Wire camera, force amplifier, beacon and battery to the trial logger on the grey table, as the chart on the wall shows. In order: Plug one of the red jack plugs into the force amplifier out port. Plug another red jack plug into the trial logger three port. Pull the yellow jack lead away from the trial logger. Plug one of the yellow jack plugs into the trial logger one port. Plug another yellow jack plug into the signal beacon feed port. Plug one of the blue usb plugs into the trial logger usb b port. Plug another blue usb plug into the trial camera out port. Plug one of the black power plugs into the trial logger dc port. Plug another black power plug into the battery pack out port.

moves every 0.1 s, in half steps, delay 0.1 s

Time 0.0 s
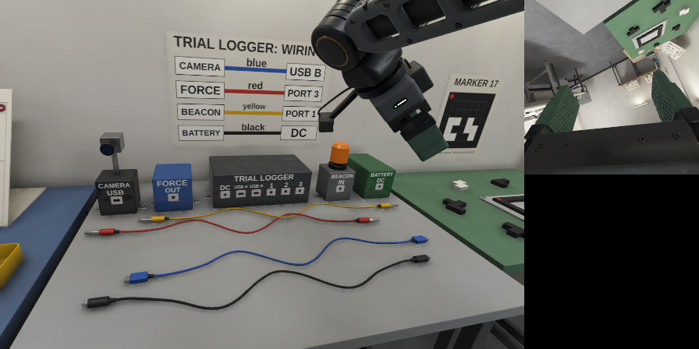C523 R564526359572567517500475597094e559482273

hold
B500500505
B501500518
B502500536
R498500501 B502500551
R497500499 B503500561
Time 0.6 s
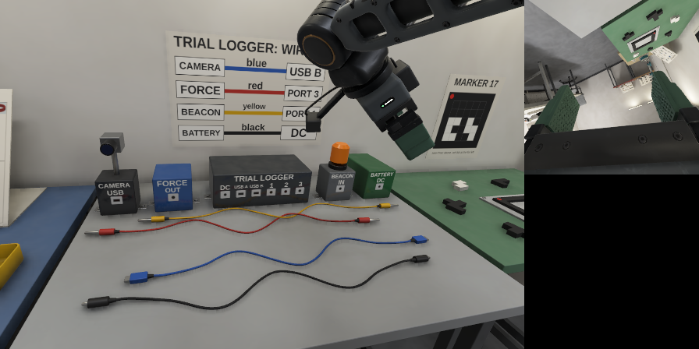C523 R554526360570567524491475596094e558482274

B503500567
B503500566
B503500560
B502500550
B502500536
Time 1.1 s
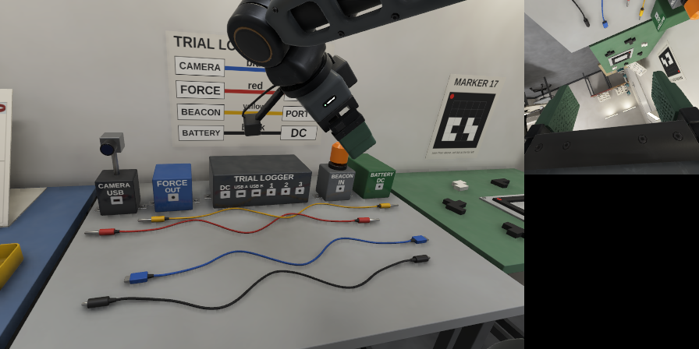C523 R529526356562567540468475591094e554482274

B501500518
R501500502
R503500501
hold
hold
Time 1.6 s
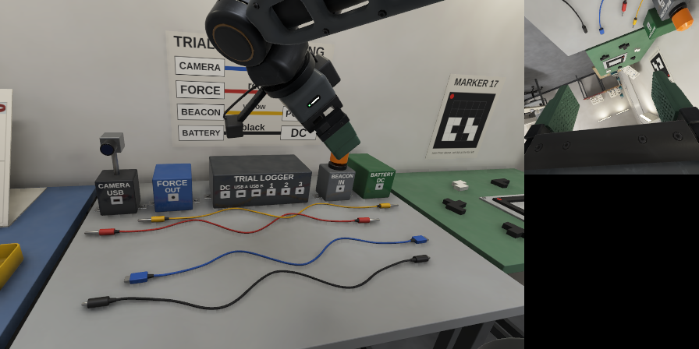C523 R528526356562567541466475591094e554482274

hold
R500502500
R500512500e500512500
R500528500e500528500
R500536500e500540500
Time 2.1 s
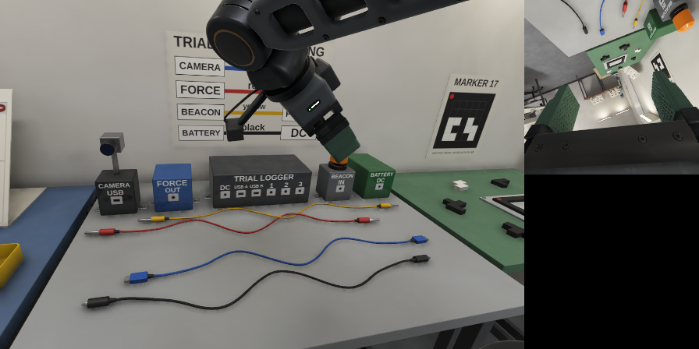C523 R528529356562567541466475591094e554485274

R500536500e500538500
R500524500e500526500
hold
hold
hold
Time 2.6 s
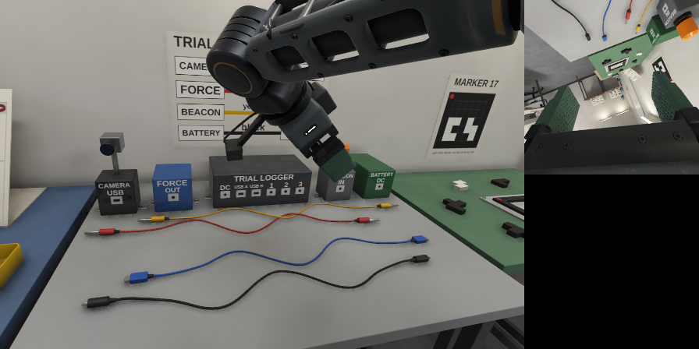C523 R528534356562567541466475591094e554490274

hold
R486510504497500507460
R467520508494500513460
R445530517490500522460
R428540520487498529460
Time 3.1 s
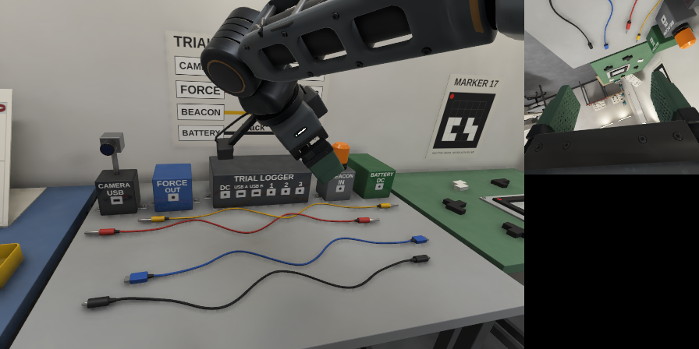C523 R521538358555574538469476592082e551490277

R416546523486498532460
R408548525486500534460
R404548527486500534464
R403546525486498532500
R403546525486498532500
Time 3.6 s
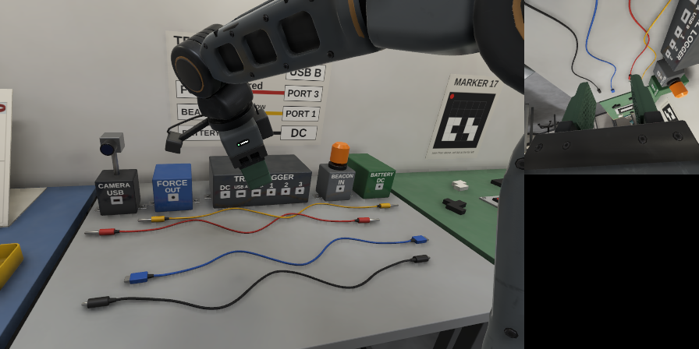C523 R496551365530591527475480595037e539493290

R403546525487498533500
R404546527487498533500
R403544525485498533500
R403546525485498533500
R405546524486500534500
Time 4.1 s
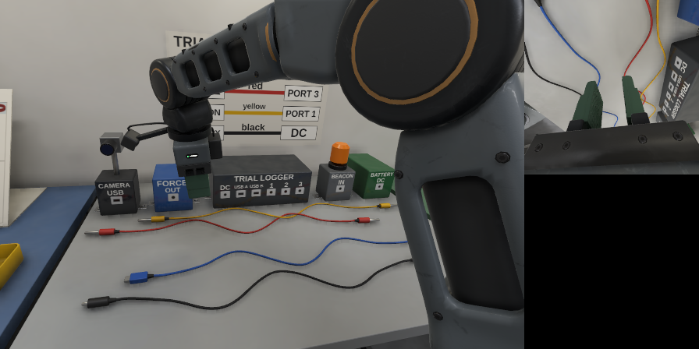C523 R470563372501599515479486597028e526500303

R409544524487500536500
R411544523487498536500
R419542520486498534500
R424540517486500534500
R434538514487500536500
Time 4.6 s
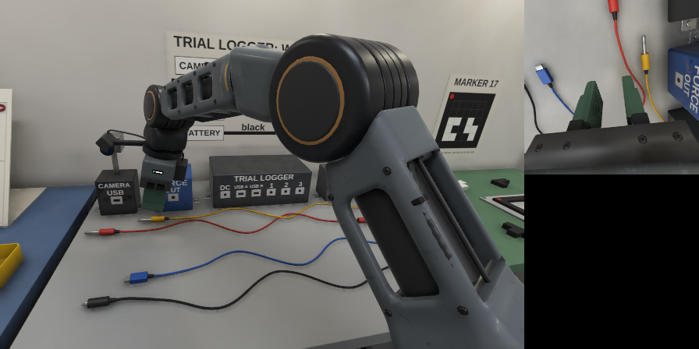C523 R447575378470595501482493598028e517511315

R441536510487498536500
R453530507486498532500
R465524504487500529500
R479516501490500522500
R490512499495500515500
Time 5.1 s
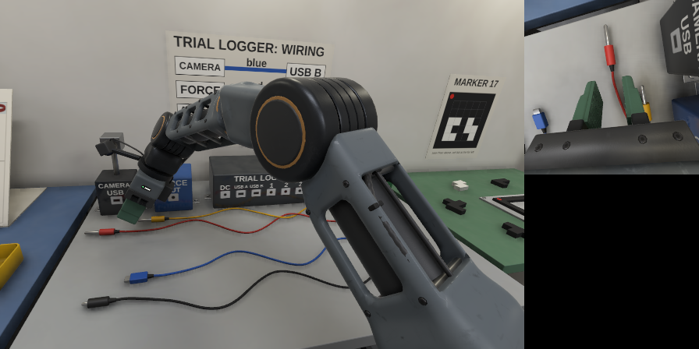C523 R435583379445583490482500598028e514518321

R496506500498500508500
hold
hold
hold
R486502497
R474506495
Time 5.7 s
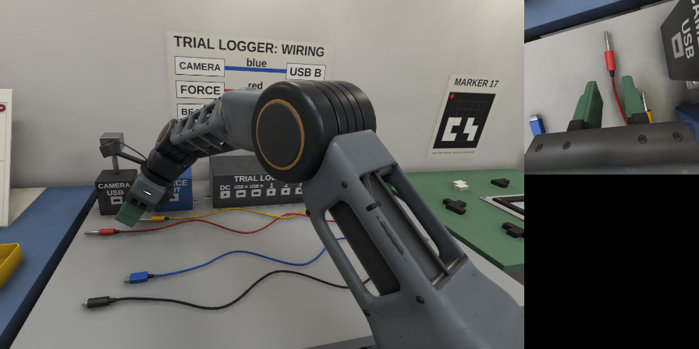C523 R434583379443581490482500598028e514519322

R464514494
R461520493
R471524494
R484526496
R493522500
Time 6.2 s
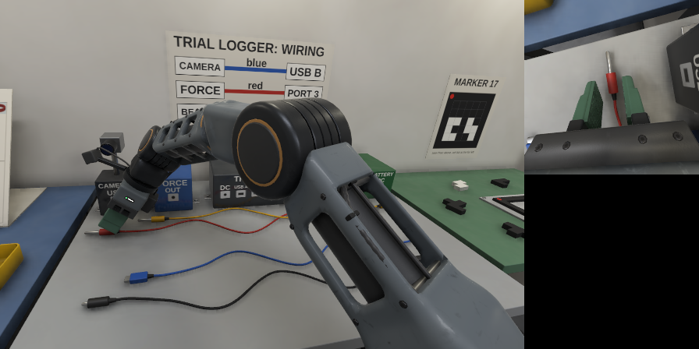C523 R426588378443581490482500598028e509524323

R497514499
R500506500
hold
R500502500498500501472
hold
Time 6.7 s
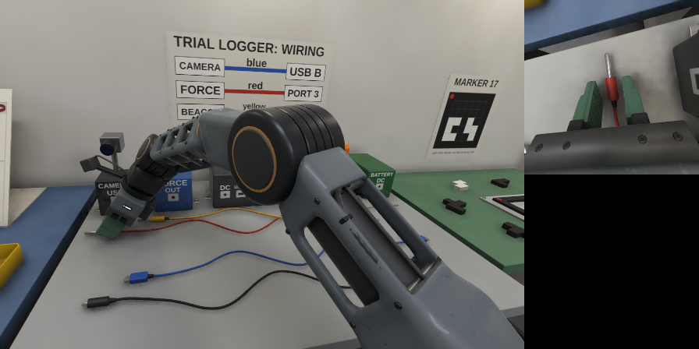C523 R426590378442581489482500598028e509525323

hold
hold
hold
hold
hold
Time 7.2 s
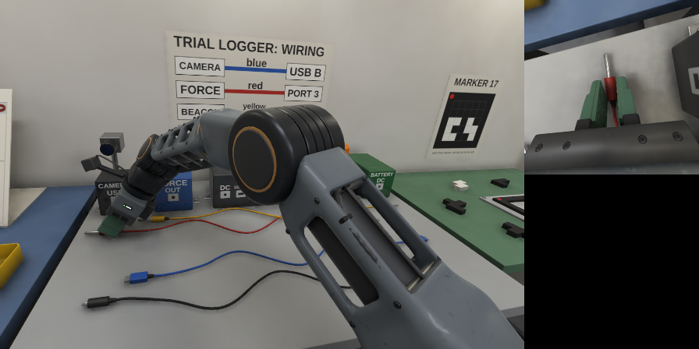C523 R426590378442581489482500598013e509525323

R500502500
R499502498
R500502500
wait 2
R500484500500506500500
R501466502500514500500
R504456502500524500500
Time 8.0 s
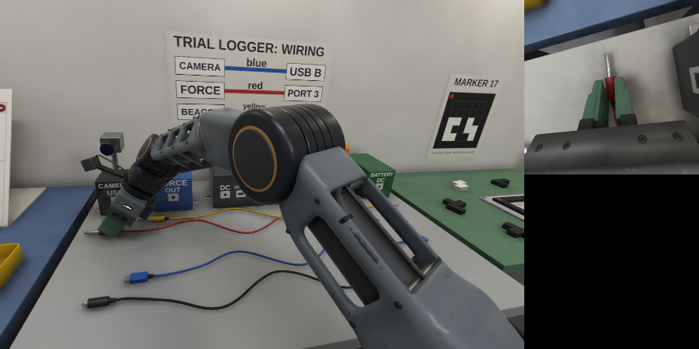C523 R426588378442581491485500599012e510523322

R508458505500532500500
R512464504502536499500
R516470504502536499500
R519476505500536500500
R521480504500536500500
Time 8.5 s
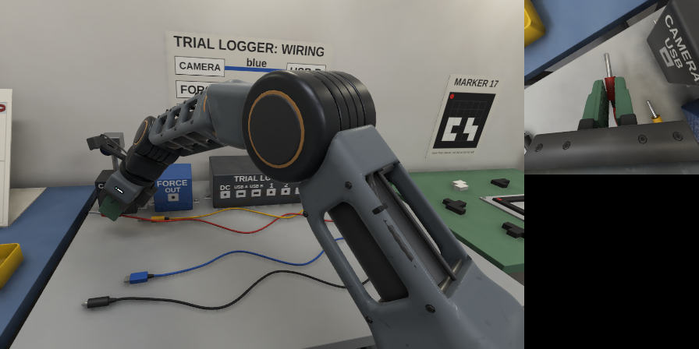C523 R429579379442581510516500599012e514513315

R524482504500536500500
R526482505500536500500
R529484506500536500500
R529486506501538497500
R532488507501538497500
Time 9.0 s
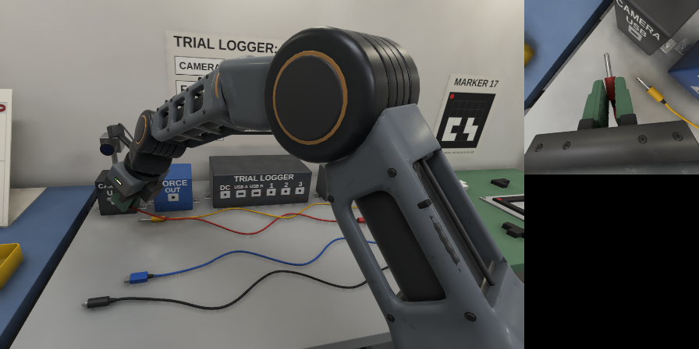C523 R436574380449581528549500587012e519506309

R534488506500536500500
R536490506500536500500
R537490508500538500500
R538492510499538498500
R539492511499538498500
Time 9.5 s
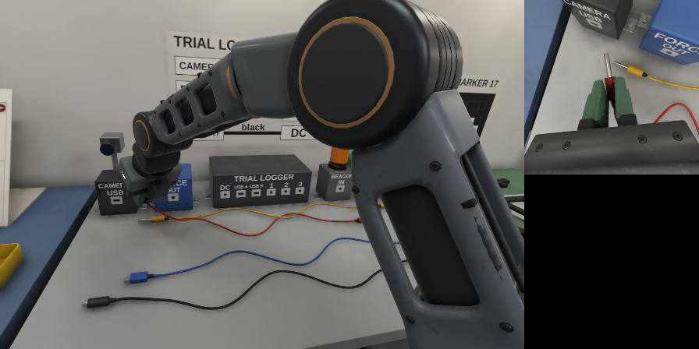C523 R446571382462581544576500565012e522502304

R538496512500538500500
R537496515500536500500
R532496518500536500500
R527498521500536500500
R517500520502528499500
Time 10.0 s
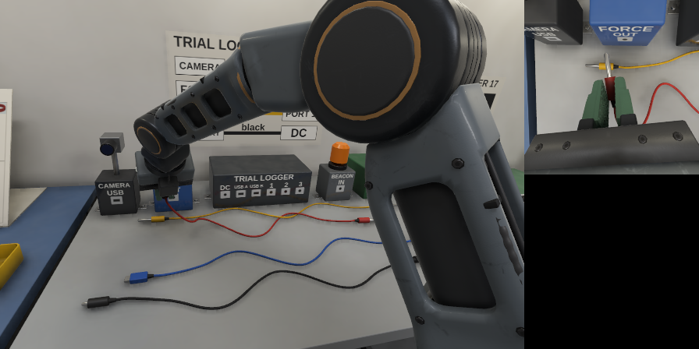C523 R455570386479581554593500536012e523502304

R508502516502518499500
R501502509
R499500503500502500500
hold
hold
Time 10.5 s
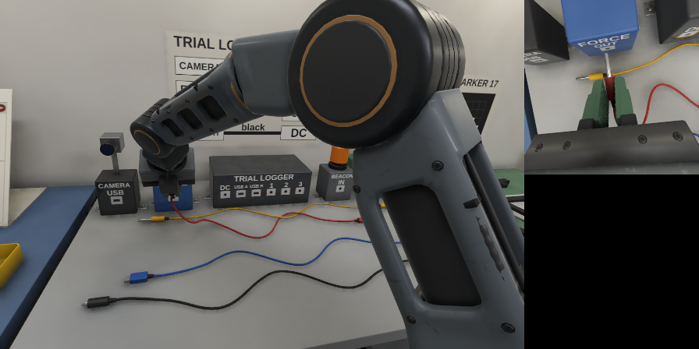C523 R457570389486581557597500524012e522503305

hold
hold
hold
hold
hold
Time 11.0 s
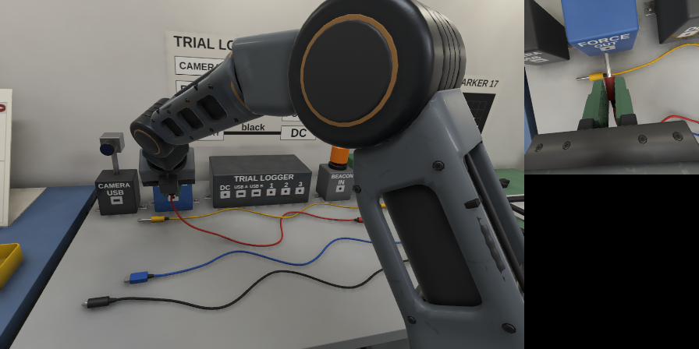C523 R457570389486581557597500525012e522503305

hold
hold
R500514500
R498530501
R498540504501502502500
R496542505
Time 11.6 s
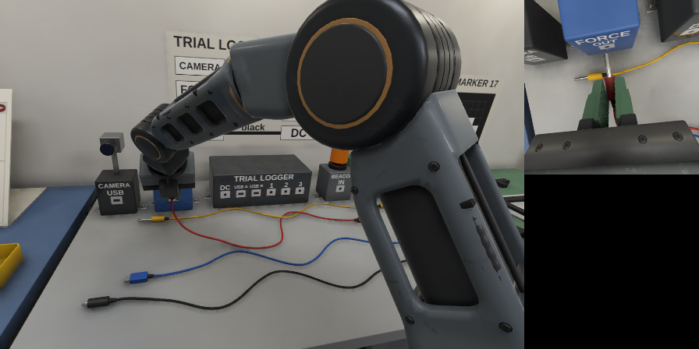C523 R457574389486581557597500524012e520504306

R496538509
R496530512500502500500
R497518514
R497506511
R499502510
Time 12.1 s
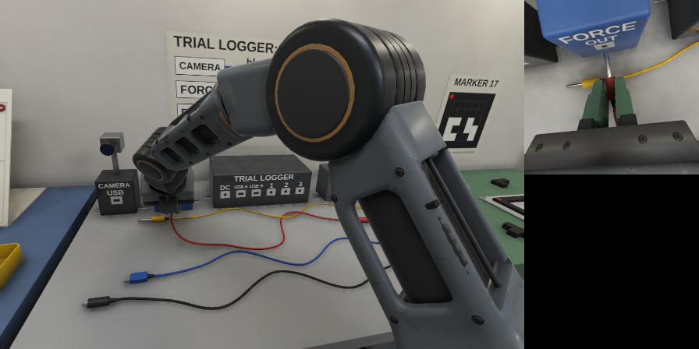C523 R455582392486581557597500523012e517508310

R498500508
R496500512
R497500514
R498500508
hold
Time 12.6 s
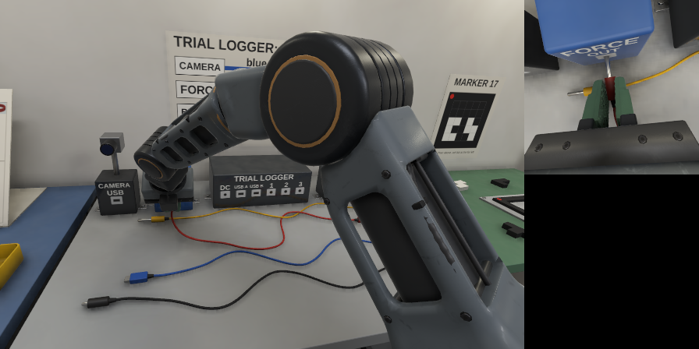C523 R455582395486581557597500523012e516509311

hold
R499500510
R495500519
R494500525
R494500529
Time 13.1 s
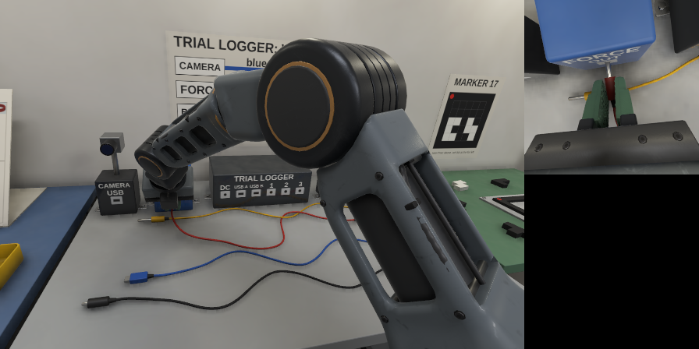C523 R454582397487581557597500523012e515511313

R494500529
R492500533
R496502524
hold
hold
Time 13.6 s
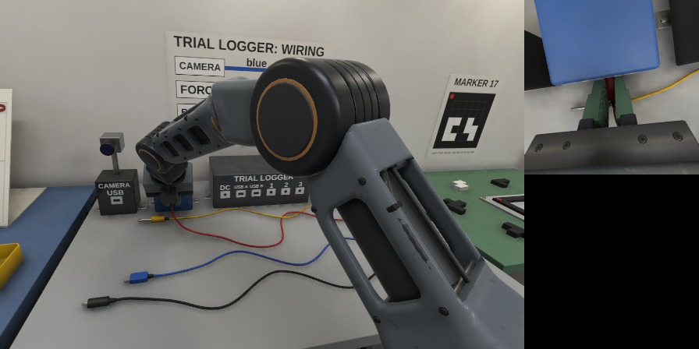C523 R453582401487582556597500523012e514513315

R499500505
R502500499
R501500497
hold
hold
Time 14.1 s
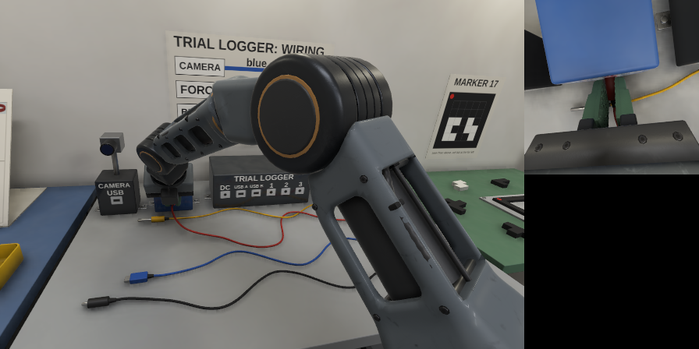C523 R453582401486581557597500523012e515512315

R501500497500500500516
hold
hold
hold
hold
hold
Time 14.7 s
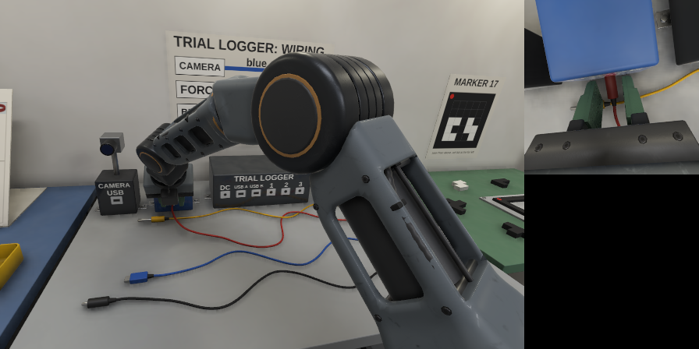C523 R453582400486581557597500523028e515512315

hold
R501500502
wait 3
R506486490500506500500
R512472481500514500500
R523464477500524500500
R533468480498534501500
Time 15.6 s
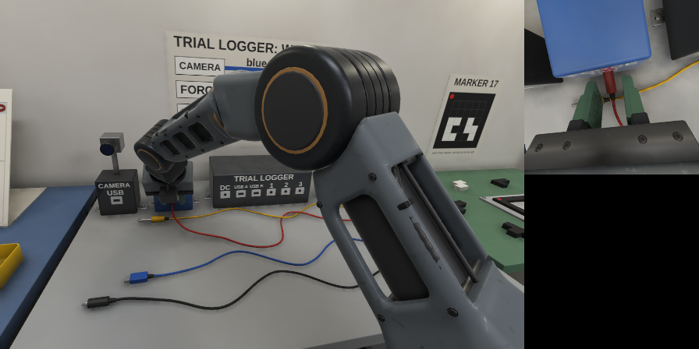C523 R455578398490581558599501516028e516509311

R540474485498536501500
R548480490497538499500
R557486494497538499500
R563490497497536499500
R568490501500536500500
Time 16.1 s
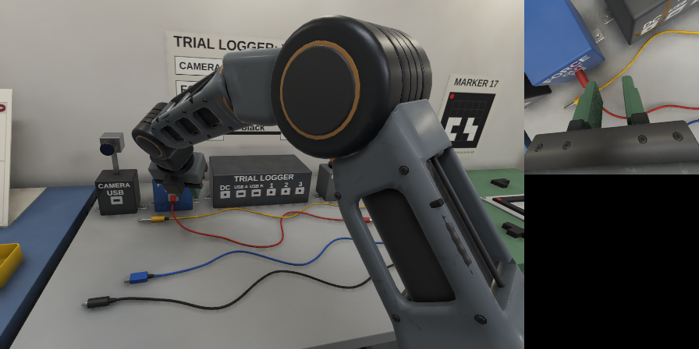C523 R468573394510582557598501481028e520505309

R574494503500538500500
R579496504498538501500
R585498505497536499500
R588500508497536499500
R594500509498538501500
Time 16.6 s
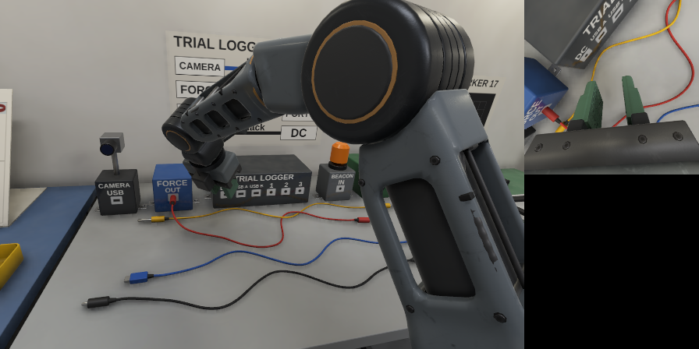C523 R490571395528583549586501449028e527503309

R597502510500538500500
R602506511499536498500
R605508512499536498500
R608510512500538500500
R608510512500536500500
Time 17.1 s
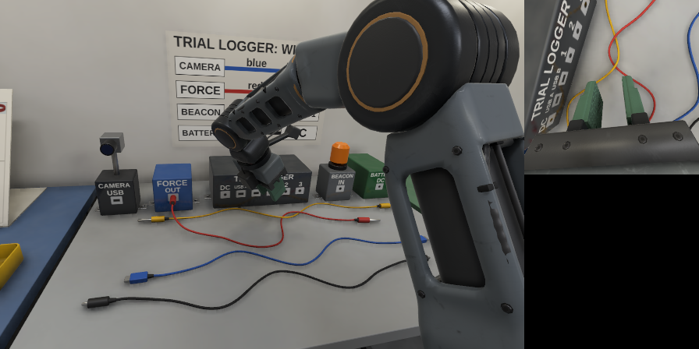C523 R518573398543583536563501422028e534501311

R606512514500534500500
R606518514499536498500
R603522513499536498500
R596524512499534498500
R586526511499532498500
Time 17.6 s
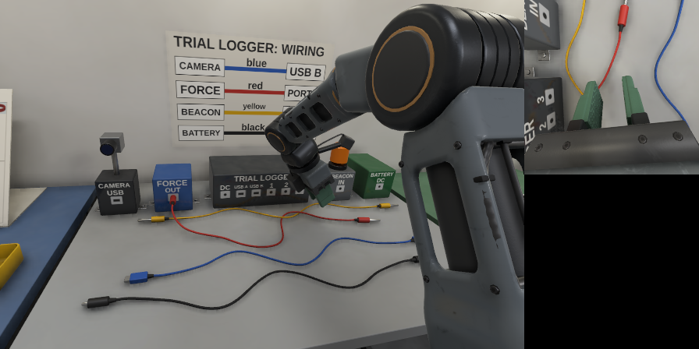C523 R549578401553583517530500405028e542504318

R562526510499528498500
R533522504502518499500
R512512500502508499500
R504504500
hold
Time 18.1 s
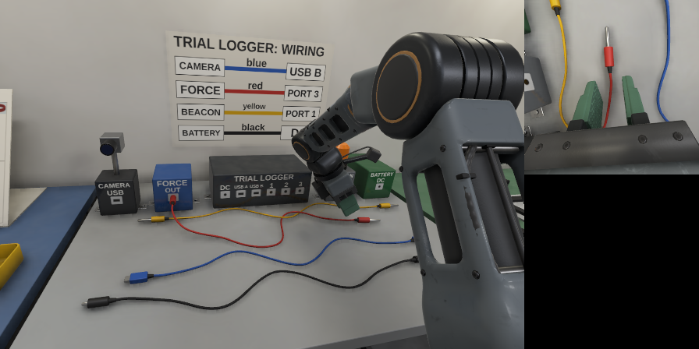C523 R558583403555583509516500401028e544507322

hold
R514502503500504500500
R528506509500506500500
R540514509500508500500
R539520507500510500500
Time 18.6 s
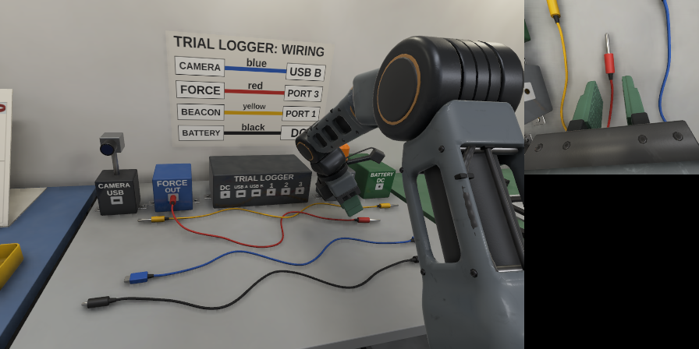C523 R564584404556583507512500401028e546508324

R532526507500508500500
R521530504500504500500
R510522501
R502514499
R500508500
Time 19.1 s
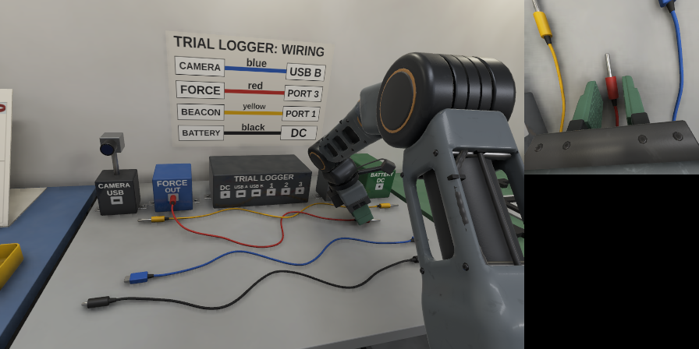C523 R569590405556583505508500400028e548510328

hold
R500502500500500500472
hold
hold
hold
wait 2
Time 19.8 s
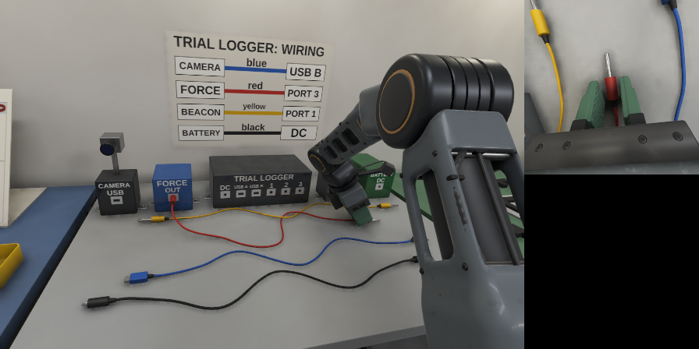C523 R569591405556583505508501400014e548510328

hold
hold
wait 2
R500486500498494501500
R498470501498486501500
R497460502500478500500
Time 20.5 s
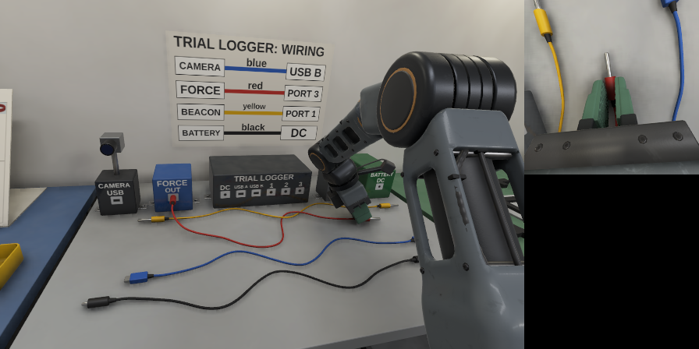C523 R569588405555583507513500401013e548509326

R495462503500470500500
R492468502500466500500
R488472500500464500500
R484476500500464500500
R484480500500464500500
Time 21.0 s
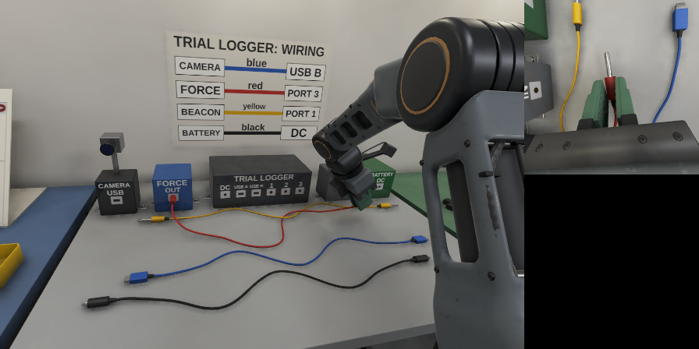C523 R566579405550583525546500411013e548502317

R482484501500464500500
R482484501501464502500
R479484501501464502500
R478486499500466500500
R476488498498466501500
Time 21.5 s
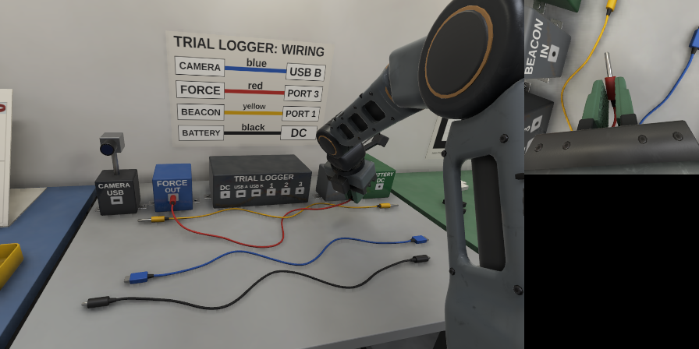C523 R561575405540583539571500429013e549498309

R474488499498464501500
R474490499500464500500
R472490500501464502500
R471490499501466502500
R471490499500466500500
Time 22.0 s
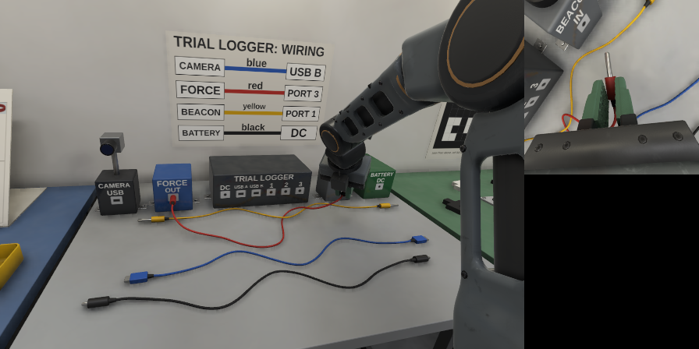C523 R553572405524583550590500457013e549496304

R468494498498464501500
R468494501500464500500
R469494502500464500500
R466494502500464500500
R467494503500464500500
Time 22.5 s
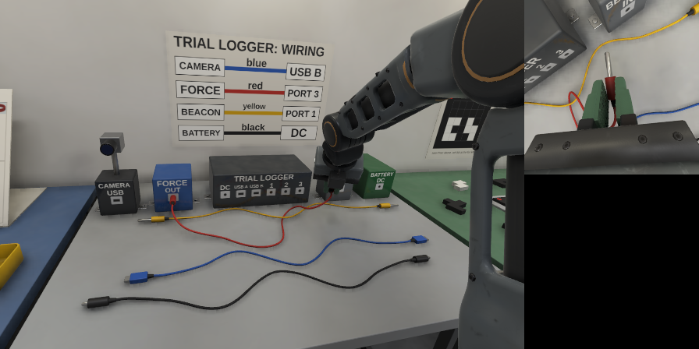C523 R544570405506583555599500489013e550495301

R466496506501464502500
R469498511501466502500
R473498514500468500500
R480500514500474500500
R488502512500482500500
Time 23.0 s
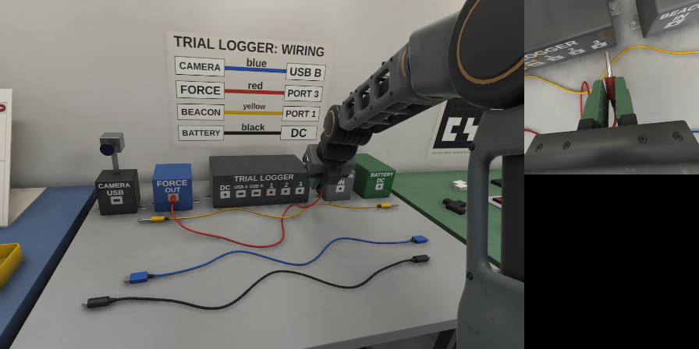C523 R537570408489583555598500519013e550496303

R495500508500490500500
hold
R500500500
hold
R499502498
R499514498
R497528499500498500500
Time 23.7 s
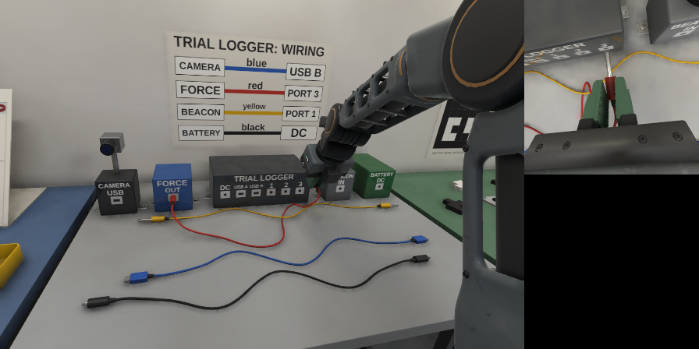C523 R536571409487583554597500524013e550496305

R496540500497498499500
R494544501497498499500
R494540506497498499500
R494532510497498499500
R496518512
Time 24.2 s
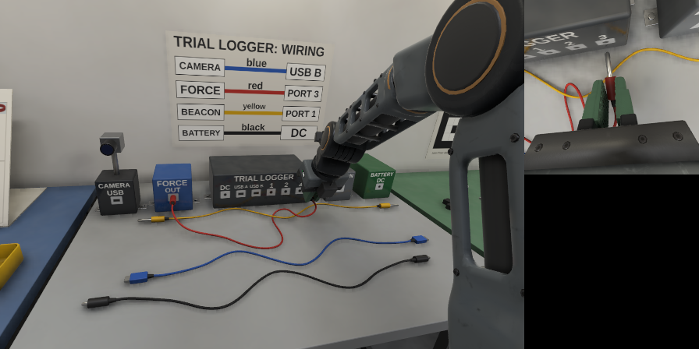C523 R535581410486584552597500525013e549499311

R496508509
R498502508
R497500511
R497500511
R497500511
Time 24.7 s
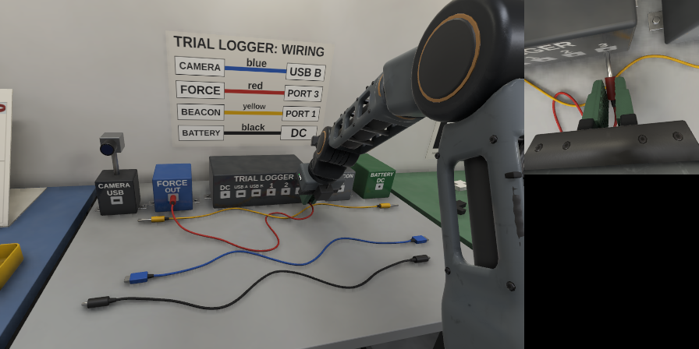C523 R534582413486584552597500526013e548500313

R498500508
hold
hold
hold
R499500510
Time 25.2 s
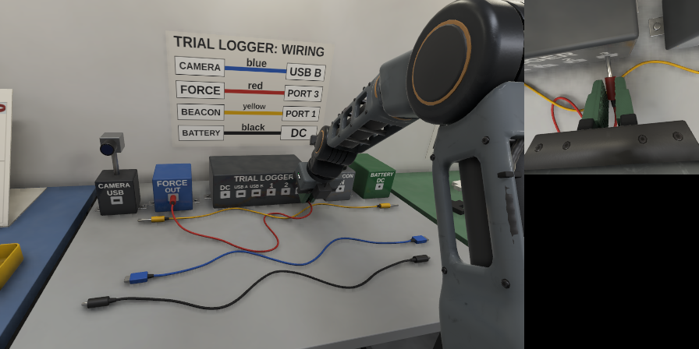C523 R534583414486584552597500526013e548501314

R495500519
R494500525
R491500528
R493500527
R492500530
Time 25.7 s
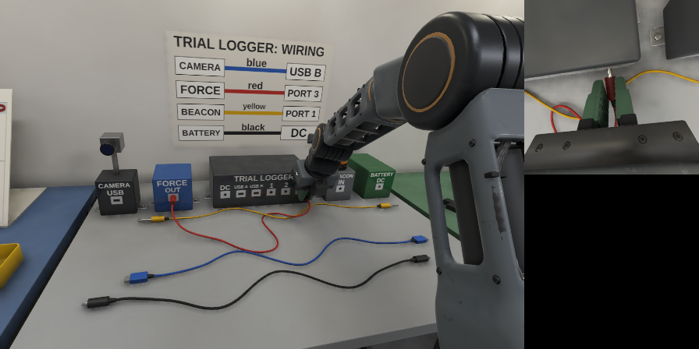C523 R532582419487585551597500526013e548503318

R494500525
hold
hold
R499500505
R499500498
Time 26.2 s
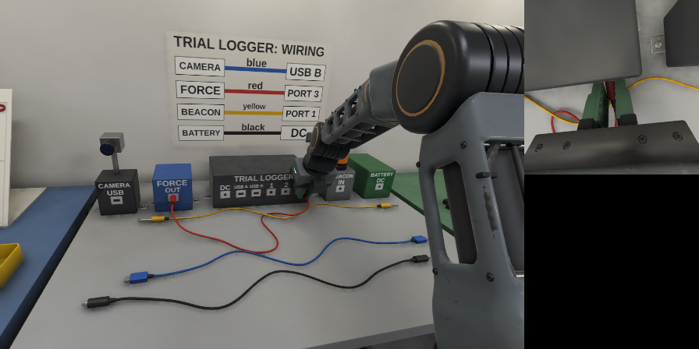C523 R532583420487585551597500526013e547504319

R501500497
hold
R501500497500498500500
hold
hold
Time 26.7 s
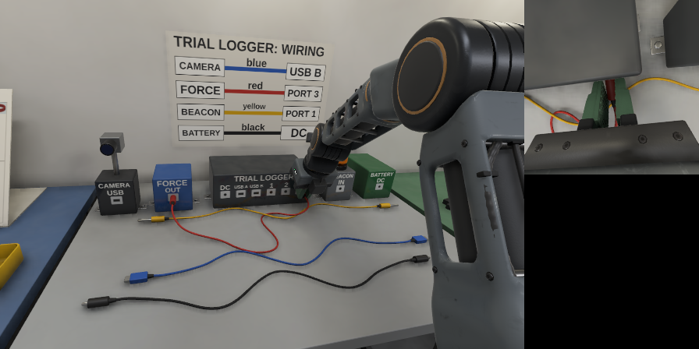C523 R532583420486584552597500526013e548504319

R499500498500500500515
hold
hold
hold
hold
hold
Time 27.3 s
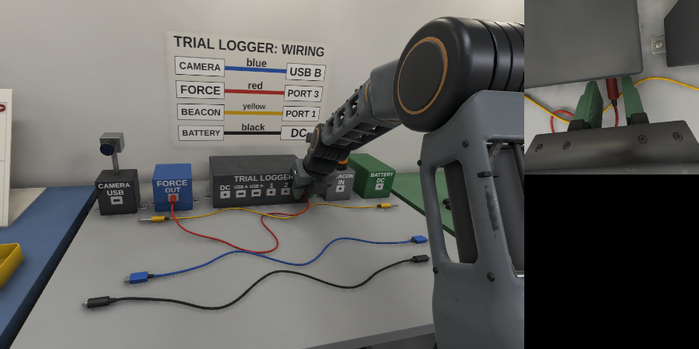C523 R532583420486584552597500526028e548504319

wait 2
R503484486500496500500
R502468473500488500500
R497462464500478500500
R490468464500470500500
R482478466501464502500
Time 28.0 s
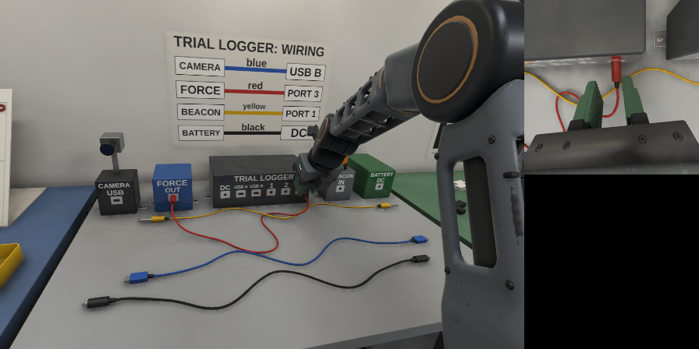C523 R531575412477584549590500544028e549499312

R474490469501462502500
R468500475501464502500
R462506476501464502489
R456514477501462502500
R452520478501462502500
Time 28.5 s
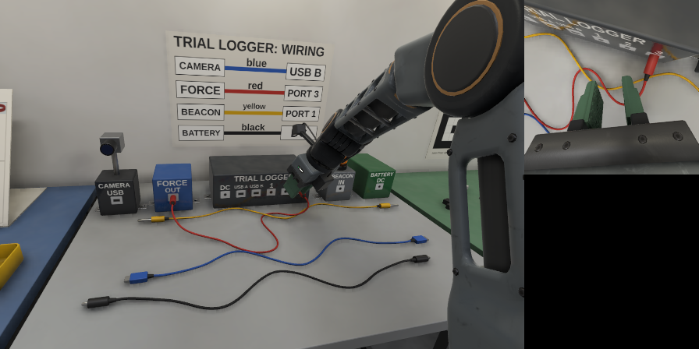C523 R522576406461583540572500570028e549498310

R454524481501466502500
R456526485501468502500
R467524492501474502500
R481518495501482502500
R492510498
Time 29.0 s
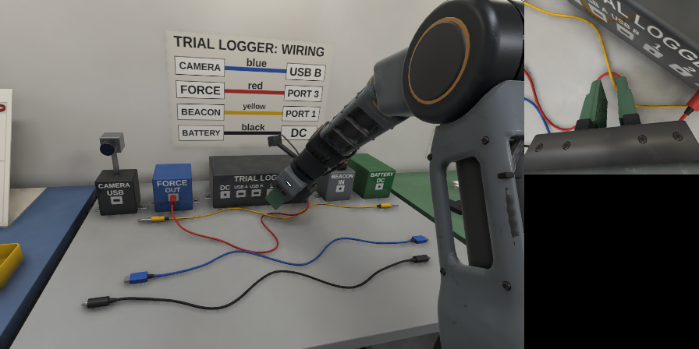C523 R512582402451582529550500586017e547501314

hold
hold
hold
R488502507
R474506515
R464514522
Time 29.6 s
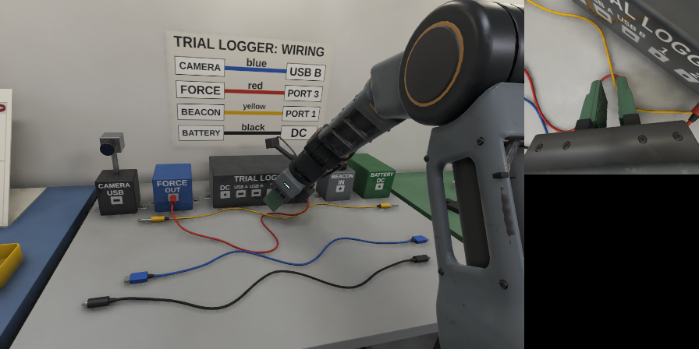C523 R510583403451582529550500586017e546502316

R462520523500498500500
R473526516
R483528510
R491522505
R497516502
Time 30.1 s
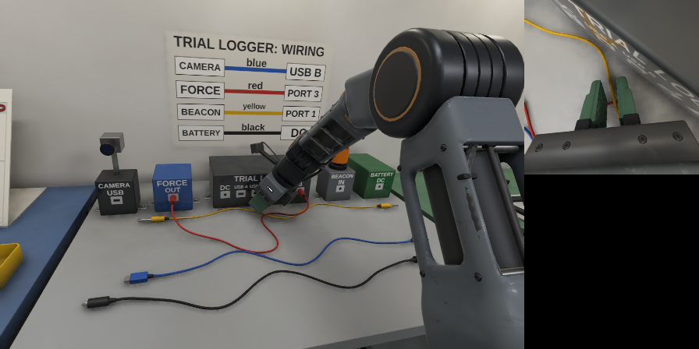C523 R502589408451582528550500587017e542507322

hold
hold
hold
R500502500500500500483
hold
R500500500
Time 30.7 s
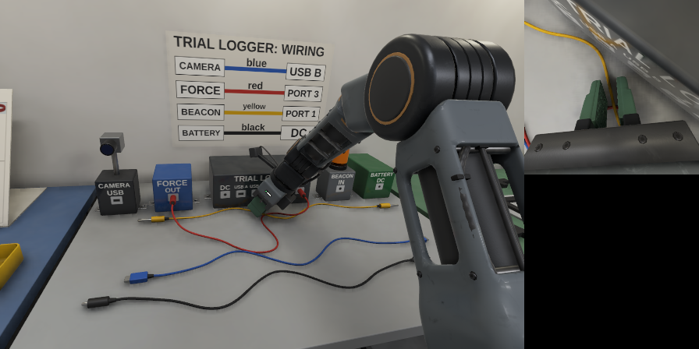C523 R502590408450582528550500587017e542507323

hold
hold
hold
hold
hold
R508486493
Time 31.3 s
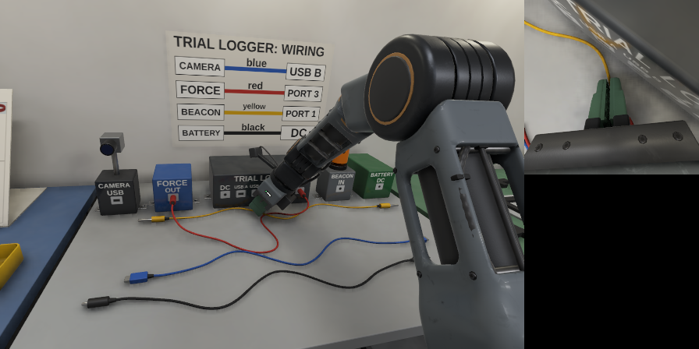C523 R502590408450582528550500587002e542507323

R519474484
R537472468
R554480454
R562488444
R562494440
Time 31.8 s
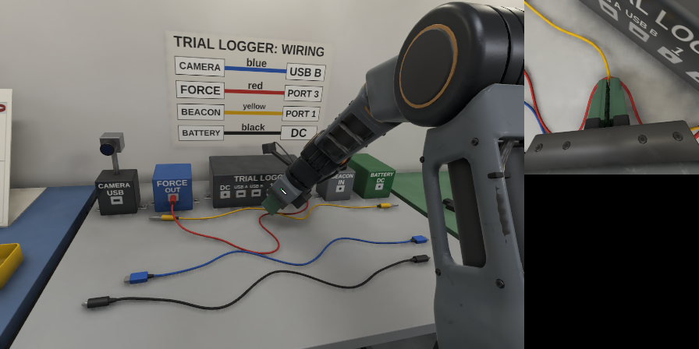C523 R515585397450582529550500587002e548500313

R559498439
R554502435
R548506429
R539506425
R524508423498500501500
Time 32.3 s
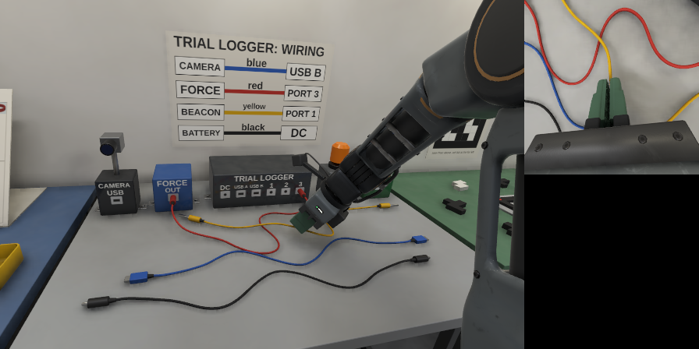C523 R527585380450582529550499587002e552494298

R509510418
R488512418
R475512427
R470510446
R473506463
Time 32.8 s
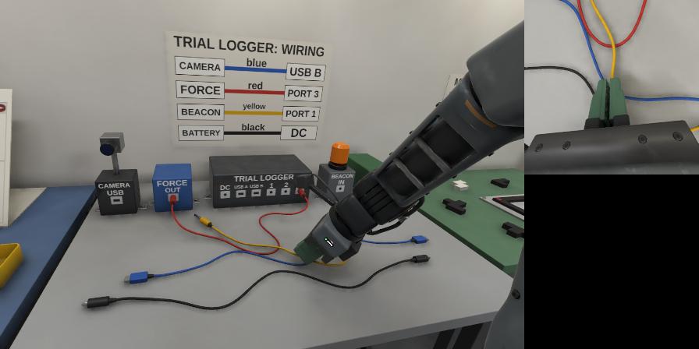C523 R524588360450582529550500587002e552491283

R484502481
hold
R500500500
hold
R500500500500500500526
hold
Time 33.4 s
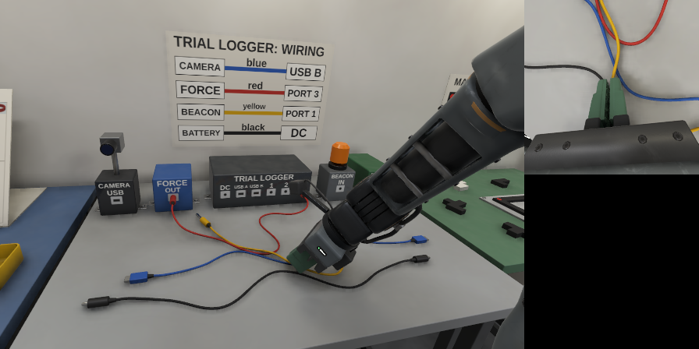C523 R522589357450582528550500587002e552490281

hold
hold
hold
hold
hold
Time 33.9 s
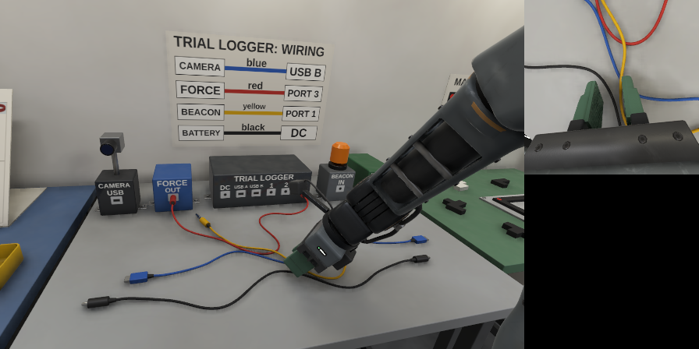C523 R522589358450582528550500587028e552490281

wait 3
R498482504499504498500
R489462509499510498500
R461454524499518498500
R433460540499524498500
R416472550499524498500
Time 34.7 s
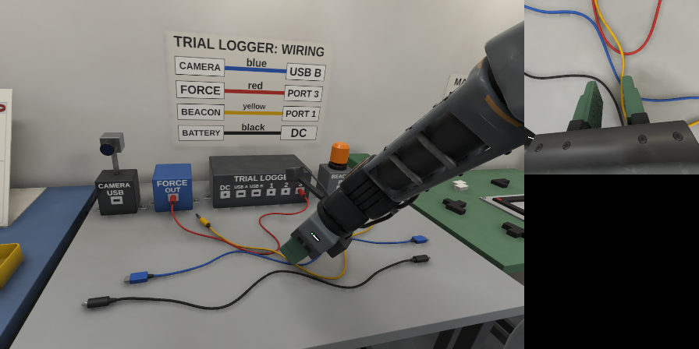C523 R514580363455583534560500580028e552490278

R411482553500520500500
R409492554500518500500
R409500554500518500500
R411510553503516501500
R420518550503514501500
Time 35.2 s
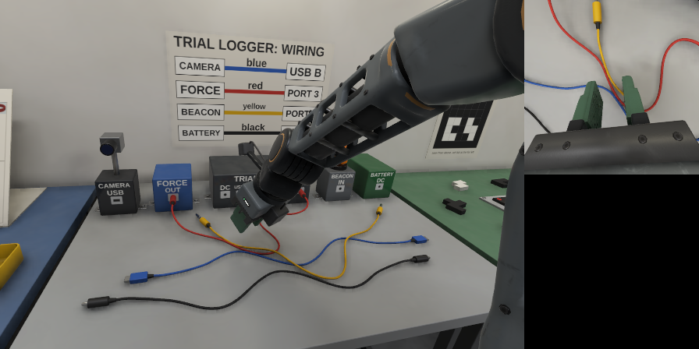C523 R492578376462583540572500569028e543493294

R444522538501512502500
R466522525501508502500
R486514511
R496506505500502500500
hold
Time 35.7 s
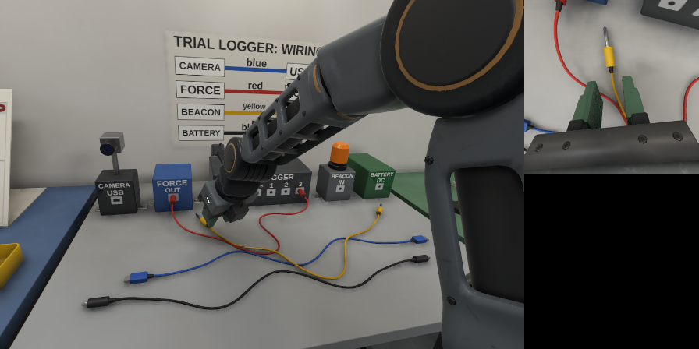C523 R481583383465583543578500563028e536496301

hold
R492504510
R481508523
R475516532
R474522530
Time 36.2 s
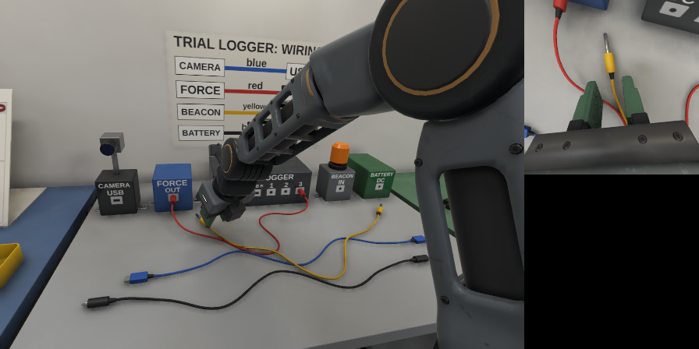C523 R478584387465583543578500563028e533499305

R480526521
R488528514
R495522508
R499516503
R500506500
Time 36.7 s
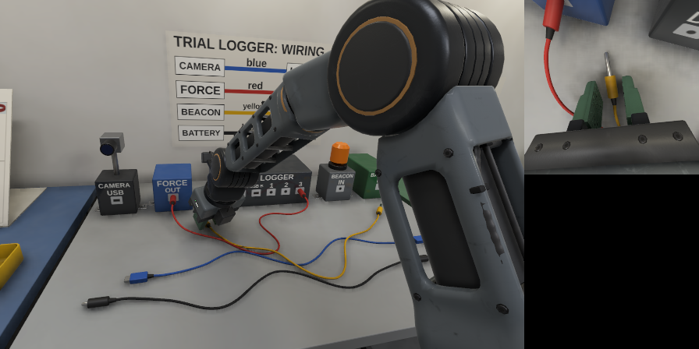C523 R474590391465583543578500563028e530502311

hold
hold
R500502500500500500472
hold
hold
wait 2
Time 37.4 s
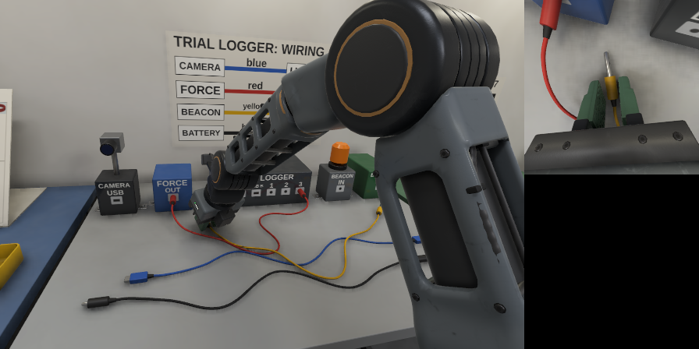C523 R474591391465583544578500563013e530502311

hold
hold
hold
R503480501500502500500
R508458502500506500500
R529436506500516500500
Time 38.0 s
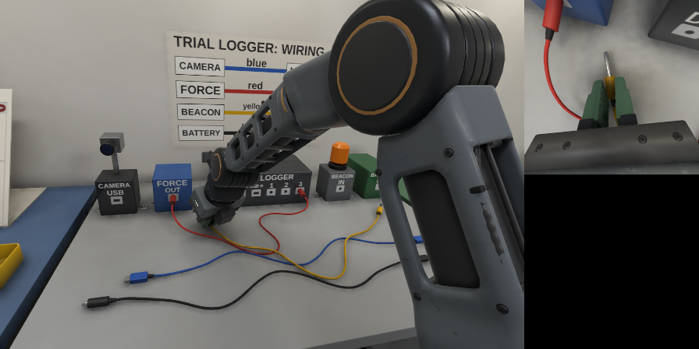C523 R476585392466583545580500560013e531501309

R555428509500524500500
R580440513500528500500
R595458515499528498500
R601472521499524498500
R603478524500522500500
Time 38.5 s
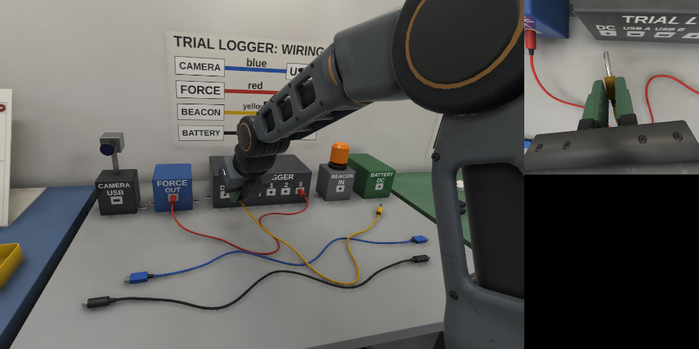C523 R497572395477583551591500541013e541495300

R601486528500522500500
R589490533500520500500
R564496536502518499500
R534500533502512499500
R512500521
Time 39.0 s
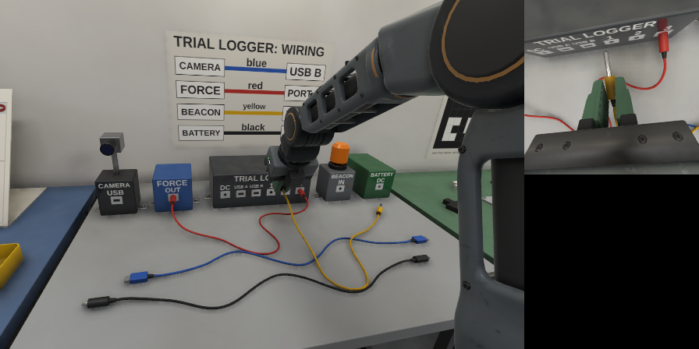C523 R516570403486583554597500525013e545495302

R504500507500502500500
hold
hold
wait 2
R497514499
R495528499
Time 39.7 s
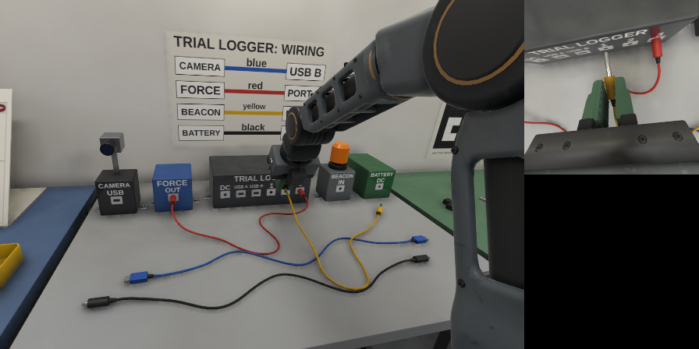C523 R517570404486583554597500524013e545496303

R496540500
R496544500
R494540506502502499500
R493532509
R494520510
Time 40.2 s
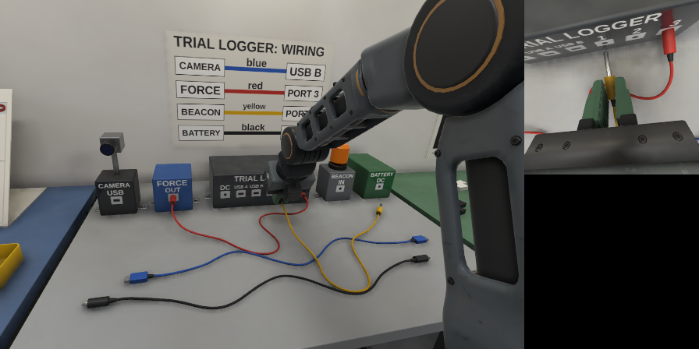C523 R515581405487582555597500523013e543498308

R497508511
R497500511
R499500510
R497500511
R497500514
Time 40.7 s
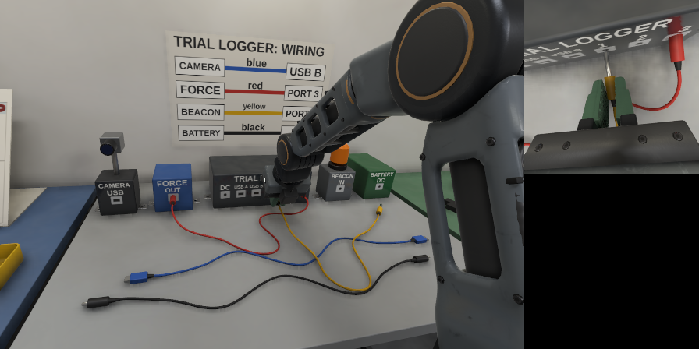C523 R515582408487582555597500523013e542499311

hold
hold
hold
hold
R497500511
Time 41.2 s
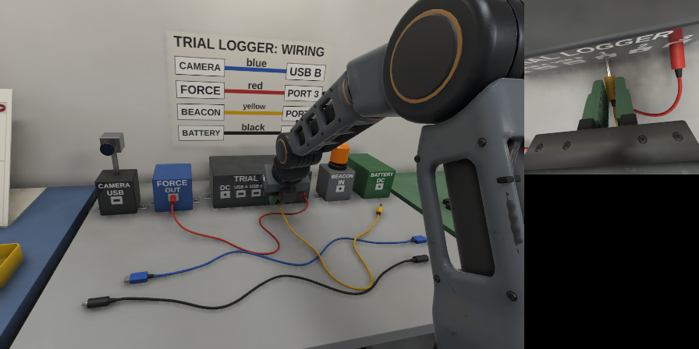C523 R514583409487582555597500523013e542500311

R495500519
R494500525
R491500528
R493500527
R492500533
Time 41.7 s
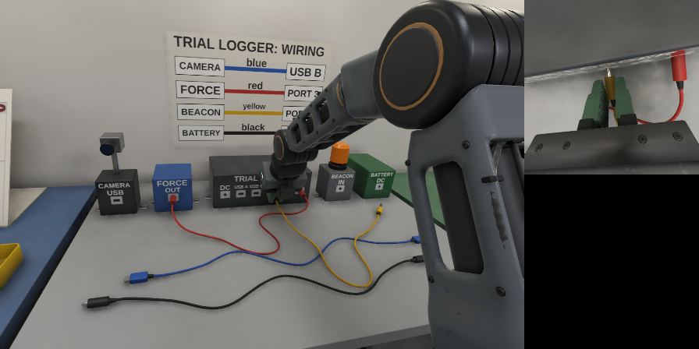C523 R513582414487583554597500523013e541502315

R494500525503500501500
hold
hold
R499500505
R501500497
hold
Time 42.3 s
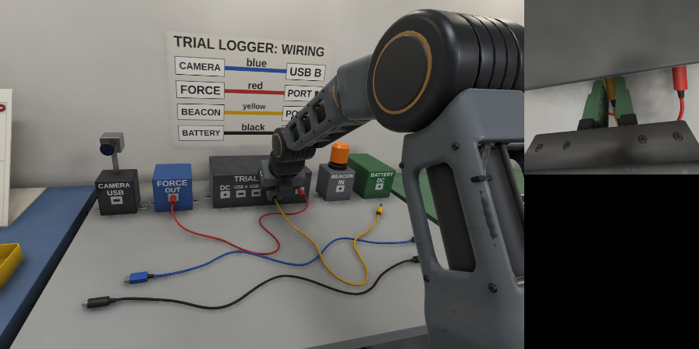C523 R513583415487583555597500523013e540503316

R501500497
hold
hold
R501500497500500500515
hold
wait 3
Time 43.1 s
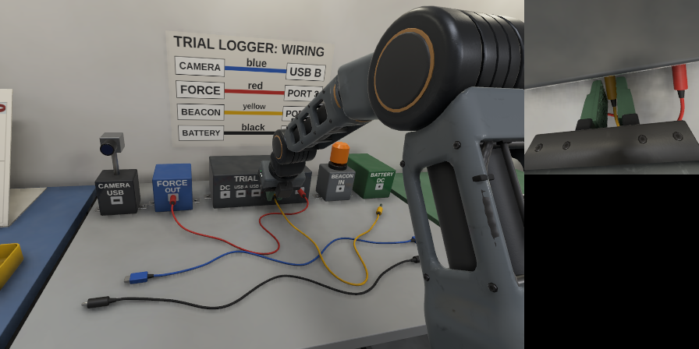C523 R513583415487583555597500523024e541503316

hold
hold
hold
R504484488500504500500
R513468476498508501500
R533454466498518501500
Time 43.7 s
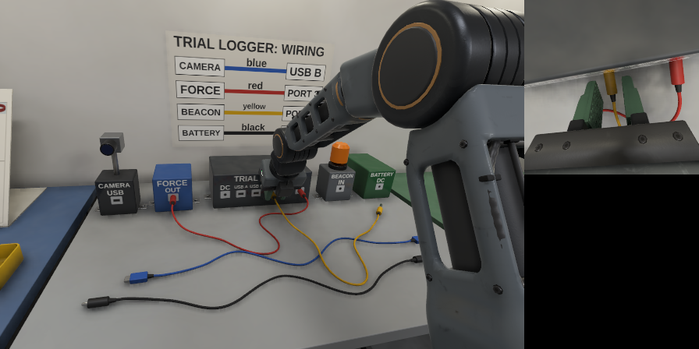C523 R515578411489583555598500519028e542500312

R557456466499530498500
R579466472499534498500
R595480480497534499500
R604492487497532499500
R607500492500532500500
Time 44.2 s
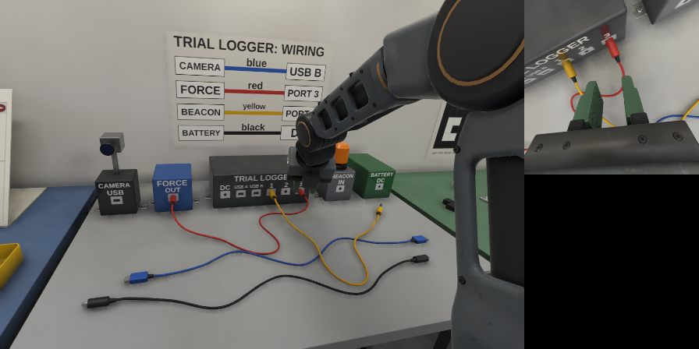C523 R536571405505583555600500491028e548495302

R607506496502530499500
R607512499501526497500
R606516502499524498500
R605522505500524500500
R598530509502524499500
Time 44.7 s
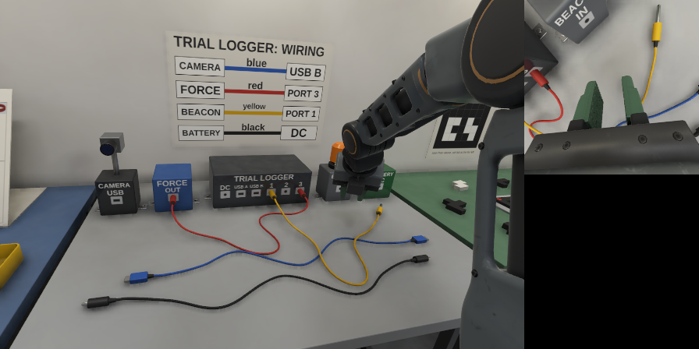C523 R565575405518583553594500467028e553495303

R589534512503522498500
R564534513502518499500
R537530511502512499500
R516518507502506499500
R504506502
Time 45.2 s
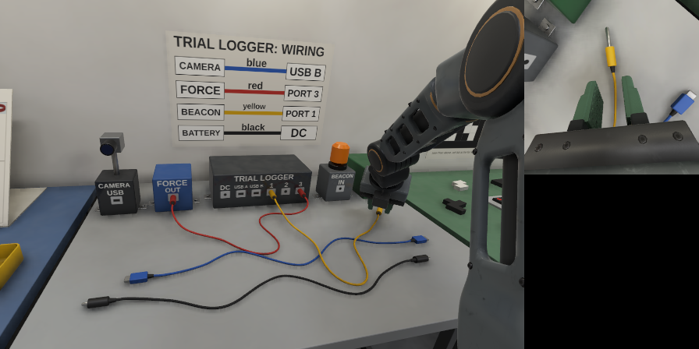C523 R579583407526582551589500454028e557499310

hold
hold
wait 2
R507502512
R514506527
R519516535
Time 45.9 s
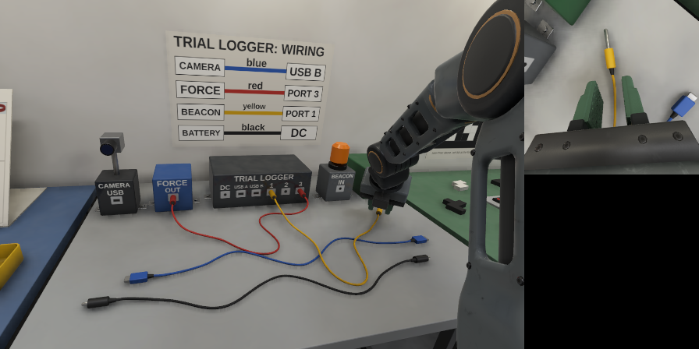C523 R580583409526582551589500454028e558500313

R520522537
R515526528500502500500
R508528516
R504522507
R501514502
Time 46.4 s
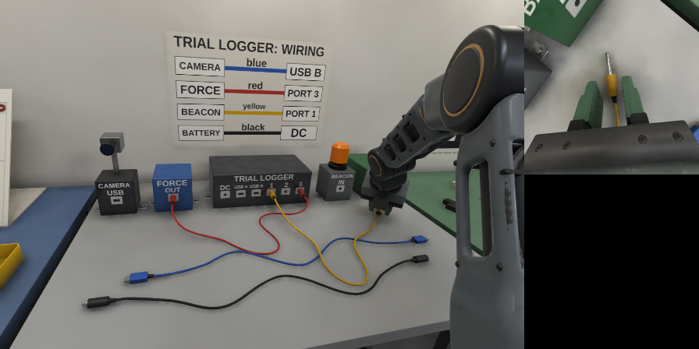C523 R584590417526582550588500453028e560505320

R500506500
hold
hold
R500500500500500500472
hold
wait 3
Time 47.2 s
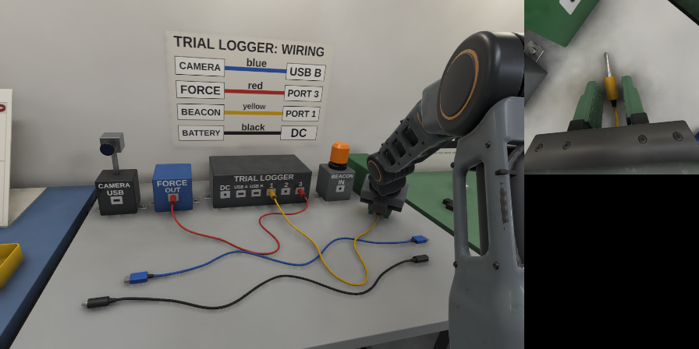C523 R584591417526582551589500453024e560505321

hold
hold
hold
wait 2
R500482500500496500500
R497462499500490500500
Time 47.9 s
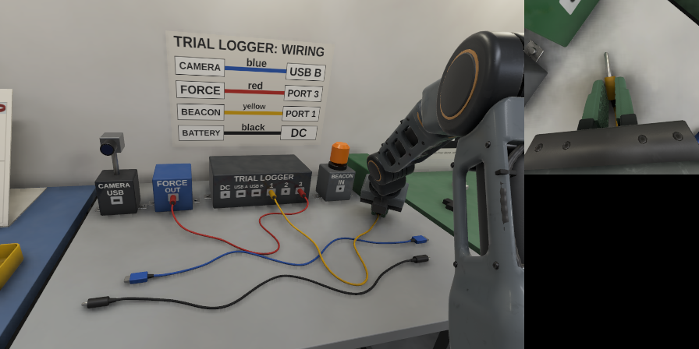C523 R584590417526582551589500454013e560505320

R492446498500482500500
R486442497500472500500
R481448492500466500500
R478460490500466500500
R472468491500466500500
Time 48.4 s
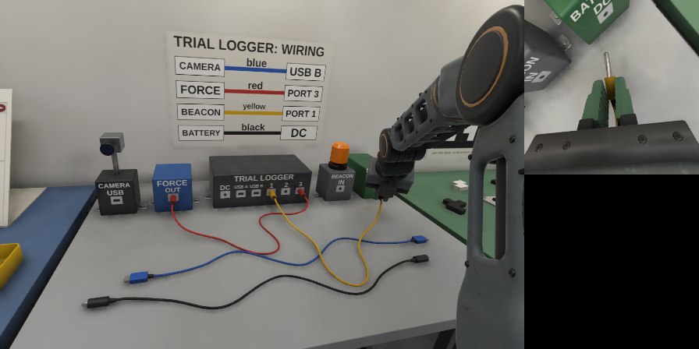C523 R581577415514582555597500475013e559500312

R466474490498464501500
R463480489497464499500
R461484493500464500500
R458488500500466500500
R462492506500470500500
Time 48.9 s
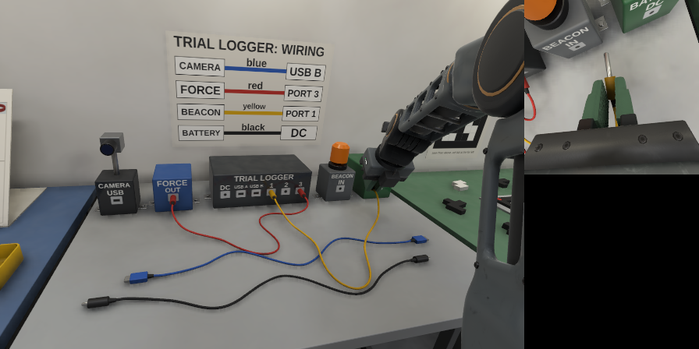C523 R570570413494582556599500511013e559498308

R472498515500476500500
R482502517500484500500
R493500511501492502500
hold
hold
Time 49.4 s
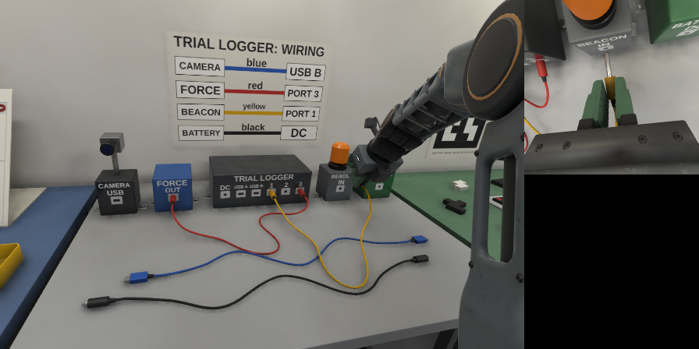C523 R565570416486582555597500524013e559499311

hold
R498514501
R497528499
R496540500
R495542503502500499500
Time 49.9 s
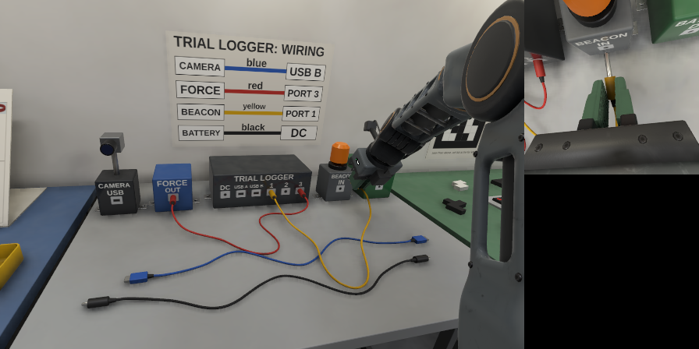C523 R565574416486582555597500524013e559500313

R495538508
R494532510
R494518510
R496508509
R498502508
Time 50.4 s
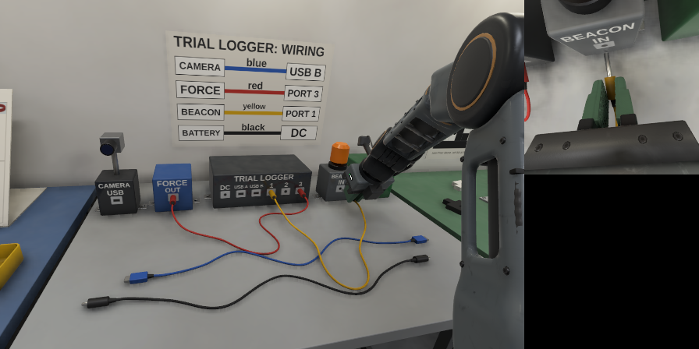C523 R564582419486582556597500524013e559502317

R497500511
R497500514
R496500512
R498498508
hold
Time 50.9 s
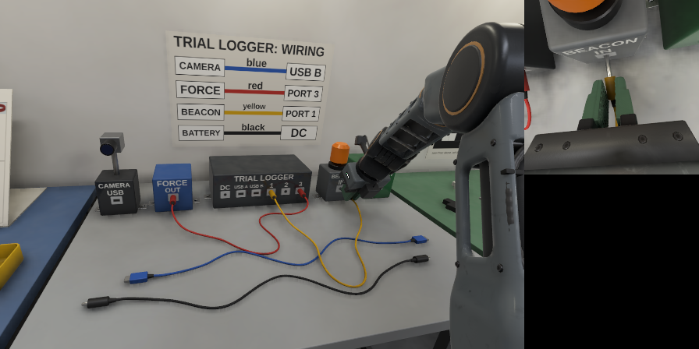C523 R563582422486582556597500524013e559504319

hold
R498500508
R495500519
R494500525
R494500529503500501500
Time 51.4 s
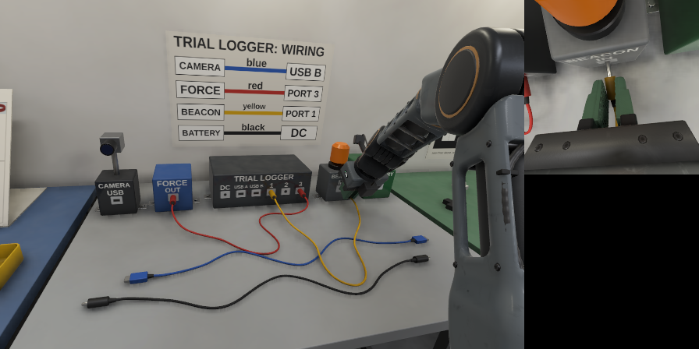C523 R562582425486582555597500524013e559505321

R494500529
R492500533504500500500
hold
R495500515
hold
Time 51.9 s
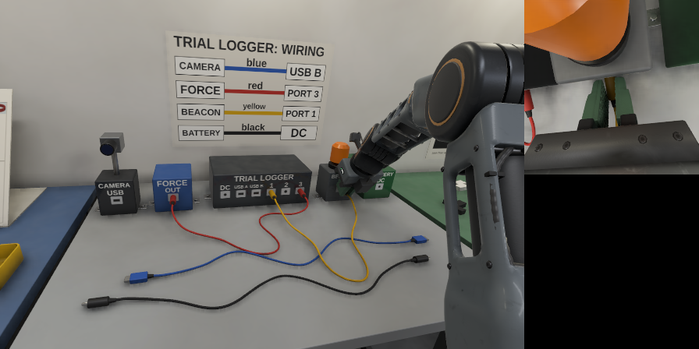C523 R561582428486582555597500524013e559507324

hold
R497500507
R500500500
R499500498
hold
R500500500
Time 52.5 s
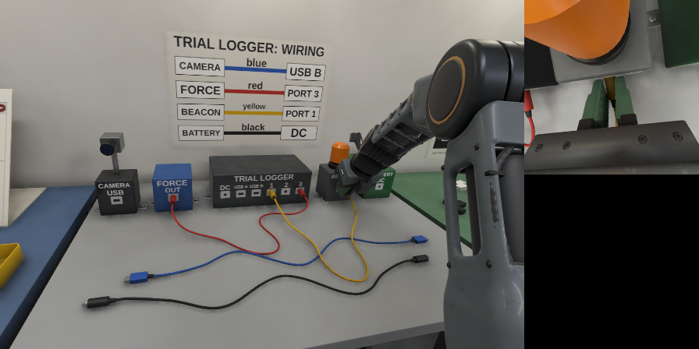C523 R561582428487581557597499524013e558507323

hold
R500500500500498500515
hold
hold
hold
hold
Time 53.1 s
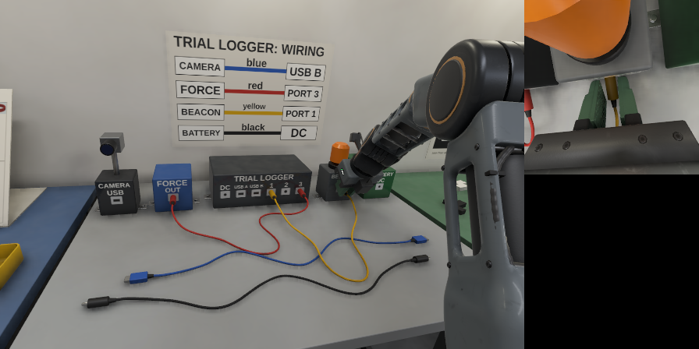C523 R561582427486581557597499525028e559507323

hold
hold
hold
R504484488500508500504
R509470476500516500500
R511462468500524500500
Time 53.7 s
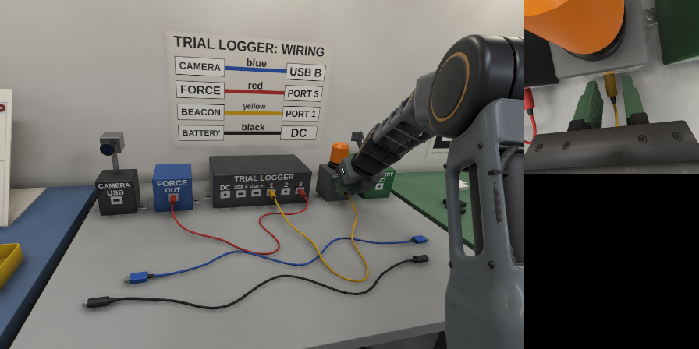C523 R562579425489581557598499519028e558504320

R513468467498532501500
R514474468498536501500
R517482469500538500500
R517488469500538500500
R515490467498538501500
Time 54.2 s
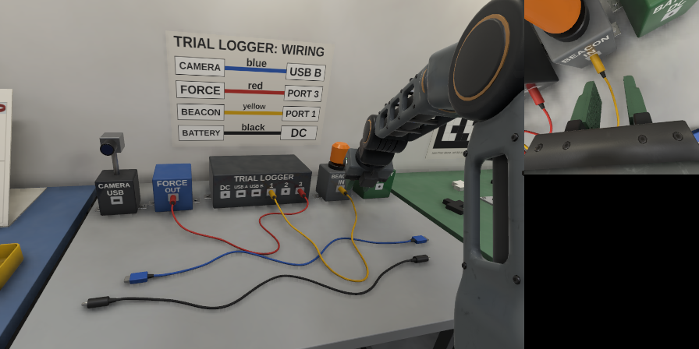C523 R566573416508581558599500486032e556498310

R517492466498538501500
R519496465498538501500
R521498464498538501500
R520502463498538501500
R520504463500538500500
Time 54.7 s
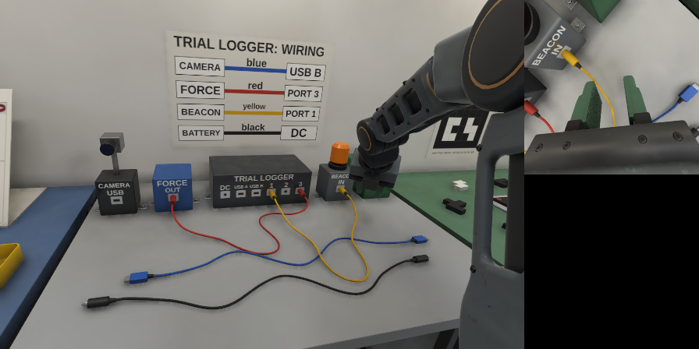C523 R571572406526582550588501453032e554496304

R520506463499540498500
R521508462497538499500
R523508461498538501500
R525512460500538500500
R523514461500538500500
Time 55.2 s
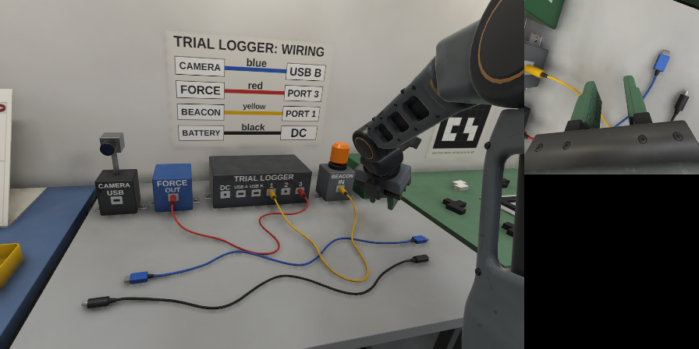C523 R578575394544582536563500422032e553495302

R523518461498538501500
R523520461498538501500
R523524465497536499500
R522526471499534498500
R518524483500528500500
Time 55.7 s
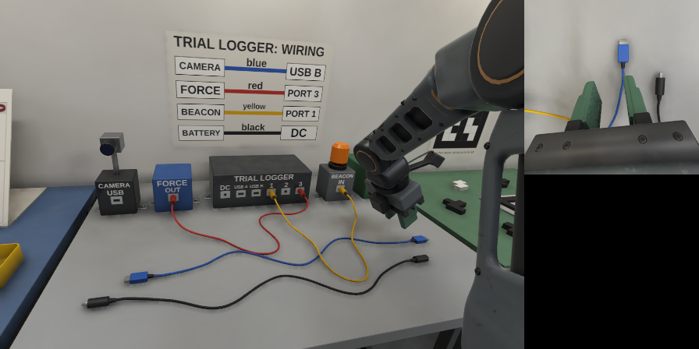C523 R584580386552583520536500407032e554495303

R511518491500520500500
R505510497
R502502499
hold
hold
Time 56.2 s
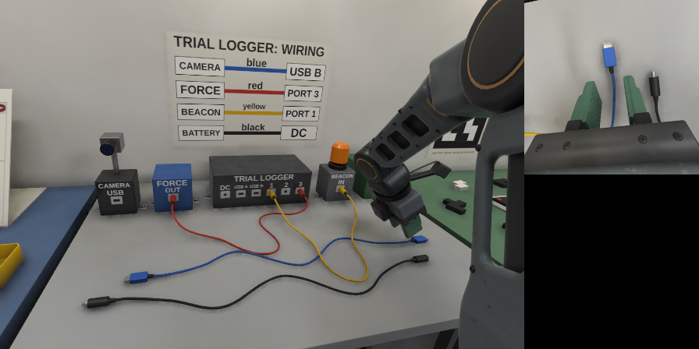C523 R585583384554583515528500404032e554496305

R515504505
R529508510
R538514512
R539520511500502500500
R531526509
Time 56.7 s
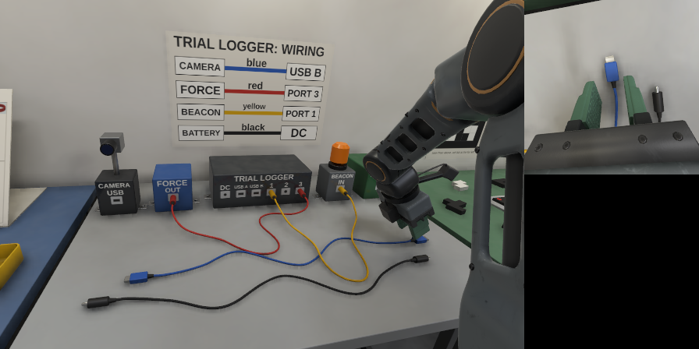C523 R593586387554583515527500404032e557498309

R519528505
R508522502
R502516499
R500508500
hold
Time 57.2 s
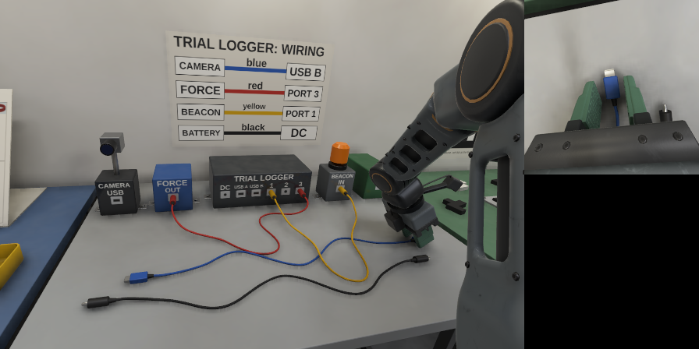C523 R595591387554583515527500404031e558500312

hold
R500500500500500500469
hold
hold
hold
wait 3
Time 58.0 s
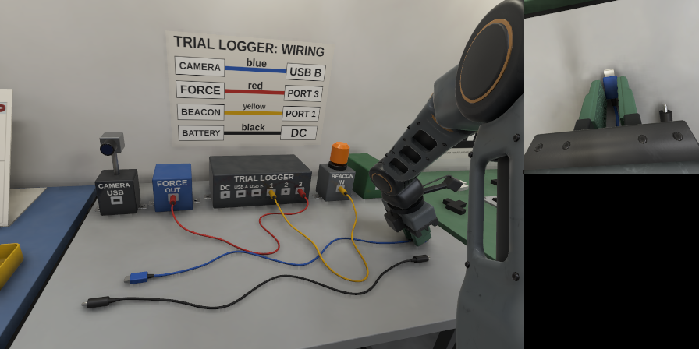C523 R595591387554583515527500404017e558500312

hold
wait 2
R498484501500492500500
R495466503500484500500
R486456504501476502500
R475460505499468503500
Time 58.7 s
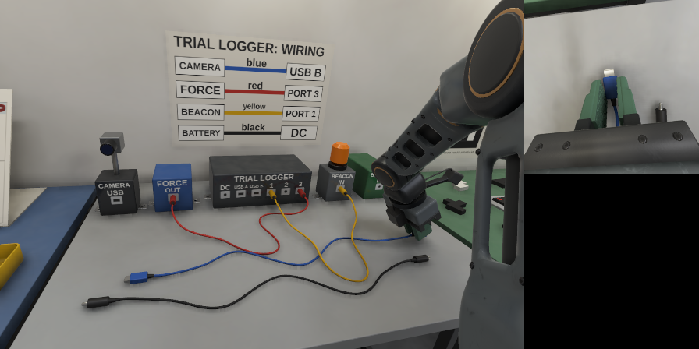C523 R594585388552583521537500407017e557497307

R465466507498464501500
R456472508500462500500
R448478510500464500500
R441480510499464503500
R434482511499462503500
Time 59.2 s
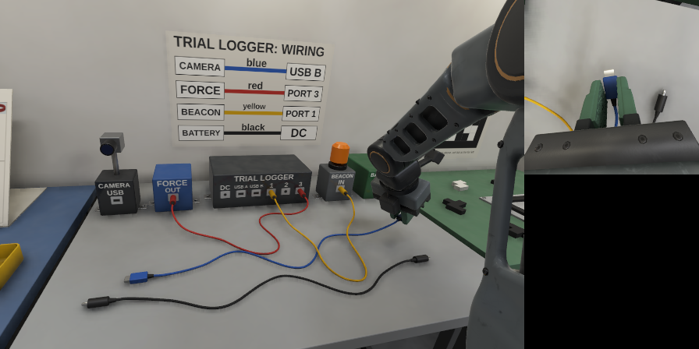C523 R581577390541584536567500425017e554494299

R427484511498462501500
R421486512498462501500
R418488514498462501500
R412490513501462502500
R406490514501464502500
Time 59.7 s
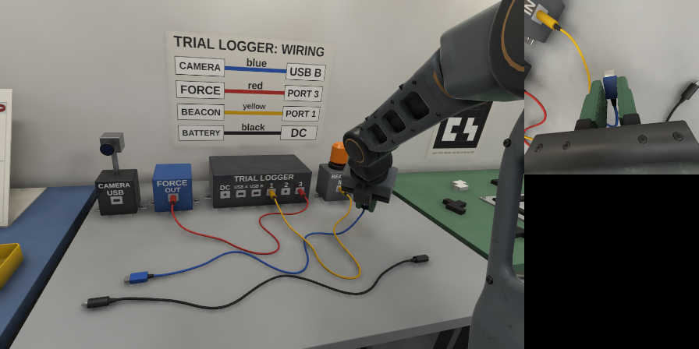C523 R559573394525584548589499454017e551493295

R403490516500464500500
R399492518500462500500
R395494519501462502500
R393494520501462502500
R392496522501462502500
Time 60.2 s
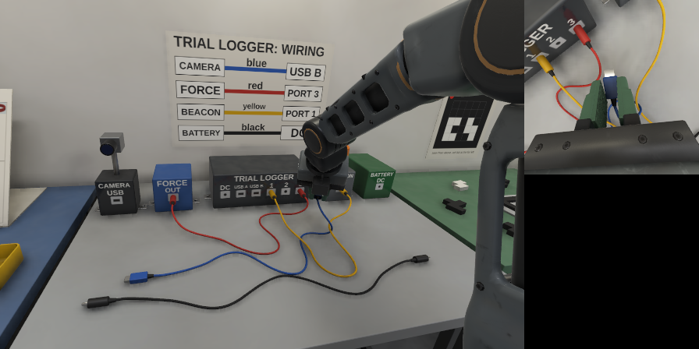C523 R531571399507584554599499488017e547494298

R395498523501464502500
R402498526501464502500
R414498528503464501500
R443500525503472501500
R470502520501482502500
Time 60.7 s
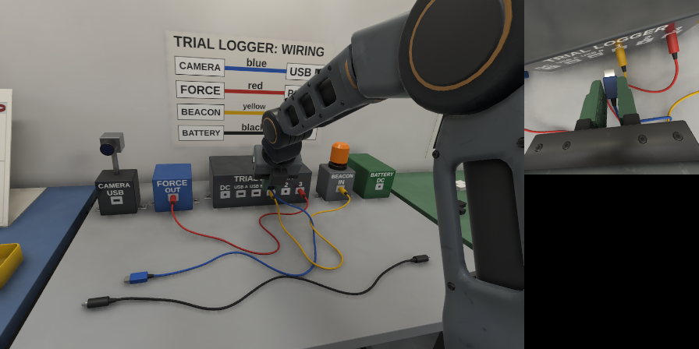C523 R507571406490583555598499520017e541497305

R488502512501490502500
hold
hold
hold
hold
hold
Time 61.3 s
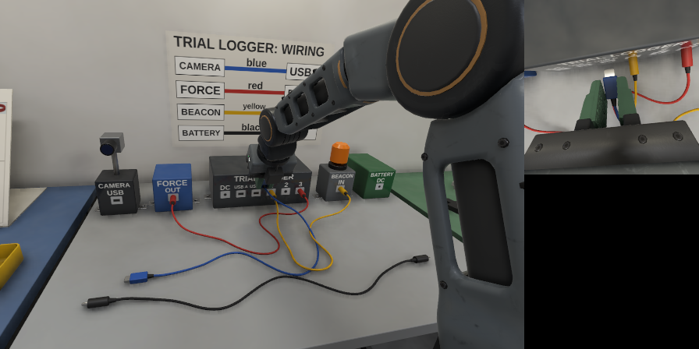C523 R506571407487583555597500524017e540498307

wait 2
R498512501
R496526500
R494536501498498501500
R495538503
R495536508
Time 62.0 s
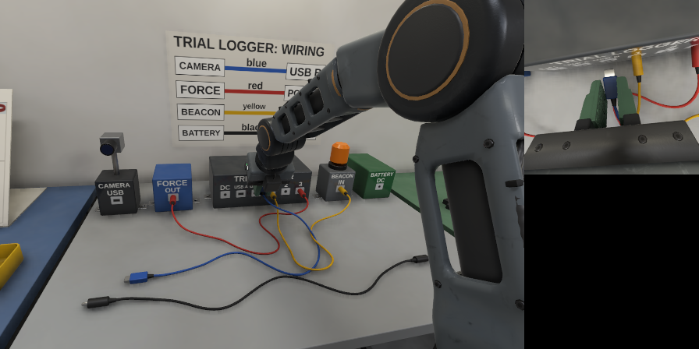C523 R505578408486583554597500525017e539500310

R496528512
R496514512
R497504511
hold
R499502503
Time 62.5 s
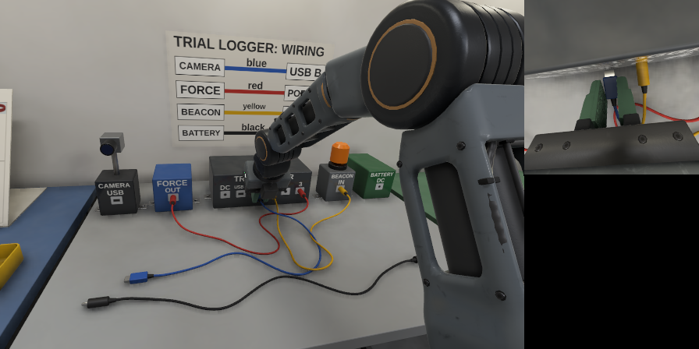C523 R504582410486583554597500525017e538502313

hold
hold
R500498500
R499498503
R499498505
R498500508
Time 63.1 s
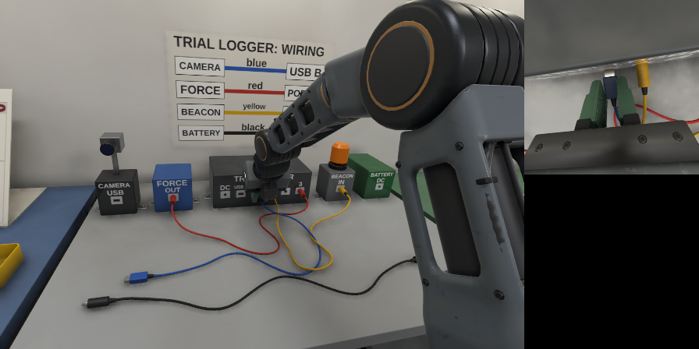C523 R504582411486583554597500525017e538502314

R497500511500500500500
R496500516
R494500522
R494500525
hold
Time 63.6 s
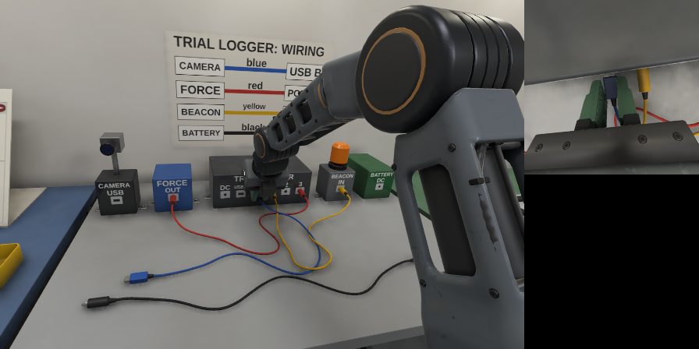C523 R503582413486584552597500525017e537504316

R496500516
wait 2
R498500508
R500500500
R501500497
hold
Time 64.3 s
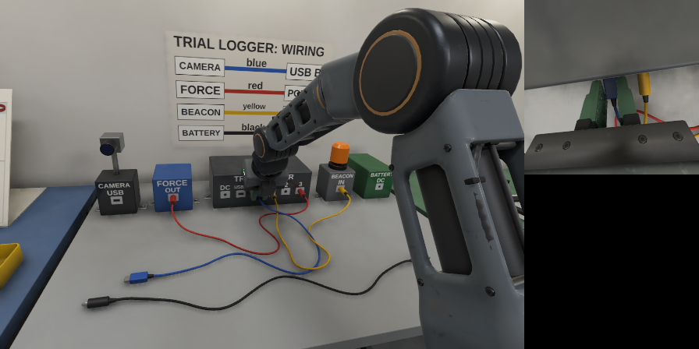C523 R503582413486583554597500525017e537503315

hold
R500498500500500500515
hold
R499498498
hold
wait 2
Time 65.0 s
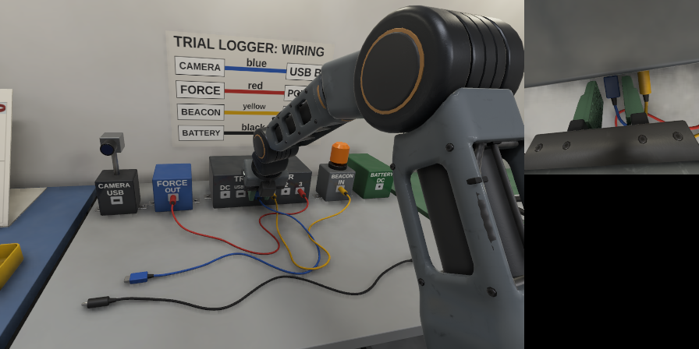C523 R503582413486583554597500525032e537503315

hold
hold
R503486489500494500500
R503472477500486500500
R502466468500478500500
R496470465500470500500
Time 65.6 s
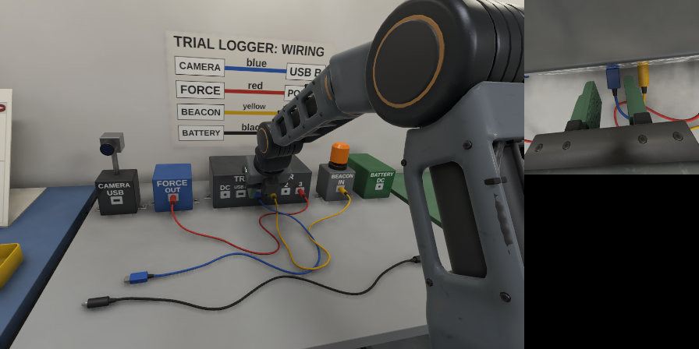C523 R503577408481583552594500534032e539500311

R489474462498464501500
R486480462499464503500
R484486461501464502500
R480488458501464502500
R474490457500464500500
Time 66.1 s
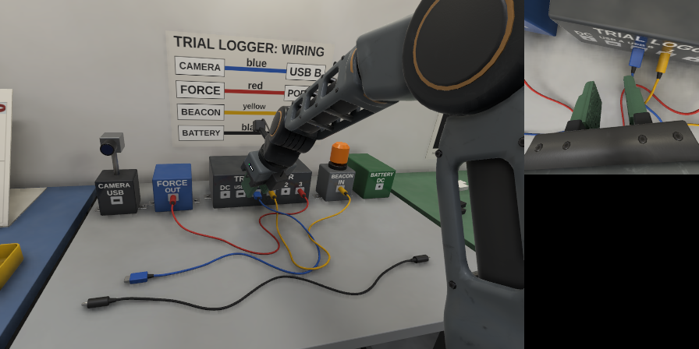C523 R498571396462582542575501566032e543496303

R473494455500464500500
R473496455501464502500
R471498452499464503500
R467500450498464501500
R465502449500464500500
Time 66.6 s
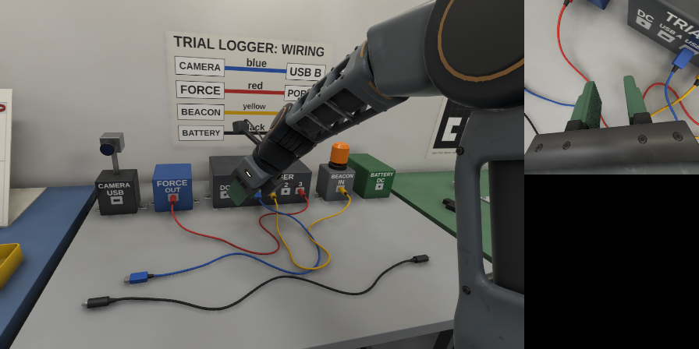C523 R491571385450582529552501585032e543494299

R465502449501464502500
R463504445501464502500
R462508444501464502500
R461510442499464503500
R459512443498464501500
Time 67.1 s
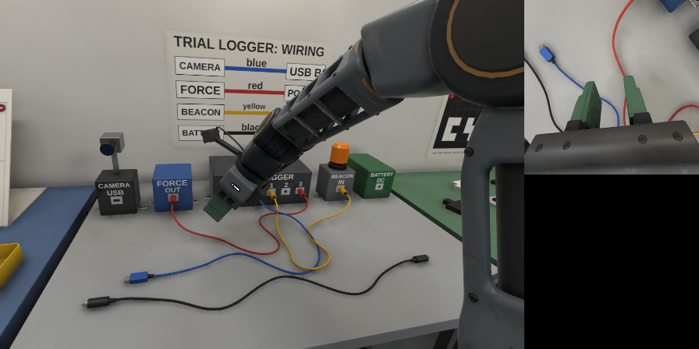C523 R480572369443581511520501598032e542494296

R456514442501464502500
R456518442501464502500
R457520444499466503500
R460526449499466503500
R463530454499468503500
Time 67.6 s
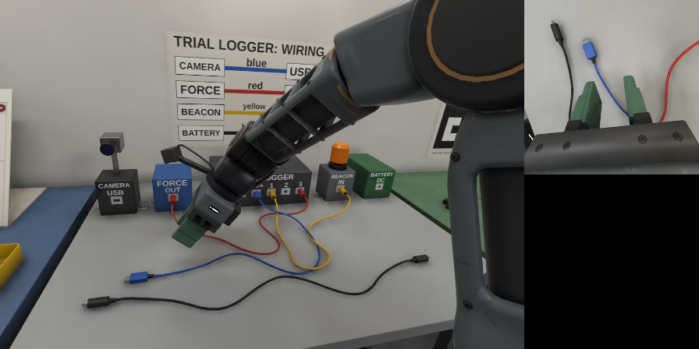C523 R467579353441580490484500599032e538495298

R473526470499474503500
R484520484501482502500
R494512494
R499502498500498500500
hold
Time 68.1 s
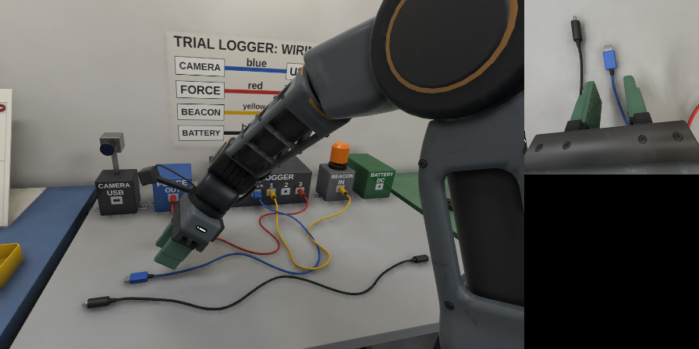C523 R464582350442580484473500596032e535497300

hold
R485504498
R470508492
R461516489
R462522488
R471526490498500501500
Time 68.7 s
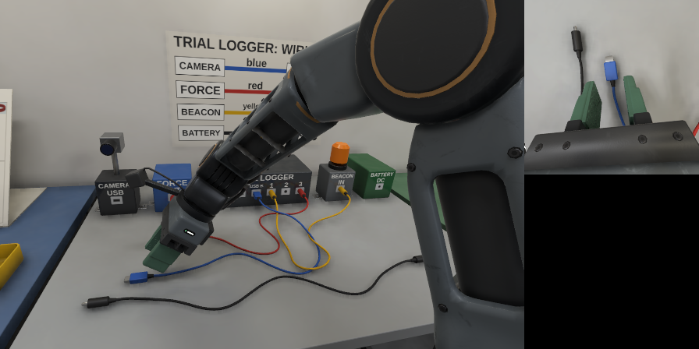C523 R457585348442580484473500596032e530498302

R481528495
R492524498
R497516499
hold
hold
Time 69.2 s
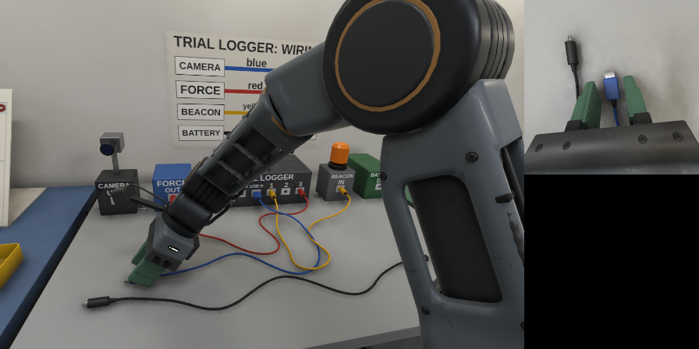C523 R454590347441579483473500596032e527500304

R500502500500500500468
hold
hold
hold
hold
hold
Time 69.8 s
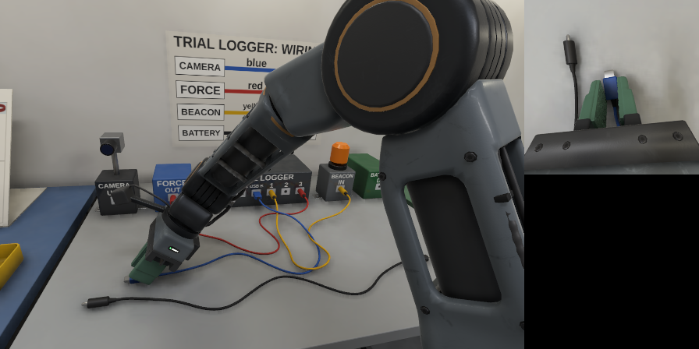C523 R454590347441579484473500596017e527500304

hold
hold
R500484500500506500500
R499468503500512500500
R495460508500522500500
R491462512499532498500
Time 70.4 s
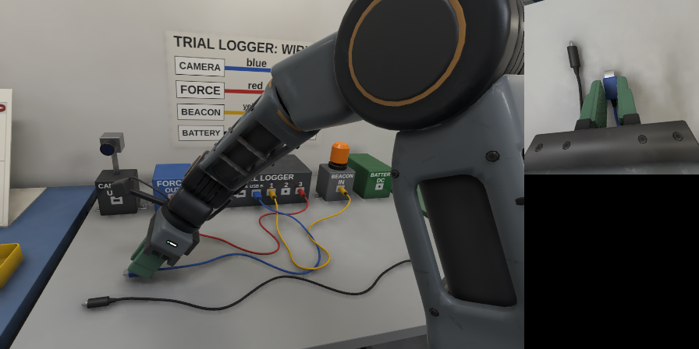C523 R454585348440579489482500598017e530498301

R489466513501536497500
R487472517502536499500
R485478518500534500500
R483480522500536500500
R481484523502536499500
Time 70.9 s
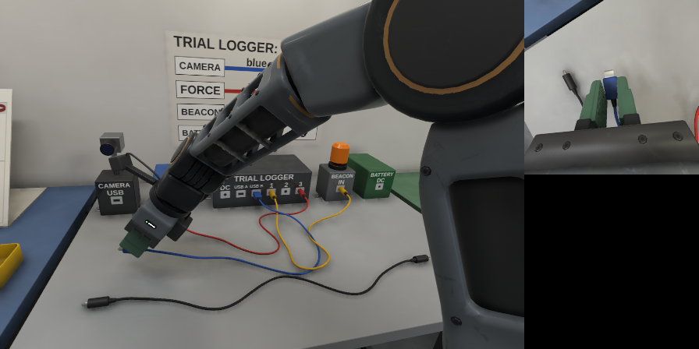C523 R450578353441580509516500599017e532496296

R479486524502536499500
R479488527500536500500
R478486529500536500500
R476488530500536500500
R474490530500536500500
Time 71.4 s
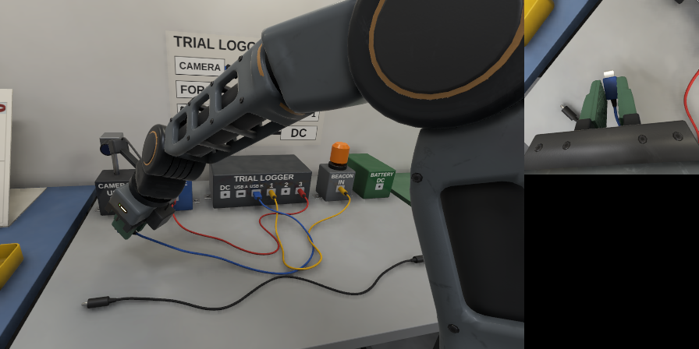C523 R444574360448580529548500588017e528497296

R473492533500536500500
R472492535501536502500
R470494536501536502500
R470494539501536502500
R469496542500538500500
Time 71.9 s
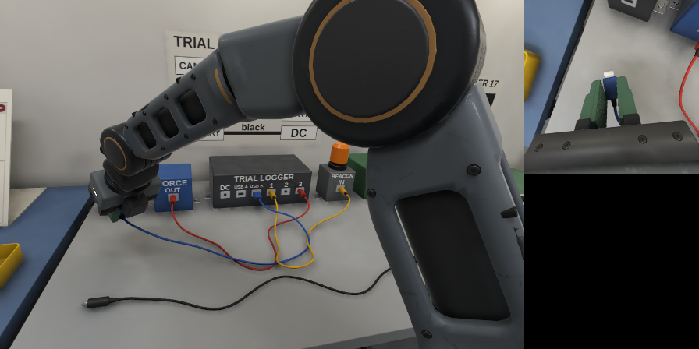C523 R435572371461580546576500564017e519502300

R469496542500538500500
R468496545503536501500
R468496545503536501500
R473500544501534502500
R476502542501532502500
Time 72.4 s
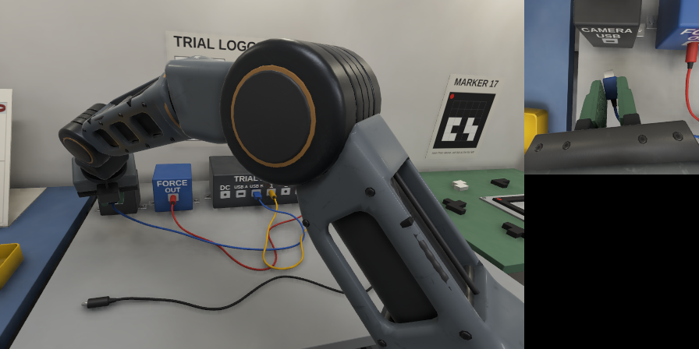C523 R428571382477580556592500538017e507513307

R483500534501526502500
R490500522502518499500
R497500511
R499502503500502500500
hold
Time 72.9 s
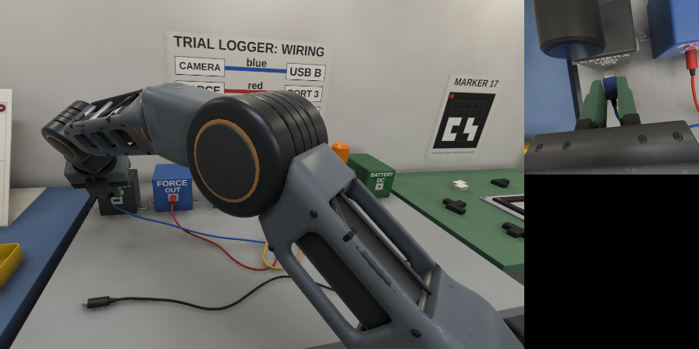C523 R426572387485579559597500524017e502520310

hold
R498510501500502500500
R498522501
R497534502501502502500
R495536503501502502500
R493530509500502500500
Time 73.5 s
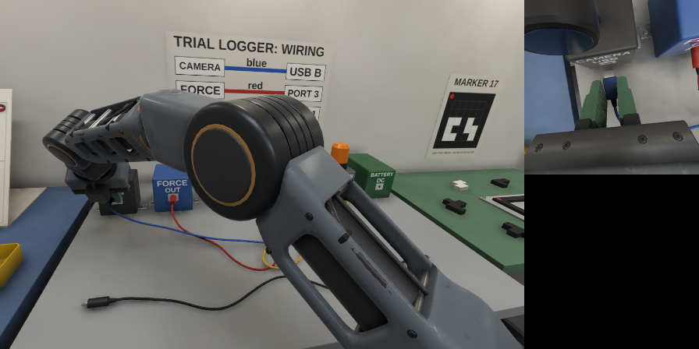C523 R425577388486579559597500523017e500523311

R494522513500502500500
R498514513
R499504510
R499500505
R499500503
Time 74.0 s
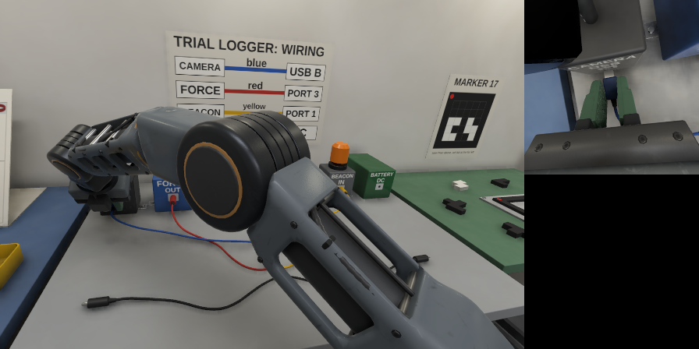C523 R424581391486579560598500522017e499526313

hold
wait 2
R499500503
R499500505
R498500508
R497500511
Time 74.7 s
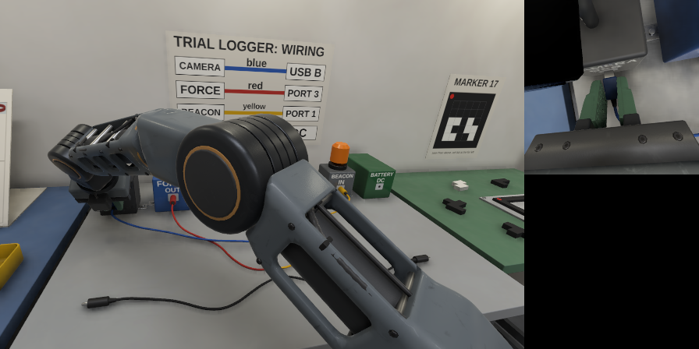C523 R424581391486579559598500522017e498527314

R496500516
R496500521
R496500524
hold
R497500514
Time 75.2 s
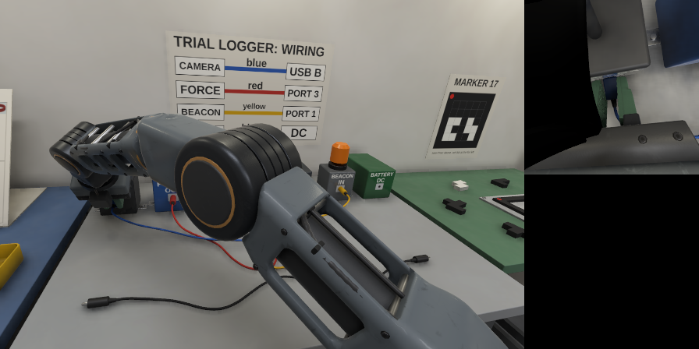C523 R423581393487580558598500522017e497530315

hold
hold
R499500505
R502500499
R503500498
hold
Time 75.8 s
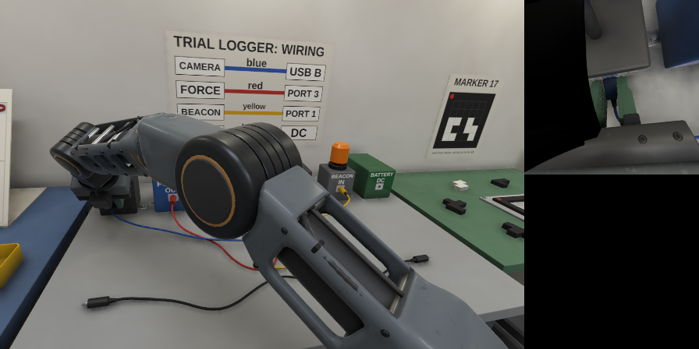C523 R423581393486579559597501522017e498528315

hold
R502500499500502500515
hold
hold
hold
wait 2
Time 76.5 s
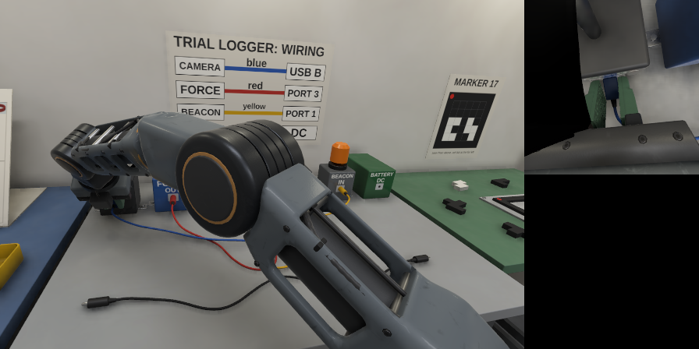C523 R423582393486579560598501522028e498528315

hold
hold
R503484489499494498496
R504470476499486498500
R508464467500476500500
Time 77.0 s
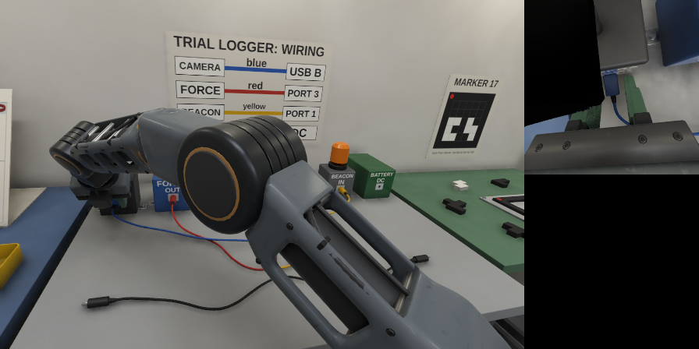C523 R424578390484579559596500527032e500525313

R512470465500470500500
R517474466499466498500
R519480465499464498500
R519486465497464499500
R520488463497464499500
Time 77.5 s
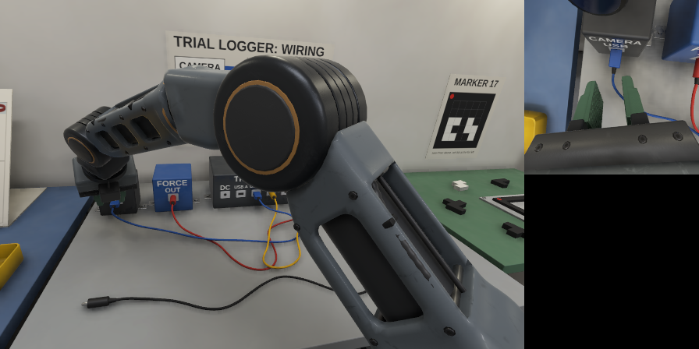C523 R428572380465580549581500559028e510511307

R523490461499466498500
R525494460499466498500
R526496459499464498500
R528498458499464498500
R531498454499464498500
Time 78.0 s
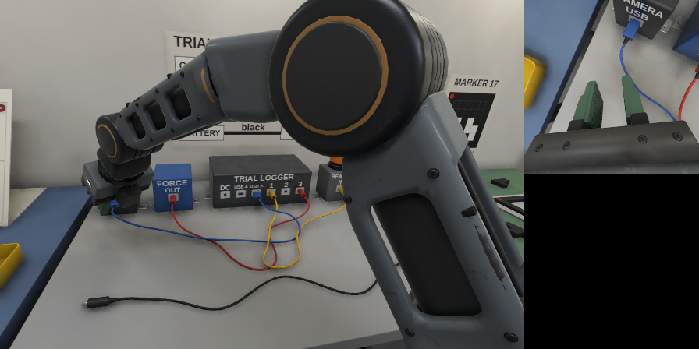C523 R434570369453580537560499580028e520502301

R531502454499464498500
R532504453499464498500
R536506451498462497500
R536508451498462497500
R535510449499464498500
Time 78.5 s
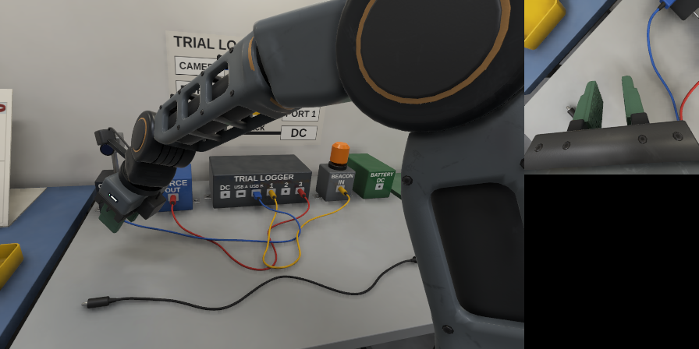C523 R444572356445581518530499595028e529497296

R535512446499464498500
R536516448498464497500
R533520450499464498500
R531522451499464498500
R526524454499464498500
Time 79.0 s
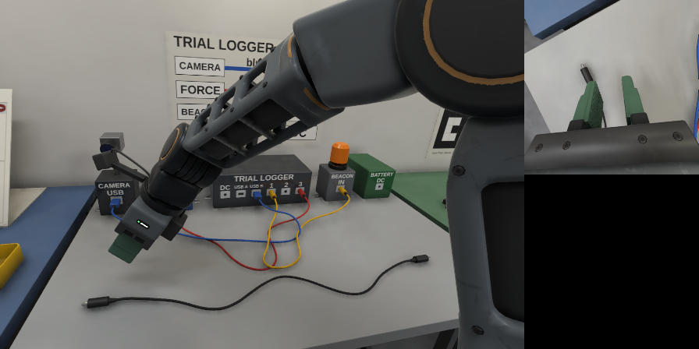C523 R453576342443582499497499600028e535494292

R520530460497466499500
R510528473497474499500
R501522486499482498500
R499512494500490500500
hold
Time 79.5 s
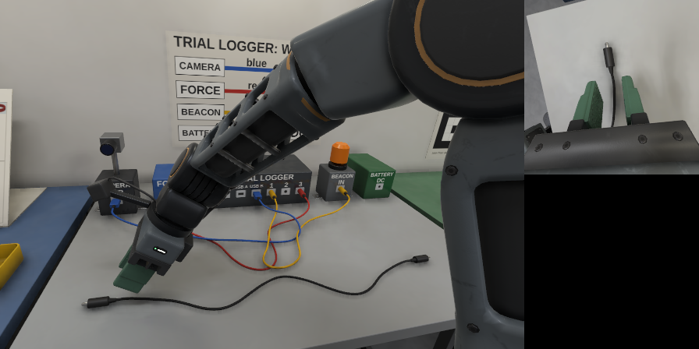C523 R455582335445582486475500597028e533495294

hold
hold
R485504498
R470508492
R461516489
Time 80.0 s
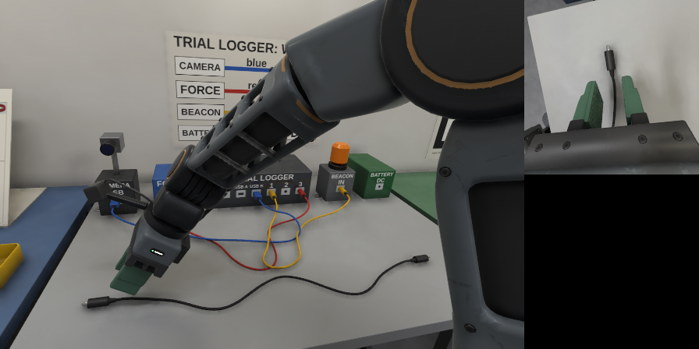C523 R451584334445582486475500597028e531496294

R461522489
R468528493
R480528498
R492522498
R497514499
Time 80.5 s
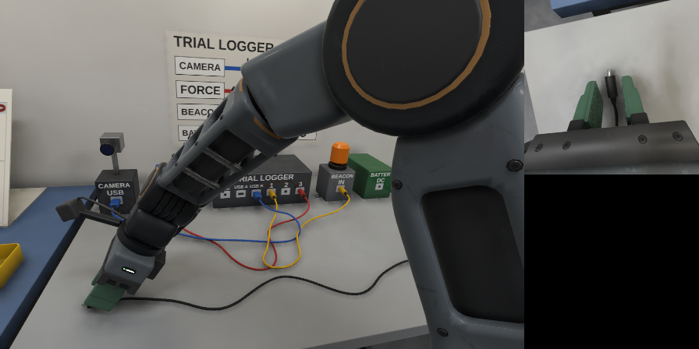C523 R445590333445582486475500597028e525499297

R500508500
hold
hold
R502502499499500498472
hold
hold
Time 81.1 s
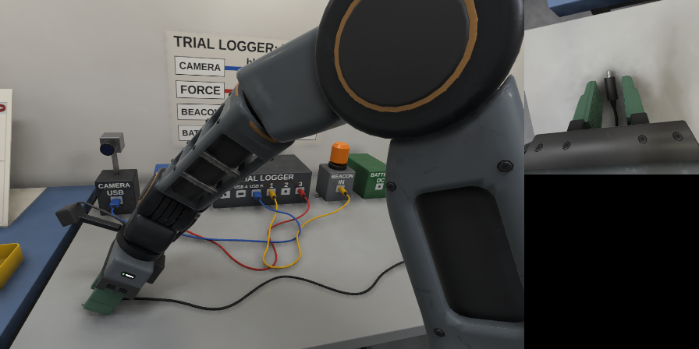C523 R444591333445582486475500597027e525499298

hold
hold
hold
hold
hold
R501484502500508500500
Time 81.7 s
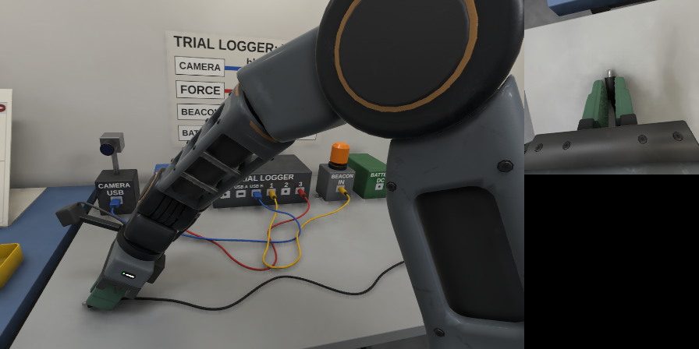C523 R445591333445582486475500597012e525499298

R500466504500516500500
R505456513500526500500
R511460522502534499500
R516466527502538499500
R521472532499538498500
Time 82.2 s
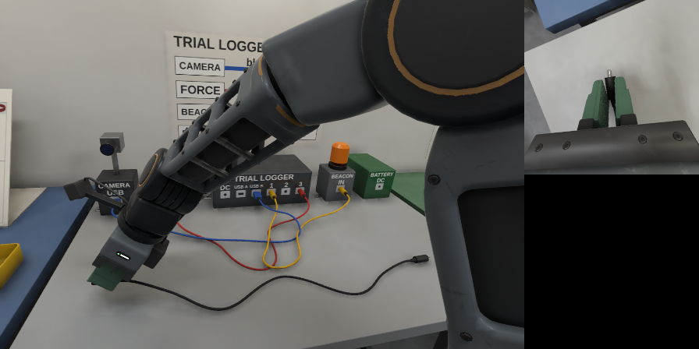C523 R448580338444583502504500600012e531495292

R524476539499538498500
R528480546502538499500
R531484549502538499500
R534486552500538500500
R538486556499538498500
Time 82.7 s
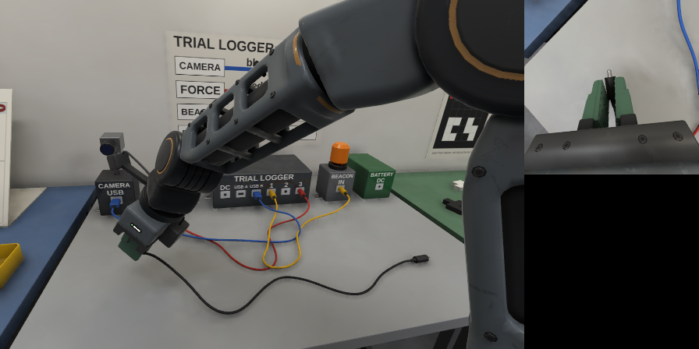C523 R456575351449583521539500592012e536493290

R540488560499538498500
R542490563500538500500
R544490569502538499500
R546490573502538499500
R547492574500540500500
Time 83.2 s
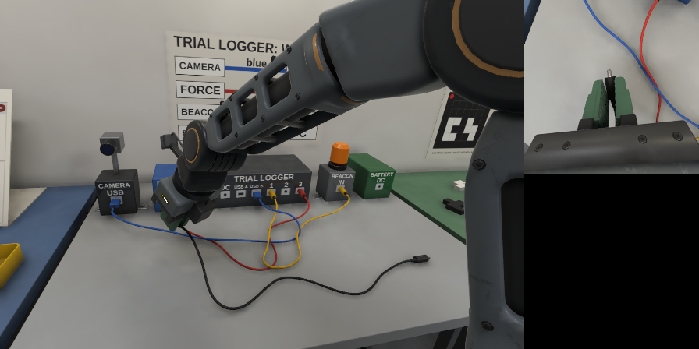C523 R467573367459583536567500575012e538494292

R549494578500540500500
R550496580502538499500
R551496581502538499500
R550496584503538501500
R544498581503538501500
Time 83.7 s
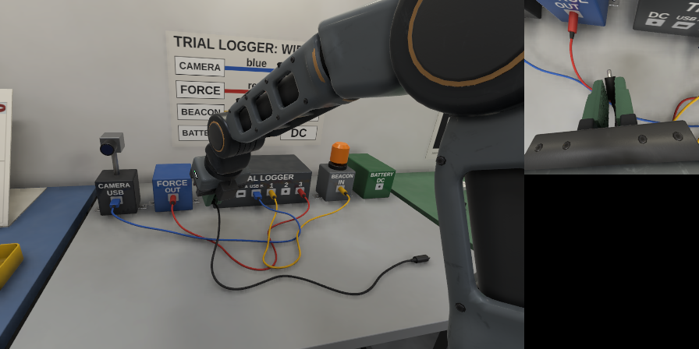C523 R481571389474583549589500546012e536496300

R535500574502536499500
R522502557502528499500
R511502538503520501500
R503500517501510502500
R499500503500504500500
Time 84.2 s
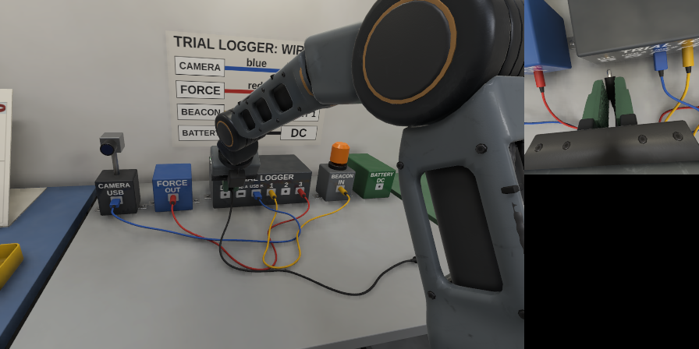C523 R487571402486582555597500524012e534500307

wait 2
R500500500
hold
R500506500
R497518499
R496532500
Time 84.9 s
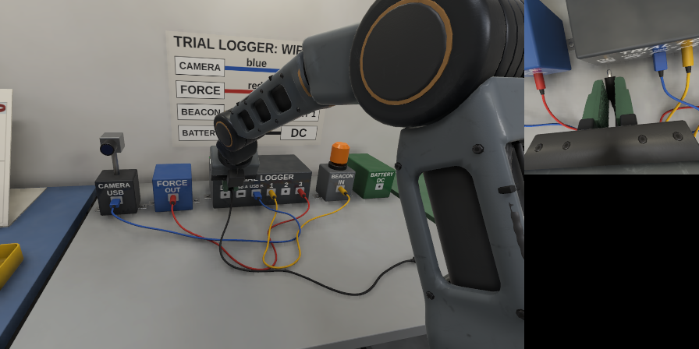C523 R486572402486582555597500524012e533500308

R494540501
R494538506500498500500
R494530510
R496522512
R496510512
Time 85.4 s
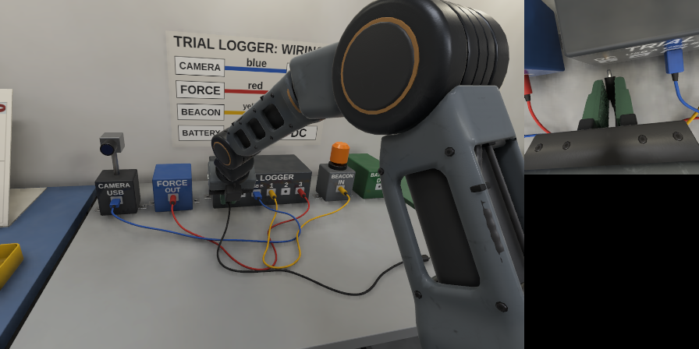C523 R485582404486582555597500524012e530503312

R498502508
R500500504
hold
hold
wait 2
R499498503
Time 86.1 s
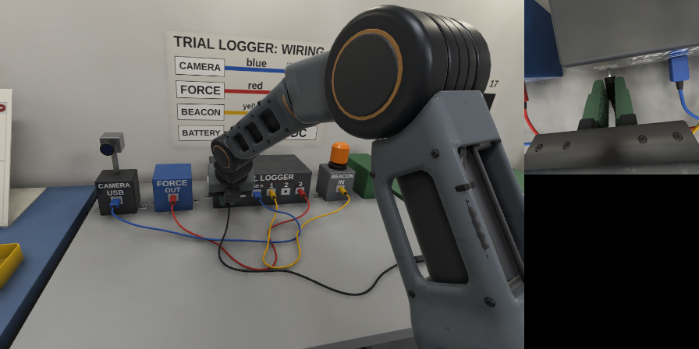C523 R484582405486582555597500524012e530504313

R499498505
R498500508
R497500511
R495500515
R493500520
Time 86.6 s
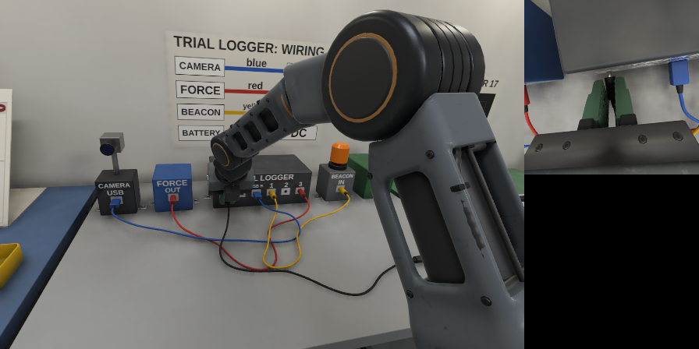C523 R484582407486583554597500524012e529505314

R493500523
R494500522
hold
hold
R499500505
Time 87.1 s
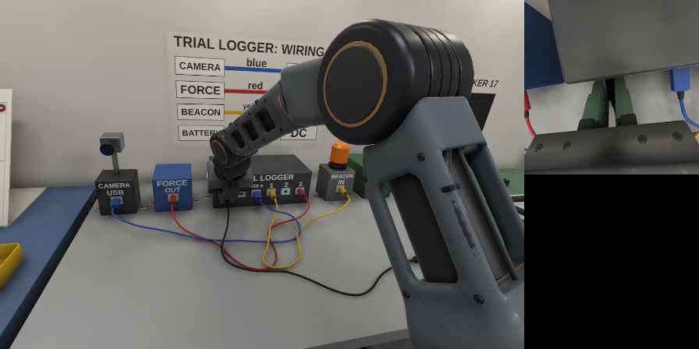C523 R484582408487583554597500524012e529506316

R499500498
R501500497
hold
hold
R499498498500500500516
hold
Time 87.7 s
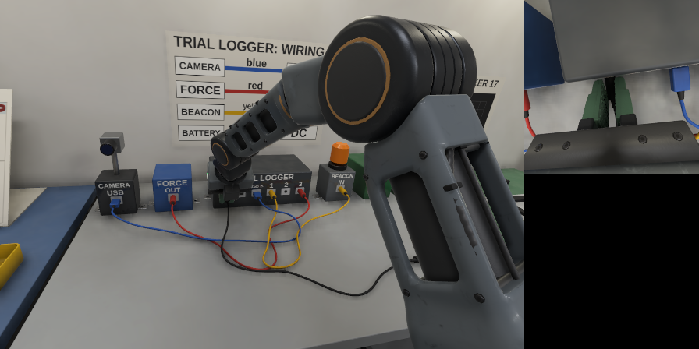C523 R484582408486582555597500524012e529505315

hold
hold
hold
R503500501
hold
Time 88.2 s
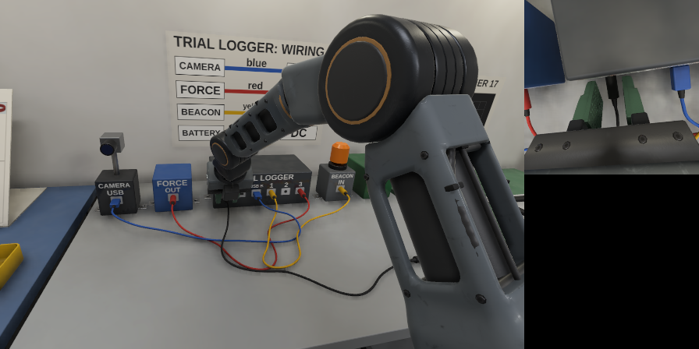C523 R484582408486582555597500524028e529505315

R500500500
hold
hold
hold
R506484490500506500500
R512470477500514500500
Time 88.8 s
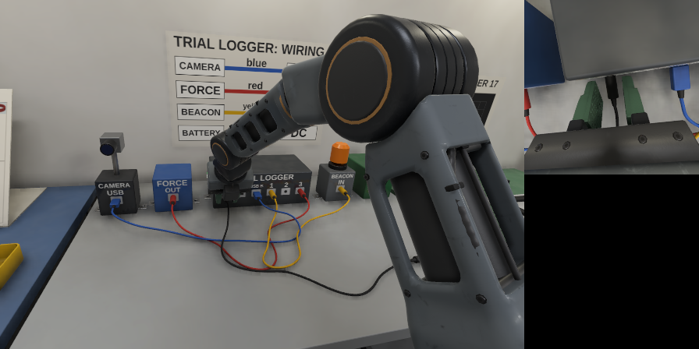C523 R484582408486582555597500524028e530504314

R523464468500526500500
R534468468500534500500
R544474469499538498500
R549480469501538497500
R556486469502538499500
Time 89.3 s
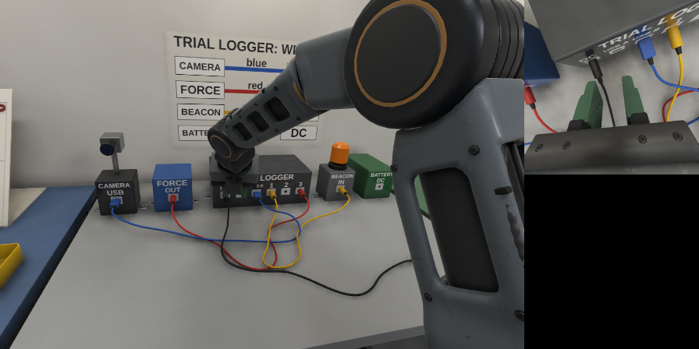C523 R492574399502582557600500496028e533499305

R563488469500538500500
R570492470499538498500
R574496468499538498500
R580496466500540500500
R584498466500540500500
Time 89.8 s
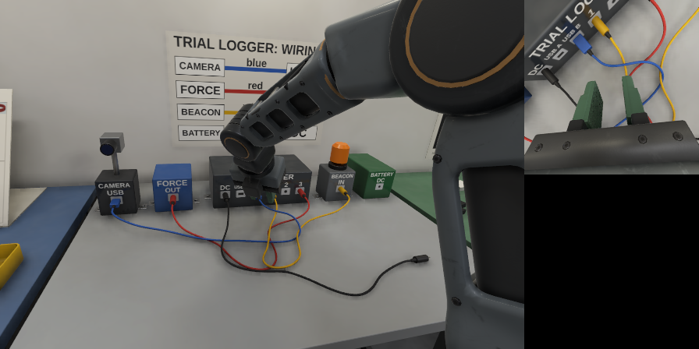C523 R513571389524582552591500457028e540495297

R591502464497538499500
R595504464497538499500
R598506462499538498500
R600508461499538498500
R603510462500538500500
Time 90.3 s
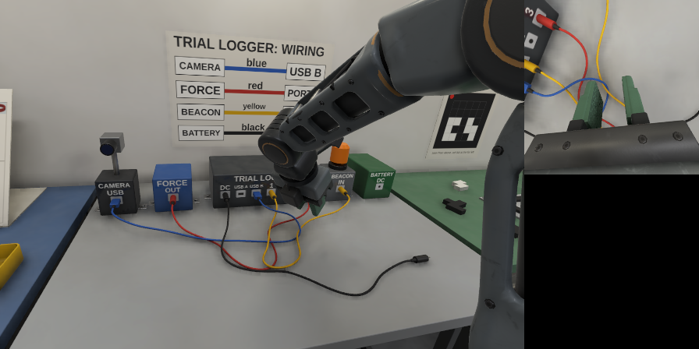C523 R536572380540582541572500431028e547492290

R606514462500538500500
R607518464499538498500
R607522464501538497500
R600526468501538497500
R589530473501536497500
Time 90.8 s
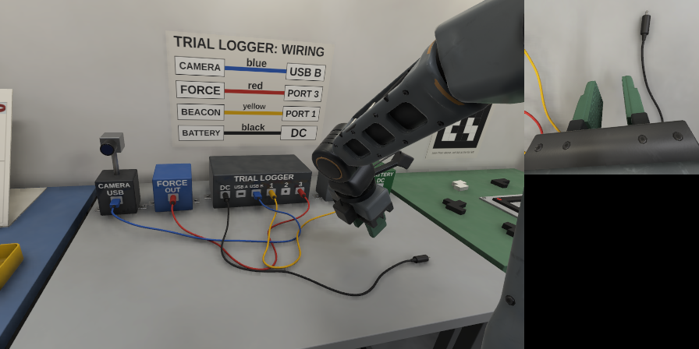C523 R567577369553581523540500408028e551491287

R562528484499528498500
R535524493500520500500
R517514497
hold
R500500500499500498500
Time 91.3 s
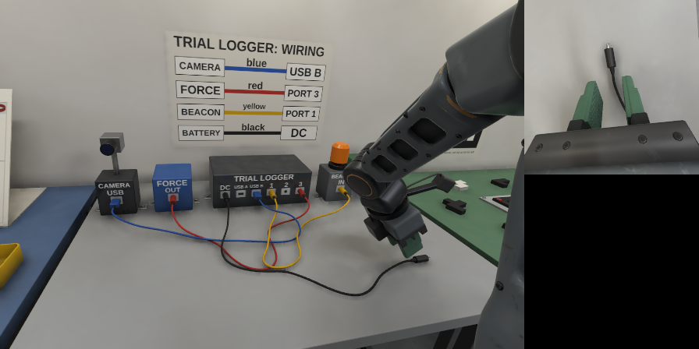C523 R577582366556581515525500403028e552492291

hold
hold
R514504503
R530508508500498500500
R539516511
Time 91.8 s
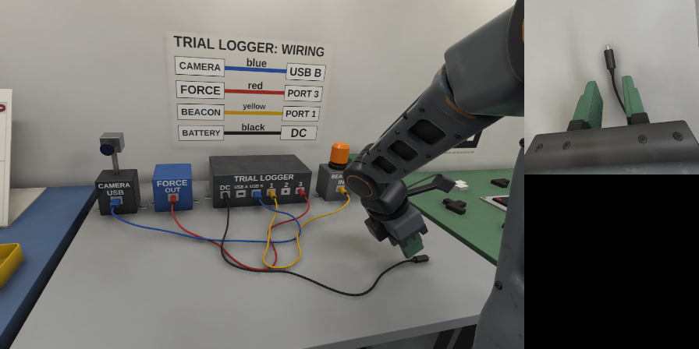C523 R579583367557581515525500403028e552492292

R539522511500496500500
R530526508
R518528503
R508524502
R504516502
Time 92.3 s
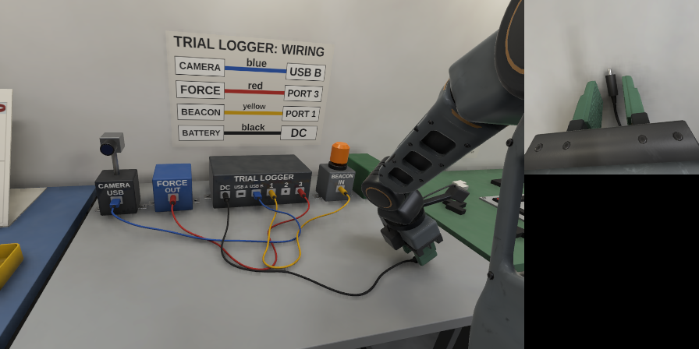C523 R587590369557581516527499404028e554494298

hold
hold
R500502500500500500472
hold
hold
R501502497500500500500
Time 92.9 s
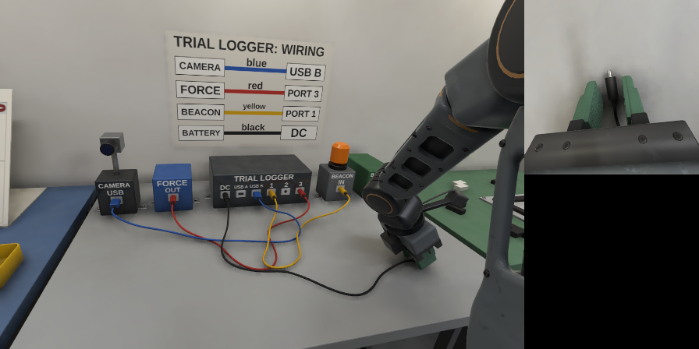C523 R587591370557581516527500404020e554494299

hold
hold
hold
hold
R501484502500492500500
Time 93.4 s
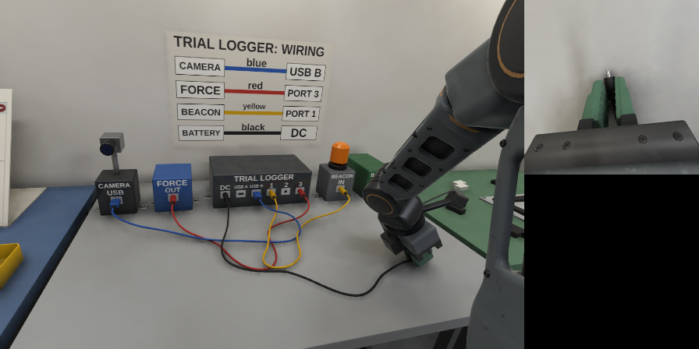C523 R587591369557581516527500404013e554494299

R500466504500484500500
R501458509498476501500
R501460518498468501500
R504466526501464502500
R503472528501464502500
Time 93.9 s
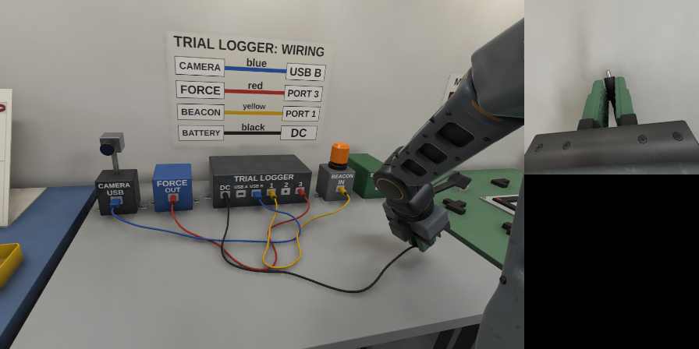C523 R587581373550581529550500413013e554492290

R504476535500462500500
R506480538500462500500
R509484542500462500500
R508484544500464500500
R508486549500462500500
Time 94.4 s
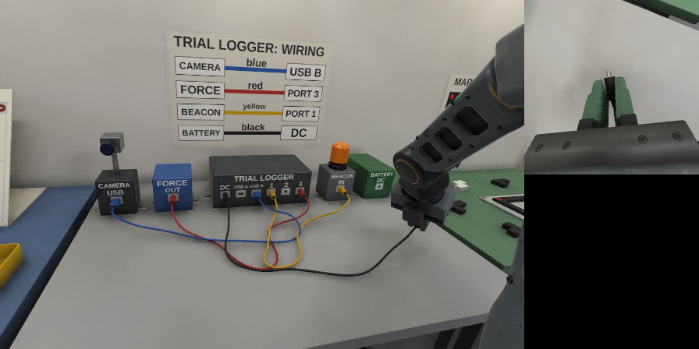C523 R589576383537582544577500436013e556492290

R509488553500462500500
R510490555500462500500
R509490558500462500500
R510492559502462499500
R510494564502462499500
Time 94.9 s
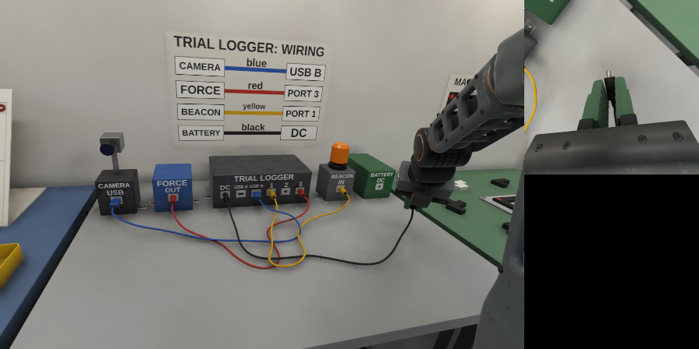C523 R592573399519582554594500467013e560494300

R511494566502462499500
R508494568500462500500
R509496569501462502500
R507498570503462501500
R506500569503464501500
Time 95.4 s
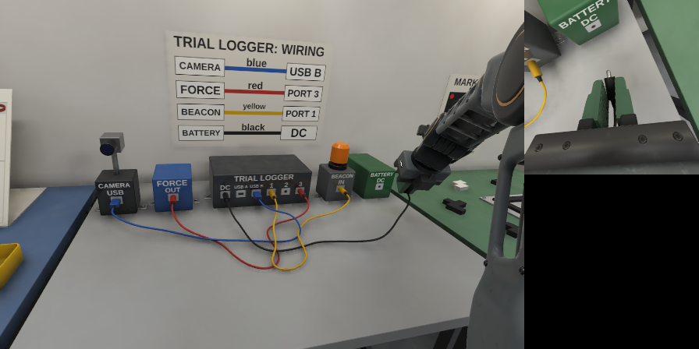C523 R595572418498581558600500502013e567502314

R503500563502466499500
R499502549502472499500
R497502530502480499500
R497500511
R499498503500498500500
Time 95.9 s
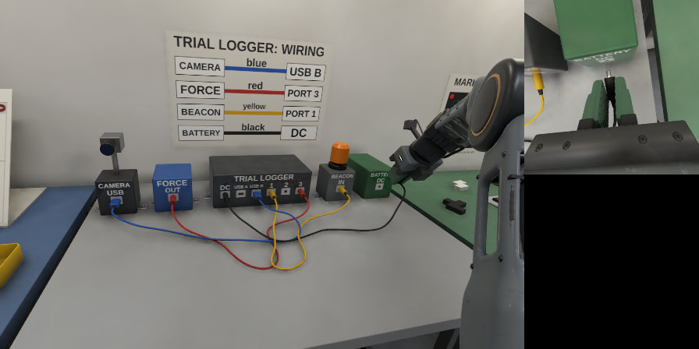C523 R595572429486581557597500524013e572510324

hold
hold
hold
hold
R497512499
R496526500
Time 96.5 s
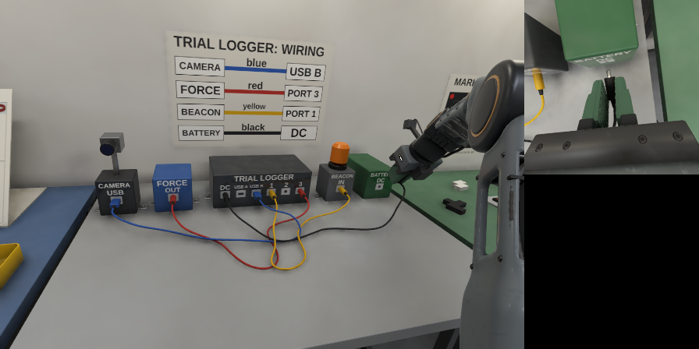C523 R595573429486581557597500524013e572510324

R495536503501502502500
R493536504
R493532509502502499500
R494524513
R496514512
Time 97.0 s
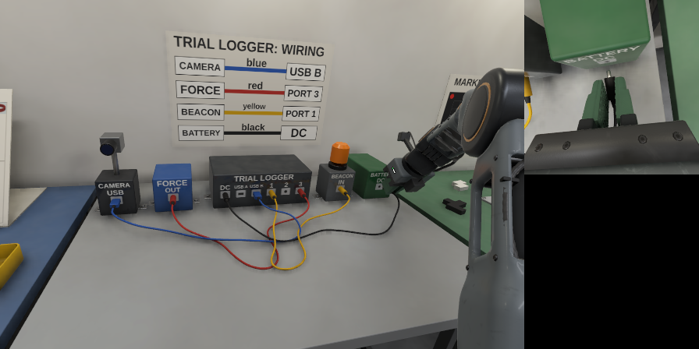C523 R593582431487580558597500523013e572513327

R497504511
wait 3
R500500500
hold
hold
R499498503
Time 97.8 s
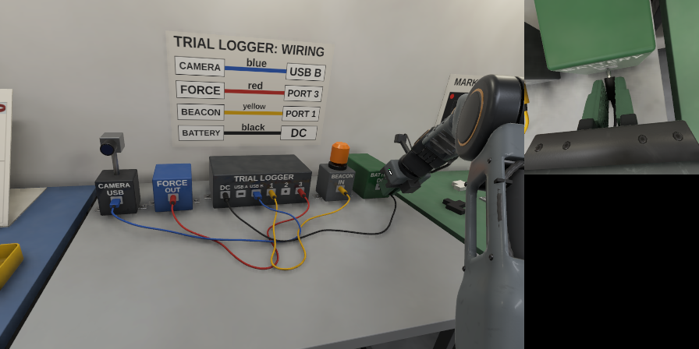C523 R592582432487580558597500522013e572514328

R498498504
R499500505
R498500508
R497500514501500502500
R495500519503500501500
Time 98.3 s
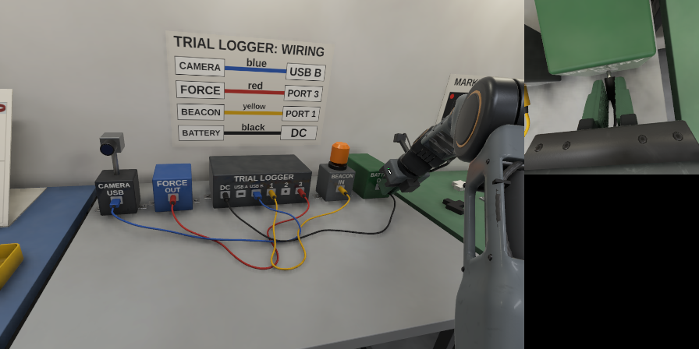C523 R592582434486580558597500523013e572515330

R494500522
R493500523
hold
hold
R499500505505500501500
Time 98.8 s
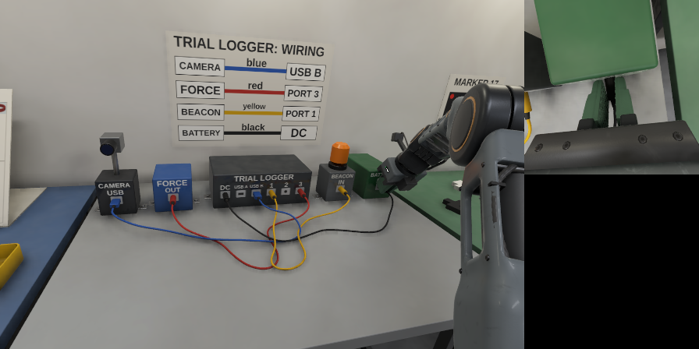C523 R592582435486581557597500523013e572517331

R500500500
R499500498
R499500498
R501500497
hold
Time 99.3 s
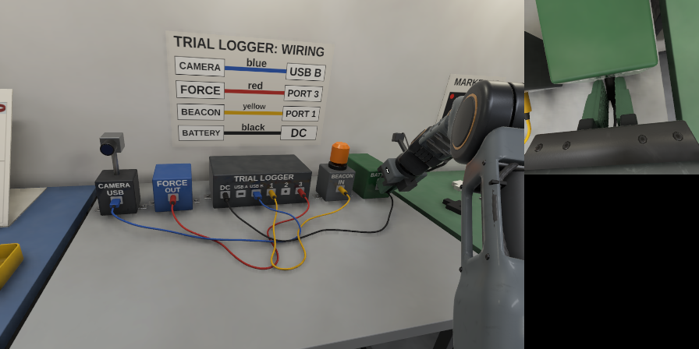C523 R592582435486579559597500522013e572516330

R499500498500500500515
hold
hold
hold
hold
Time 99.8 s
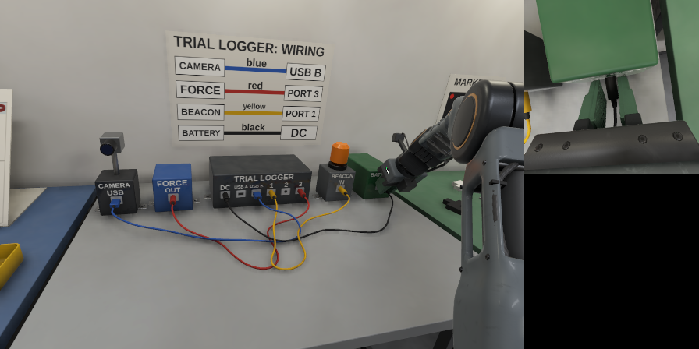C523 R592582435486579559597500522028e572516330

hold
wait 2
R504484491
R507466477497500499540
R510444459495500499540
R514430445495500499540
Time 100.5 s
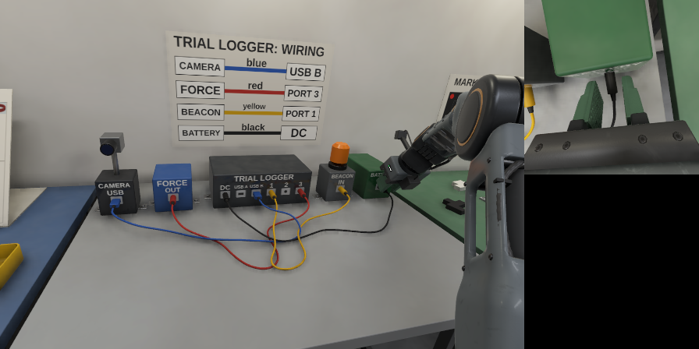C523 R593577431486580558597500522028e571511325

R517422434495500499540
R519424430495500499540
R518430433496500500532
R517440439496500500500
R512456453
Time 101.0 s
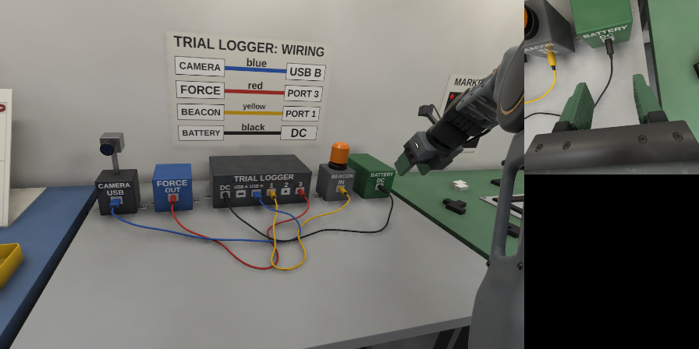C523 R597557414487582555598500522061e568500309

R508474470497500499500
R505488485
hold
hold
hold
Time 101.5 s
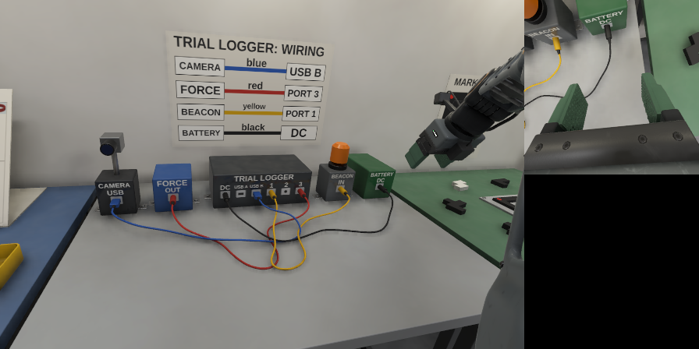C523 R599552408488583554598500522070e568498306

hold
hold
hold
hold
hold
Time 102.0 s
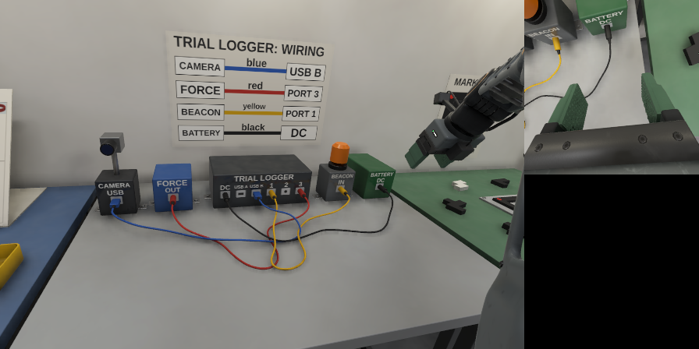C523 R599552408488583554598500522070e568498306

hold
hold
hold
hold
hold
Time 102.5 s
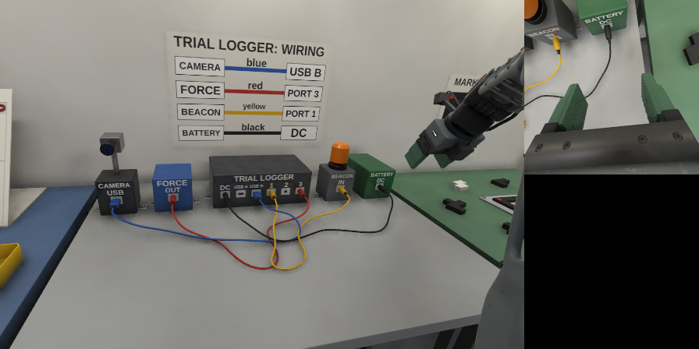C523 R599552408488583554598500522070e568498306

done
